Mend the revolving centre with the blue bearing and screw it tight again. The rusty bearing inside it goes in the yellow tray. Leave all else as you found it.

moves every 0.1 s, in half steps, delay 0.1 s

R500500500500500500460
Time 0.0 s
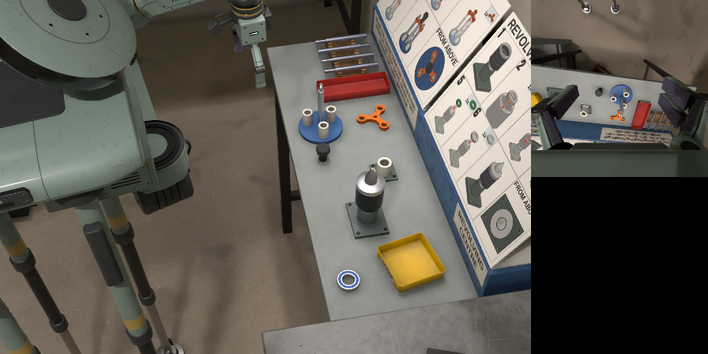C550 R482739529500600500472500596120e402719541

R505500496
R514502487500504500500e519506511
R529504473500508500500e537504516
R545506457500512500500e556498518
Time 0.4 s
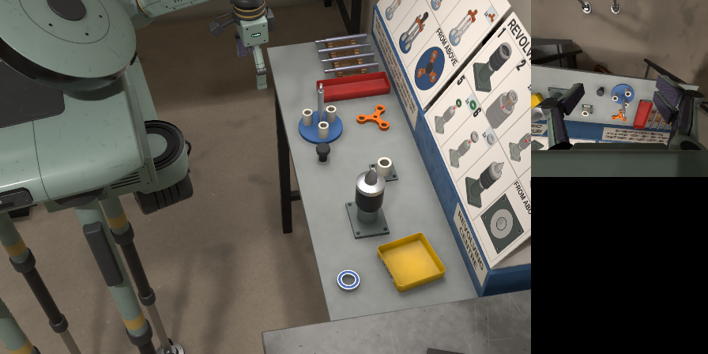C550 R483739528500600500474500596102e403719542

R563506439500514500500e574492519
R572508431500516500500e595494520
R577510426500518500500
R579512423500520500500
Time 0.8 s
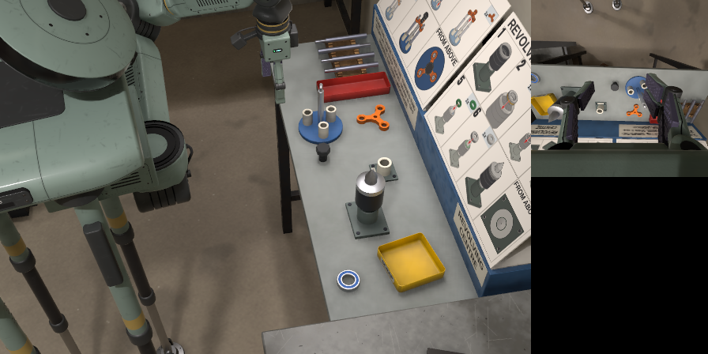C550 R498741513500600500486500599080e424717547

R577510426500520500500
R578510425499520497500e602492494
R576510428499518497500
R577512426498518499500
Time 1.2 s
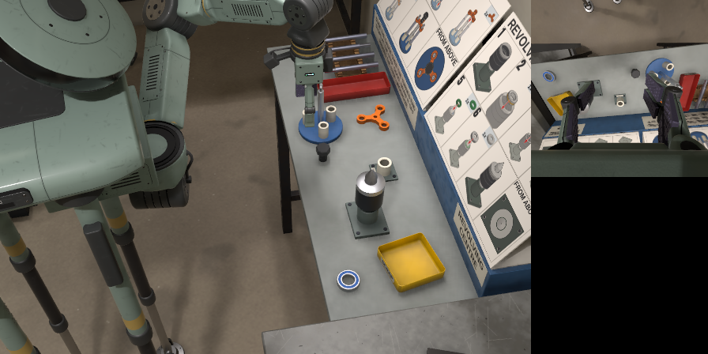C550 R514743498500600501500499600080e445714545

R577512426498518499500
R577512426499518497500e591486467
R575514430499518497500e595502467
R565514438499516497500e594522473
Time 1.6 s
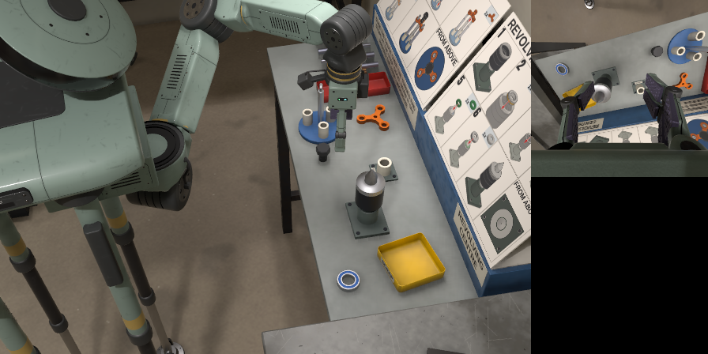C550 R530745483500600501512500599080e465712538

R553514452498514499500e576524477
R533512471498508499500e541510484
R516508484499504497500e518504492
hold
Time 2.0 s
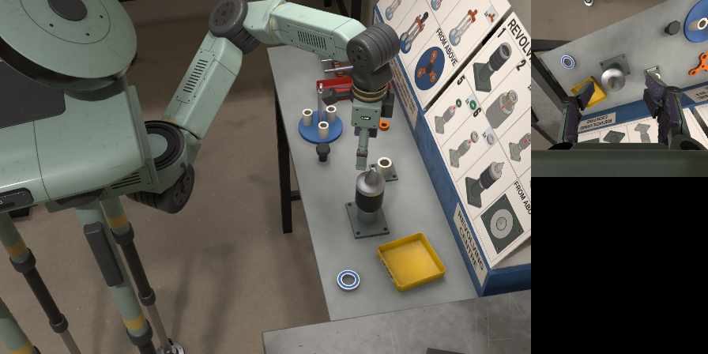C550 R537747476500600500519500598080e475715535

hold
R501500503500500500500
R500500500500500500489
R505506496
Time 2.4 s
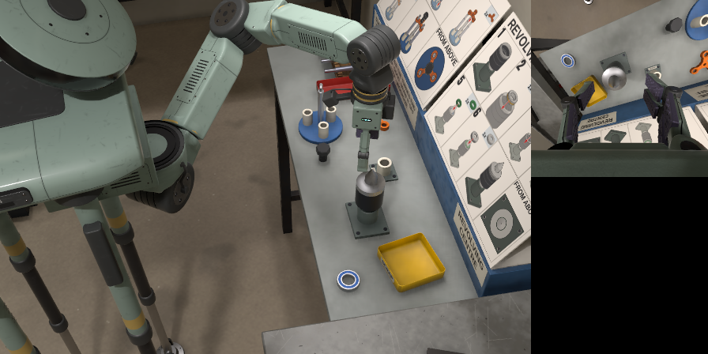C550 R538748475500600500519500598080e476715535

R509514492
R515532486
R518550480
R514562483
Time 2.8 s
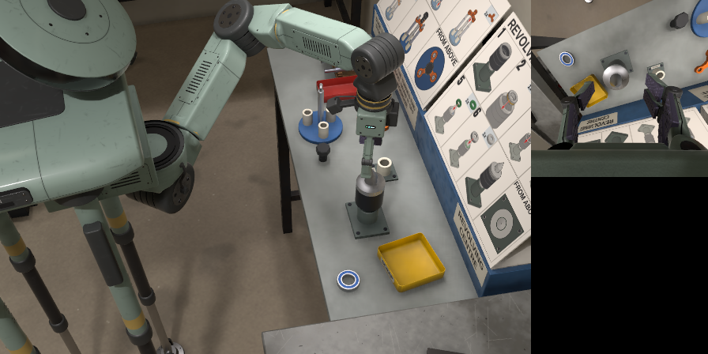C550 R540752473500600500519500598079e478716534

R508568491
R504560498
R500546500
R500524500
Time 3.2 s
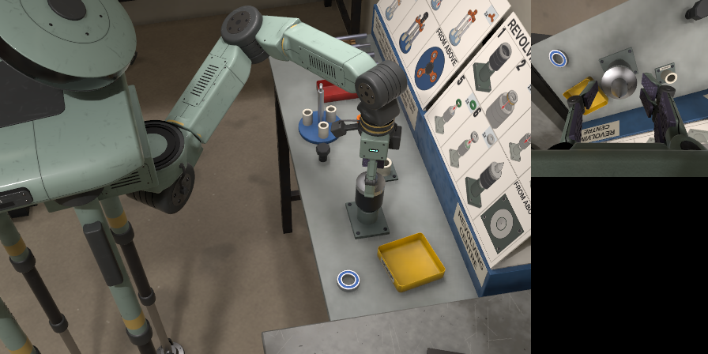C550 R542766471500600500519500598069e481723536

R500510500
hold
hold
R500500500500500500460
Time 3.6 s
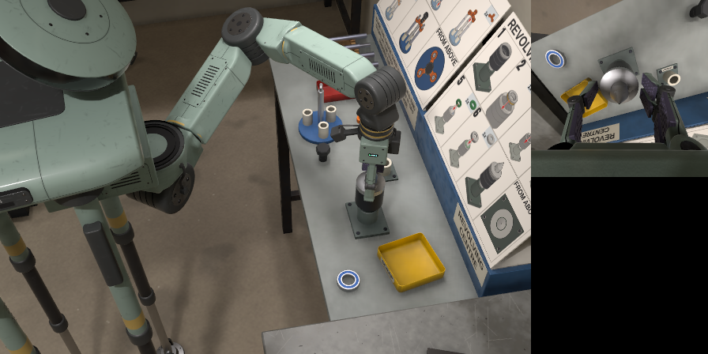C550 R542767471500600500519500598069e481724536

R500500500500500500460
R498500499500500500460
R497500501500500500460
R499500502500500500460
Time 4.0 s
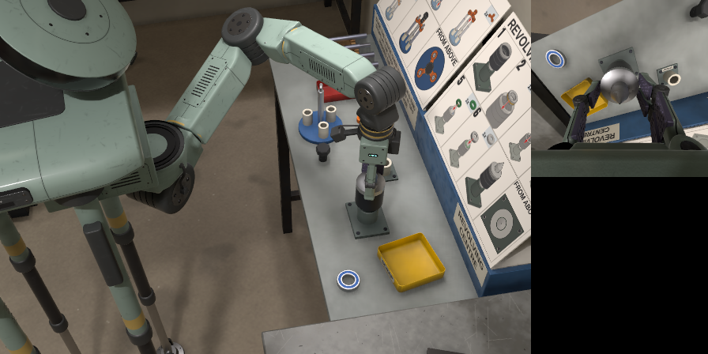C550 R542767471501600500519500598058e481724536

R499500502500500500490
R499500502500500500490
R499500502500500500490
hold
R499500502500490500500
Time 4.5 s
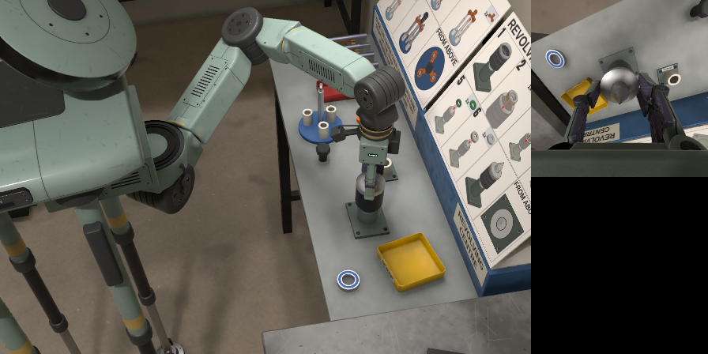C550 R542767471501600500519500598058e481724536

R499500502500472500500
R499500502500450500500e488472493
R499500502500430500500
R499500502500410500500e498490496
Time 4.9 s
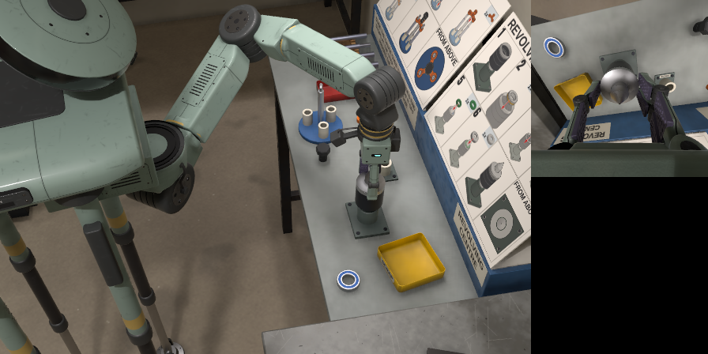C550 R542767471501600500497500600058e480721536

R499498502499394502500e504508500
R499498502499384502500e502504501
R497498501500382500500e501498498
R498498499502382501500e499494497
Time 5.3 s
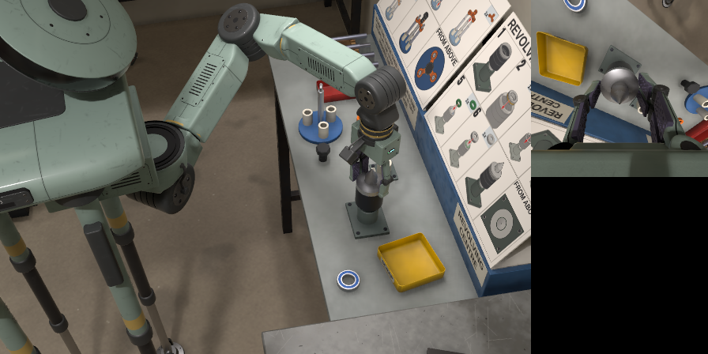C550 R542767471500600500430500571058e479720536

R498498499500382500500e503504499
R500498500500384500500e498494499
R500498500500384500500e502500501
R500498500500380500500e501498498
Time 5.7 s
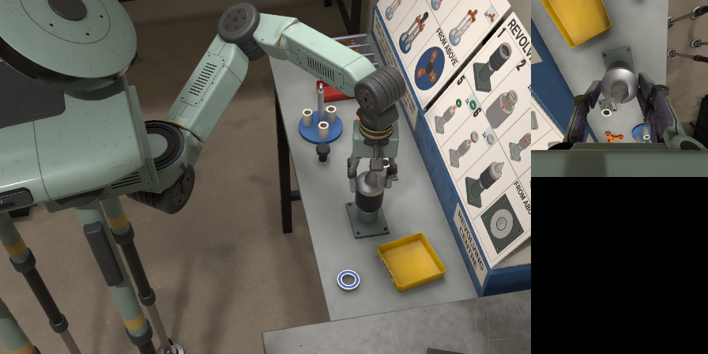C550 R542767472500600500401500485058e479720535

R500498500500382500500e503504499
R500498500500382500500e502504501
R500498500500384500500e503502499
R500498500500382500500e500500500
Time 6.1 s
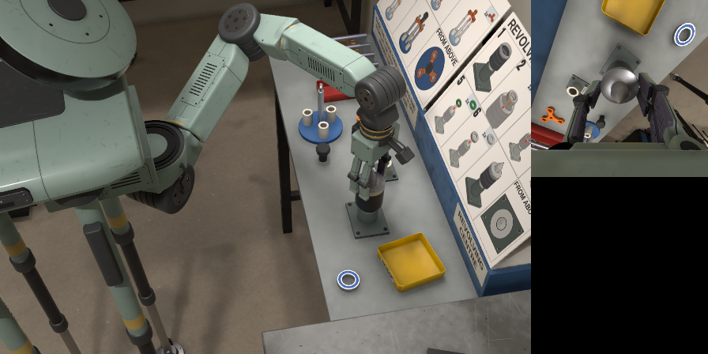C550 R541767472500600500444500417058e479720535

R500498500500382500500e497494498
R500498500500382500500e502504501
R500498500500382500500e498496499
R500498500500382500500e500500500
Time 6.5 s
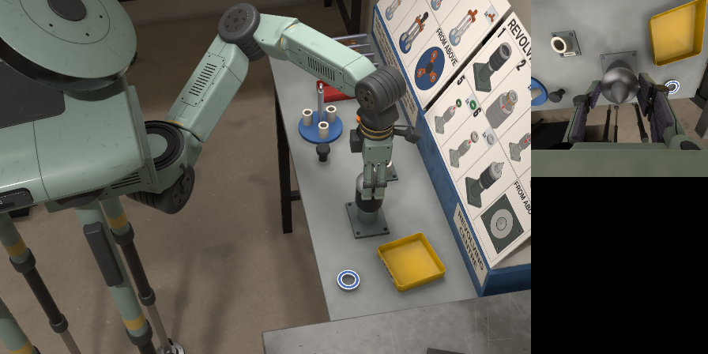C550 R541767471500600500514500401058e479720535

R500498500500382500500e498496499
R500498500500384500500e502502501
R500498500500384500500e502504501
R500498500500382500500e500502500
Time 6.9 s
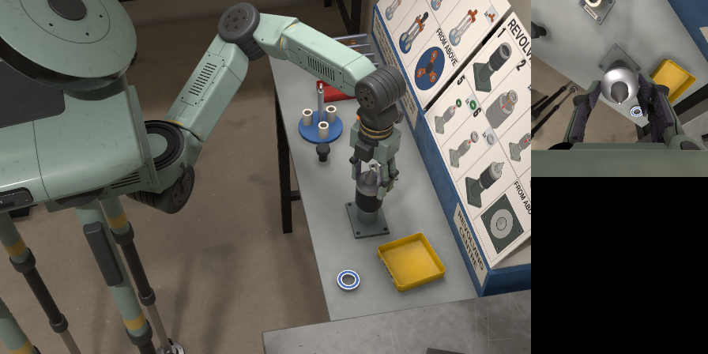C550 R541767471500600500588500453058e479720536

R500498500500384500500
R500498500500394500500e495488497
R500498500500408500500e500498500
R499498502500438500500
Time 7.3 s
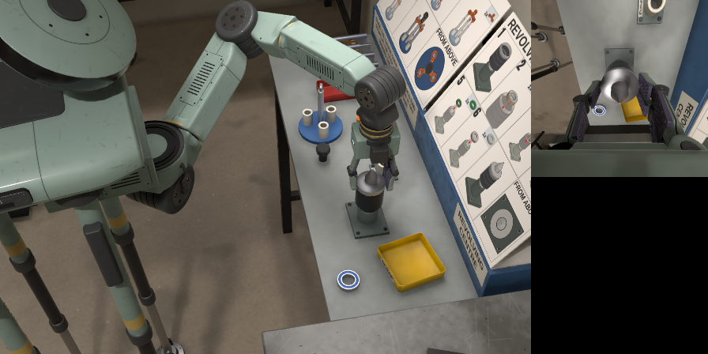C550 R542767471500600499596500526058e478719535

R499500502500470500500
hold
hold
R500500500502500501510
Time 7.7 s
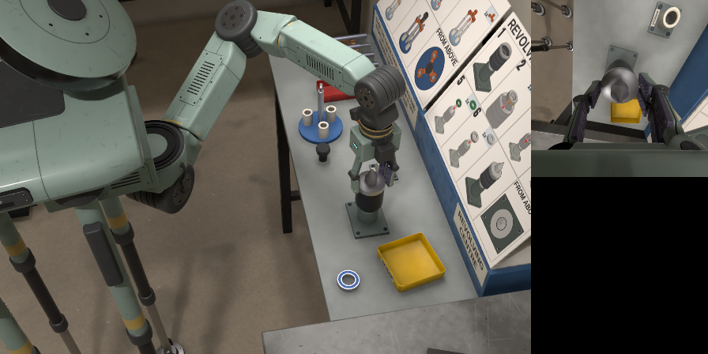C550 R542767471500600499592500539058e478718535

R499500502502500501508
hold
R500500500
R501500498500510500500
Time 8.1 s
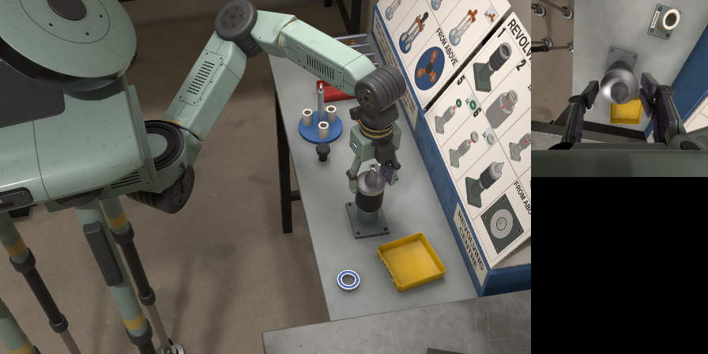C550 R541767472500600500592500539066e478717535

R500500500500546500500
R500500500498584499500
R500500500498606499500e522550510
R500500500500614500500
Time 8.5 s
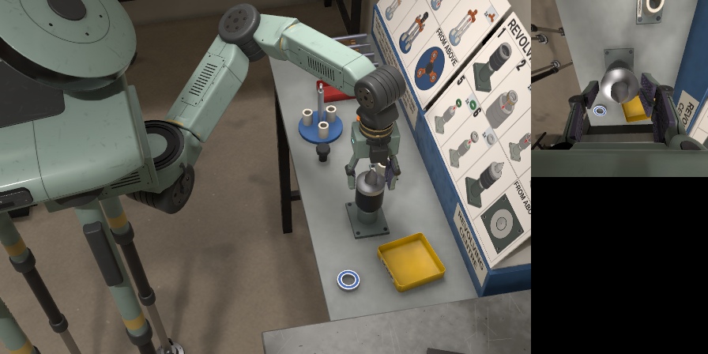C550 R541767471500600499600500491066e480724536

R500500500502618501500
R500500500502618501500e510514499
R500500500500618500500e504508500
R500500500500616500500e497496501
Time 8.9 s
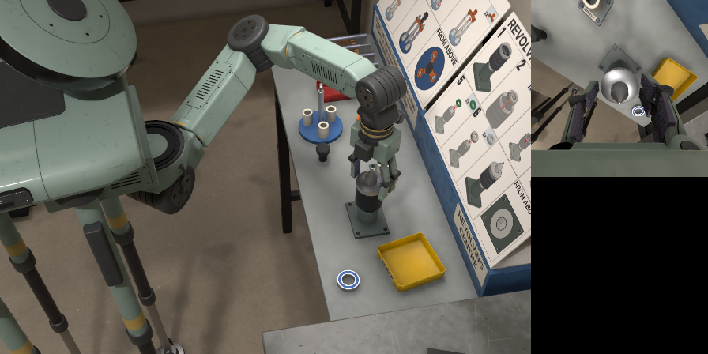C550 R542767471500600500568500426066e483729537

R500500500500618500500e500500500
R500500500500620500500e496492500
R500500500500618500500
R500500500500616500500e498496499
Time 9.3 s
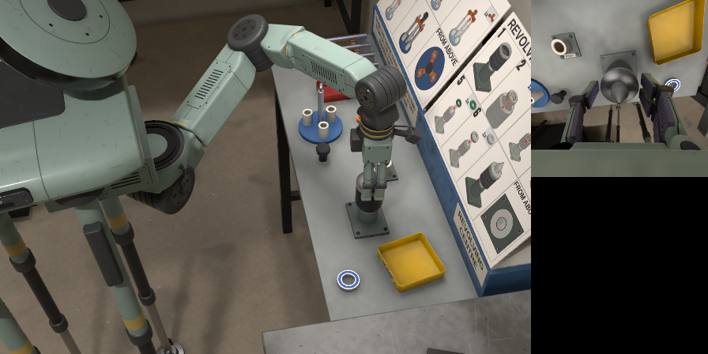C550 R542767471500600500491500400066e483728537

R500502500500618500500e500502500
R500500500500618500500e496490500
R500500500499616502500e502504501
R500500500500618500500e497496501
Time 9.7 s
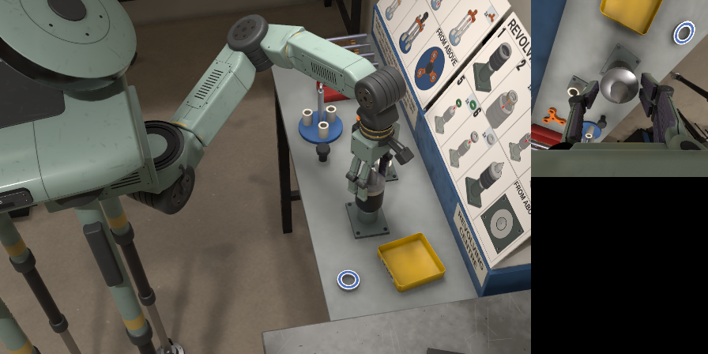C550 R541767471500600500420500440066e483728537

R500500500500616500500e503504499
R500498500500616500500e497496501
R500500500500616500500e502504501
R500500500500616500500e496492500
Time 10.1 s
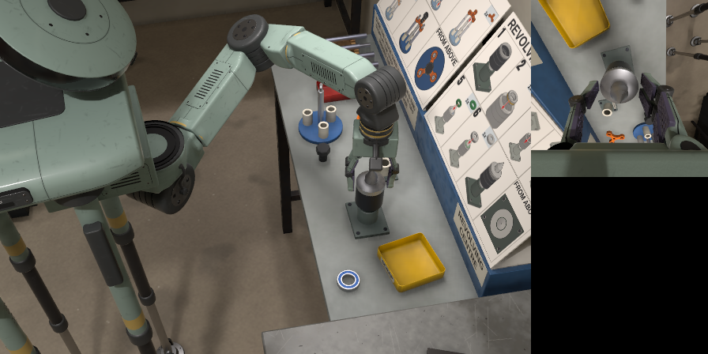C550 R541767472500600501404500528066e483728537

R500500500499620502500e503504499
R500500500500616500500e498496499
R500500500500616500500e502504501
R500500500500616500500e496492500
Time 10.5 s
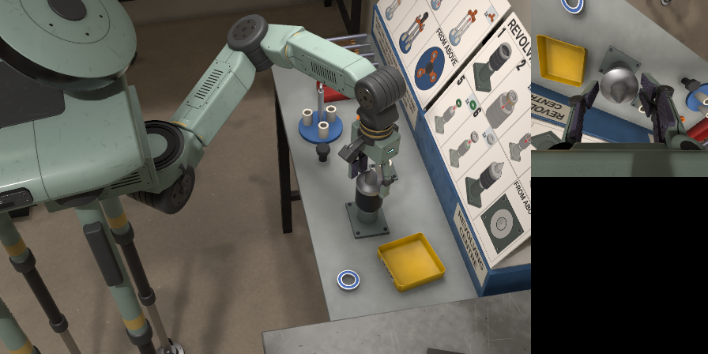C550 R542767471500600500447500585066e483728537

R500500500500620500500
R500500500500616500500e500502500
R500500500500610500500e500500500
R500500500500596500500
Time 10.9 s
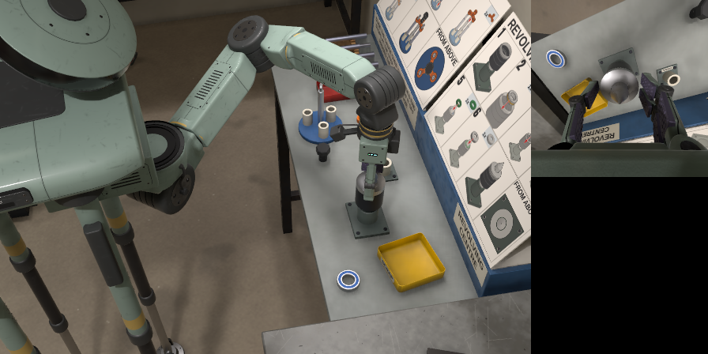C550 R542767471500600500537500593066e483729537

R500500500500558500500
R500502500500524500500
R500500500
hold
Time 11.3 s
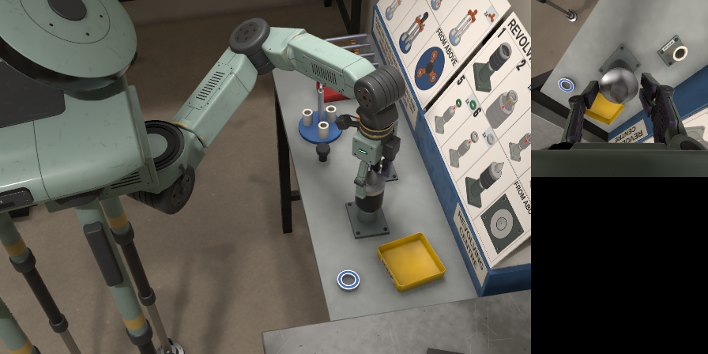C550 R541767471500600500560500580066e484731537

R500500500500500500460
R500500500500500500460
R500500500500500500460
R500500500500500500460
R500500500500500500490
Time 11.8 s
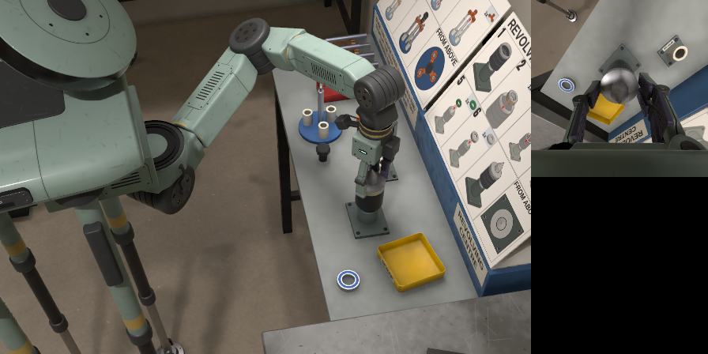C550 R541767471501600500560500580058e484731537

R500500500500500500490
R500500500500490500490
R500500500500454500500
R500500500500414500500
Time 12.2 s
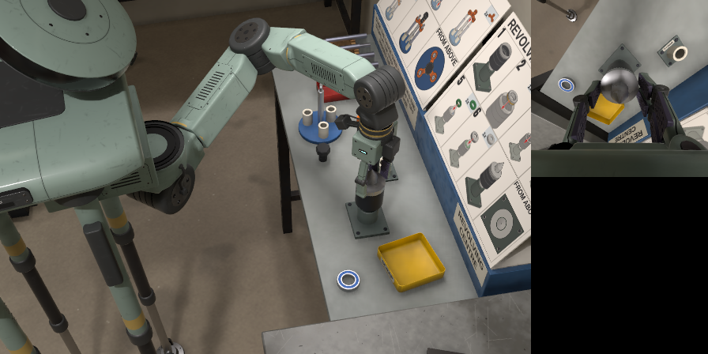C550 R541767471501600500559500581058e484731537

R500500500500392500500
R500500500500388500500e479452493
R500500500500384500500
R500500500500380500500e490476494
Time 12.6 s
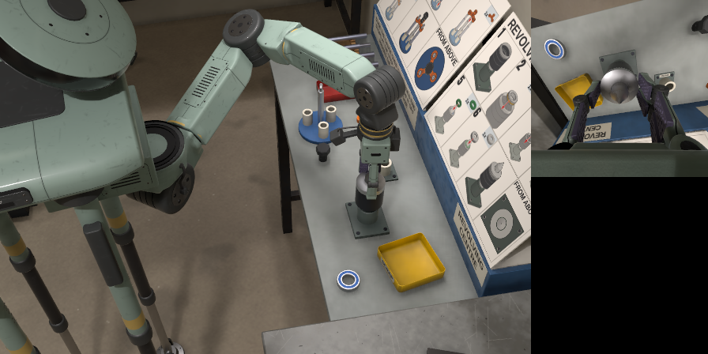C550 R541767471501600500484500599058e479721536

R500500500500382500500e498496499
R500500500500382500500e502504501
R500500500500382500500e498496499
R499500502500384500500e497498501
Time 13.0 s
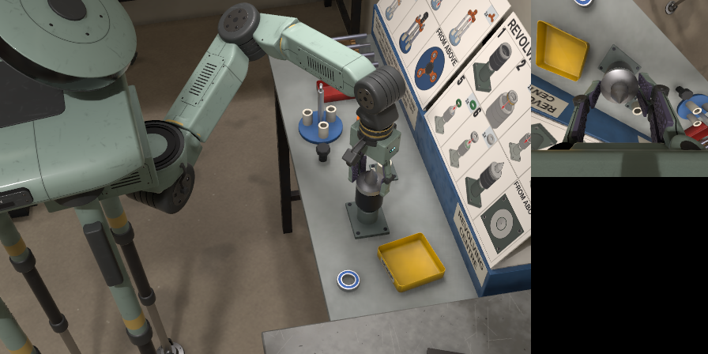C550 R541767471500600500422500562058e479720535

R499500502500380500500e502504501
R499500502500380500500e500500500
R499500502500382500500e500502500
R499500502500384500500e498496499
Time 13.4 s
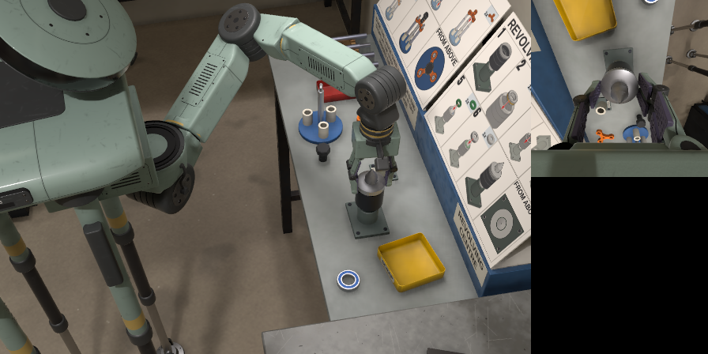C550 R542767471500600500404500473058e479720535

R499500502500384500500e504506500
R499500502500384500500e497496501
R499500502500382500500e499502502
R499500502500382500500e499502502
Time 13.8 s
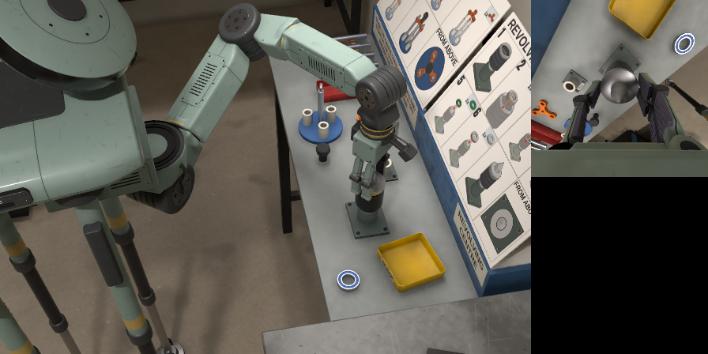C550 R542767471500600500445500416058e479720535

R499500502500382500500e499502502
R499500502500380500500e502506501
R498500499500382500500e500500500
R498500499500384500500e500500500
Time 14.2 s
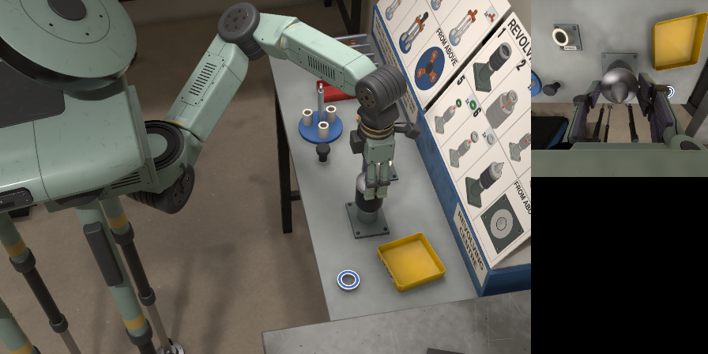C550 R542767471500600500526500403058e479720535

R498500499500384500500e498494499
R500500500500384500500e502506501
R500500500500386500500e498496499
R500500500500400500500e504508500
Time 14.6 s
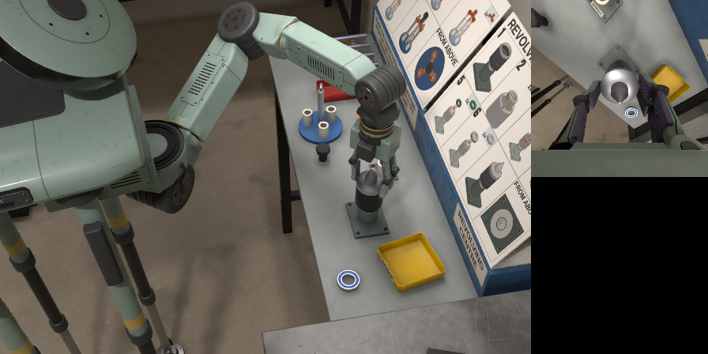C550 R542767471500600500589500454058e479720536

R500500500500438500500
Re506510501
hold
hold
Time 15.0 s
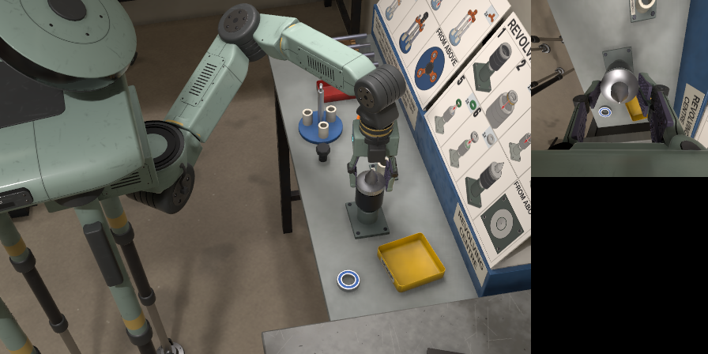C550 R542767471500600500600500499058e479721536

R500500500500500500510
R500500500500500500508
hold
hold
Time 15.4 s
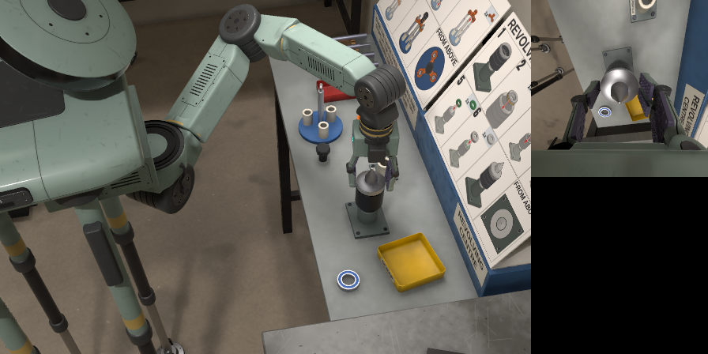C550 R542767472500600500600500499065e480721536

R500500500500506500500
R500500500500526500500
R500500500500552500500
R500500500500582500500
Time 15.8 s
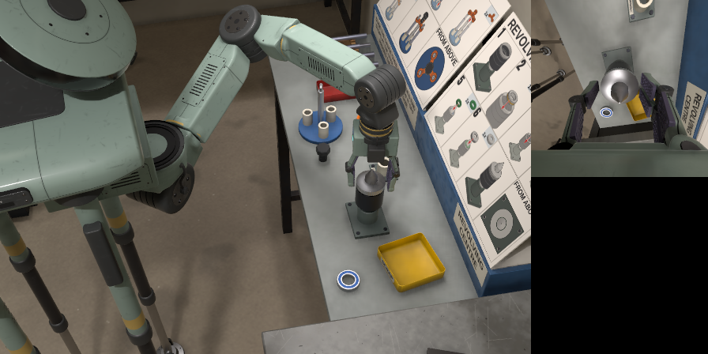C550 R541766472500600500600500492066e480722536

R500500500500604500500
R501500498500614500500e513524501
R500502500500618500500e510516499
R500500500502616501500e503502499
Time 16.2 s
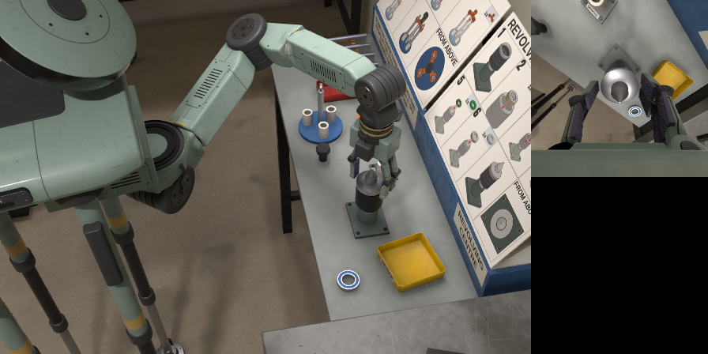C550 R542767471500600499572500431066e483728537

R500500500500618500500e503502499
R500500500500618500500e498494499
R500500500500618500500e500502500
R500500500500618500500e498496499
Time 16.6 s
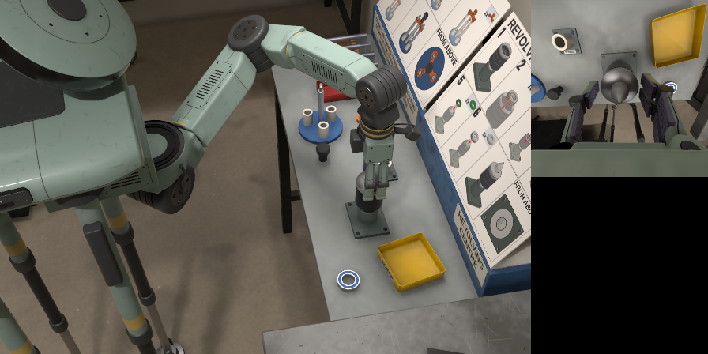C550 R542767471500600500498500400066e483728537

R500500500500616500500e500500500
R500500500500620500500e497494501
R500500500500616500500e502504501
R500500500500616500500e497498501
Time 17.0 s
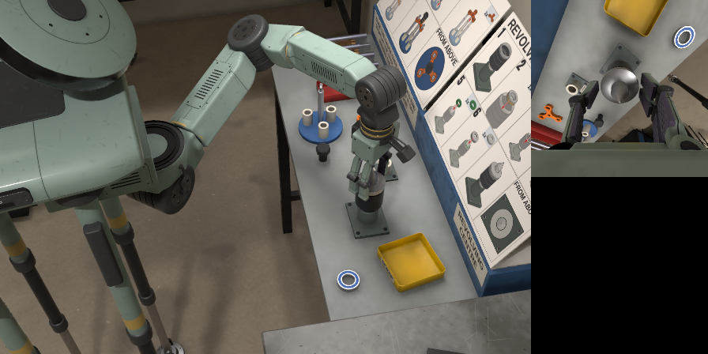C550 R542767471500600500424500435066e483728536

R500500500500618500500e500502500
R500500500500616500500e497496501
R500500500499618502500e502504501
R500500500500616500500e497496501
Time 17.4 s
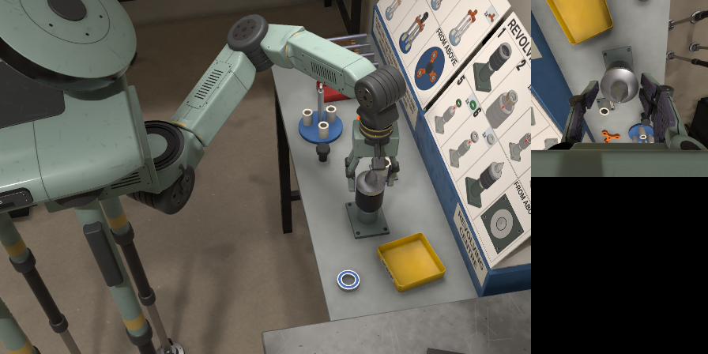C550 R542767471500600500402500522066e483728537

R500500500500620500500e500502500
R500500500500620500500e497496501
R500500500500618500500e503504499
R500500500500618500500e497496501
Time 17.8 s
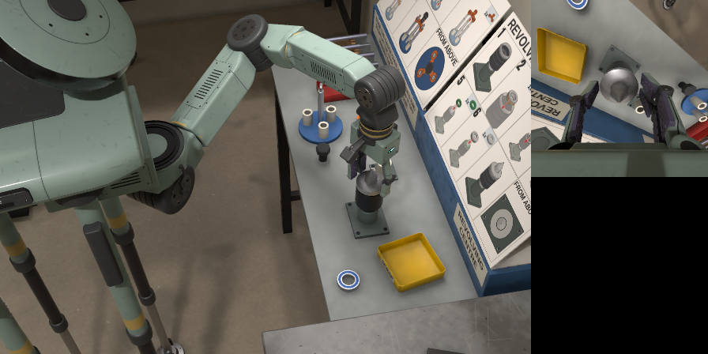C550 R541767471500600500442500582066e483728537

R498500499500612500500e500500500
R500500500500592500500
R500500500500564500500
R500500500500536500500
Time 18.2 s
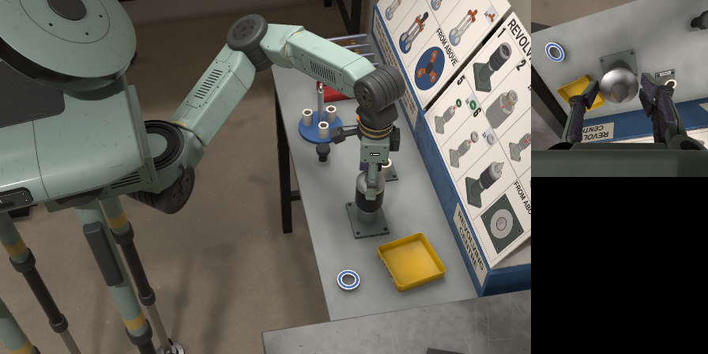C550 R541767471500600500521500598066e484730537

R500500500
hold
hold
R500500500500498500460
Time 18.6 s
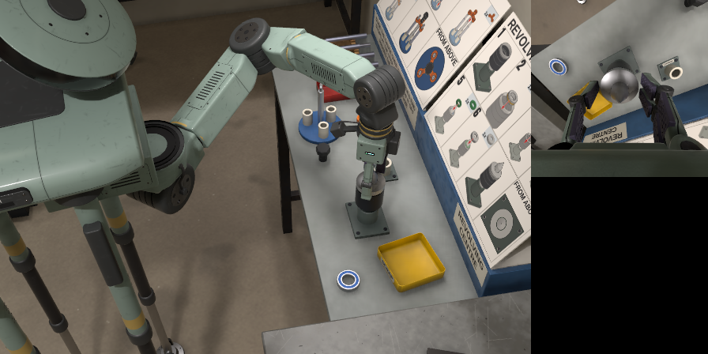C550 R541767471501600500531500595066e484731537

R500500500500500500460
R500500500500500500460
R500500500500500500460
R500500500500500500490
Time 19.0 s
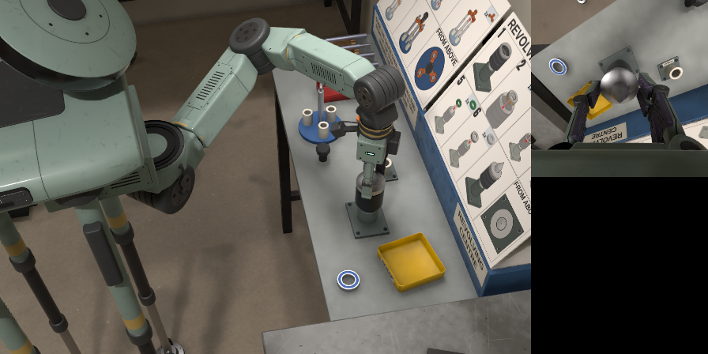C550 R541767471501600500531500595058e484731537

R500500500500500500490
R500500500500494500490
R500500500500474500500
R500500500500448500500
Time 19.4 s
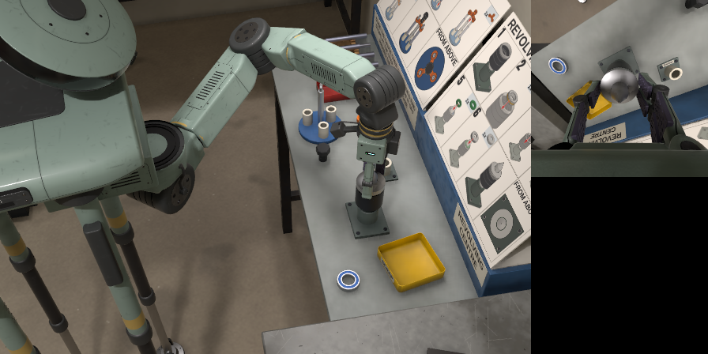C550 R541767471501600500524500597058e484730537

R500500500500416500500
R500500500500394500500e481456494
R500500500500384500500
R500500500500382500500
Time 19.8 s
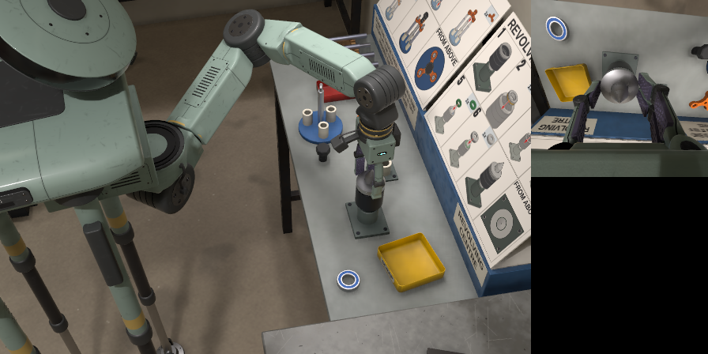C550 R541766471501600500468500595058e481725536

R500500500500382500500e491480495
R500500500500384500500e498496499
R499500502500382500500e502502501
R499500502500384500500e504506500
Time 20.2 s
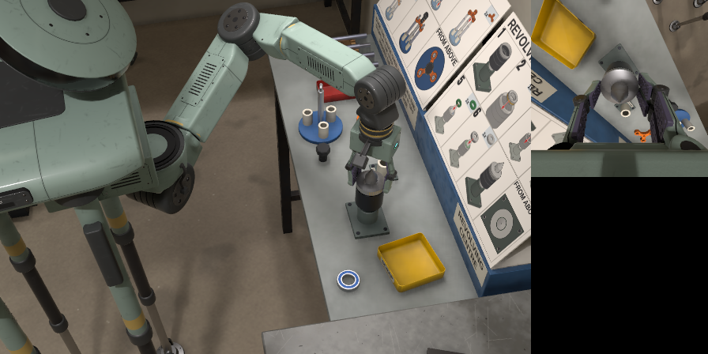C550 R542766471500600500408500538058e479720535

R499500502500384500500e497498501
R499500502500384500500e501500498
R499500502500382500500e498496499
R499500502500382500500e502506501
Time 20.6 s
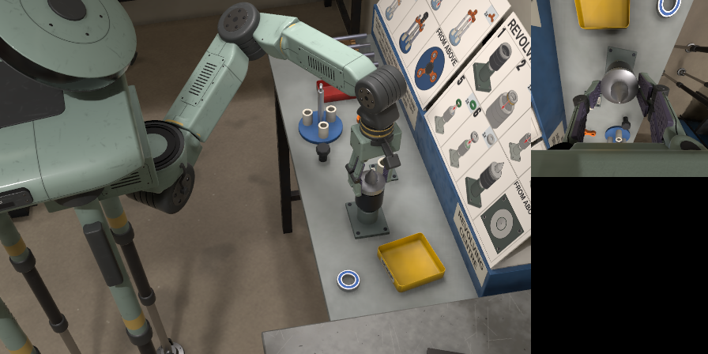C550 R542766471500600500409500459058e479719535

R499500502500382500500e502504501
R499500502500384500500e502504501
R499500502500382500500e497496501
R499500502500382500500e497498501
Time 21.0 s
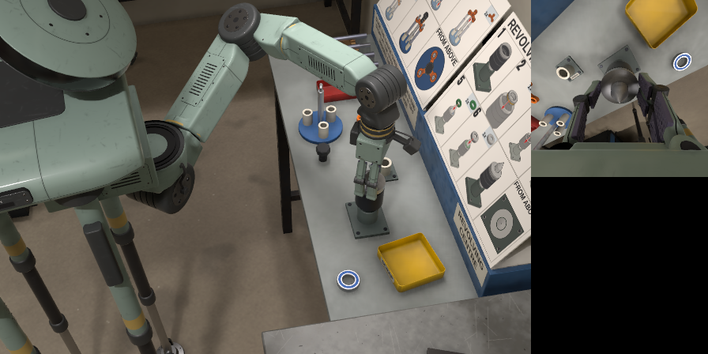C550 R542766471500600500480500402058e479720535

R500500500500382500500e502504501
R500500500500382500500e498498499
R500500500500382500500e500500500
R500500500500384500500e497496501
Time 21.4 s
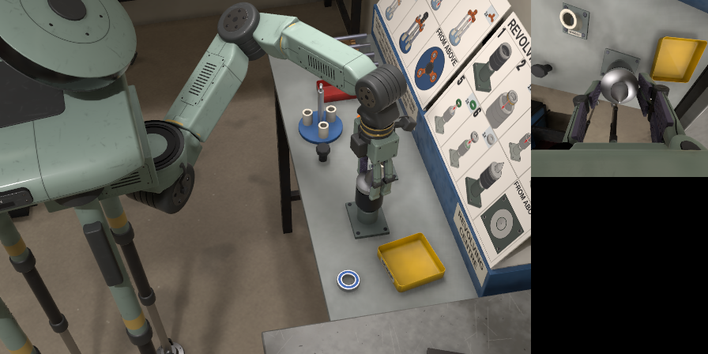C550 R542766471500600500550500414058e479720535

R500500500500382500500e502504501
R500500500500386500500e497494498
R500500500500408500500e503504499
R500500500500434500500e503508502
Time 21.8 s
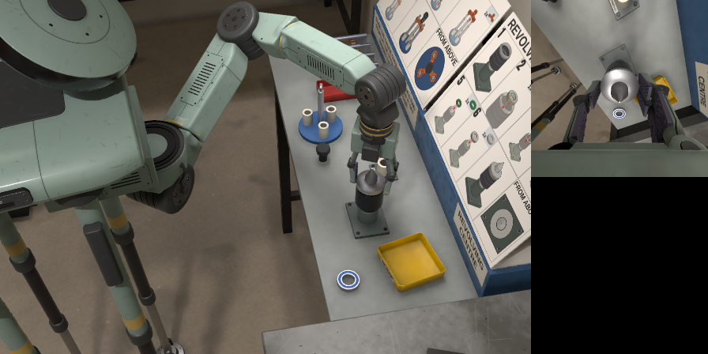C550 R542766471500600500599500483058e479719535

R500500500500464500500
hold
hold
R500500500500500500510
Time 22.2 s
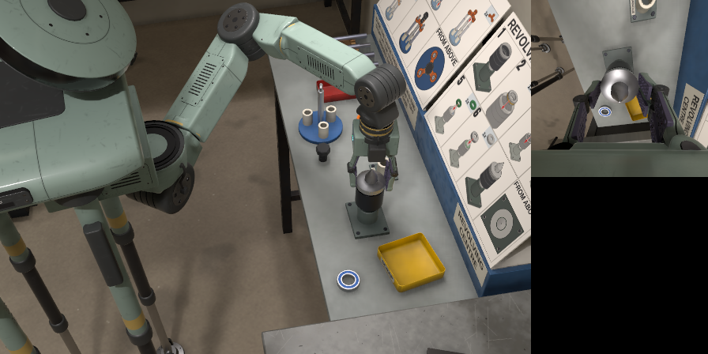C550 R542766471500600500600500499058e479720535

R500500500500500500508
hold
hold
hold
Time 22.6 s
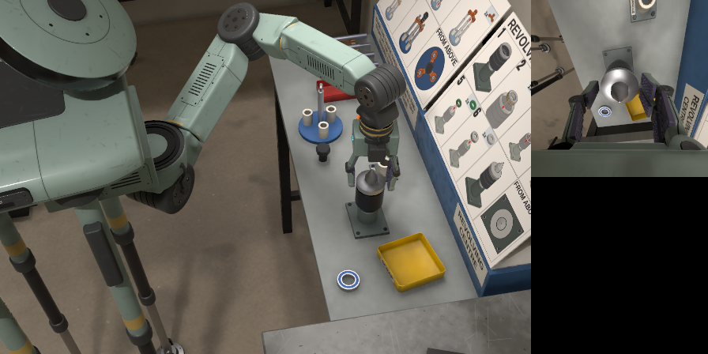C550 R542766471500600500600500499066e479720535

R500500500500516500500
R500500500500538500500
R500500500500568500500
R500500500500596500500e522542506
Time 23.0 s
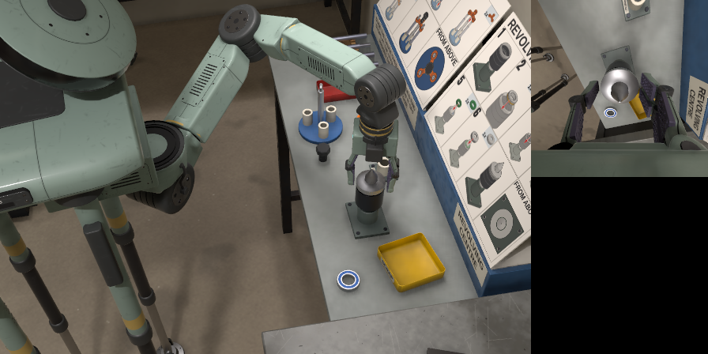C550 R542766472500600500598500482066e480721536

R500500500500612500500
R501502498500614500500e512520500
R500502500502616501500
R498500499500618500500e501498498
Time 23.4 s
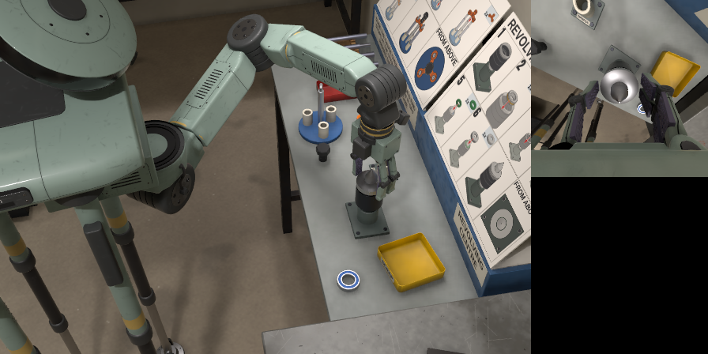C550 R541766472500600500548500412066e483729537

R500500500500616500500e500500500
R500500500500620500500e496490500
R500500500500620500500e502504501
R500498500500618500500e497494501
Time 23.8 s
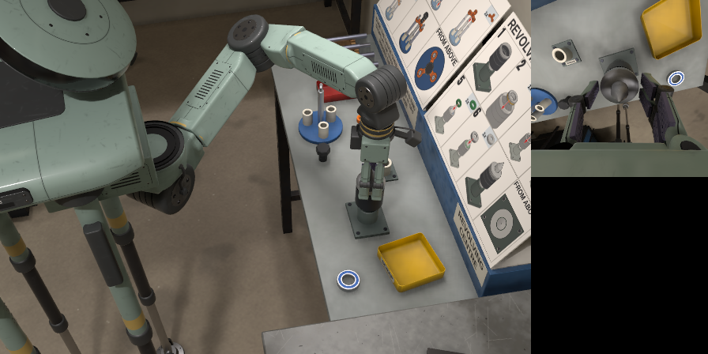C550 R542766471500600500467500406066e483728536

R500500500500616500500e502504501
R500500500500618500500e496494500
R500500500500618500500e500502500
R500500500500616500500e497496501
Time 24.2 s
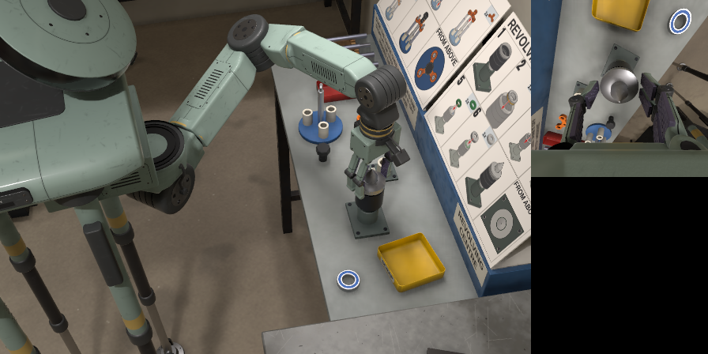C550 R541766471500600501412500452066e483728536

R500500500499616502500e502504501
R500500500499618502500e497496501
R500500500500618500500e502506501
R500500500500618500500e496492500
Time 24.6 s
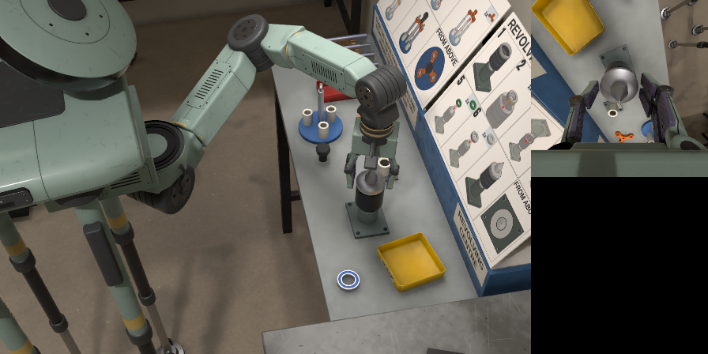C550 R541766472500600500410500543066e483728537

R500500500500616500500e502506501
R500500500500618500500e497496501
R500500500500618500500e502504501
R500500500500614500500e495494501
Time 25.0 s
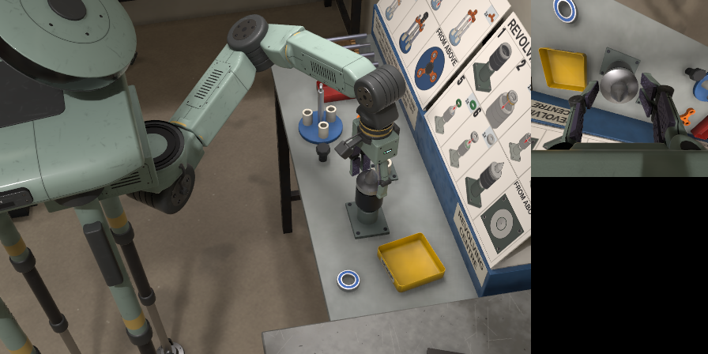C550 R541766472500600500470500595066e483728537

R500500500499604502500e500500500
R500500500500580500500
R500500500500550500500
R500500500500524500500
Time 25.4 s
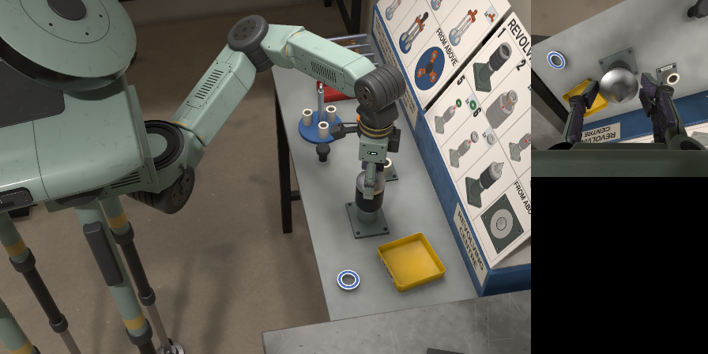C550 R541766471500600500526500597066e483729537

hold
hold
R500500500500498500460
R500500500500498500460
R500500500500500500460
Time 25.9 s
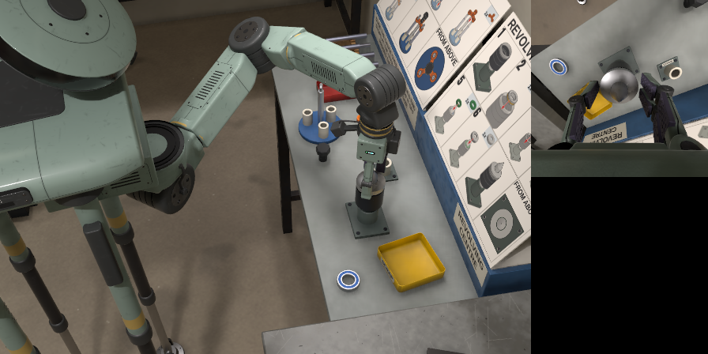C550 R541766472500600500531500595066e484730537

R500500500500500500460
R500502500500500500490
R500502500500500500490
R500502500500500500490
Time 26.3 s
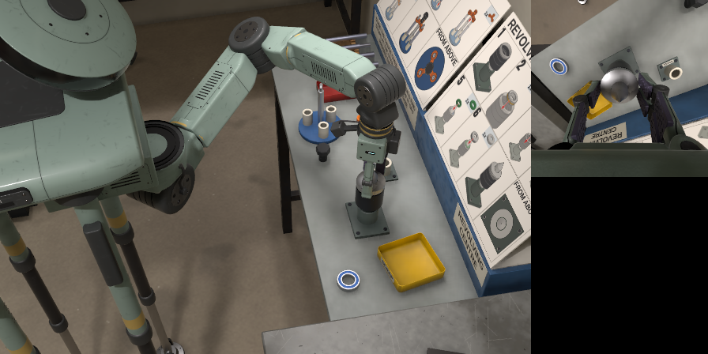C550 R541766471500600500531500595058e484730537

R500502500500478500500
R500502500500444500500
R500500500500410500500
R500500500500392500500e479454493
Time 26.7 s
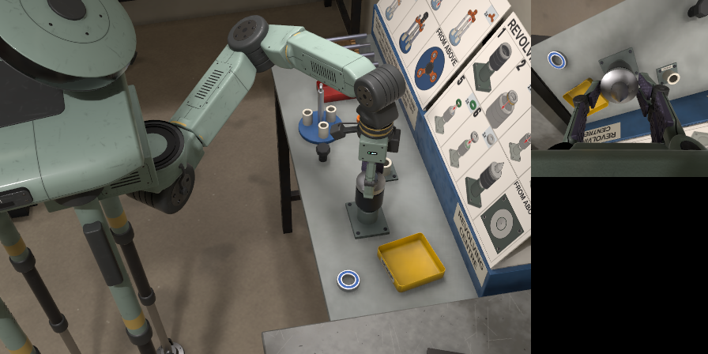C550 R541766471500600500514500599058e483728537

R500500500500386500500
R500500500500382500500e485468494
R502500501500384500500e493484496
R499500502500382500500e503502499
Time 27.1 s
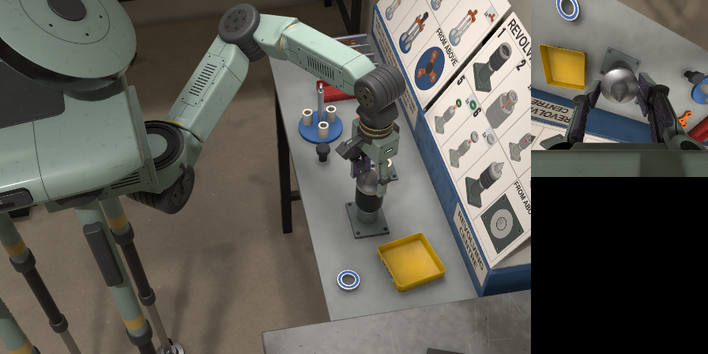C550 R541766471500600500440500580058e479720535

R499500502500382500500e498496499
R499500502500382500500e501498498
R499500502500384500500e498496499
R499500502500382500500e504506500
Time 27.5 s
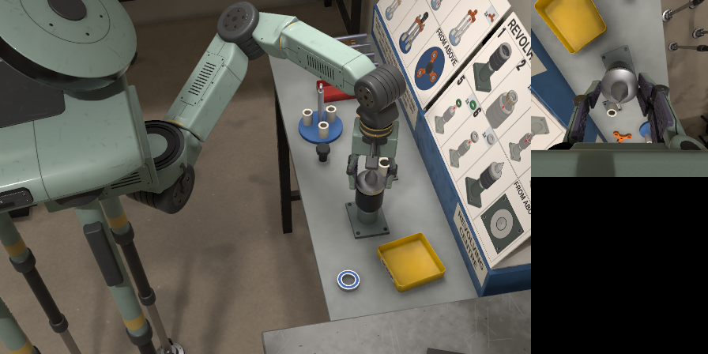C550 R542766471500600500400500498058e479719535

R499500502500382500500e498496499
R499500502500380500500e500500500
R499500502500384500500e502504501
R499500502500384500500e500502500
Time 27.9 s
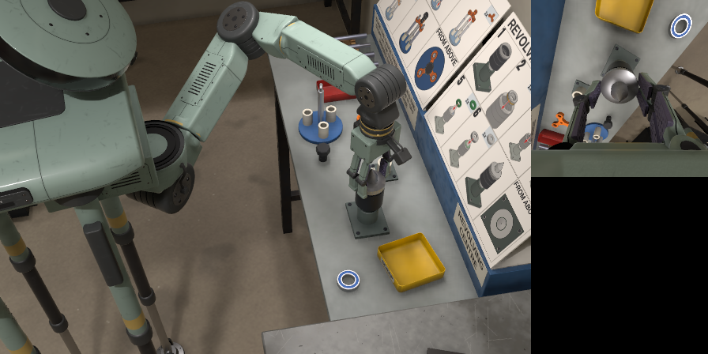C550 R542766471500600500427500431058e479719535

R499500502500390500500e503508502
R499500502500400500500e502504501
R500500500500428500500
R498496499500466500500
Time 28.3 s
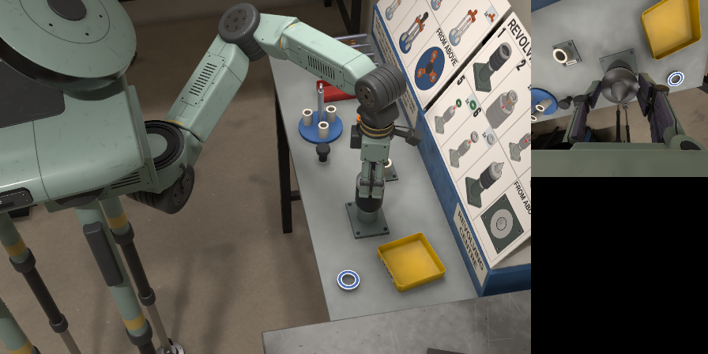C550 R542766472500600500503500400058e479719535

hold
hold
R500496500
R500486500
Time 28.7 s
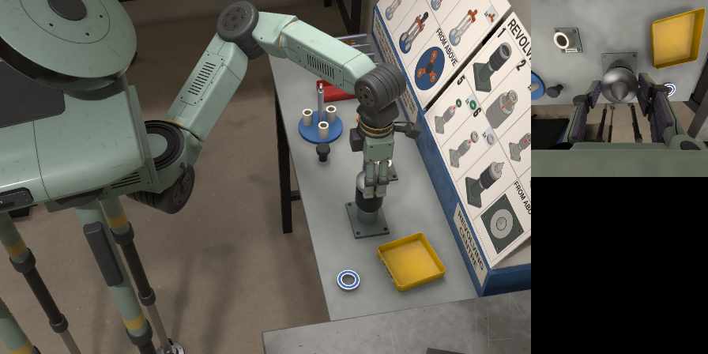C550 R542766471500600500511500401058e479719535

R500472500
R500452500
R499436502
R497430512
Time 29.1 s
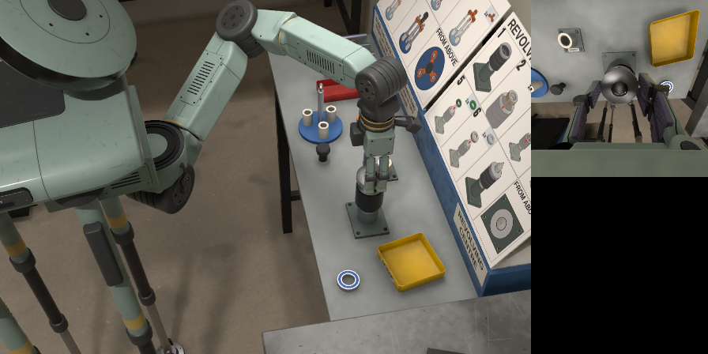C550 R542760471500600500511500401058e478716534

R493438528
R487460559
R480488583
R478524594
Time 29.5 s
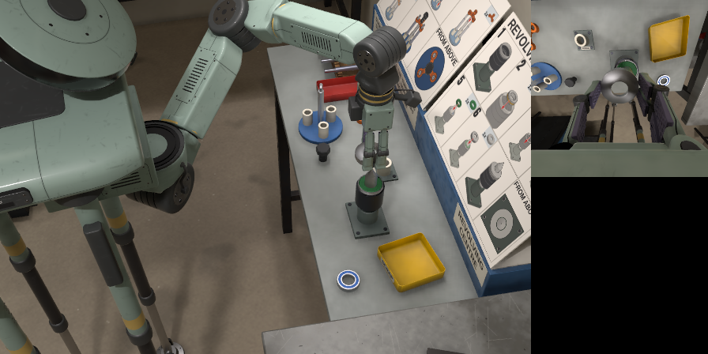C550 R540748477500600500511500401058e474713534

R479556585
R484582569
R488596553
R492606534
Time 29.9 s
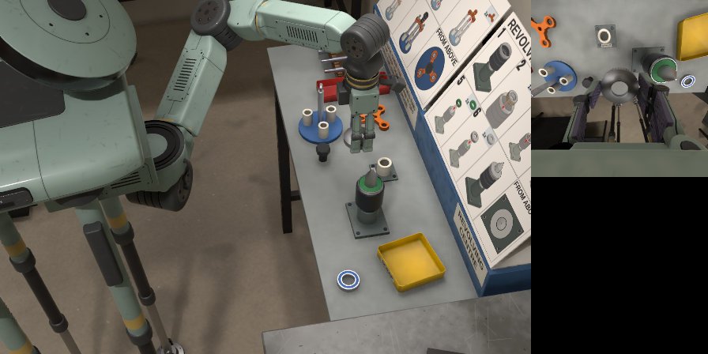C550 R536758495500600500511500401058e464720544

R493608524
R497604514e493558521
R499598506
R499584502
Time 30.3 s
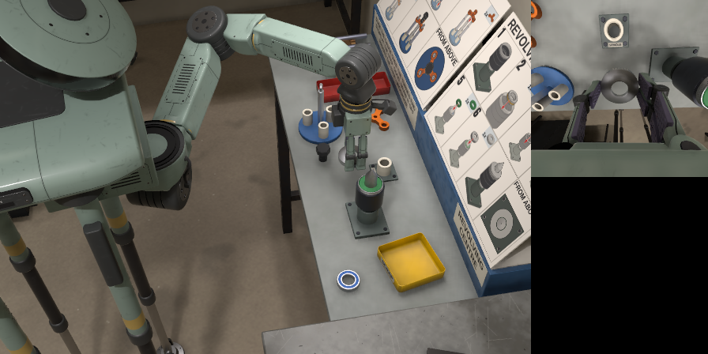C550 R535783501500600500511500401058e460735550

R500568500500500500500
R500546500
R500528500
hold
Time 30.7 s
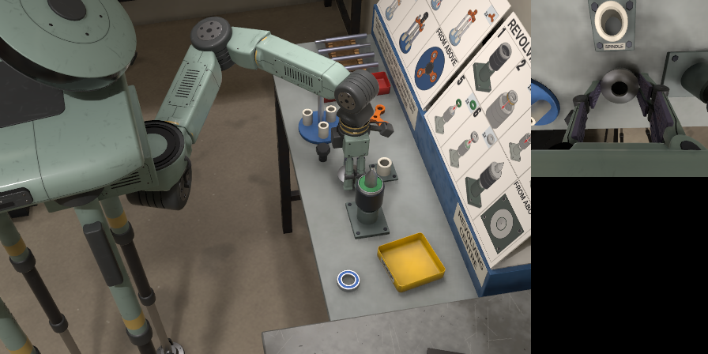C550 R535795501500600500511500401058e460739551

hold
R500502500500500500510
hold
R500500500
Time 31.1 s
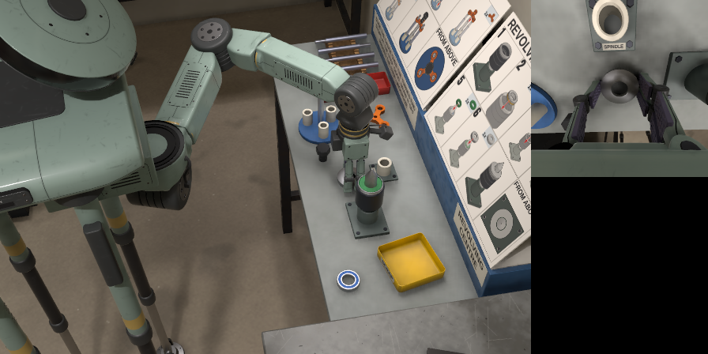C550 R535797501500600500511500401061e460740551

hold
R500498500
R500488500
R500474500
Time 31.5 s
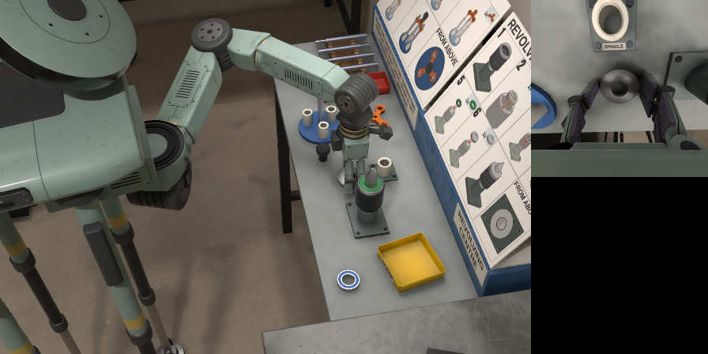C550 R535796501500600500511500401068e460740551

R500448500
R500426500
R502406497
R503396490
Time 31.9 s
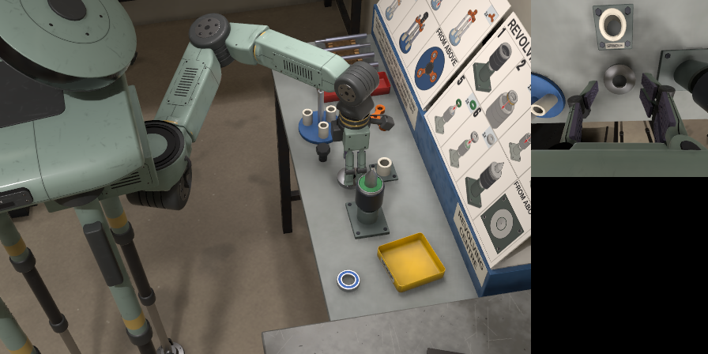C550 R535787501500600500511500401068e460735550

R505392482
R506396473
R510400459
R513408445
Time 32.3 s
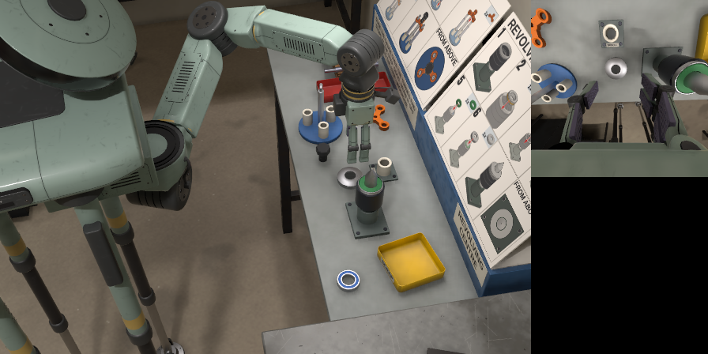C550 R535765497500600500511500401068e462724546

R517428427
R520454412
R520496412
R519530423
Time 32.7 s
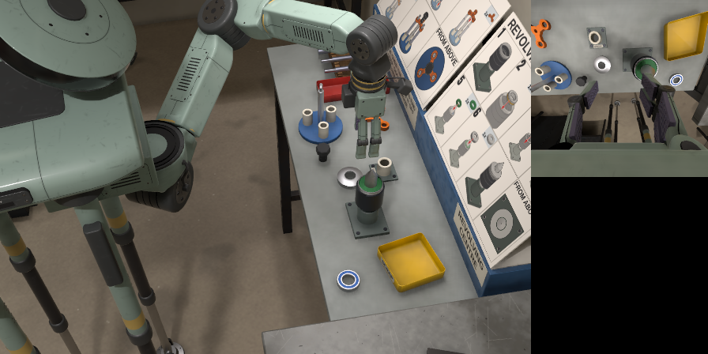C550 R539749481500600500511500401068e473713535

R511558449e535520490
R506570473
R503560490
R502540497
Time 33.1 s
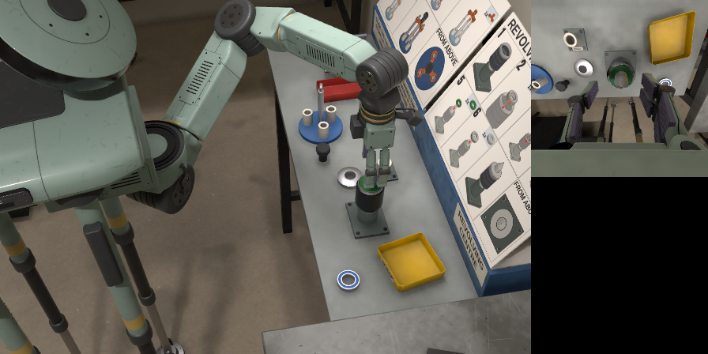C550 R541759472499600501511501401068e478716534

R498520499
hold
hold
hold
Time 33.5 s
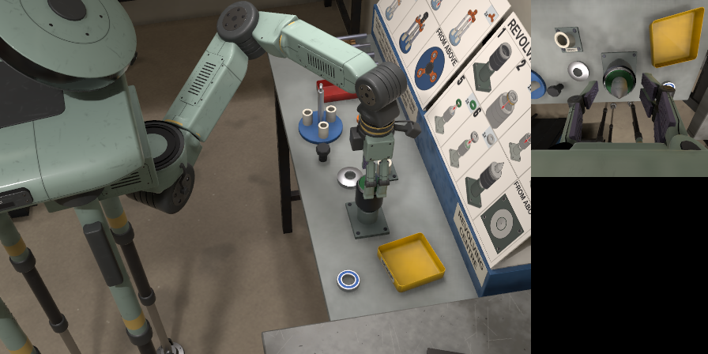C550 R541765471500600500511500401068e479718535

R500500500500500500460
R500500500500500500460
R500500500500500500460
R500500500500500500460
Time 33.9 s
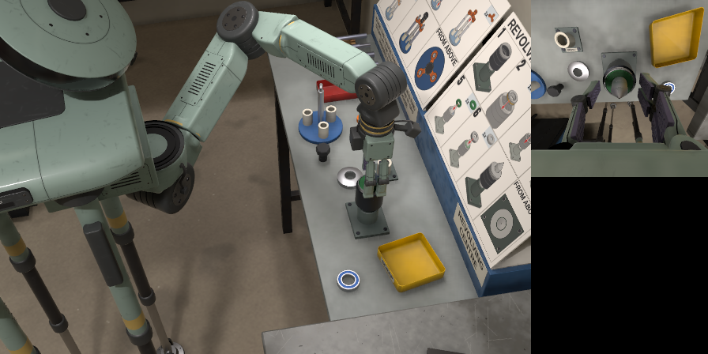C550 R541765471500600500511500401054e479718535

R500500500500500500460
R500500500500500500460
R500500500500500500463
hold
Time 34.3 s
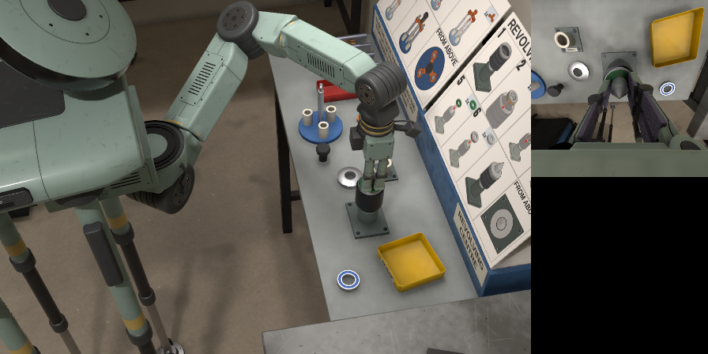C550 R541765471500600500511500401024e479718535

hold
hold
R500492500
R502480501
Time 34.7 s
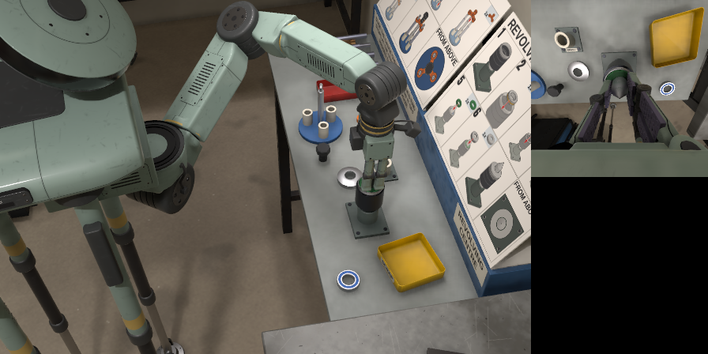C550 R541764471500600500511500401024e479718535

R502458501
R500436500
R501426503
R502426508
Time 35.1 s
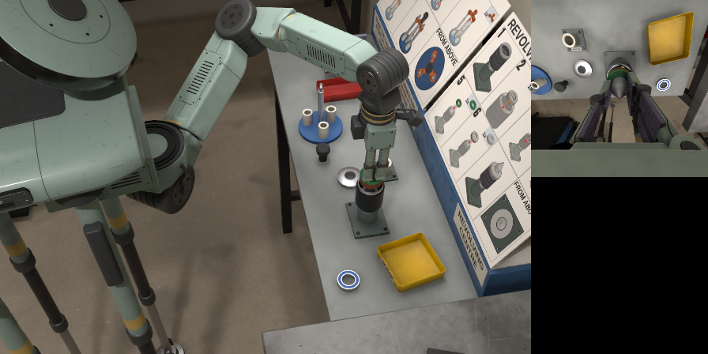C550 R541755472500600500511500401023e478715533

R512442532
R524466562
R533496591
R540520604
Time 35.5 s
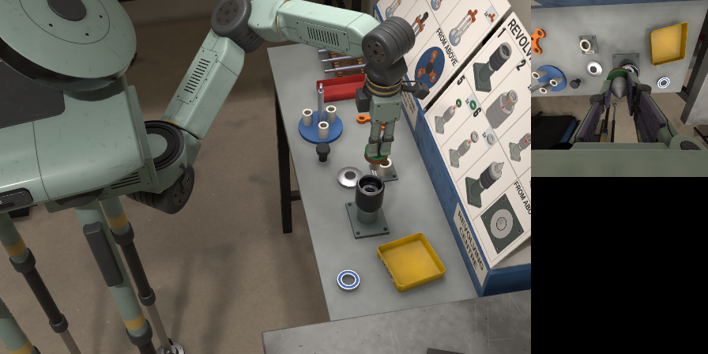C550 R546746483500600500511500401023e476713533

R537542600
R534562593
R525578572
R518588549
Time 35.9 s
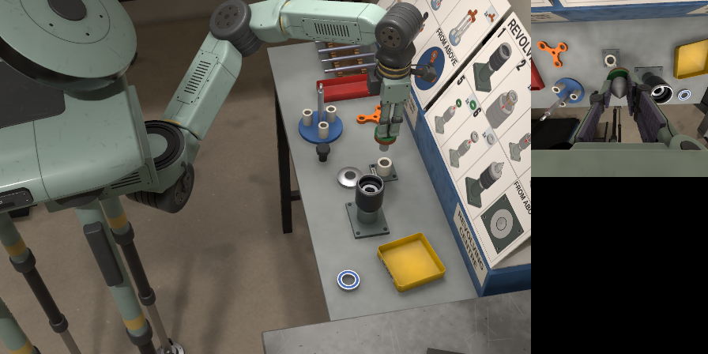C550 R552756500499600500511500401023e475719538

R510580527
R504560509
R500532500
hold
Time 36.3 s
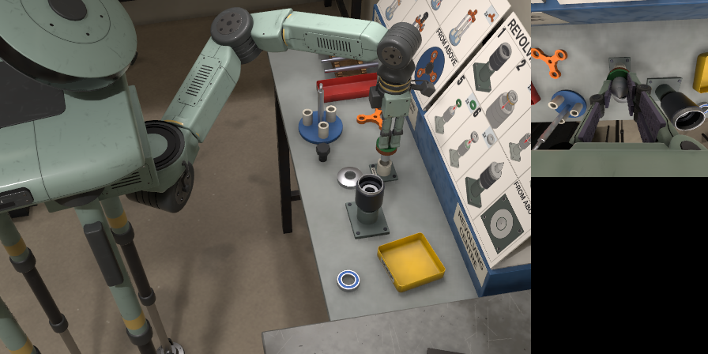C550 R554771505500600500511500401023e474728542

R500500500
hold
hold
R500500500
R500504500
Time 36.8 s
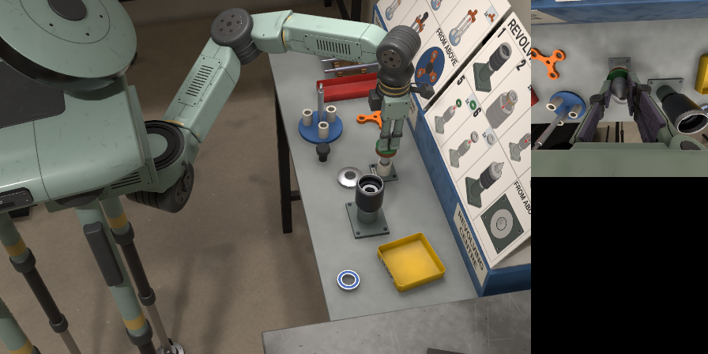C550 R554772505500600500511500401023e474728542

R498506499
R498506499
R500508500
R500508500
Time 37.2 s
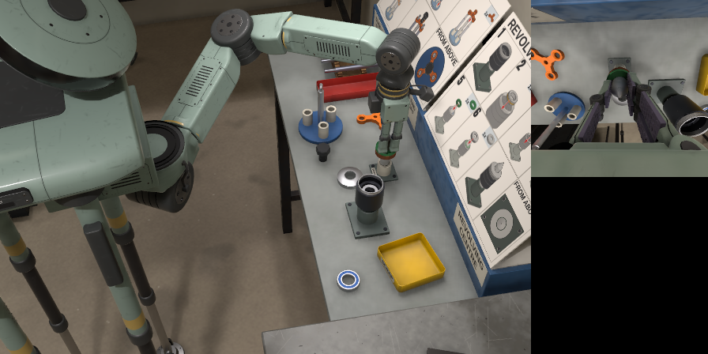C550 R554774505500600500511500401023e473729543

R500508500
R500508500
R500508500
R500508500
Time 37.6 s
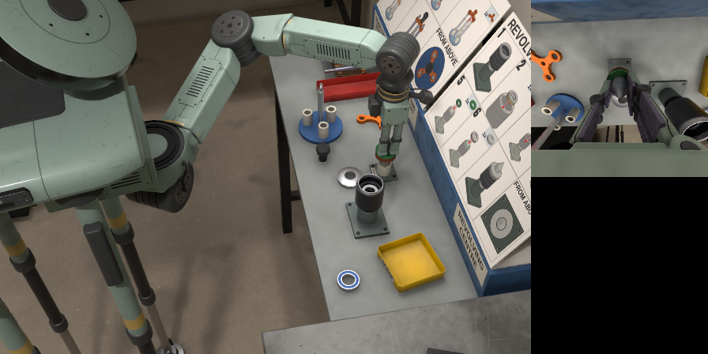C550 R554776505500600500511500401023e473730543

R500508500
R498508499
R498508499
R500508500
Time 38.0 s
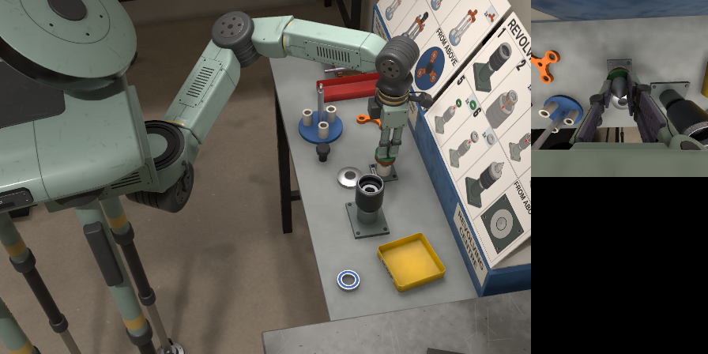C550 R554778505500600500511500401023e473731543

R500508500
R500508500
R500504500
R500500500
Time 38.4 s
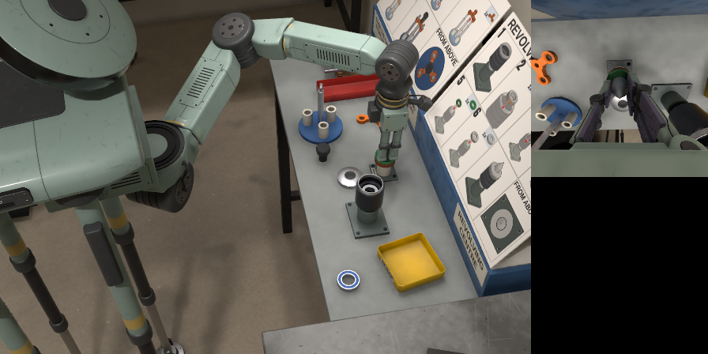C550 R554780505500600500511500401023e473732544

hold
hold
R500502500500500500534
hold
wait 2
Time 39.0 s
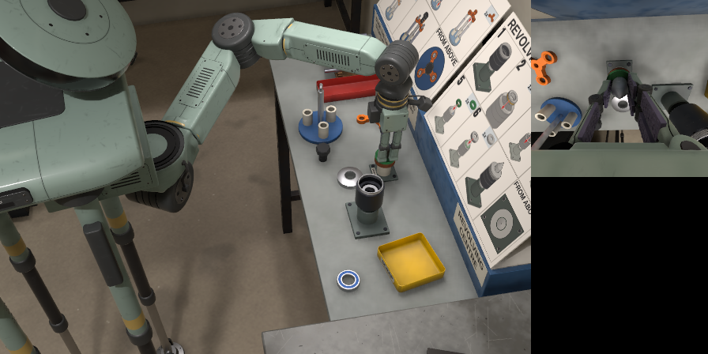C550 R554780505500600500511500401029e473732544

hold
hold
hold
hold
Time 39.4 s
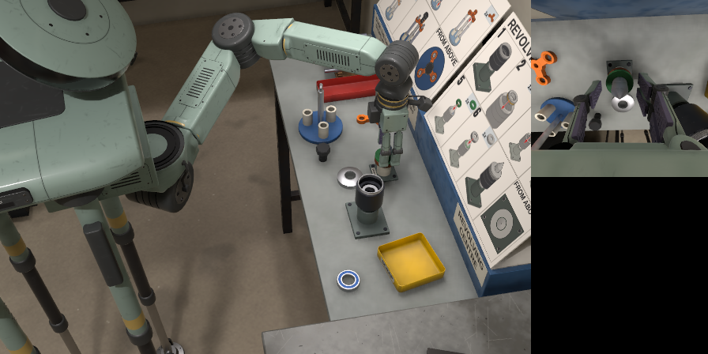C550 R554780505500600500511500401058e473732544

R500504500
R500512500
R500514500
R500508500
hold
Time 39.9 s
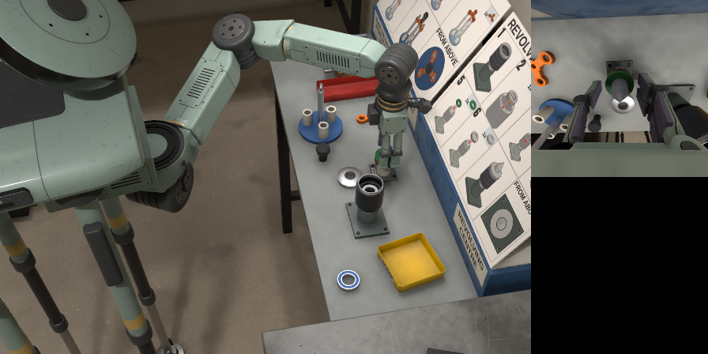C550 R554782505500600500511500401058e473733544

hold
R500500500500500500460
R500500500500500500460
R500500500500500500460
R500500500500500500460
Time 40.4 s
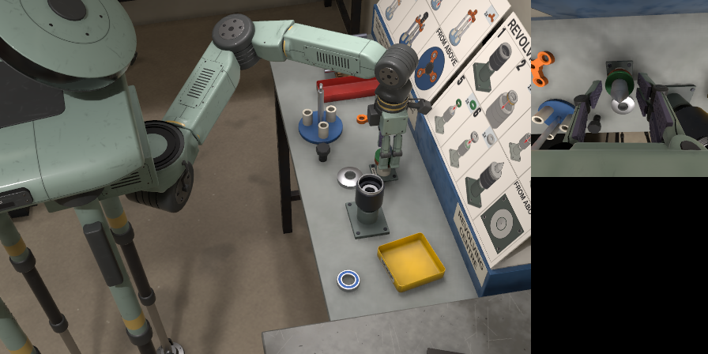C550 R554782505500600500511500401050e473733544

R500500500500500500460
R500500500500500500490
R500500500500500500490
R500500500500500500490
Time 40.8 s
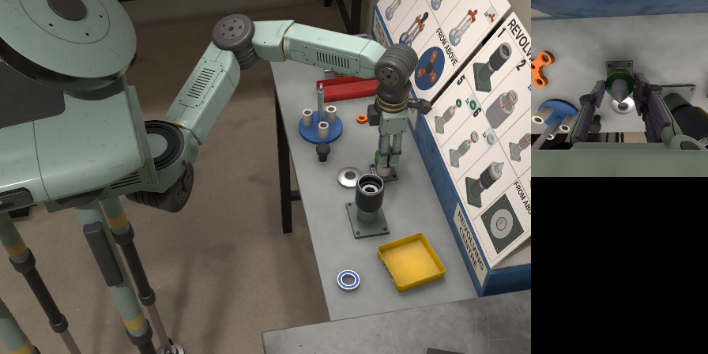C550 R554782505500600500511500401045e473733544

R500492500
R500480500
R500460500
R500438500
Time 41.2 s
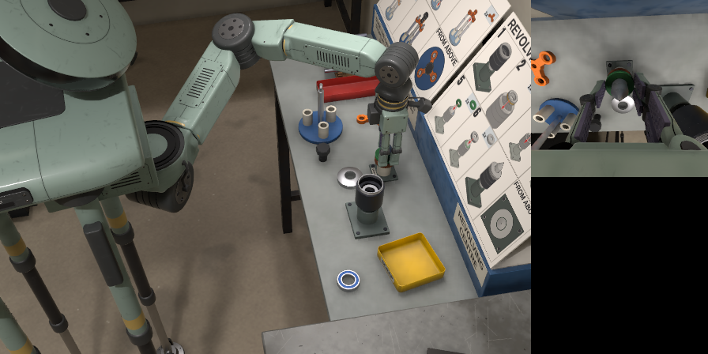C550 R554781505500600500511500401045e473732544

R497432505
R495436518e494478494
R487456543
R478480575
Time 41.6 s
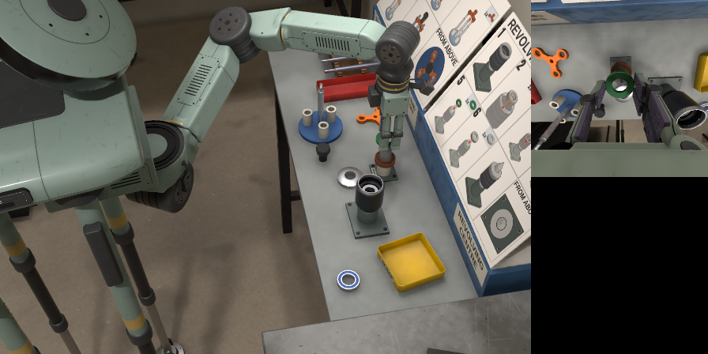C550 R553768506500600500511500401045e473727542

R473516591
R475556587
R482588563
R490602538
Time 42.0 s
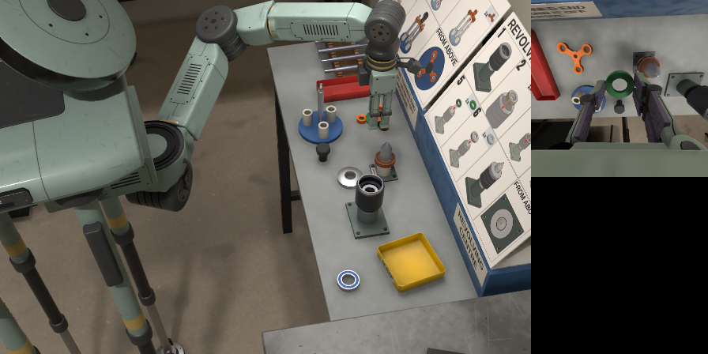C550 R548773525500600500511500401045e462732548

R495602518
R497592505
R500568500
R500542500
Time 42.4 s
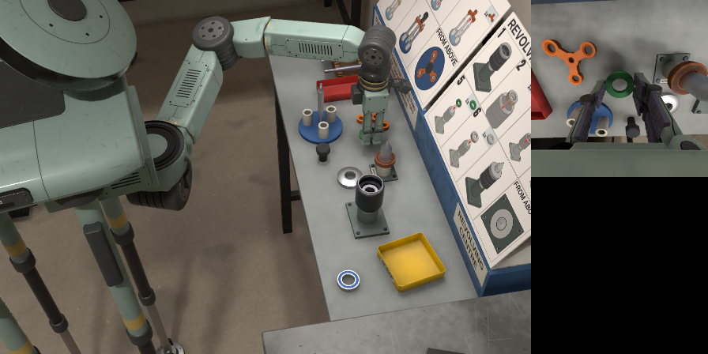C550 R547792528499600500511500401045e461741551

R500520500
hold
hold
hold
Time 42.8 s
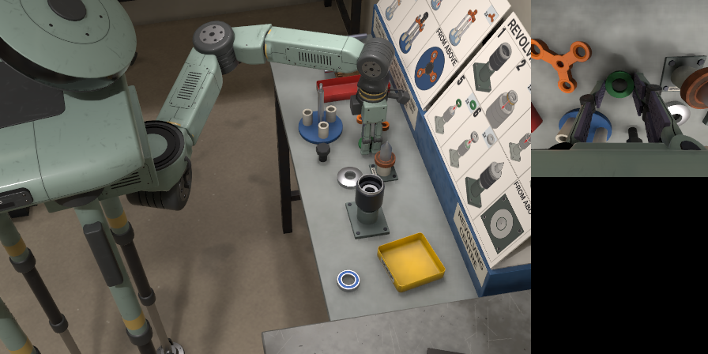C550 R547796528500600500511500401045e460742551

R500502500500500500513
hold
hold
hold
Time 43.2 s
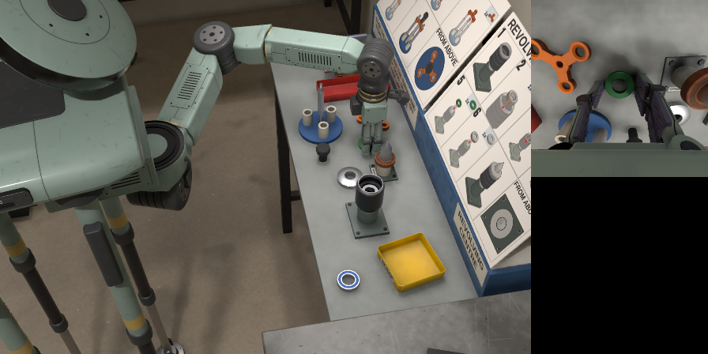C550 R547796528500600500511500401058e460742551

hold
hold
R500492500
R500482500
R500460500
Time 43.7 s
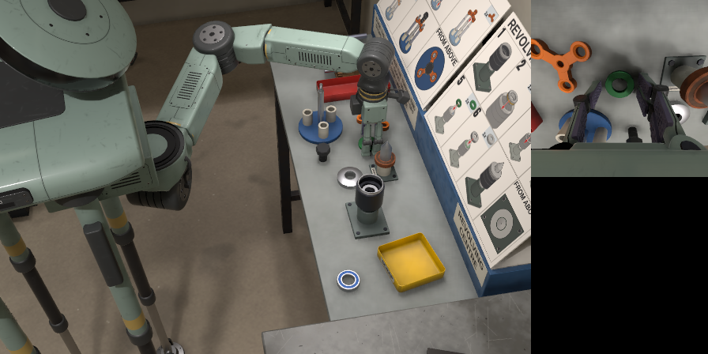C550 R547795528500600500511500401058e460742551

R500436500
R501414494
R504402484
R510402467
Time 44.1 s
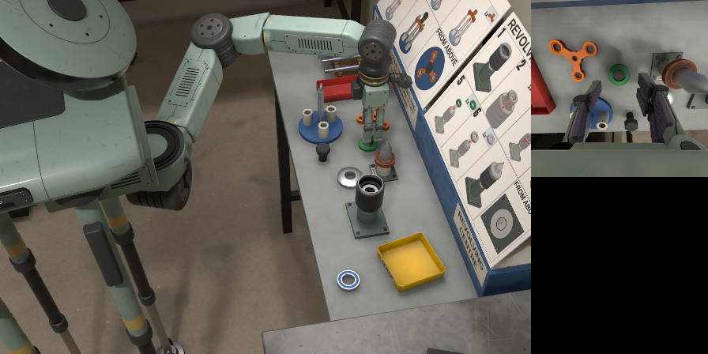C550 R547781527500600500511500401058e461736550

R517414445
R524442426e545472473
R525480415
R523518423
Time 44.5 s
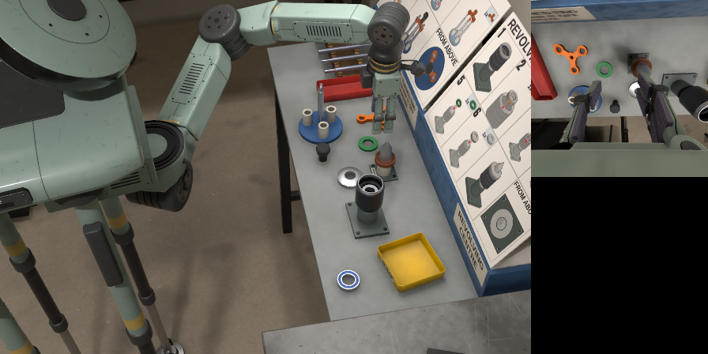C550 R551766515500600500511500401058e467727545

R518548444
R510566471
R502574489
R499566497
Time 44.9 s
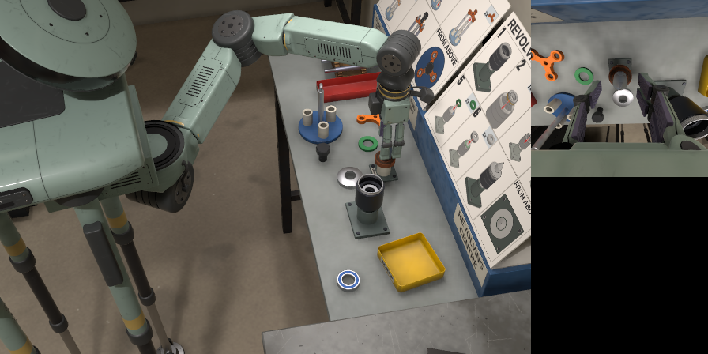C550 R554778505500600500511500401058e474731543

R500550500
R500528500
R499512502
hold
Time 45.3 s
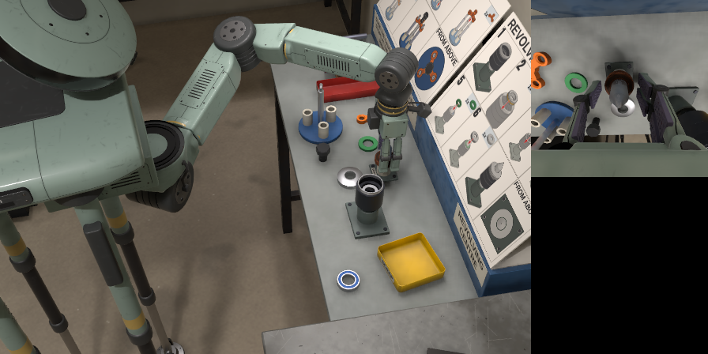C550 R554785505500600500511500401058e474735544

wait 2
R501498498500500500460
R501498498500500500460
R500500500500500500460
R500500500500500500460
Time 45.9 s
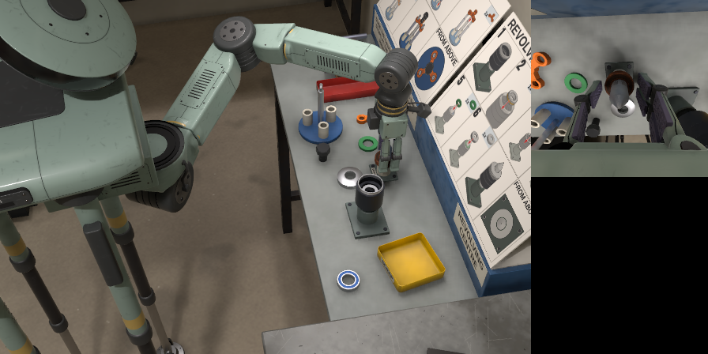C550 R554785505500600500511500401053e474735544

R500500500500500500460
R500500500500500500490
R500500500500500500490
R500500500500500500490
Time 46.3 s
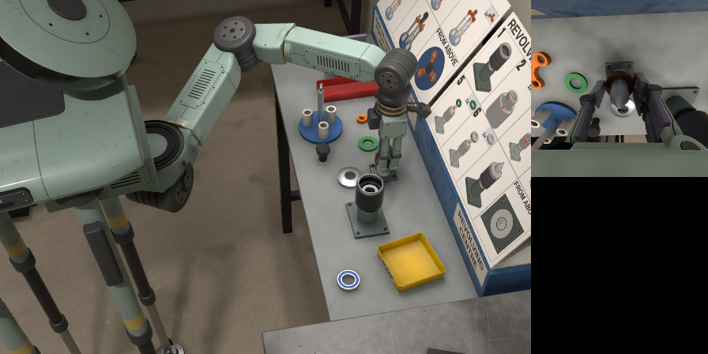C550 R554785505500600500511500401045e474735544

R500494500
R500482500
R500460500
R500440500
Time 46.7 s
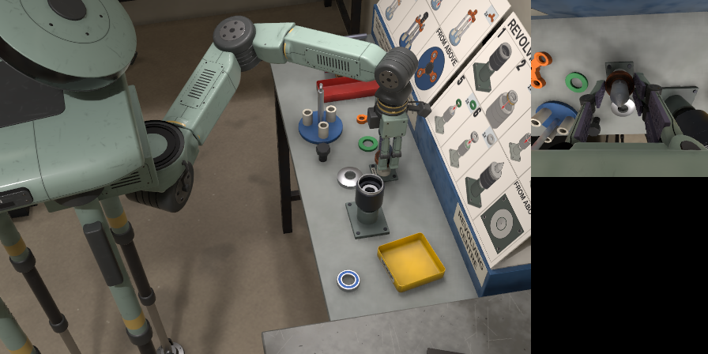C550 R554784505500600500511500401045e474734544

R500430500
R501432498
R502446480
R506464450
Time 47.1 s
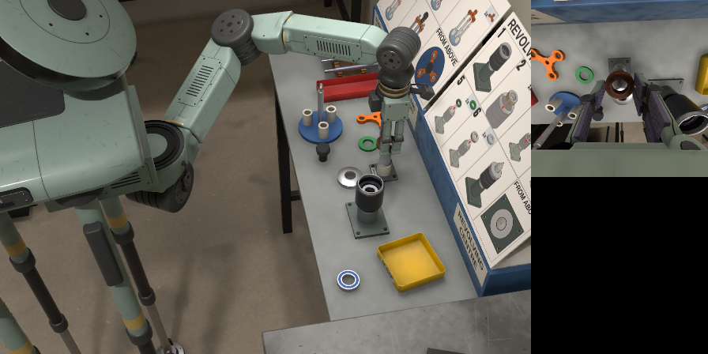C550 R554770505500600500511500401045e474728542

R509482420
R509496399
R510508386
R512516387
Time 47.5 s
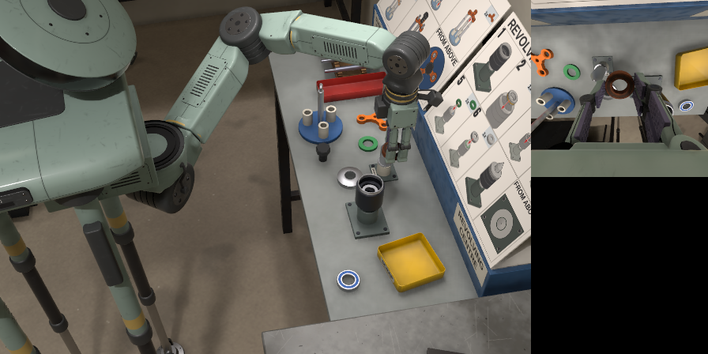C550 R556766490500600500511500401045e481724536

R512522382498500499500
R511526384
R511530389e557510449
R511536389e560516444
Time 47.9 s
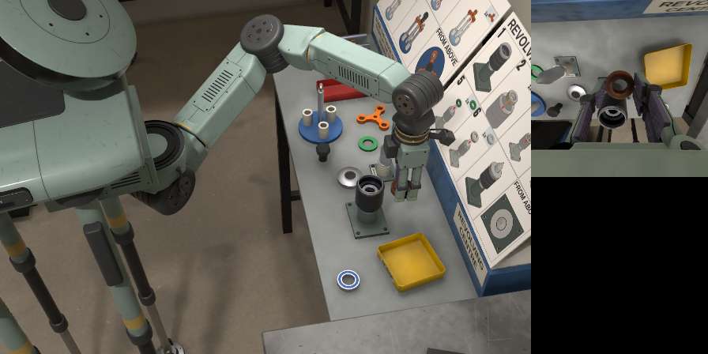C550 R558771464500600500511500401045e495723524

R510542398
R509546408
R507546435
R504540465
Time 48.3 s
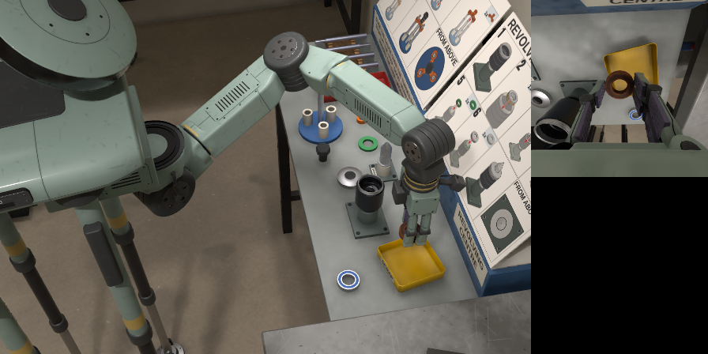C550 R560780444500600500511500401045e505727513

R501528491
hold
R500502500
hold
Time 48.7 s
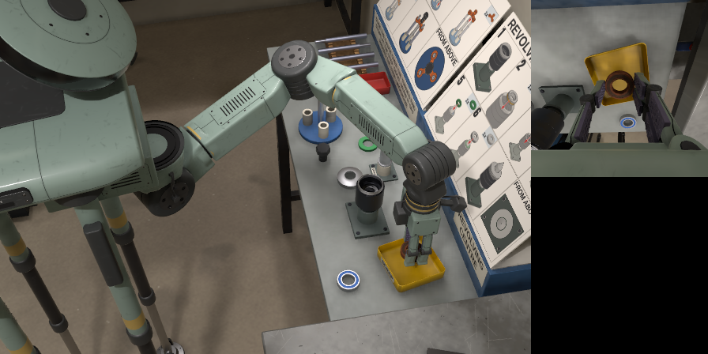C550 R561784441500600500511500401045e506728513

hold
R500510500
R500524500
R500540500
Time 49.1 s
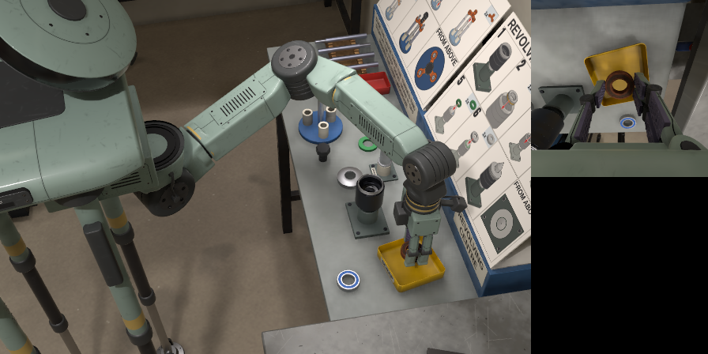C550 R561786441500600500511500401045e506729513

R502548501
R500540500
R500526500
R500512500
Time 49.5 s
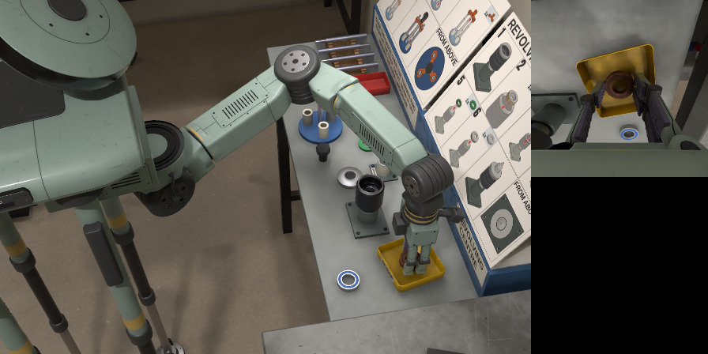C550 R561794441500600500511500401045e507732514

hold
hold
R500500500
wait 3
R500500500500500500510
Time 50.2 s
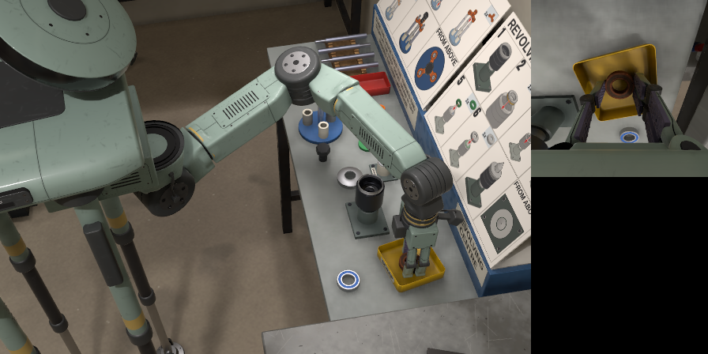C550 R561795441500600500511500401045e507733514

R500500500500500500509
hold
hold
R500496500
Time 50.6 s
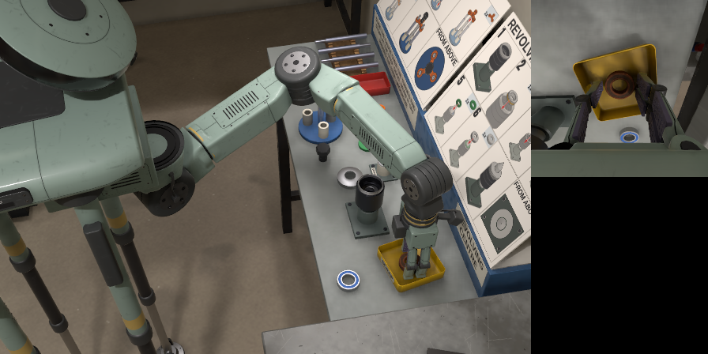C550 R561795441500600500511500401054e507733514

R500488500
R500474500
R500454500
R492442498
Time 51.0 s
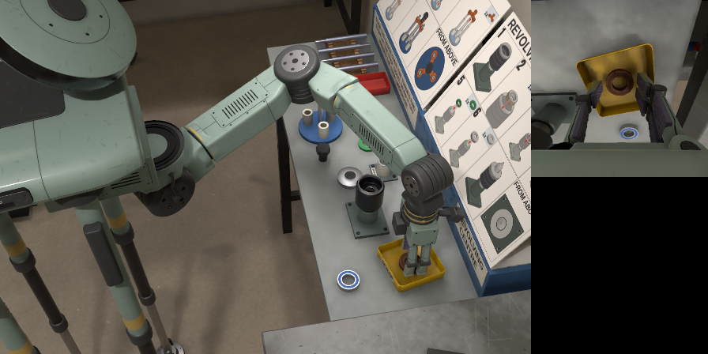C550 R561790441500600500511500401054e507730513

R473444494
R451456486
R425468478
R409482473e484490516
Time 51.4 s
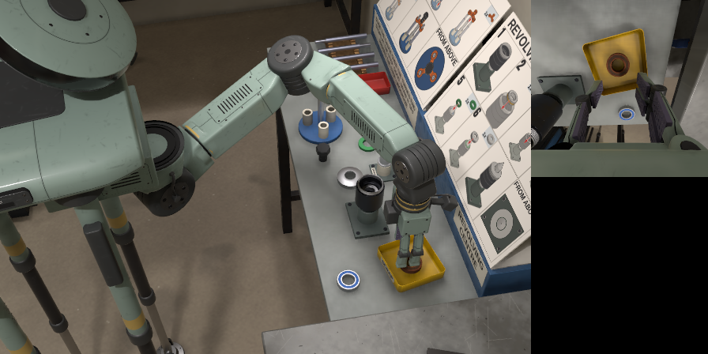C550 R552780438500600500511500401054e503724515

R401496471e495516518
R407508474e499520513
R419520477e499512509
R441526482
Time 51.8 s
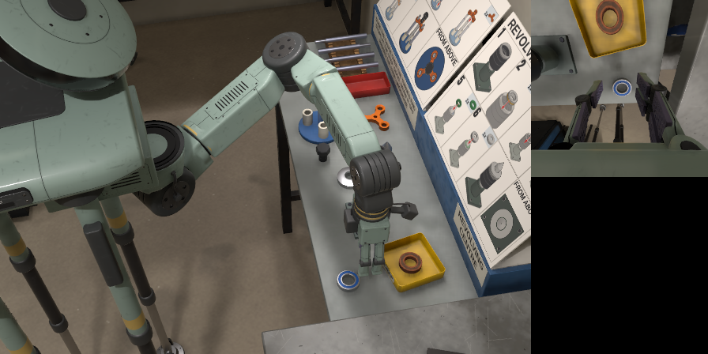C550 R533781433501600500511500401054e502726518

R468528491
R488522497
R497512498
hold
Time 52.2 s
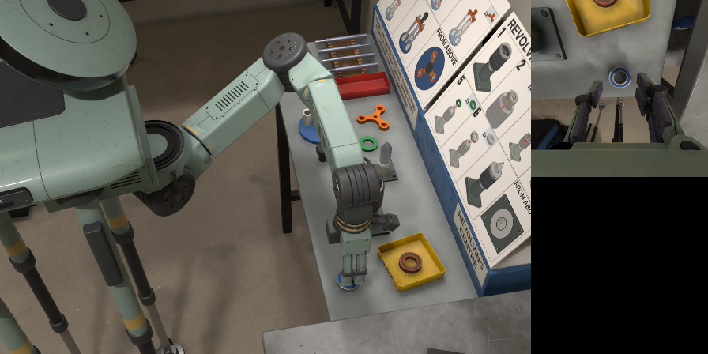C550 R528785432500600500511500401054e502727518

hold
hold
R500510500500500500505
R500522500
R500538500
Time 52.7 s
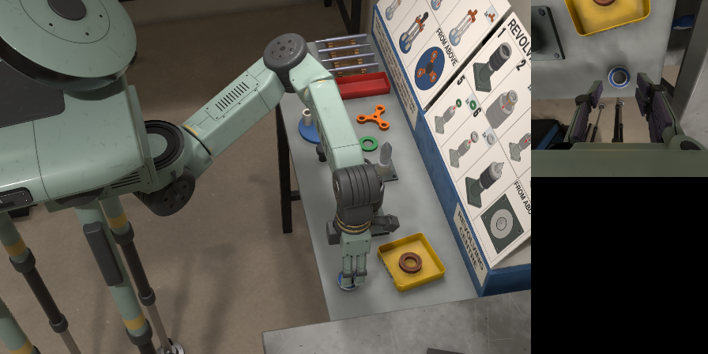C550 R528786431500600500511500401056e503728518

R499548502
R497544501
R500530500
R500514500
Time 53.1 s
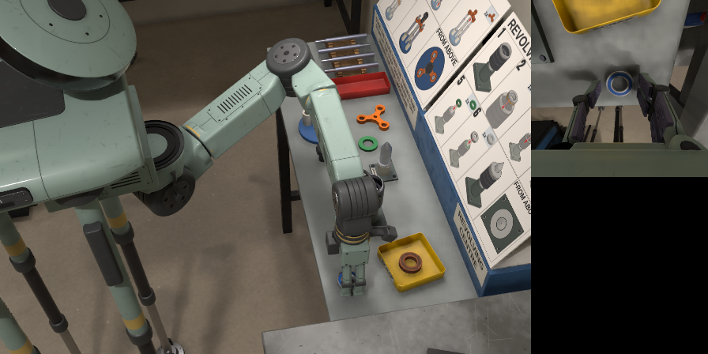C550 R528794432500600500511500401059e503731519

hold
R500500500
hold
R500500500500500500460
R500500500500500500460
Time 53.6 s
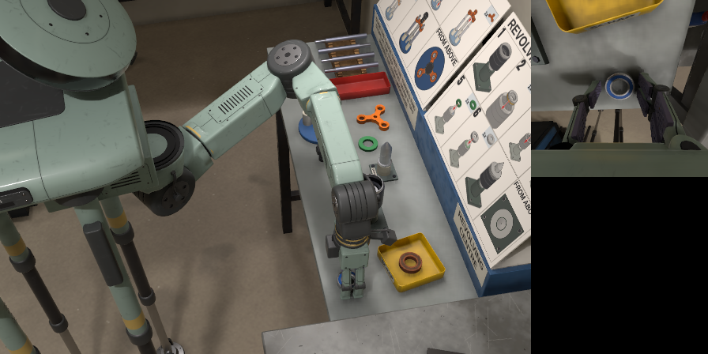C550 R528796431500600500511500401059e504732519

R500500500500500500460
R500500500500500500460
R500500500500500500460
R500500500500500500490
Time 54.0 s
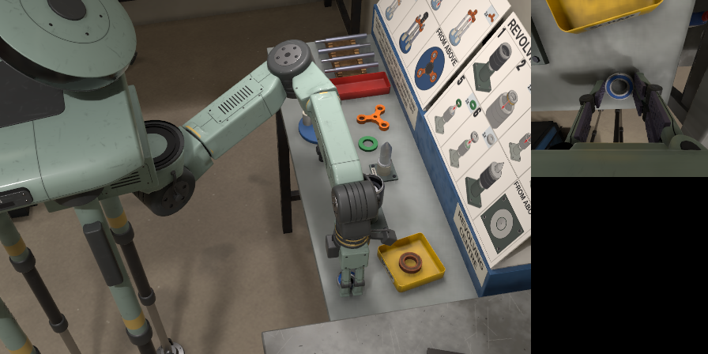C550 R528796431500600500511500401045e504732519

R500500500500500500490
R500500500500500500490
R500498500
R500486500
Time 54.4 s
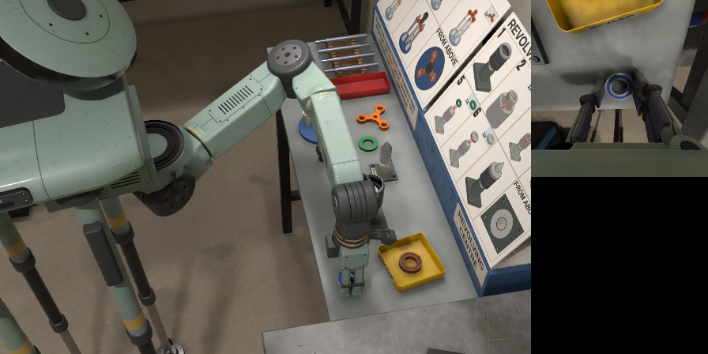C550 R528796431500600500511500401045e504732519

R500470500
R502444501
R501422505
R507404520e480468507
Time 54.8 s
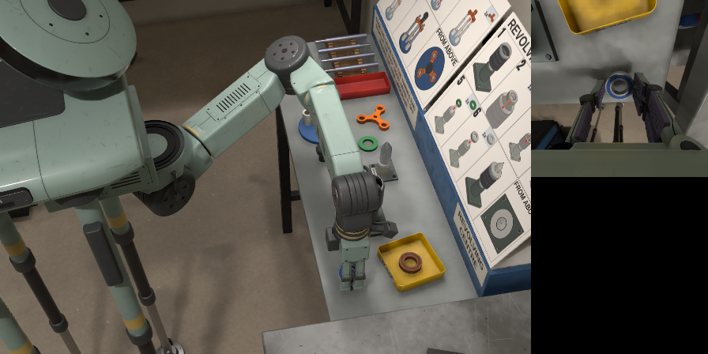C550 R528786432500600500511500401045e502727519

R512402535
R520410558
R526422575
R533438591
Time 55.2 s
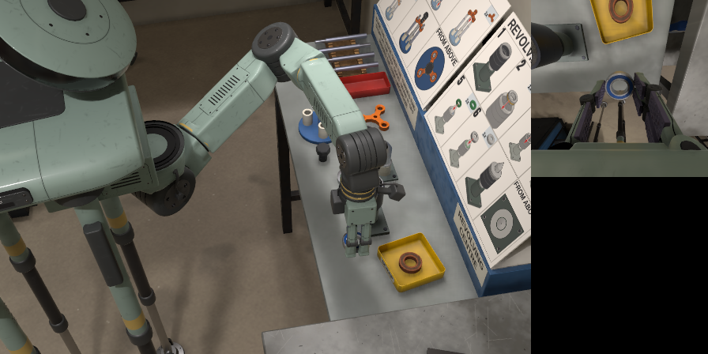C550 R532767443500600499511499401045e495722524

R535452596
R537464604
R538474607
R538482607
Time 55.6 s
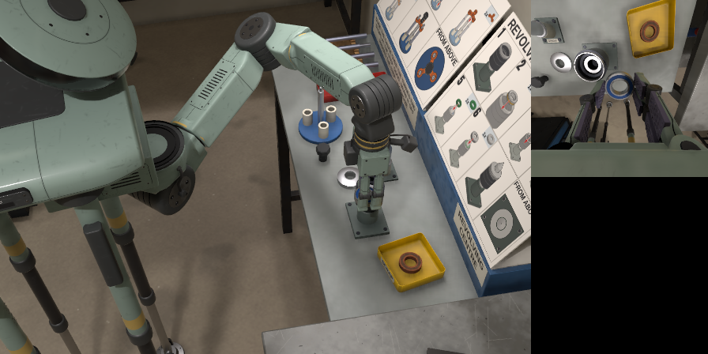C550 R538759461500600499511499401045e488723530

R539490605
R538500607e466506527
R538508610e461496524
R539516605
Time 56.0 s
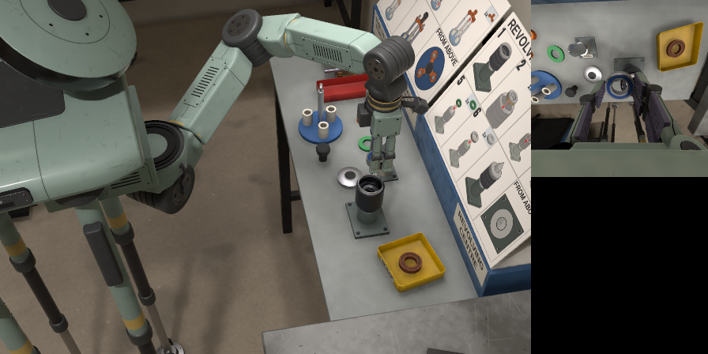C550 R546758482500600499511499401045e481725537

R537524604
R531540587
R524550567
R514548536
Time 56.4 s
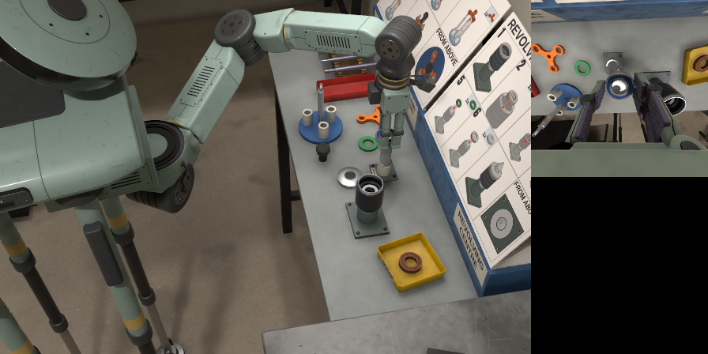C550 R553764502500600499511500401045e476728541

R505538512
R500520500
hold
hold
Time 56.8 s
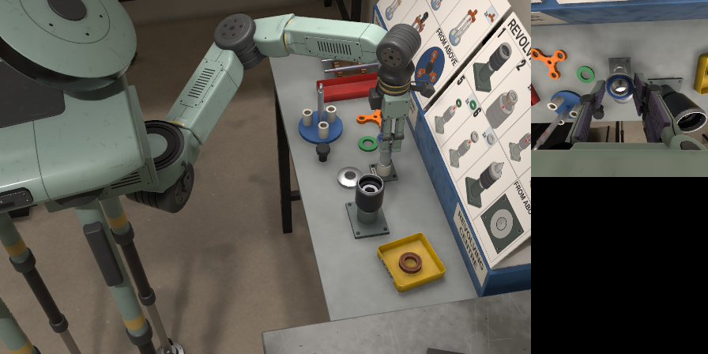C550 R554771505500600500511500401045e475732543

R501510498
R499522497
R498536499
R498544499
R500548500
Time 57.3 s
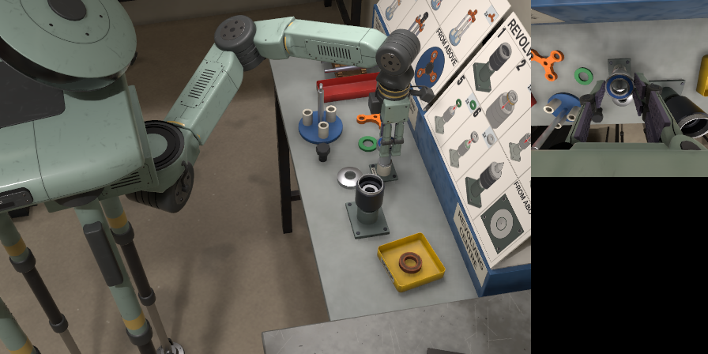C550 R554775505500600500511500401045e475734544

R500546500
R500536500
R500526500
R500512500
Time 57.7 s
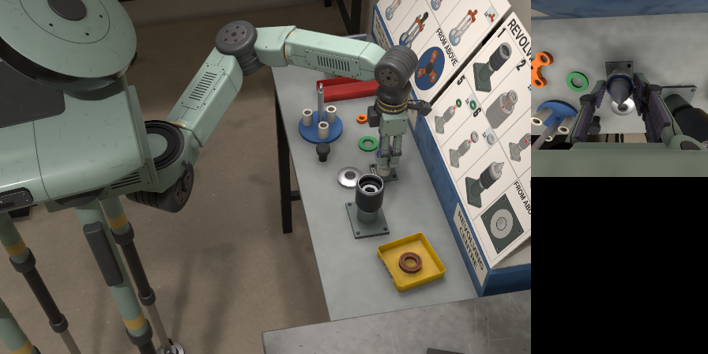C550 R554784505500600500511500401045e475738545

hold
hold
R500500500500500500513
hold
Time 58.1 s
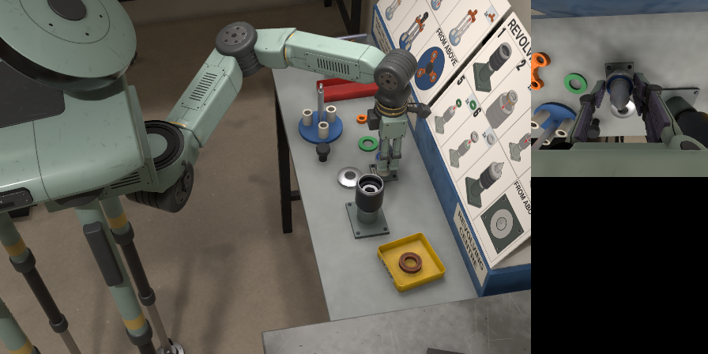C550 R554785505500600500511500401045e474739545

hold
hold
hold
hold
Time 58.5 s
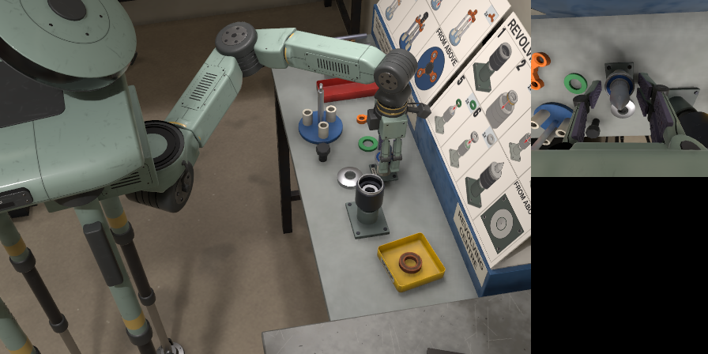C550 R554785505500600500511500401058e474739545

R500494500
R500484500
R500462500
R500438500
R499422506
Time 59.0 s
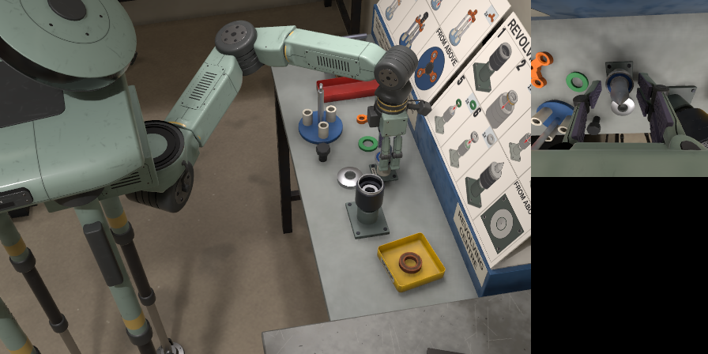C550 R554782505500600500511500401058e474737545

R494420519
R487438543e475462499
R481468570e456466509
R477506581e450490520
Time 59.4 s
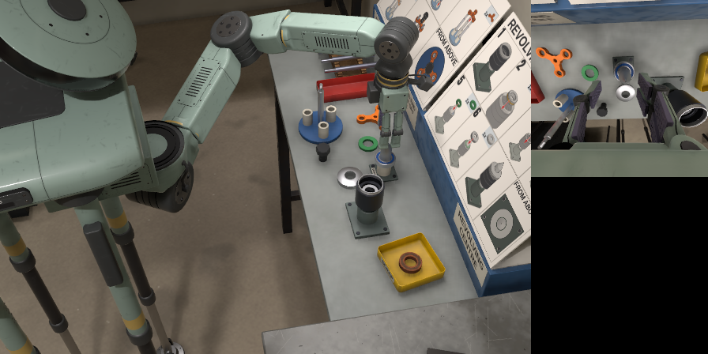C550 R552766511500600500511500401058e470728544

R477542581
R480572567
R489582544
R493572521
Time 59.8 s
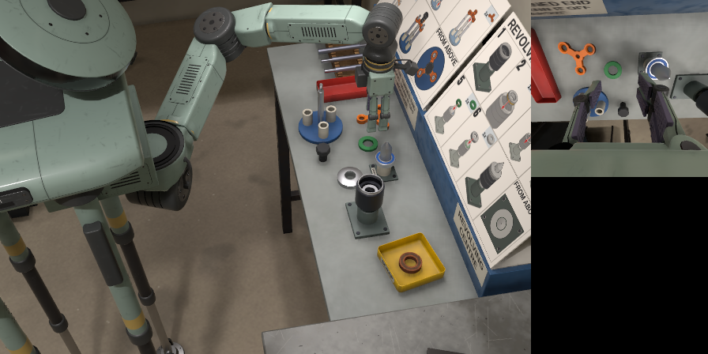C550 R548774525500600500511500401058e463731548

R498550508
R499528502
hold
hold
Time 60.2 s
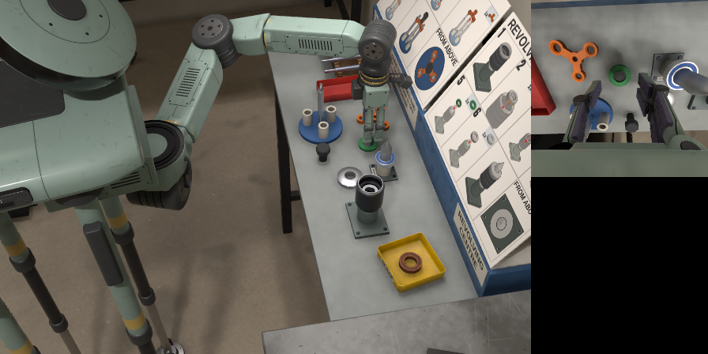C550 R547785528500600500511500401058e461737550

hold
R500510500
R500522500
R500538500
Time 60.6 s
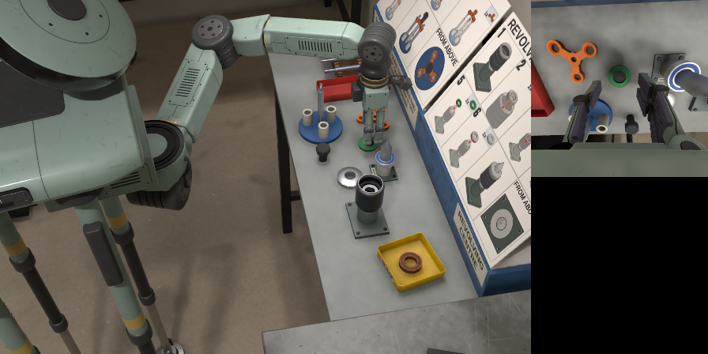C550 R547787528500600500511500401058e461738551

R500548500
R500544500
R500530500
hold
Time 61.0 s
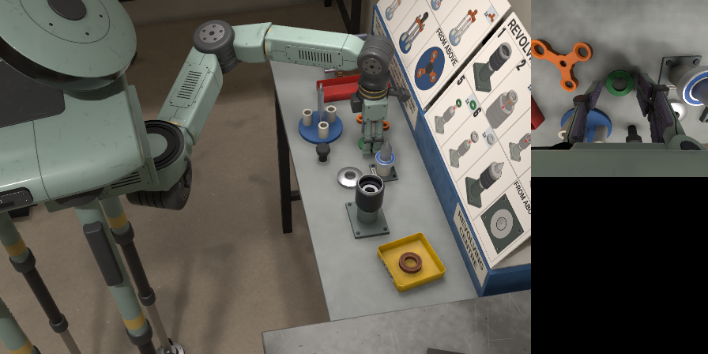C550 R547795528500600500511500401058e460741551

R500504500
hold
hold
R500500500500500500460
R500500500500500500460
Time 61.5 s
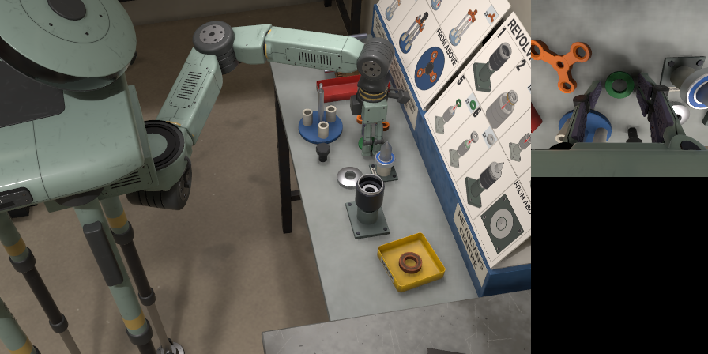C550 R547796528500600500511500401058e460742551

R500500500500500500460
R500500500500500500460
R500500500500500500460
R500500500500500500490
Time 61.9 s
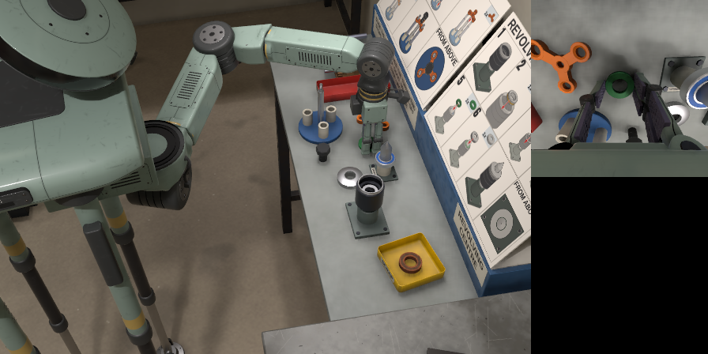C550 R547796528500600500511500401045e460742551

R500500500500500500490
R500500500500500500490
R500494500
R500484500
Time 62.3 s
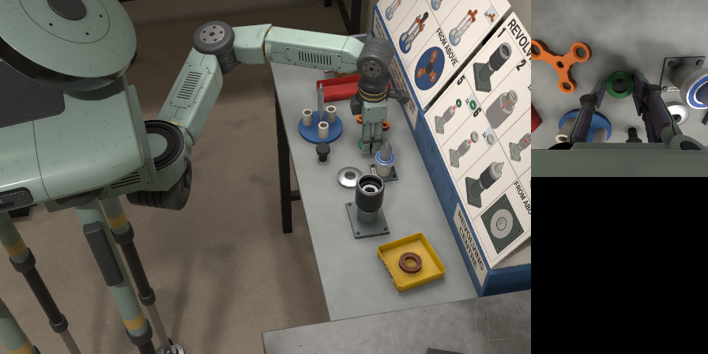C550 R547796528500600500511500401045e460742551

R500466500
R500442500
R500420496
R503406488
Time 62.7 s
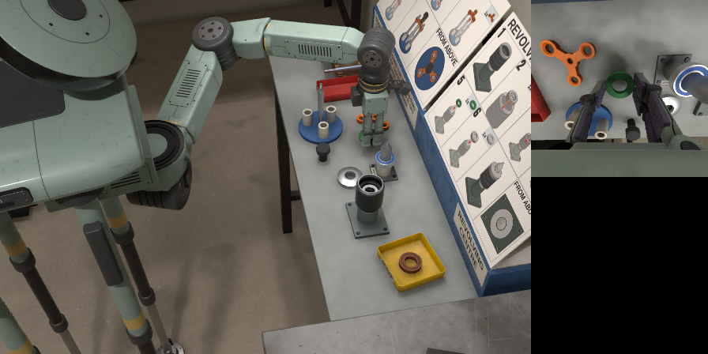C550 R547785528500600500511500401045e461737550

R509404473
R513410457
R520428438
R525454420
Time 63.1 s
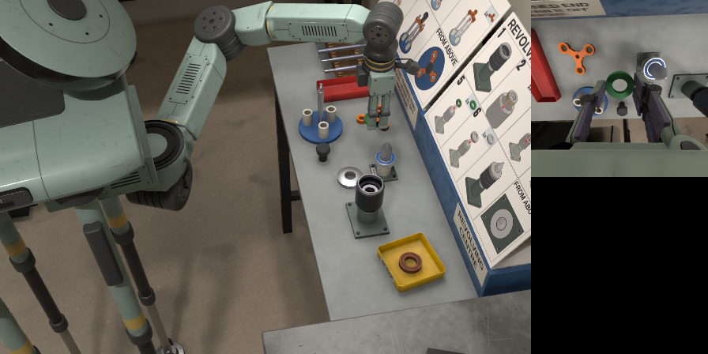C550 R549768521500600500511500401045e464729547

R525486420
R521514431
R512530459
R505532482
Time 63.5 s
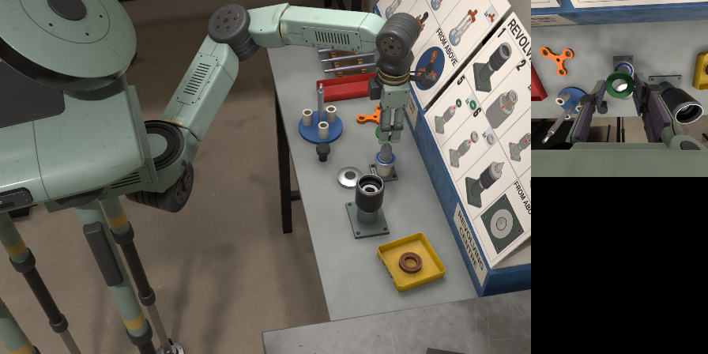C550 R554767506500600501511501401045e473725542

R502522497
R499510502
hold
hold
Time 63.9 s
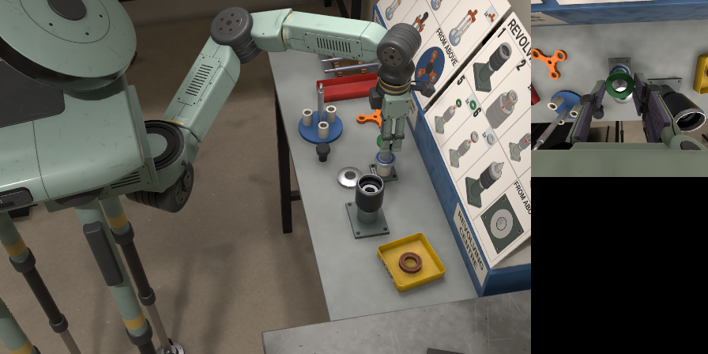C550 R554770505500600500511500401045e473727542

hold
R500514500
R501530498
R500546500
R498548499
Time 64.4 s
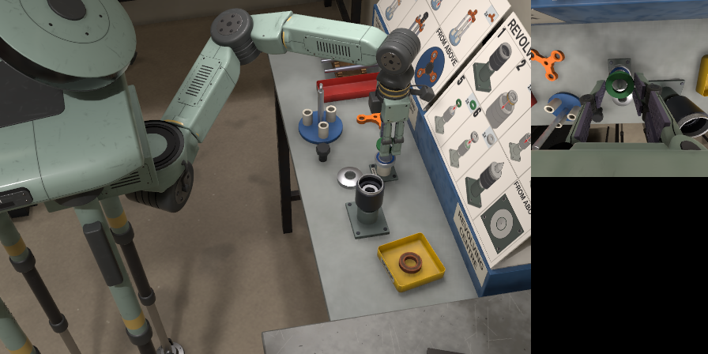C550 R554774505500600500511500401045e473728542

R500544500e499528509
R500530500
R500516500
hold
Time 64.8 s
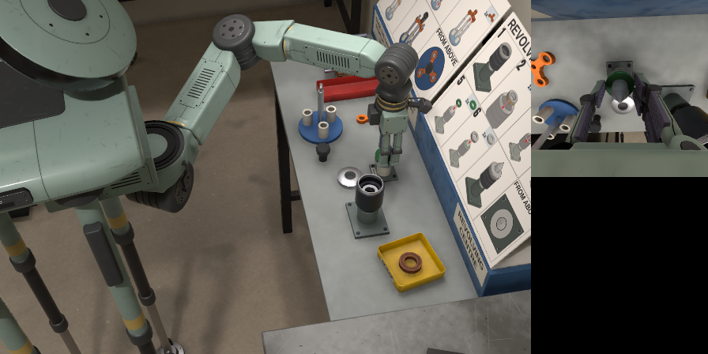C550 R554782505500600500511500401045e473733544

R500502500
hold
hold
R500502500500500500510
R500502500500500500508
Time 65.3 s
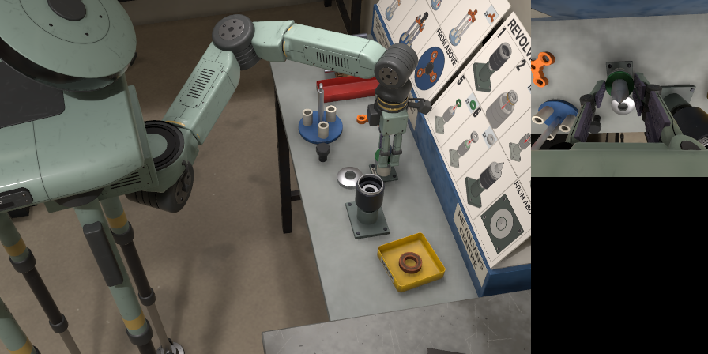C550 R554782505500600500511500401045e473733544

hold
hold
R500498500
R500490500
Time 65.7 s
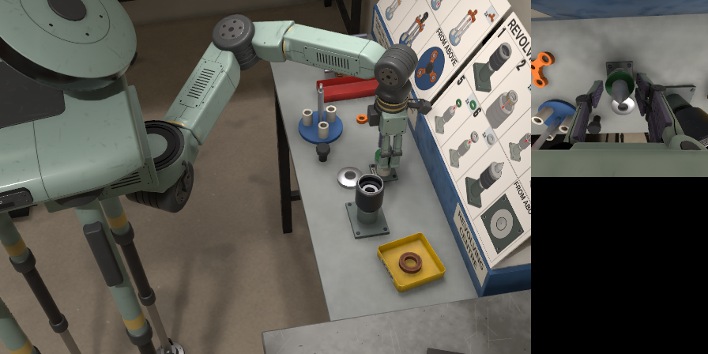C550 R554783505500600500511500401053e473733544

R500484500
R500488500
hold
hold
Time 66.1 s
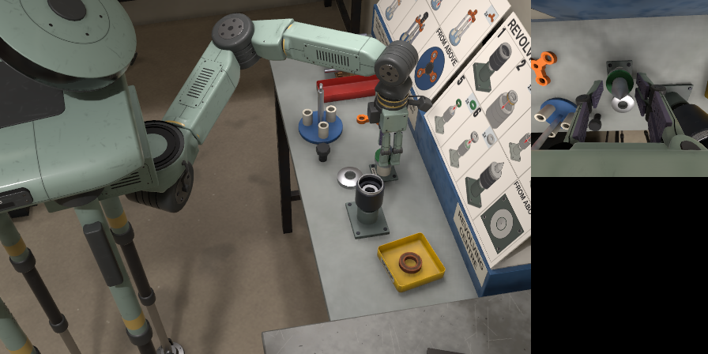C550 R554780505500600500511500401053e473732544

R500498500500500500460
R500498500500500500460
R500500500500500500460
R500502500500500500460
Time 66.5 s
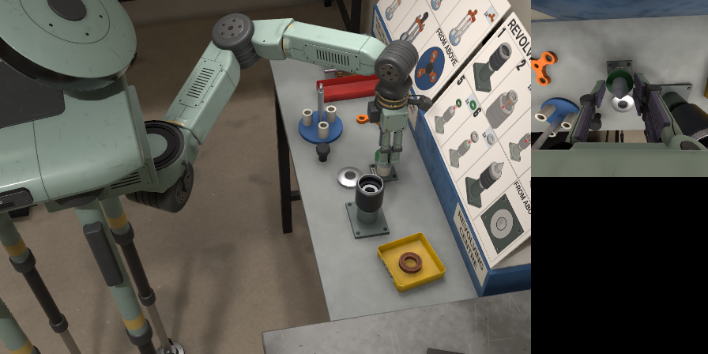C550 R554780505500600500511500401041e473732544

R500500500500500500463
hold
hold
hold
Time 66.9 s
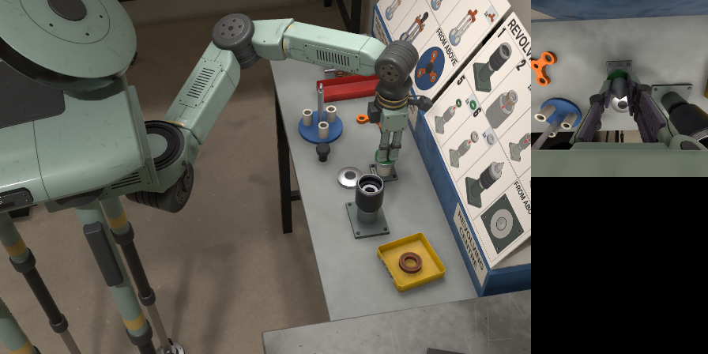C550 R554780505500600500511500401024e473732544

R500498500
R500486500
R500470500
R498446499
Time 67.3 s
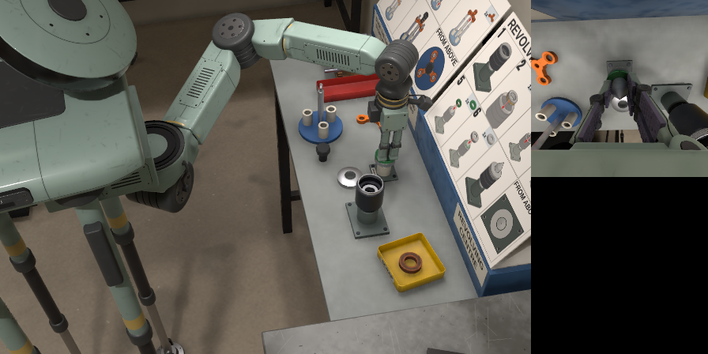C550 R554779505500600500511500401023e473732544

R499426495
R493408480
R487402463
R477408443
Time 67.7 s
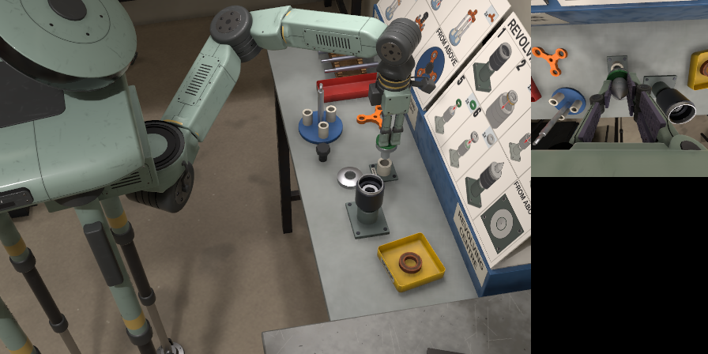C550 R553764503500600500511500401023e474725541

R471420426
R466438411
R462452405
R465474408
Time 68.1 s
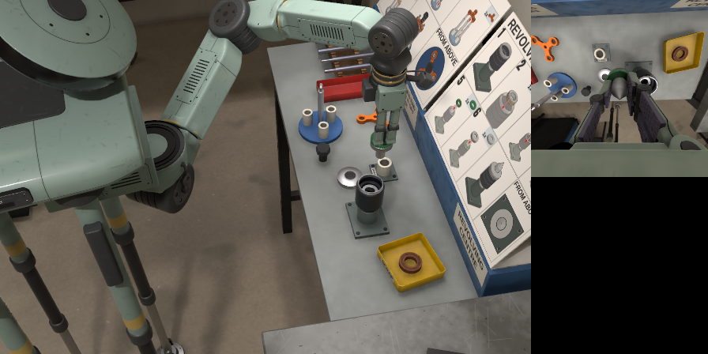C550 R547749487501600500511500401023e475715535

R470496416
R478524441
R489542471
R497544494
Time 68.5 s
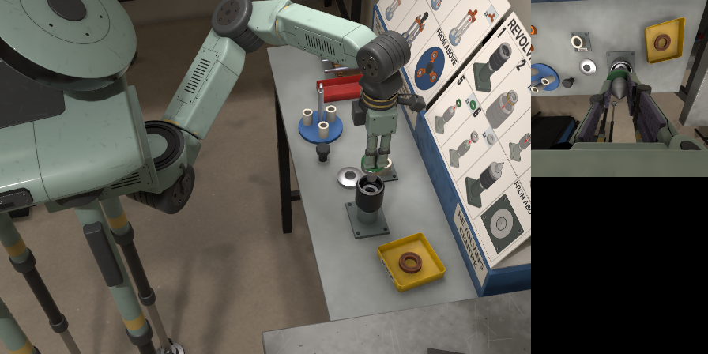C550 R542750472500600501511501401023e477711531

R500534500
R499518502
hold
R500498500
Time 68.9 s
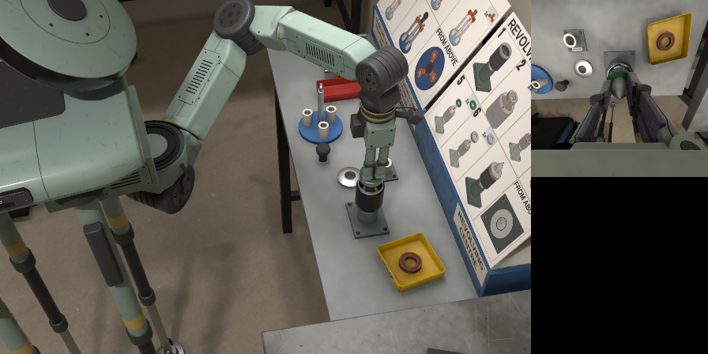C550 R541756472500600500511500401023e478714533

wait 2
R500502500
R500506500
R500510500
R500510500
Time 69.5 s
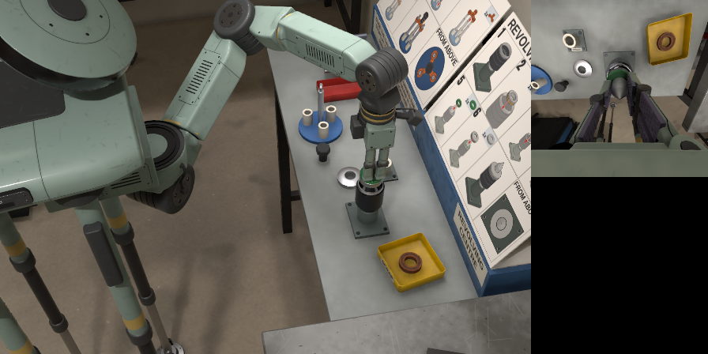C550 R542757471500600500511500401023e478715533

R500510500
R500508500
R498508499
R498510499
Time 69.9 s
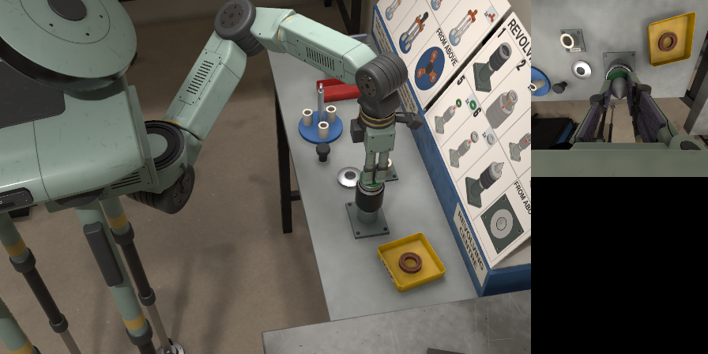C550 R542760471500600500511500401023e478716534

R499510502
R500510500
R500510500
R500510500
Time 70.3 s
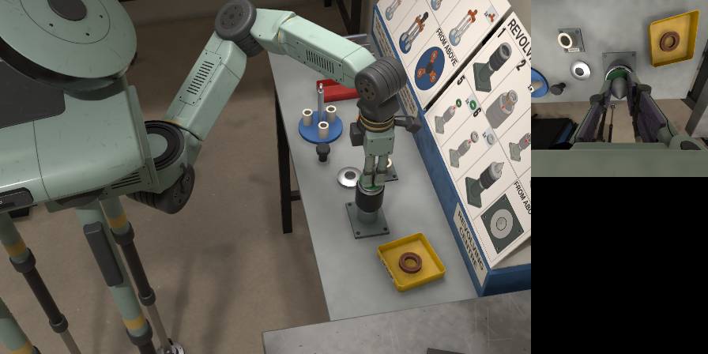C550 R541762471500600500511500401023e478717534

R500510500
R500508500
hold
hold
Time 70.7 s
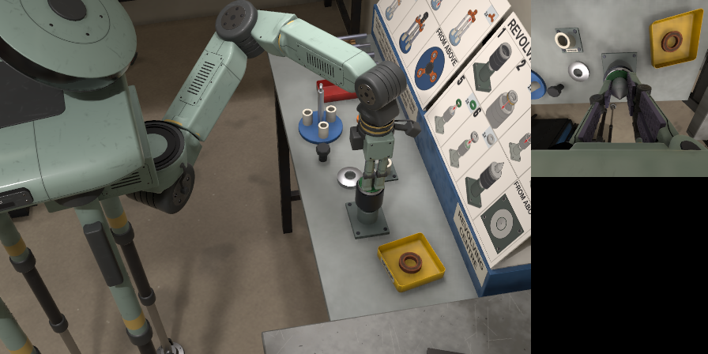C550 R542765471500600500511500401023e478718535

hold
R498500499500500500540
R500500500500500500540
R500500500500500500540
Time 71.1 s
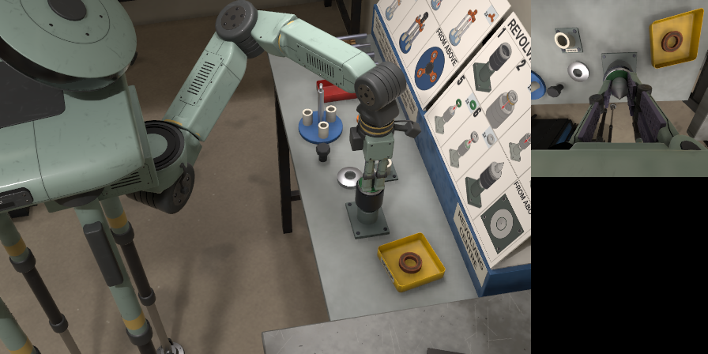C550 R541765471500600500511500401028e478718535

R500502500500500500540
R500502500500500500534
R500500500
hold
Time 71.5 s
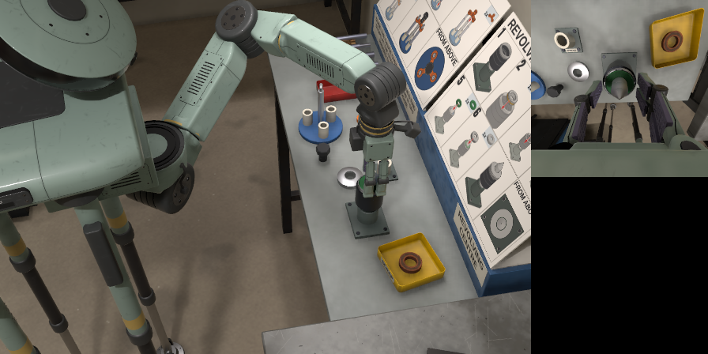C550 R542765471500600500511500401061e478718535

hold
hold
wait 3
R500494500
R500482500
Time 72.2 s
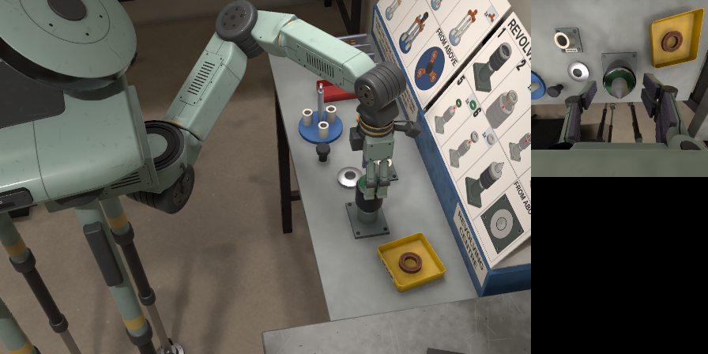C550 R542765471500600500511500401073e478718535

R498462503
R497438512e493484496
R493430533
R487438559
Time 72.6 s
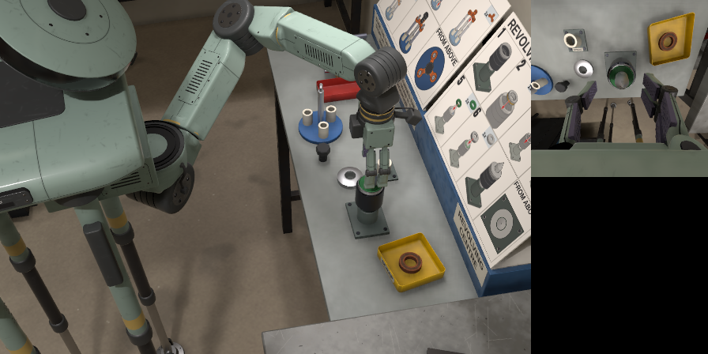C550 R541754474501600500511500401073e476715534

R480466583
R478504591
R480542583
R484572572
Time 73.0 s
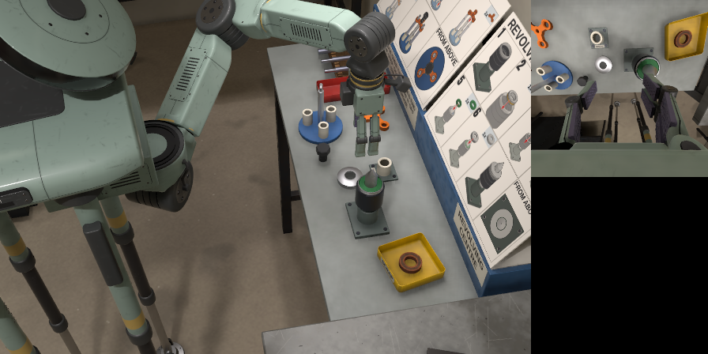C550 R537751490501600500511500401073e468716539

R489592551
R492604534
R494602522
R496594511
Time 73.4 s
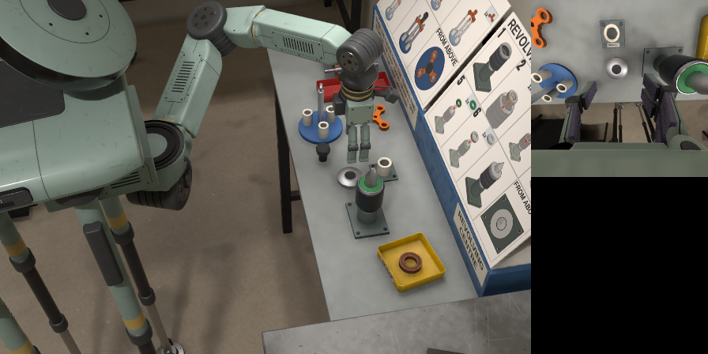C550 R535773500500600500511500401073e460728548

R497576505
R499552502
R500528500
R500510500
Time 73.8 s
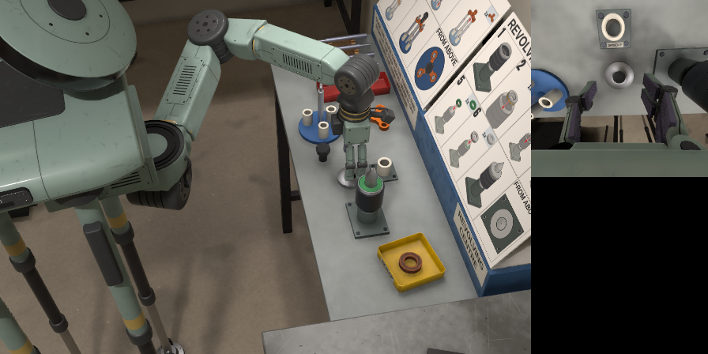C550 R535784501500600500511500401073e459733550

hold
R500500500
hold
R500506500
R500514500
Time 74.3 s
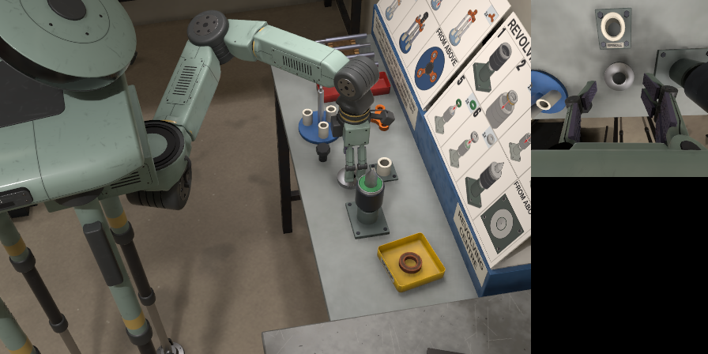C550 R535785501500600500511500401073e459734550

R499530502
R499546502e501528505
R500548500
R500538500
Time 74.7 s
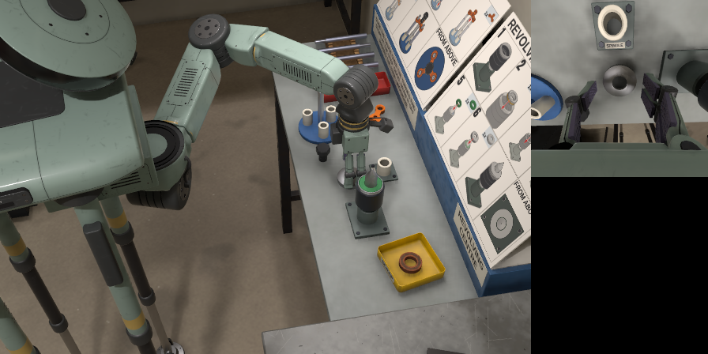C550 R534794501500600500511500401073e459739551

R500522500
hold
hold
hold
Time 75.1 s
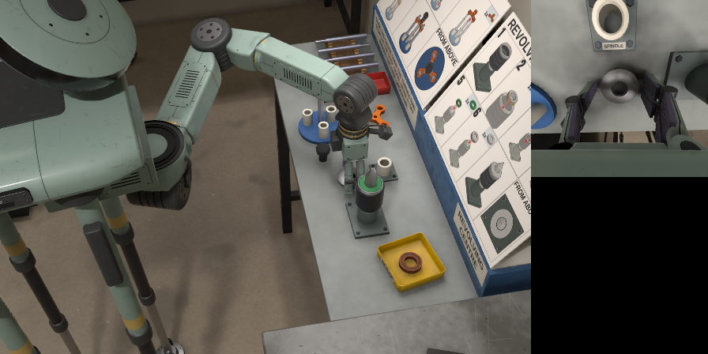C550 R534796501500600500511500401073e459740551

R500500500500500500460
R500500500500500500460
R500500500500500500460
R500500500500500500460
R500500500500500500460
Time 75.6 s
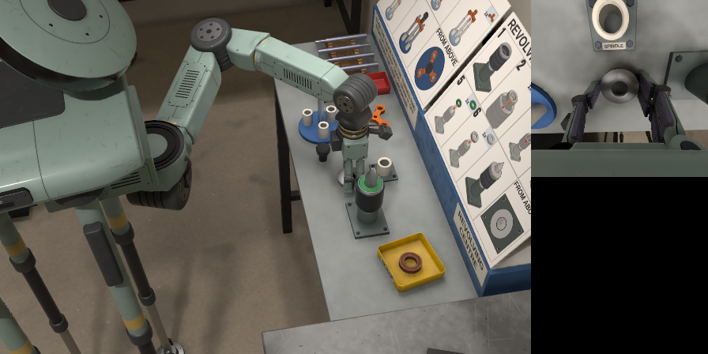C550 R534796501500600500511500401059e459740551

R500500500500500500490
R500500500500500500490
R500500500500500500490
R500492500
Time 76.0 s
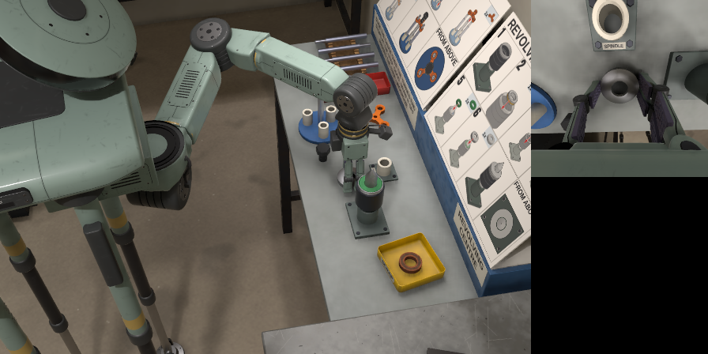C550 R534796501500600500511500401058e459740551

R500480500
R500456500500496500500
R500430500500490500500
R502404497500482500500
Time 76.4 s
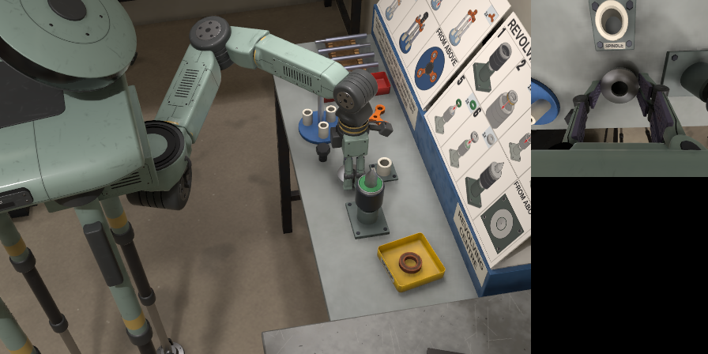C550 R534790501500600500513500401058e459736550

R502394492500472500500
R503388483500464500500
R505386475500460500500
R509392464499460502500
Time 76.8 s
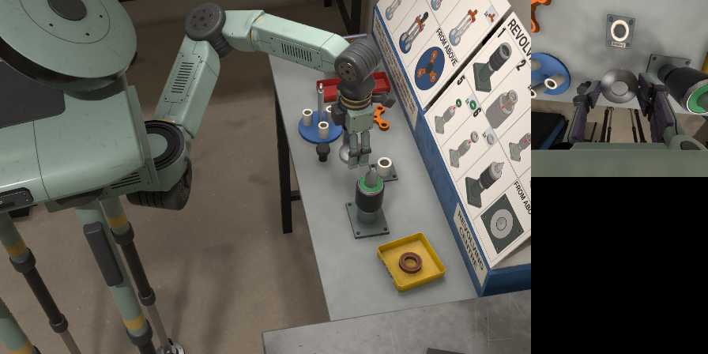C550 R535768499501600500533500406058e460722546

R513398450499460502500
R516414433500460500500e545454457
R520432417502460501500e563476458
R522468413500462500500e574500464
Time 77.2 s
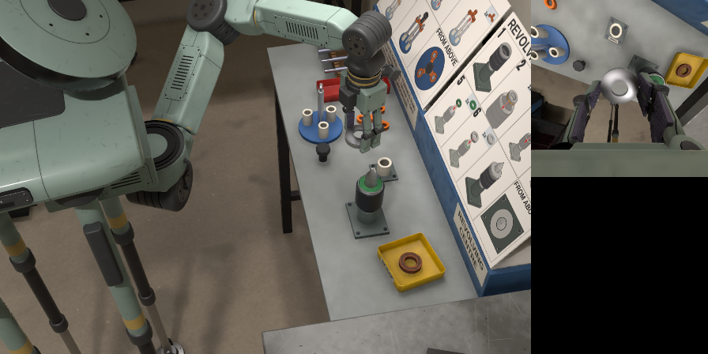C550 R537749487500600500559500419058e469712537

R521506420500466500500e561506470
R514540439500472500500
R507562467500480500500
R503564488498486499500
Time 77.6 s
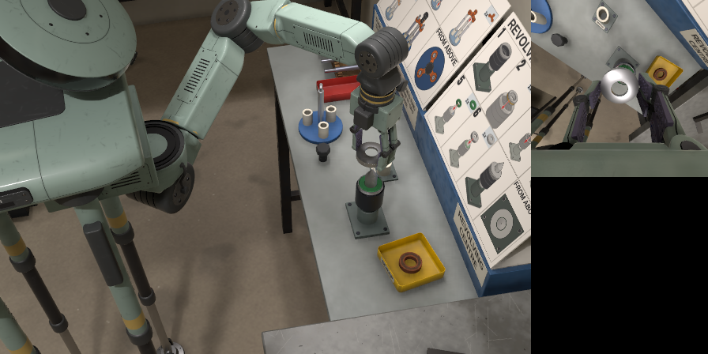C550 R541751472500600501575501434058e478713532

R499550497
R500530500
R500512500
hold
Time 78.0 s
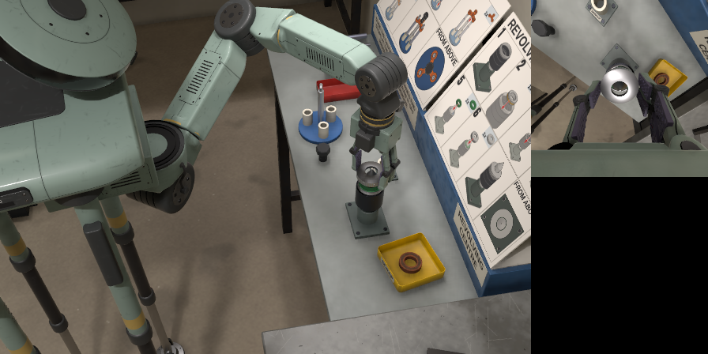C550 R541760471500600500578500438058e478716534

hold
R500500500
R500504500
R500508500
R500510500
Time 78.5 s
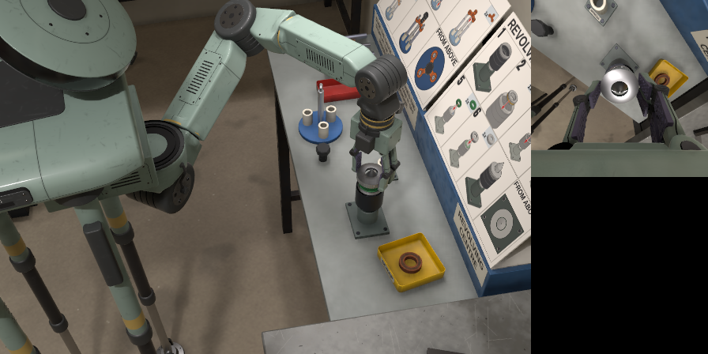C550 R541761471500600500578500438058e478716534

R500510500
R500510500
R500510500
R500510500
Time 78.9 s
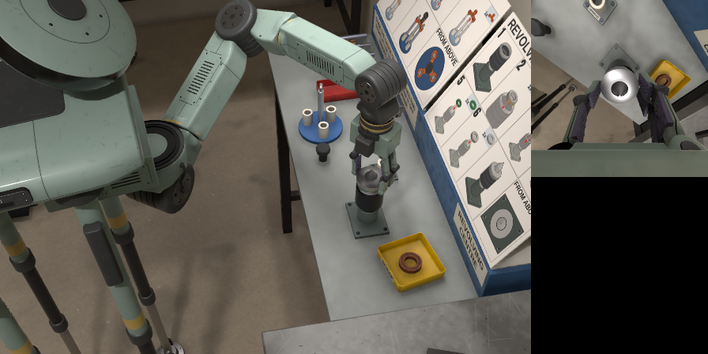C550 R541764471500600500578500438058e478717534

R500510500
R500510500
R500510500
hold
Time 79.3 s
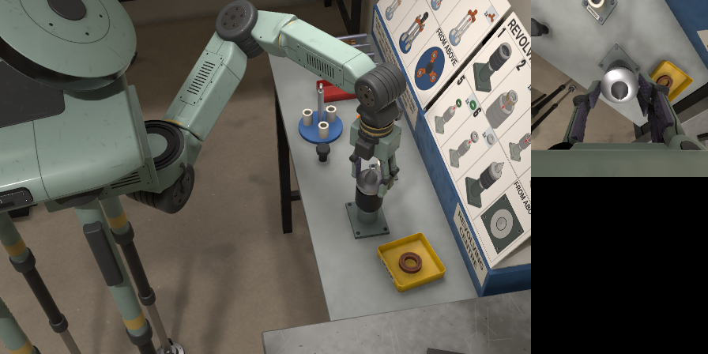C550 R541766471500600500578500438058e478718535

hold
R498502499500528500500
R498502499500558500500
R498502499500588500500
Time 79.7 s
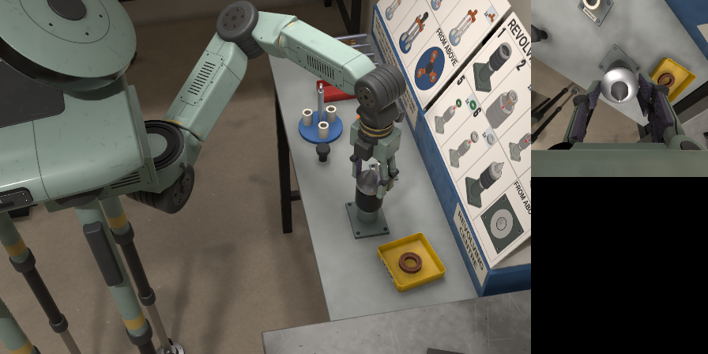C550 R541766471500600500570500429058e479718535

R498502499500606500500e521546507
R498502499500614500500
R498502499500620500500e512526503
R498502499499618502500e506514501
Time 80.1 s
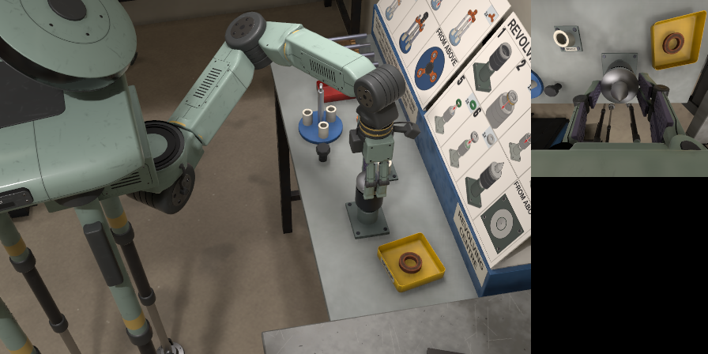C550 R541766471501600500505500400058e482727537

R498502499499620502500e500500500
R498502499500618500500e502506501
R498502499500616500500e498496499
R498502499500618500500e503504499
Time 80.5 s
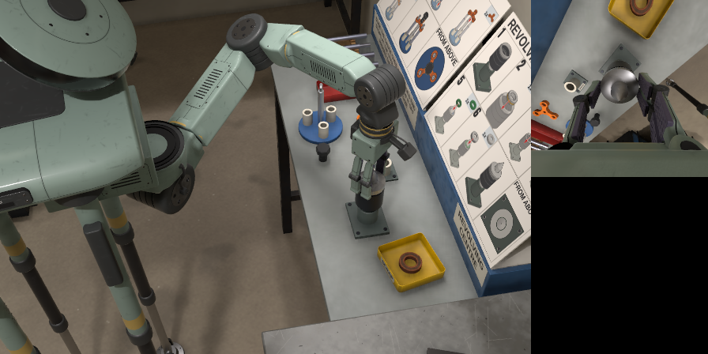C550 R542766471500600500422500437058e483728537

R498502499500622500500e498496499
R498502499500622500500e504506500
R498502499500620500500e498496499
R498502499500620500500e503504499
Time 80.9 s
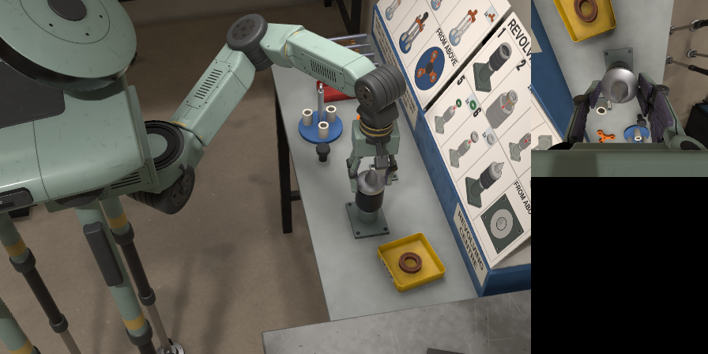C550 R542766471500600500401500516058e483728537

R498502499500620500500e498496499
R498502499500618500500e503502499
R498502499500618500500e498494499
R498502499500620500500e504508500
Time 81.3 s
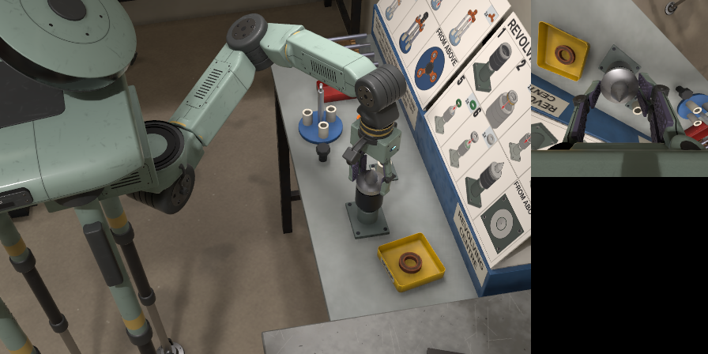C550 R542766471500600500437500577058e483728537

R497502501500620500500e498496499
R497502501500618500500
R498502499500614500500e511522502
R498502499500600500500e504510500
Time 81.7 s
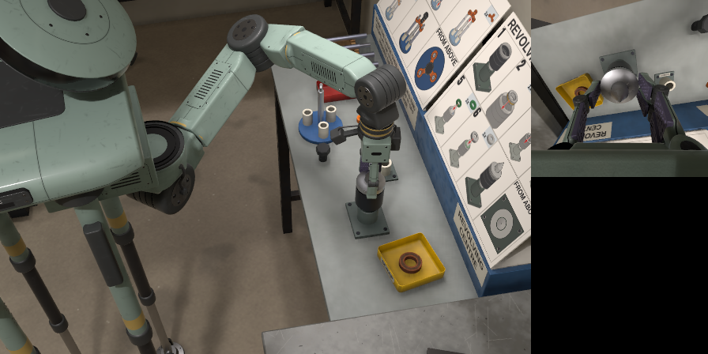C550 R542766471500600500515500599058e483728537

R498502499500578500500e496490500
R497502501502544501500
hold
hold
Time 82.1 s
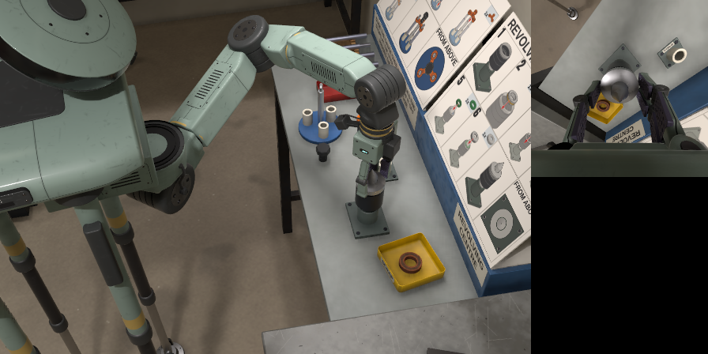C550 R542766471500600500558500582058e483729537

hold
R500498500500500500500
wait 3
R500500500500500500510
R500500500500500500508
hold
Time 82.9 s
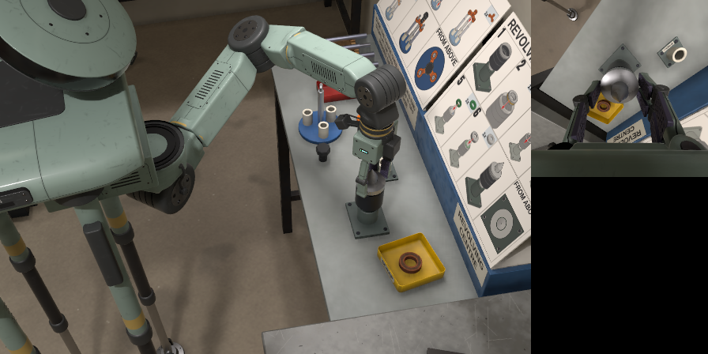C550 R542766471500600500558500581061e484729537

hold
R500500500500484500500
R498502499500446500500
R497502501500410500500
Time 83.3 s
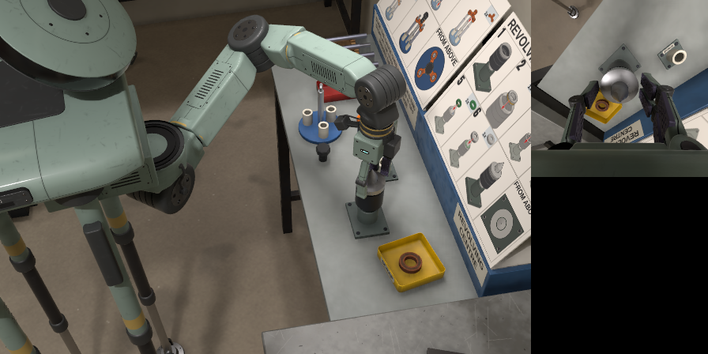C550 R541766471500600500545500589066e483728537

R499500502502390501500
R502500501500384500500e477450492
R500500500500384500500e489476496
R499500502500382500500
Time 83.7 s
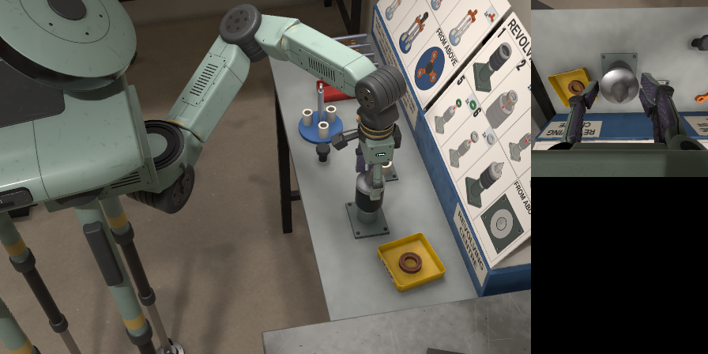C550 R541767471500600500467500594066e479720535

R500500500500384500500e499502502
R500500500500384500500e499500502
R501500498500382500500e502508504
R500500500500380500500e501506503
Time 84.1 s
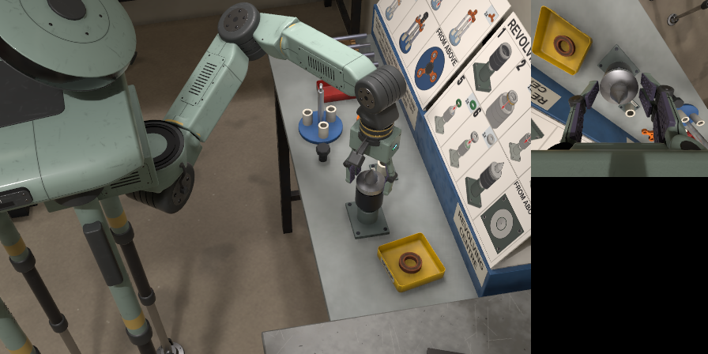C550 R541767471499600500413500549066e479720535

R500500500500382500500e499504502
R499500502500382500500e497498501
R500500500501382498500e497494498
R500500500501384498500e502504501
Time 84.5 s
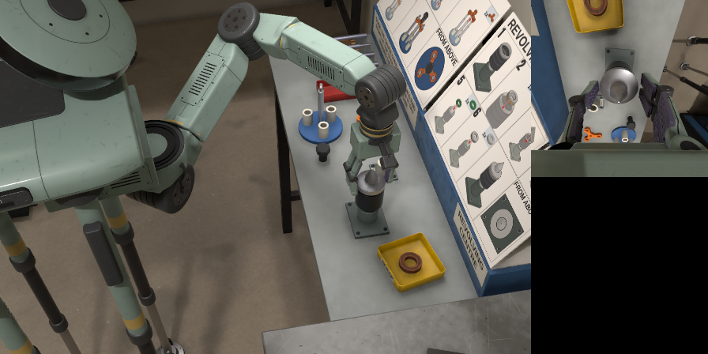C550 R541766471500600500406500467066e479720535

R500500500500382500500e498496499
R500500500500382500500e500500500
R500500500500384500500e498498499
R500500500500382500500e502504501
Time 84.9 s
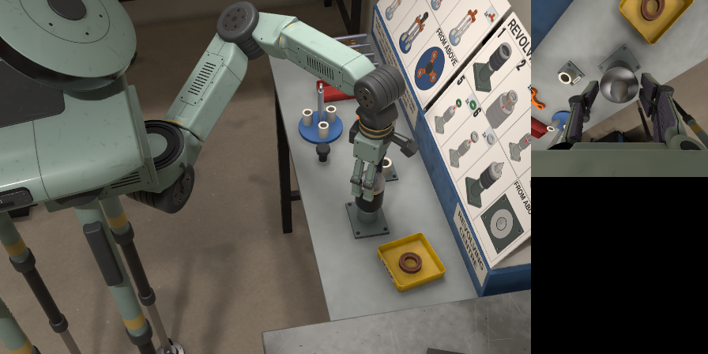C550 R541767471500600500470500405066e479720535

R500500500500382500500e503506502
R500500500500384500500e502502501
R500500500500382500500e500500500
R500500500500386500500e497494498
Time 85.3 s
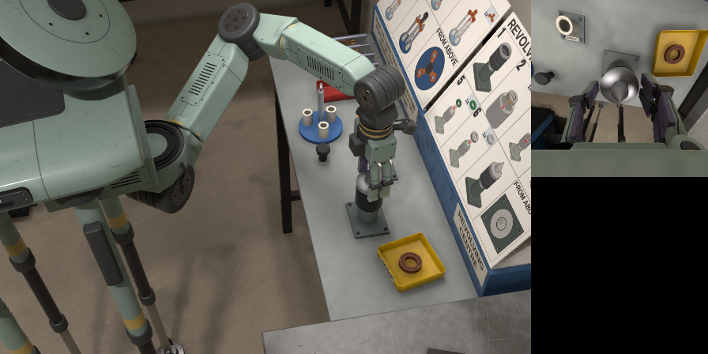C550 R541767471500600500551500414066e479720536

R500500500500388500500e497498501
R500500500500410500500e502504501
R500500500500448500500
hold
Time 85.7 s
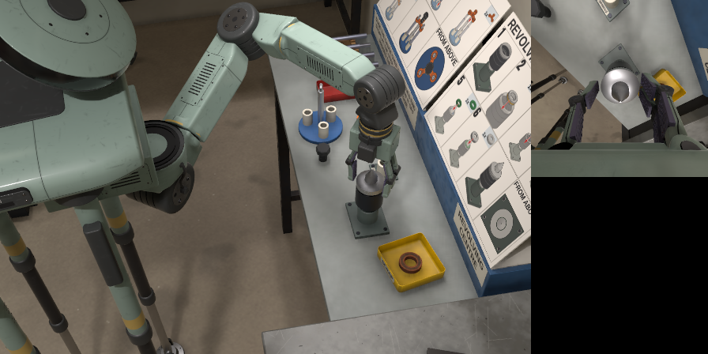C550 R541767471500600500591500458066e479720536

hold
R500500500500500500460
R500500500500500500460
R500500500500500500460
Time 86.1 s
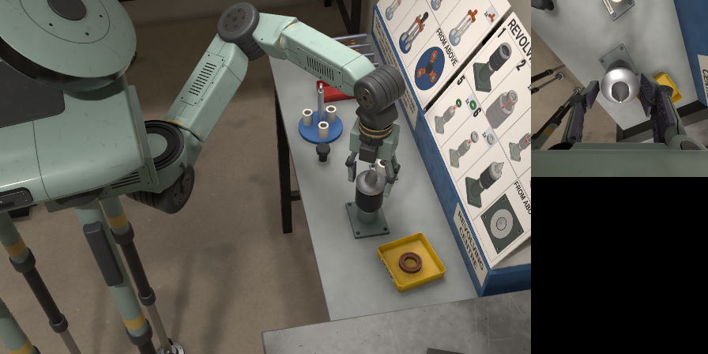C550 R541767471500600500592500461059e479720535

R500500500500500500460
R500500500500500500490
R500500500500500500490
R499500502500504500490
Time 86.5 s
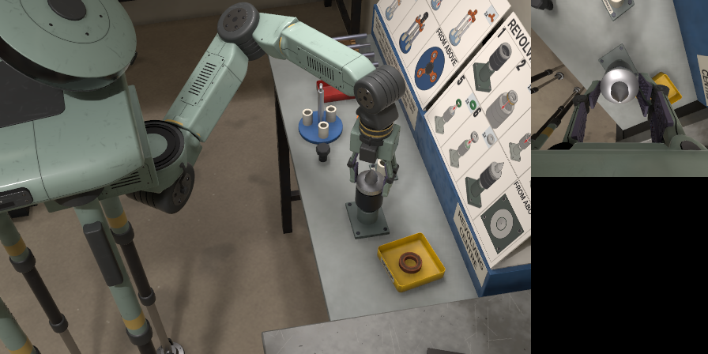C550 R541767471501600500592500461058e479720535

R499500502500534500500
R499500502500574500500
R500500500500602500500
R500500500500612500500e525548505
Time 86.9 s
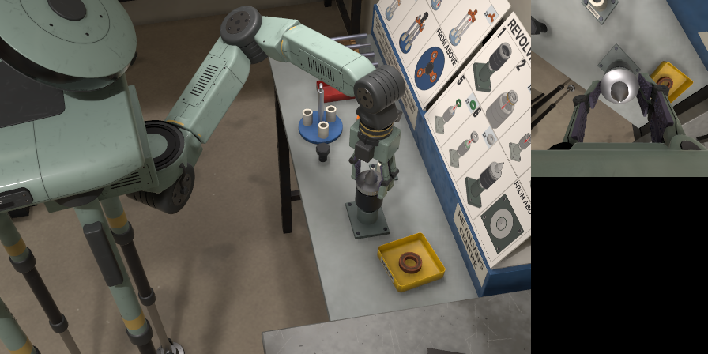C550 R541767471501600500566500425058e481724536

R500500500500616500500e514528503
R500500500500618500500e507512500
R500500500500618500500e498496499
R500500500500618500500e503504499
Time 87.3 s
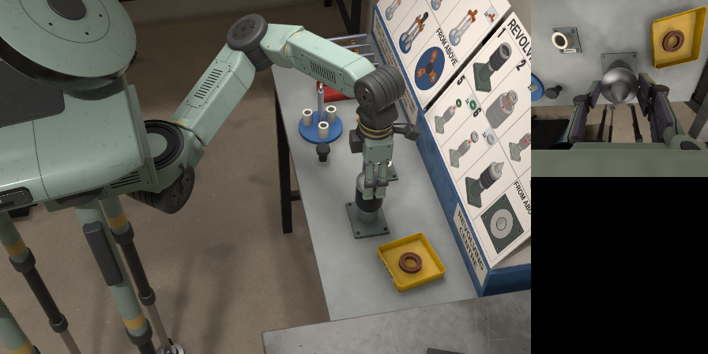C550 R541767471500600500490500401058e483728537

R498500499500618500500e498496499
R498500499500618500500e503502499
R498500499500616500500e498494499
R498500499500618500500e503502499
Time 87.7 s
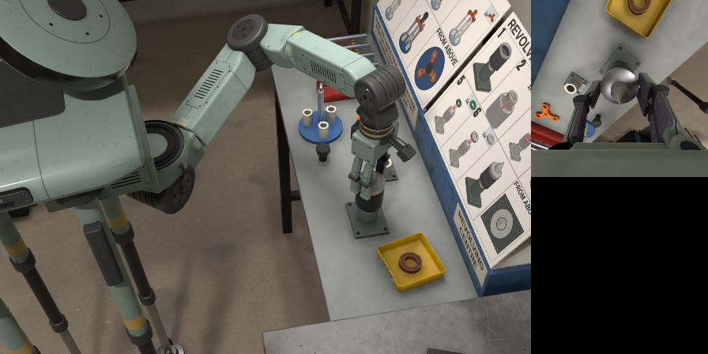C550 R542767472500600500420500440058e483728537

R498500499500620500500e498496499
R498500499500618500500e503504499
R498500499500618500500e498496499
R498500499500616500500e500500500
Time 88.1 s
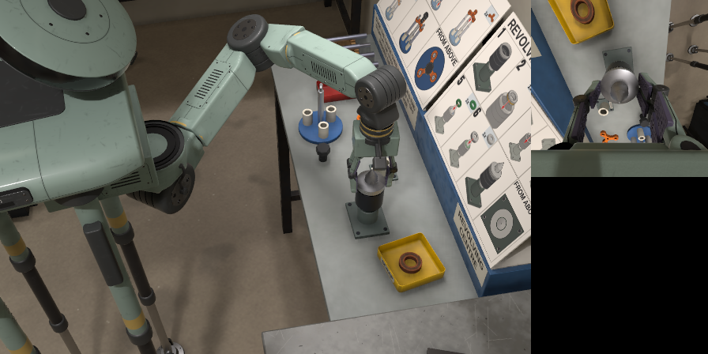C550 R542767471500600500401500510058e483728537

R498500499500616500500e498496499
R498500499500616500500e502504501
R498500499500618500500e498496499
R498500499500616500500e502504501
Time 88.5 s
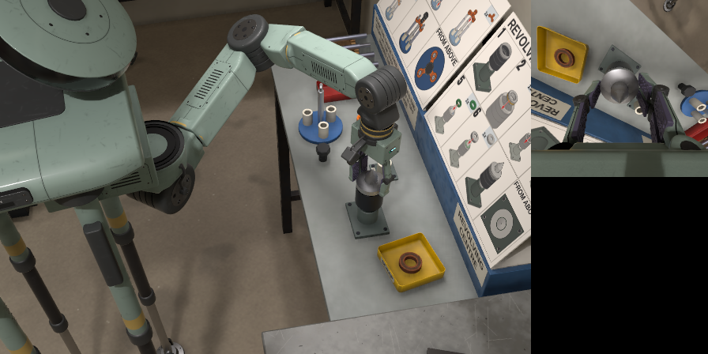C550 R542767471500600500441500581058e483728537

R497500501500616500500e497496501
R497500501500616500500e499502502
R497500501500612500500
R497500501500606500500
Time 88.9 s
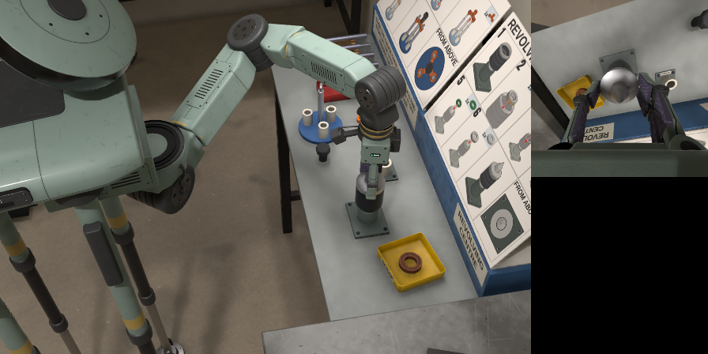C550 R542767471500600500518500598058e483728537

R497500501500574500500
R497500501500530500500
hold
hold
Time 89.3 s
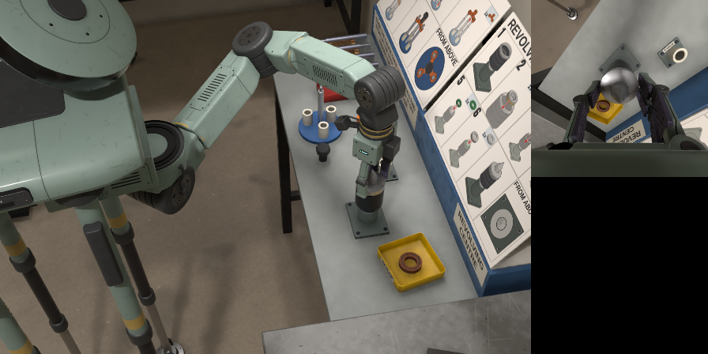C550 R542767471501600500558500582058e485733537

R500500500500500500500
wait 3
R500500500500500500510
R500500500500500500508
hold
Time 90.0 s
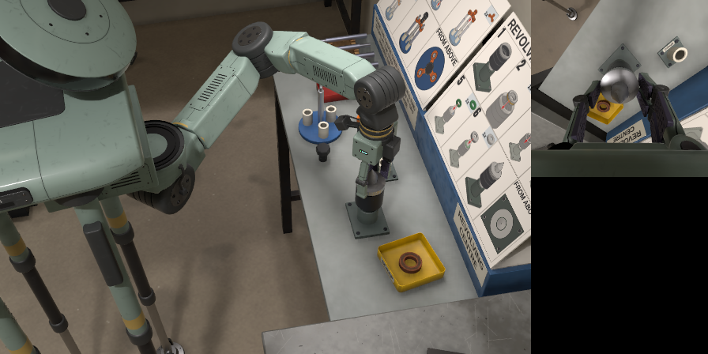C550 R542767471501600500558500581063e485734537

hold
R500500500500498500500
R500500500500474500500e482462499
R497500501501434503500e472438496
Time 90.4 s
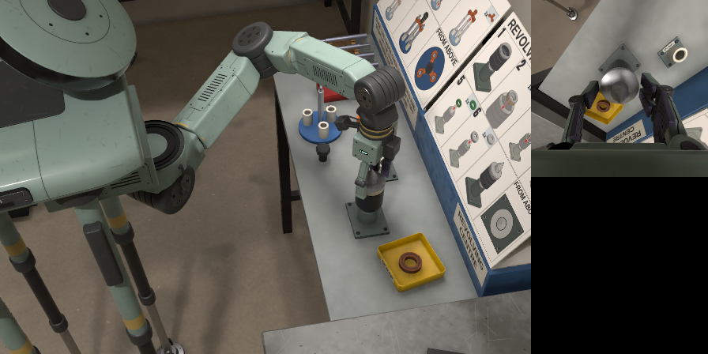C550 R542767471500600500553500585066e484731537

R497498501500402500500
R500500500500388500500e483468497
R500500500500384500500
R500500500500384500500
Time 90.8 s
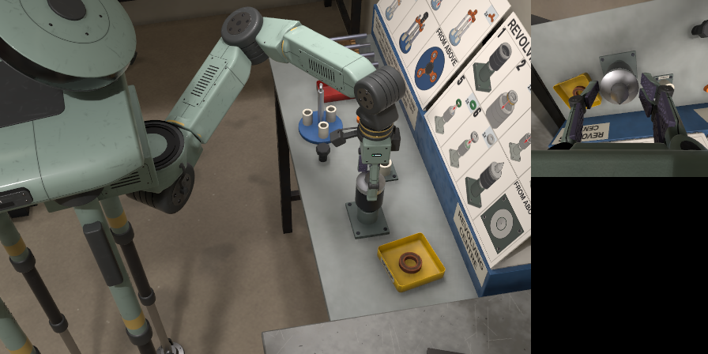C550 R541767471500600500491500600066e481723536

R500498500500382500500e494488499
R500500500500384500500e501504503
R502502501500384500500e501506503
R499500502500382500500e496496500
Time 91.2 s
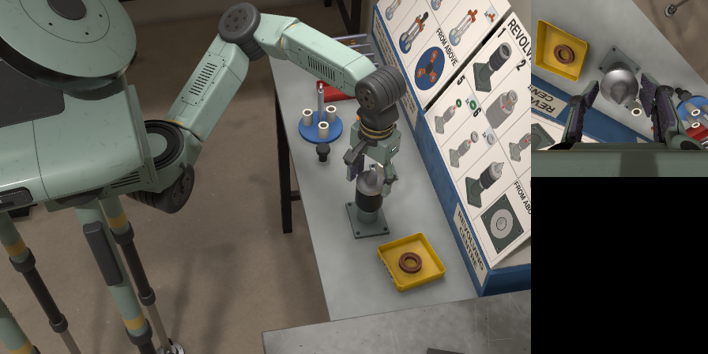C550 R541767471500600500421500561066e479720535

R500498500500382500500e501506503
R500500500500380500500e497496501
R500502500500382500500e500502500
R500500500501384498500e497498501
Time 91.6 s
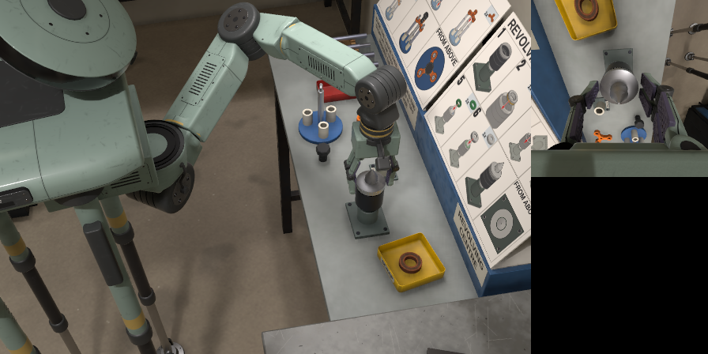C550 R541767471500600500404500471066e479719535

R500500500500384500500e502506501
R500498500500384500500e502504501
R500500500500384500500e500502500
R500500500500382500500e501498498
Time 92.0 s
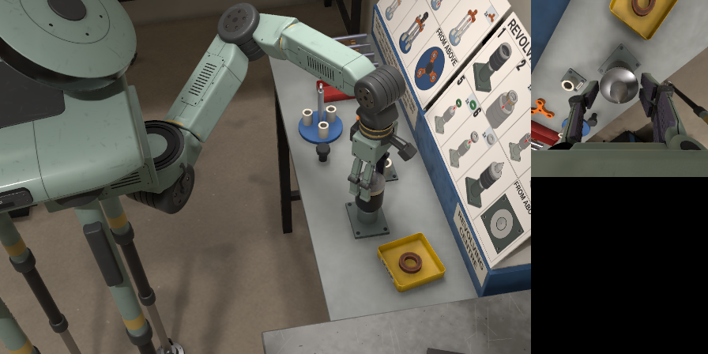C550 R541767471500600499448500415066e479720536

R500500500500384500500e498494499
R500500500500382500500e505504499
R500500500500384500500e503502499
R500500500500382500500e504506500
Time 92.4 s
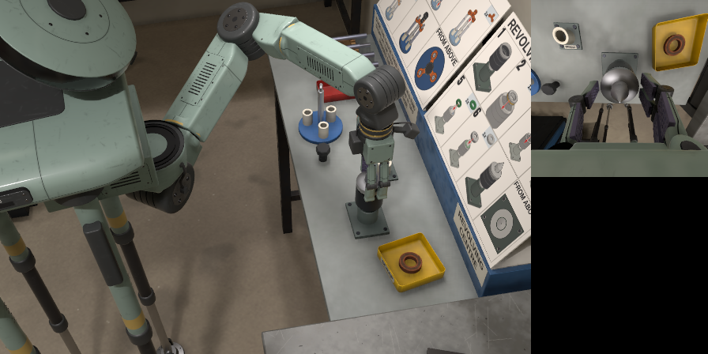C550 R541767471500600500538500407066e479720536

R500500500500386500500e498496499
R500500500500392500500e503502499
R500500500500420500500
R500500500500460500500
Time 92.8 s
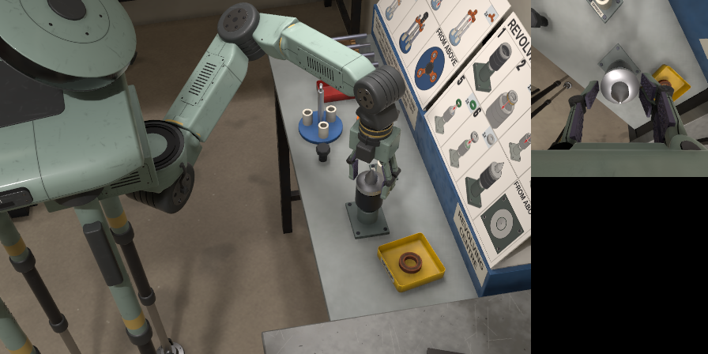C550 R541767471500600500588500452066e479720536

hold
hold
R500500500500500500460
R500500500500500500460
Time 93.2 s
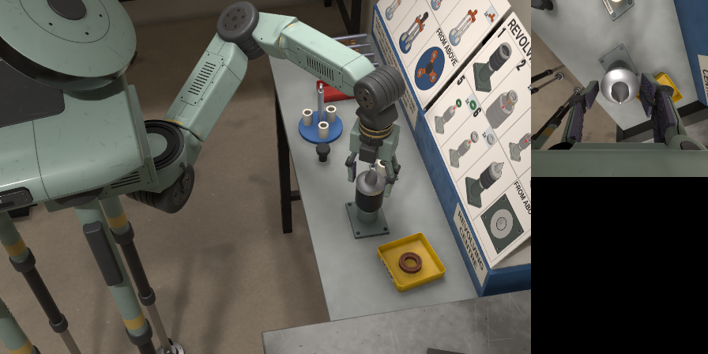C550 R541767471500600500592500460065e479719535

R500500500500500500460
R500500500500500500460
R500500500500500500490
R500500500500500500490
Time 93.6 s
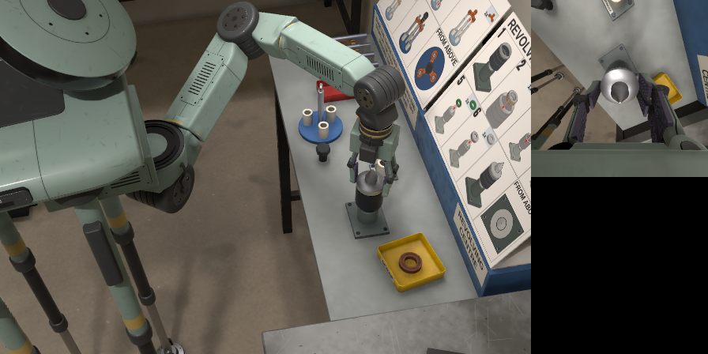C550 R541767471501600500592499461058e479719535

R500500500500502500490
R500500500500526500500e508518502
R500500500500566500500
R500500500500598500500
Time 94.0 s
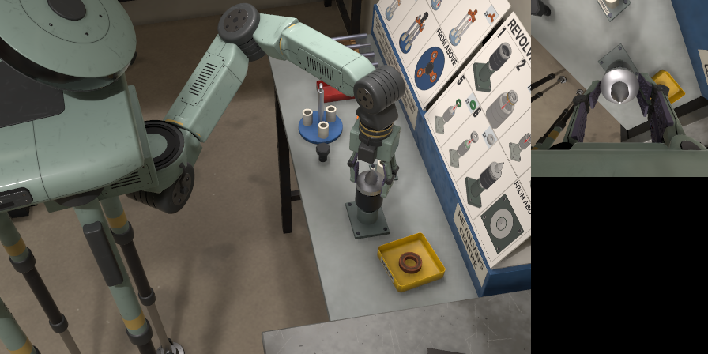C550 R541767471501600500582499442058e480722536

R500500500500612500500
R500500500500616500500e514528503
R498500499500616500500e509514501
R498500499500616500500e503502499
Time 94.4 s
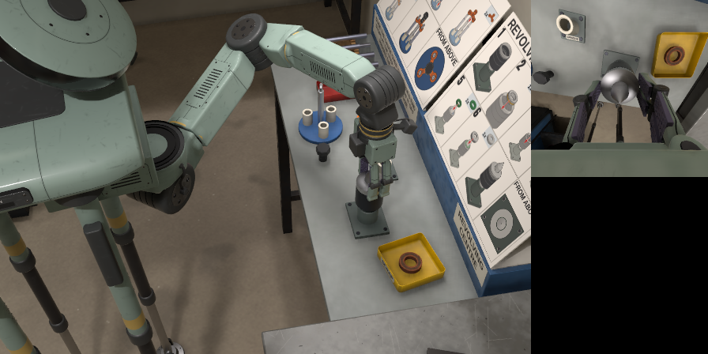C550 R541767471501600500525500403058e483728537

R498500499502618501500e501498498
R498500499502616501500e501498498
R498500499502616501500e501498498
R498500499500618500500e501498498
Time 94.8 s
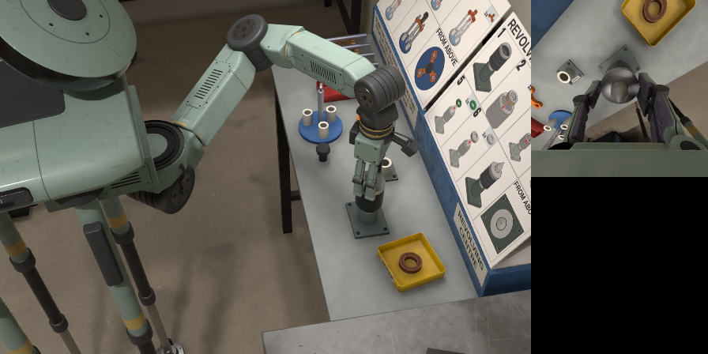C550 R542767472500600500445500416058e483729537

R498500499500620500500e501498498
R498500499500618500500e498496499
R498500499500616500500e500498500
R498500499500616500500e500498500
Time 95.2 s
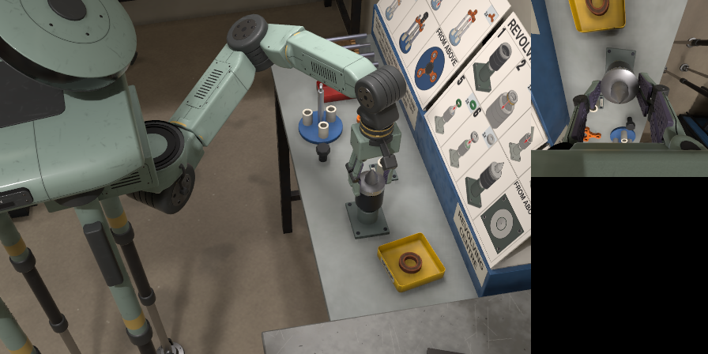C550 R542767471500600500400500495058e483728537

R498500499500618500500e500500500
R498500499500618500500e498498499
R498500499500620500500e500500500
R497500501500620500500e497496501
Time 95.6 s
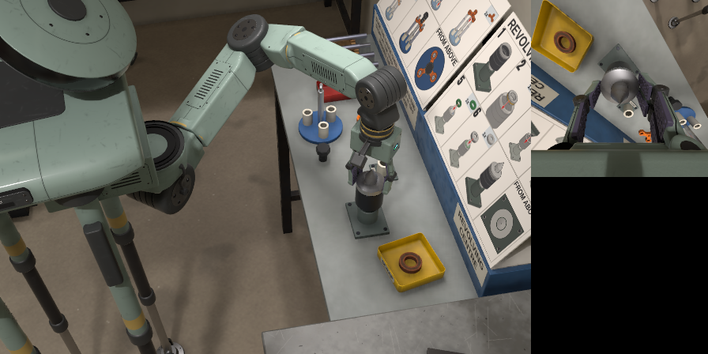C550 R542767471500600500430500571058e483728537

R497500501500616500500e499500502
R497500501500616500500e497498501
R497500501500616500500e497498501
R497500501500616500500
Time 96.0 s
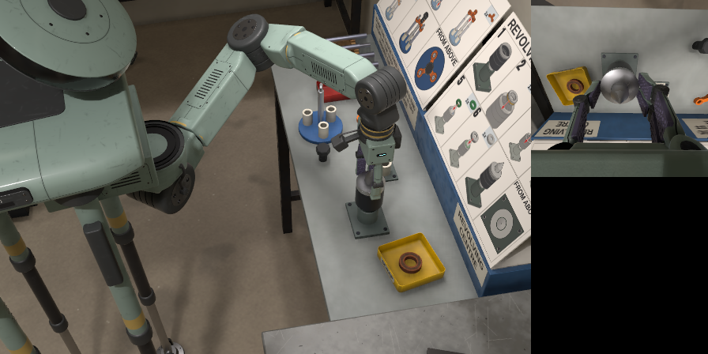C550 R542767471500600500494500600058e483728537

R497500501500610500500
R497500501500582500500
R497500501500540500500
hold
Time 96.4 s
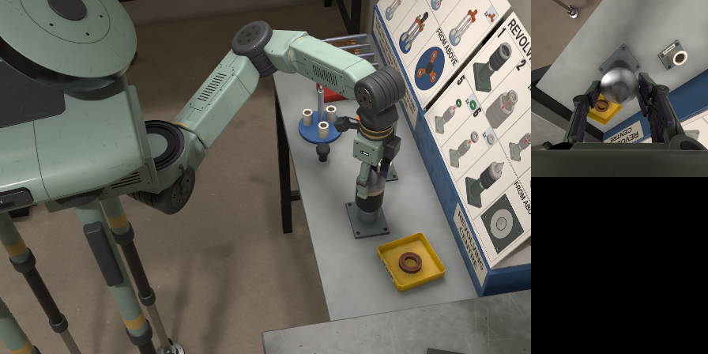C550 R542767471500600500557500582058e485733537

hold
R500500500500500500500
hold
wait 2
R500500500500498500510
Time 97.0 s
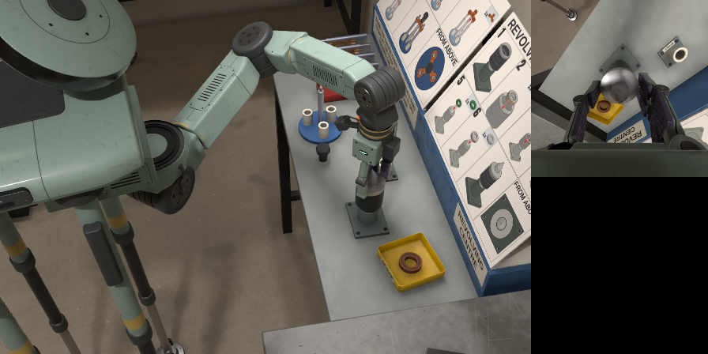C550 R542767471500600500558500581058e485733537

R500500500500498500508
R500500500500500500500
hold
R500500500500496500500
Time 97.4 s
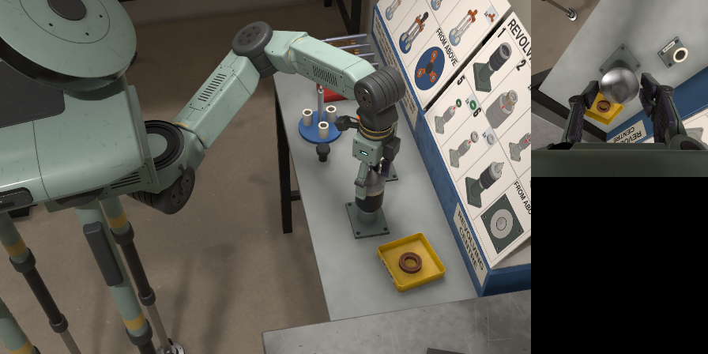C550 R542767471500600500558500581066e485733537

R500500500500462500500
R499500502500422500500
R499500502500394500500
R498500499499384502500
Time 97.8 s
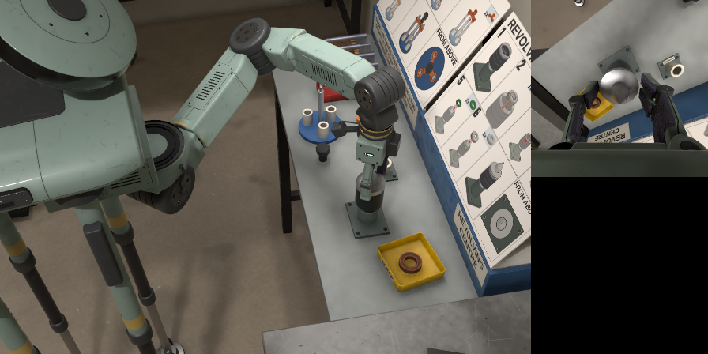C550 R541767471500600500526500597066e484731537

R500500500500384500500e478452494
R500500500500382500500
R500498500500382500500e482466495
R500498500498384499500e492486498
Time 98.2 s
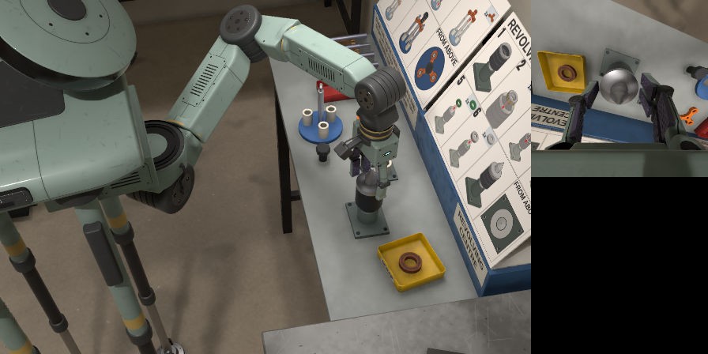C550 R541767471500600500447499585066e480721536

R500500500500382500500e501504503
R500500500500384500500e497498501
R500502500500380500500e500502500
R499500502500382500500e497498501
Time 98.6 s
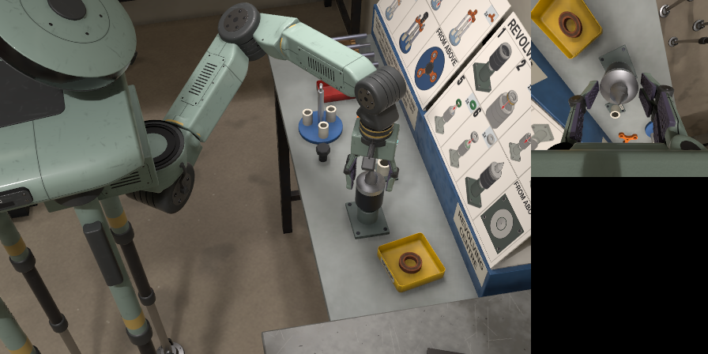C550 R541767471500600500400500506066e479720535

R500500500500384500500e503506502
R500500500500382500500e498496499
R500500500500382500500e500500500
R500500500500384500500e500502500
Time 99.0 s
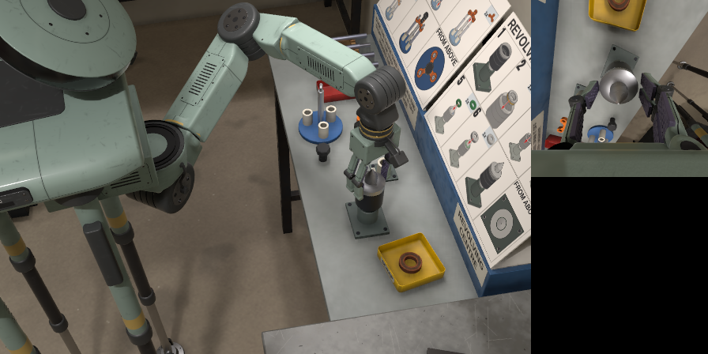C550 R541767471500600500421500438066e479720536

R500500500500382500500e500502500
R500500500500382500500e504506500
R500498500500382500500e498496499
R500500500500380500500e500500500
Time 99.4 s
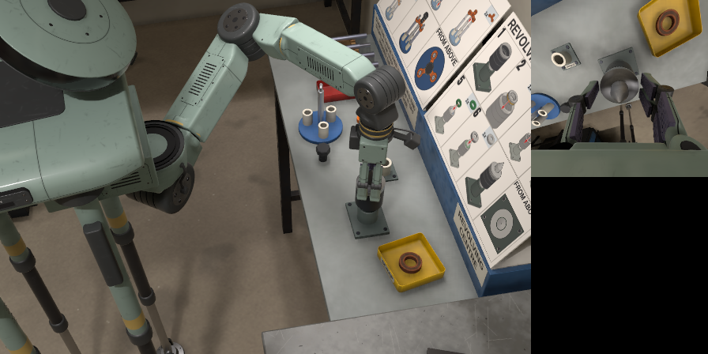C550 R541767471500600499493499400066e479720536

R500500500502384501500e499496497
R500500500500382500500e504506500
R500500500500388500500e501498498
R500500500500398500500e504506500
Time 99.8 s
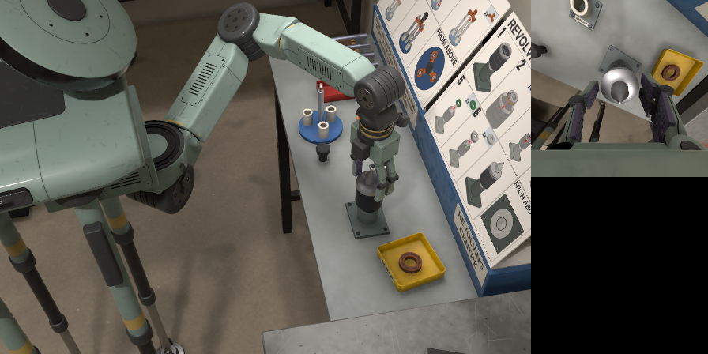C550 R541767471500600500569500428066e479720536

R500500500500432500500
R500502500500472500500
hold
hold
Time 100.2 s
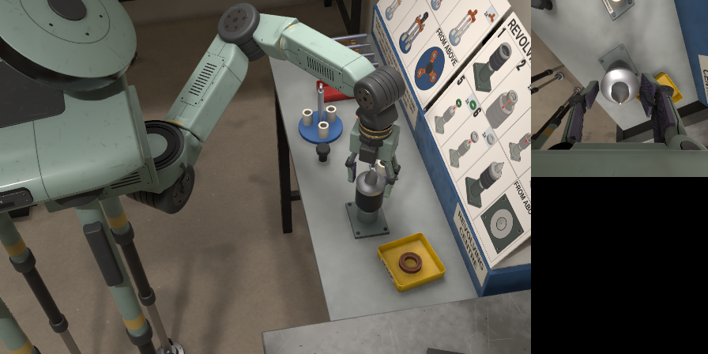C550 R541767471500600500592500460066e479720536

R500500500500500500460
R500500500500500500460
R500498500500500500460
R500500500500500500460
R500500500500500500490
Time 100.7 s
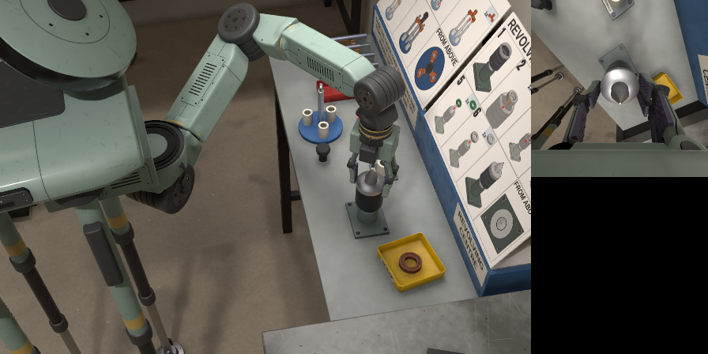C550 R541767471500600500592500460059e479720536

R500500500500500500490
R500500500500504500490
R500500500500532500500
R500500500500568500500
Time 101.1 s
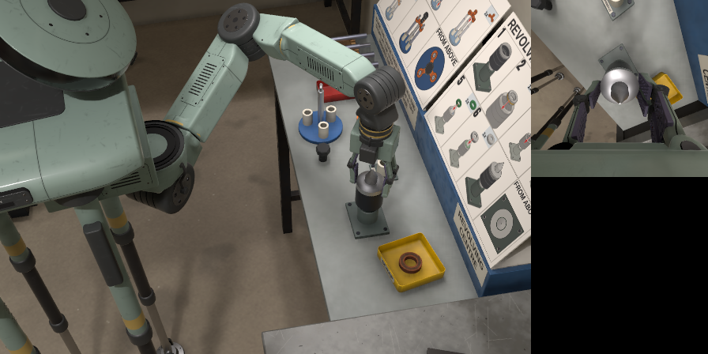C550 R541767471500600500591500459058e479720536

R500500500500598500500e521544507
R500500500500612500500
R500500500500616500500e511522502
R500500500500616500500e504510500
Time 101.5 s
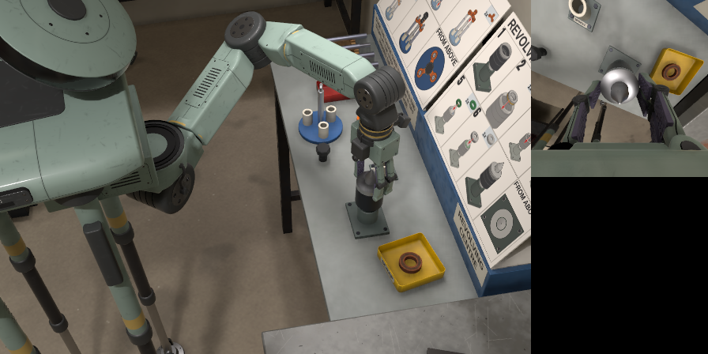C550 R541767471500600500543500410058e483728537

R498500499500618500500e498496499
R498500499500616500500e503502499
R498500499500616500500e498494499
R498500499500618500500e503504499
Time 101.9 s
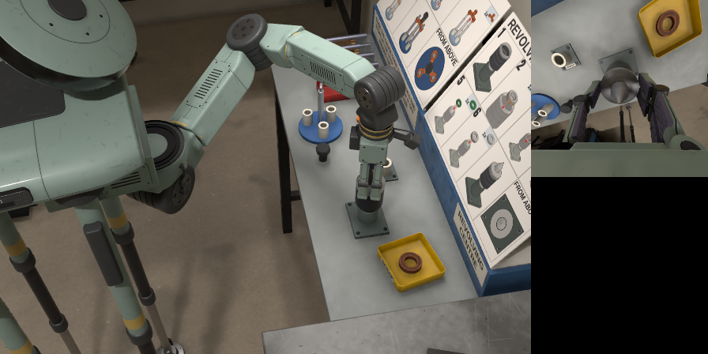C550 R541767471500600500472500404058e483728537

R498500499500618500500e499494497
R498500499500618500500e503504499
R498500499500618500500e498494499
R498500499500616500500e503504499
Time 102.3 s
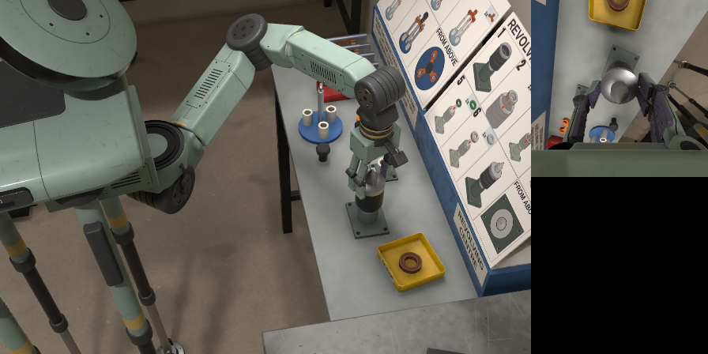C550 R542767471500600500406500466058e483728537

R498500499500616500500e498496499
R498500499500616500500e503504499
R498500499500616500500e498494499
R498500499500618500500e503502499
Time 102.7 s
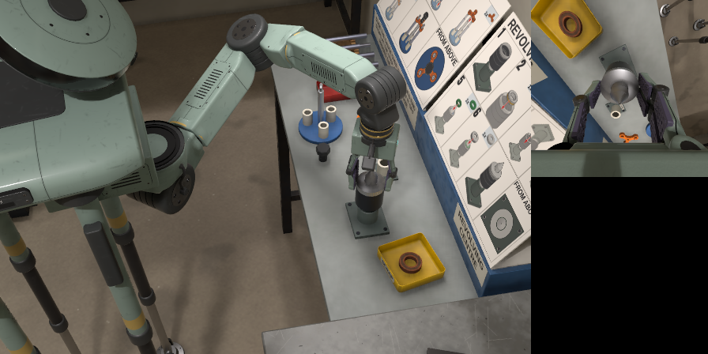C550 R542767471500600500411500547058e483728537

R498500499500610500500e497494501
R498500499500598500500e497498501
R497500501500584500500
R497500501500570500500e502506501
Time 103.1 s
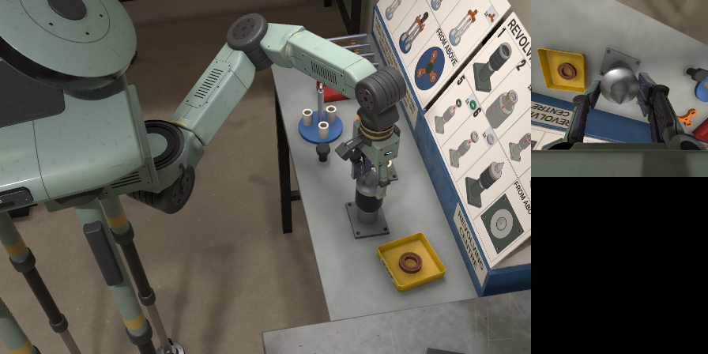C550 R542767471500600500466500594058e483729537

R497500501500558500500e496490500
R498500499500546500500
R498500499500536500500e500500500
R498500499499530502500
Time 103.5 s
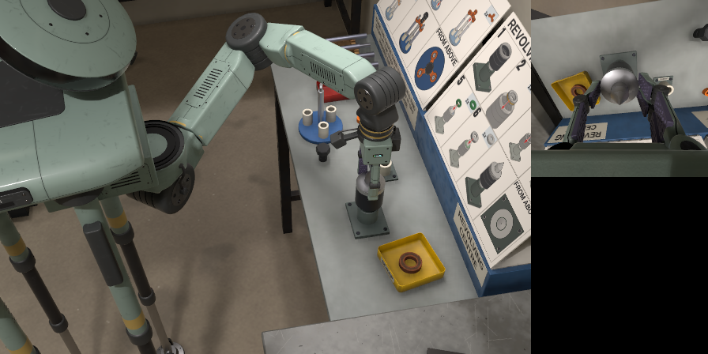C550 R541767471500600500504500600058e483728537

R497500501500526500500
R500500500500524500500
R500500500500518500500
hold
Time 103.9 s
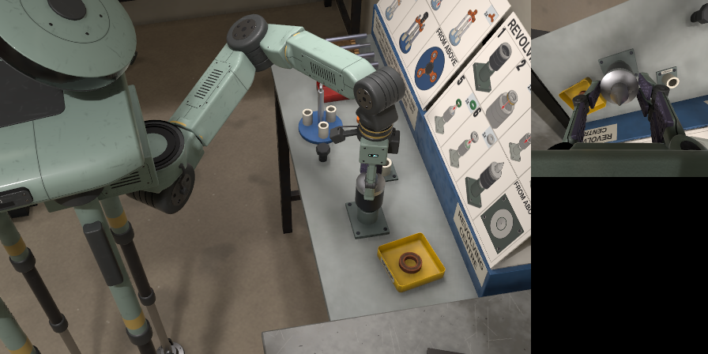C550 R541767471500600500517500599059e483729537

hold
R500500500500502500531
hold
hold
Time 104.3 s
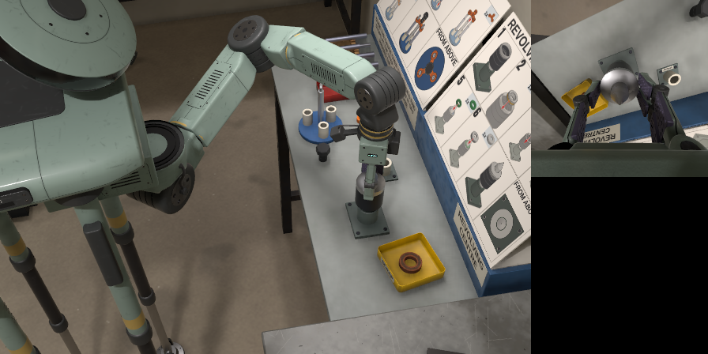C550 R541767471500600500520500598059e483729537

hold
hold
hold
hold
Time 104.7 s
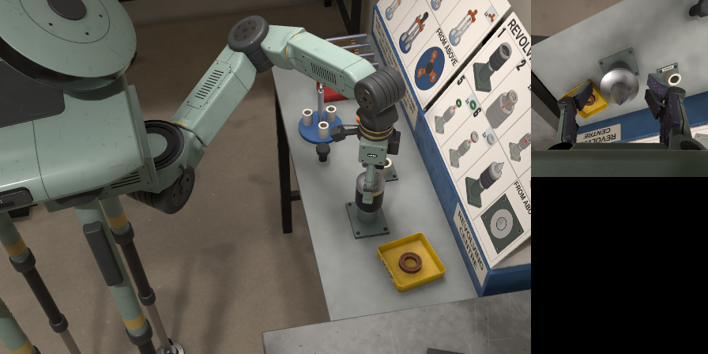C550 R541767471500600500521500598090e483729537

hold
R500498500
R500488500
R498472499
R496450500
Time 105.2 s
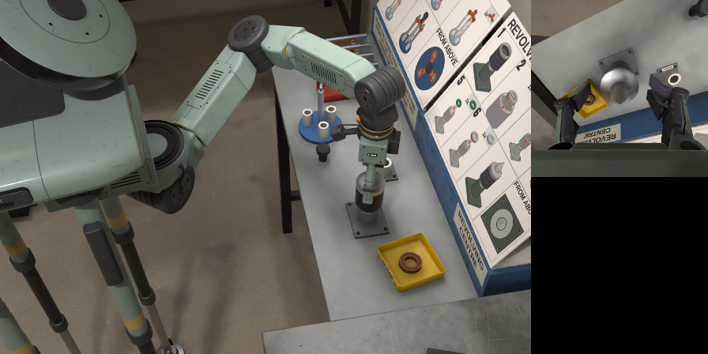C550 R541766471500600500521500598090e483728536

R489434498
R464436498
R435448497
R414466497
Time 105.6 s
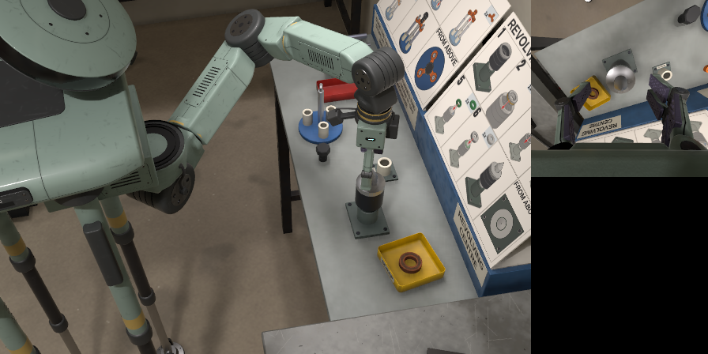C550 R536754471500600500521500598089e480722536

R412482496e453488521
R430494497e461492517
R453498498
R475500499
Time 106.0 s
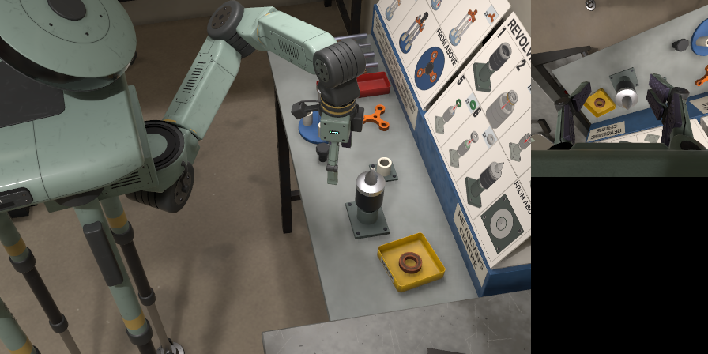C550 R521750470501600500521500598089e472721540

hold
hold
hold
hold
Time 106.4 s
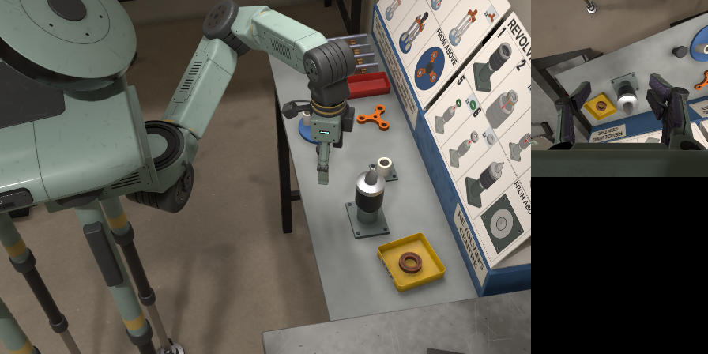C550 R519750470500600500521500598089e471721540

hold
hold
hold
hold
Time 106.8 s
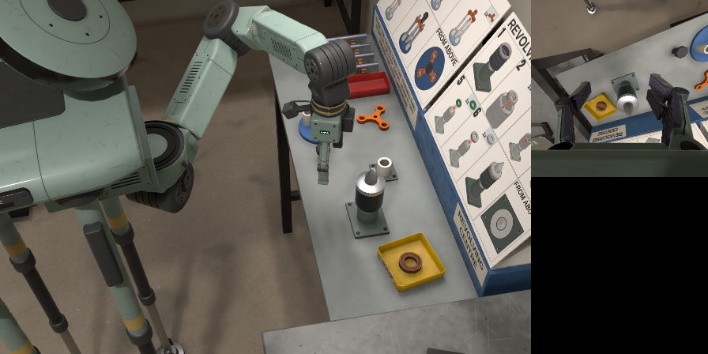C550 R519750470500600500521500598089e471721540

hold
hold
hold
hold
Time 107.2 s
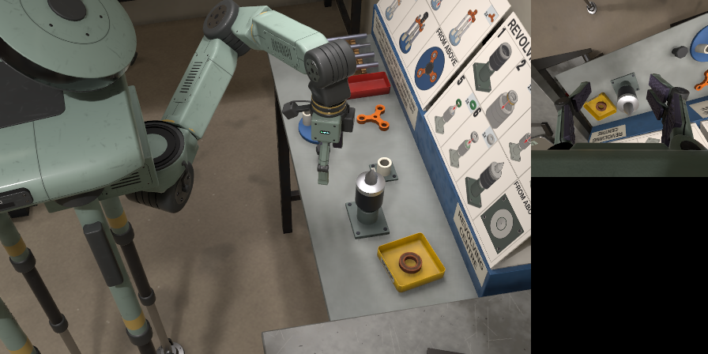C550 R519750470500600500521500598089e471721540

done
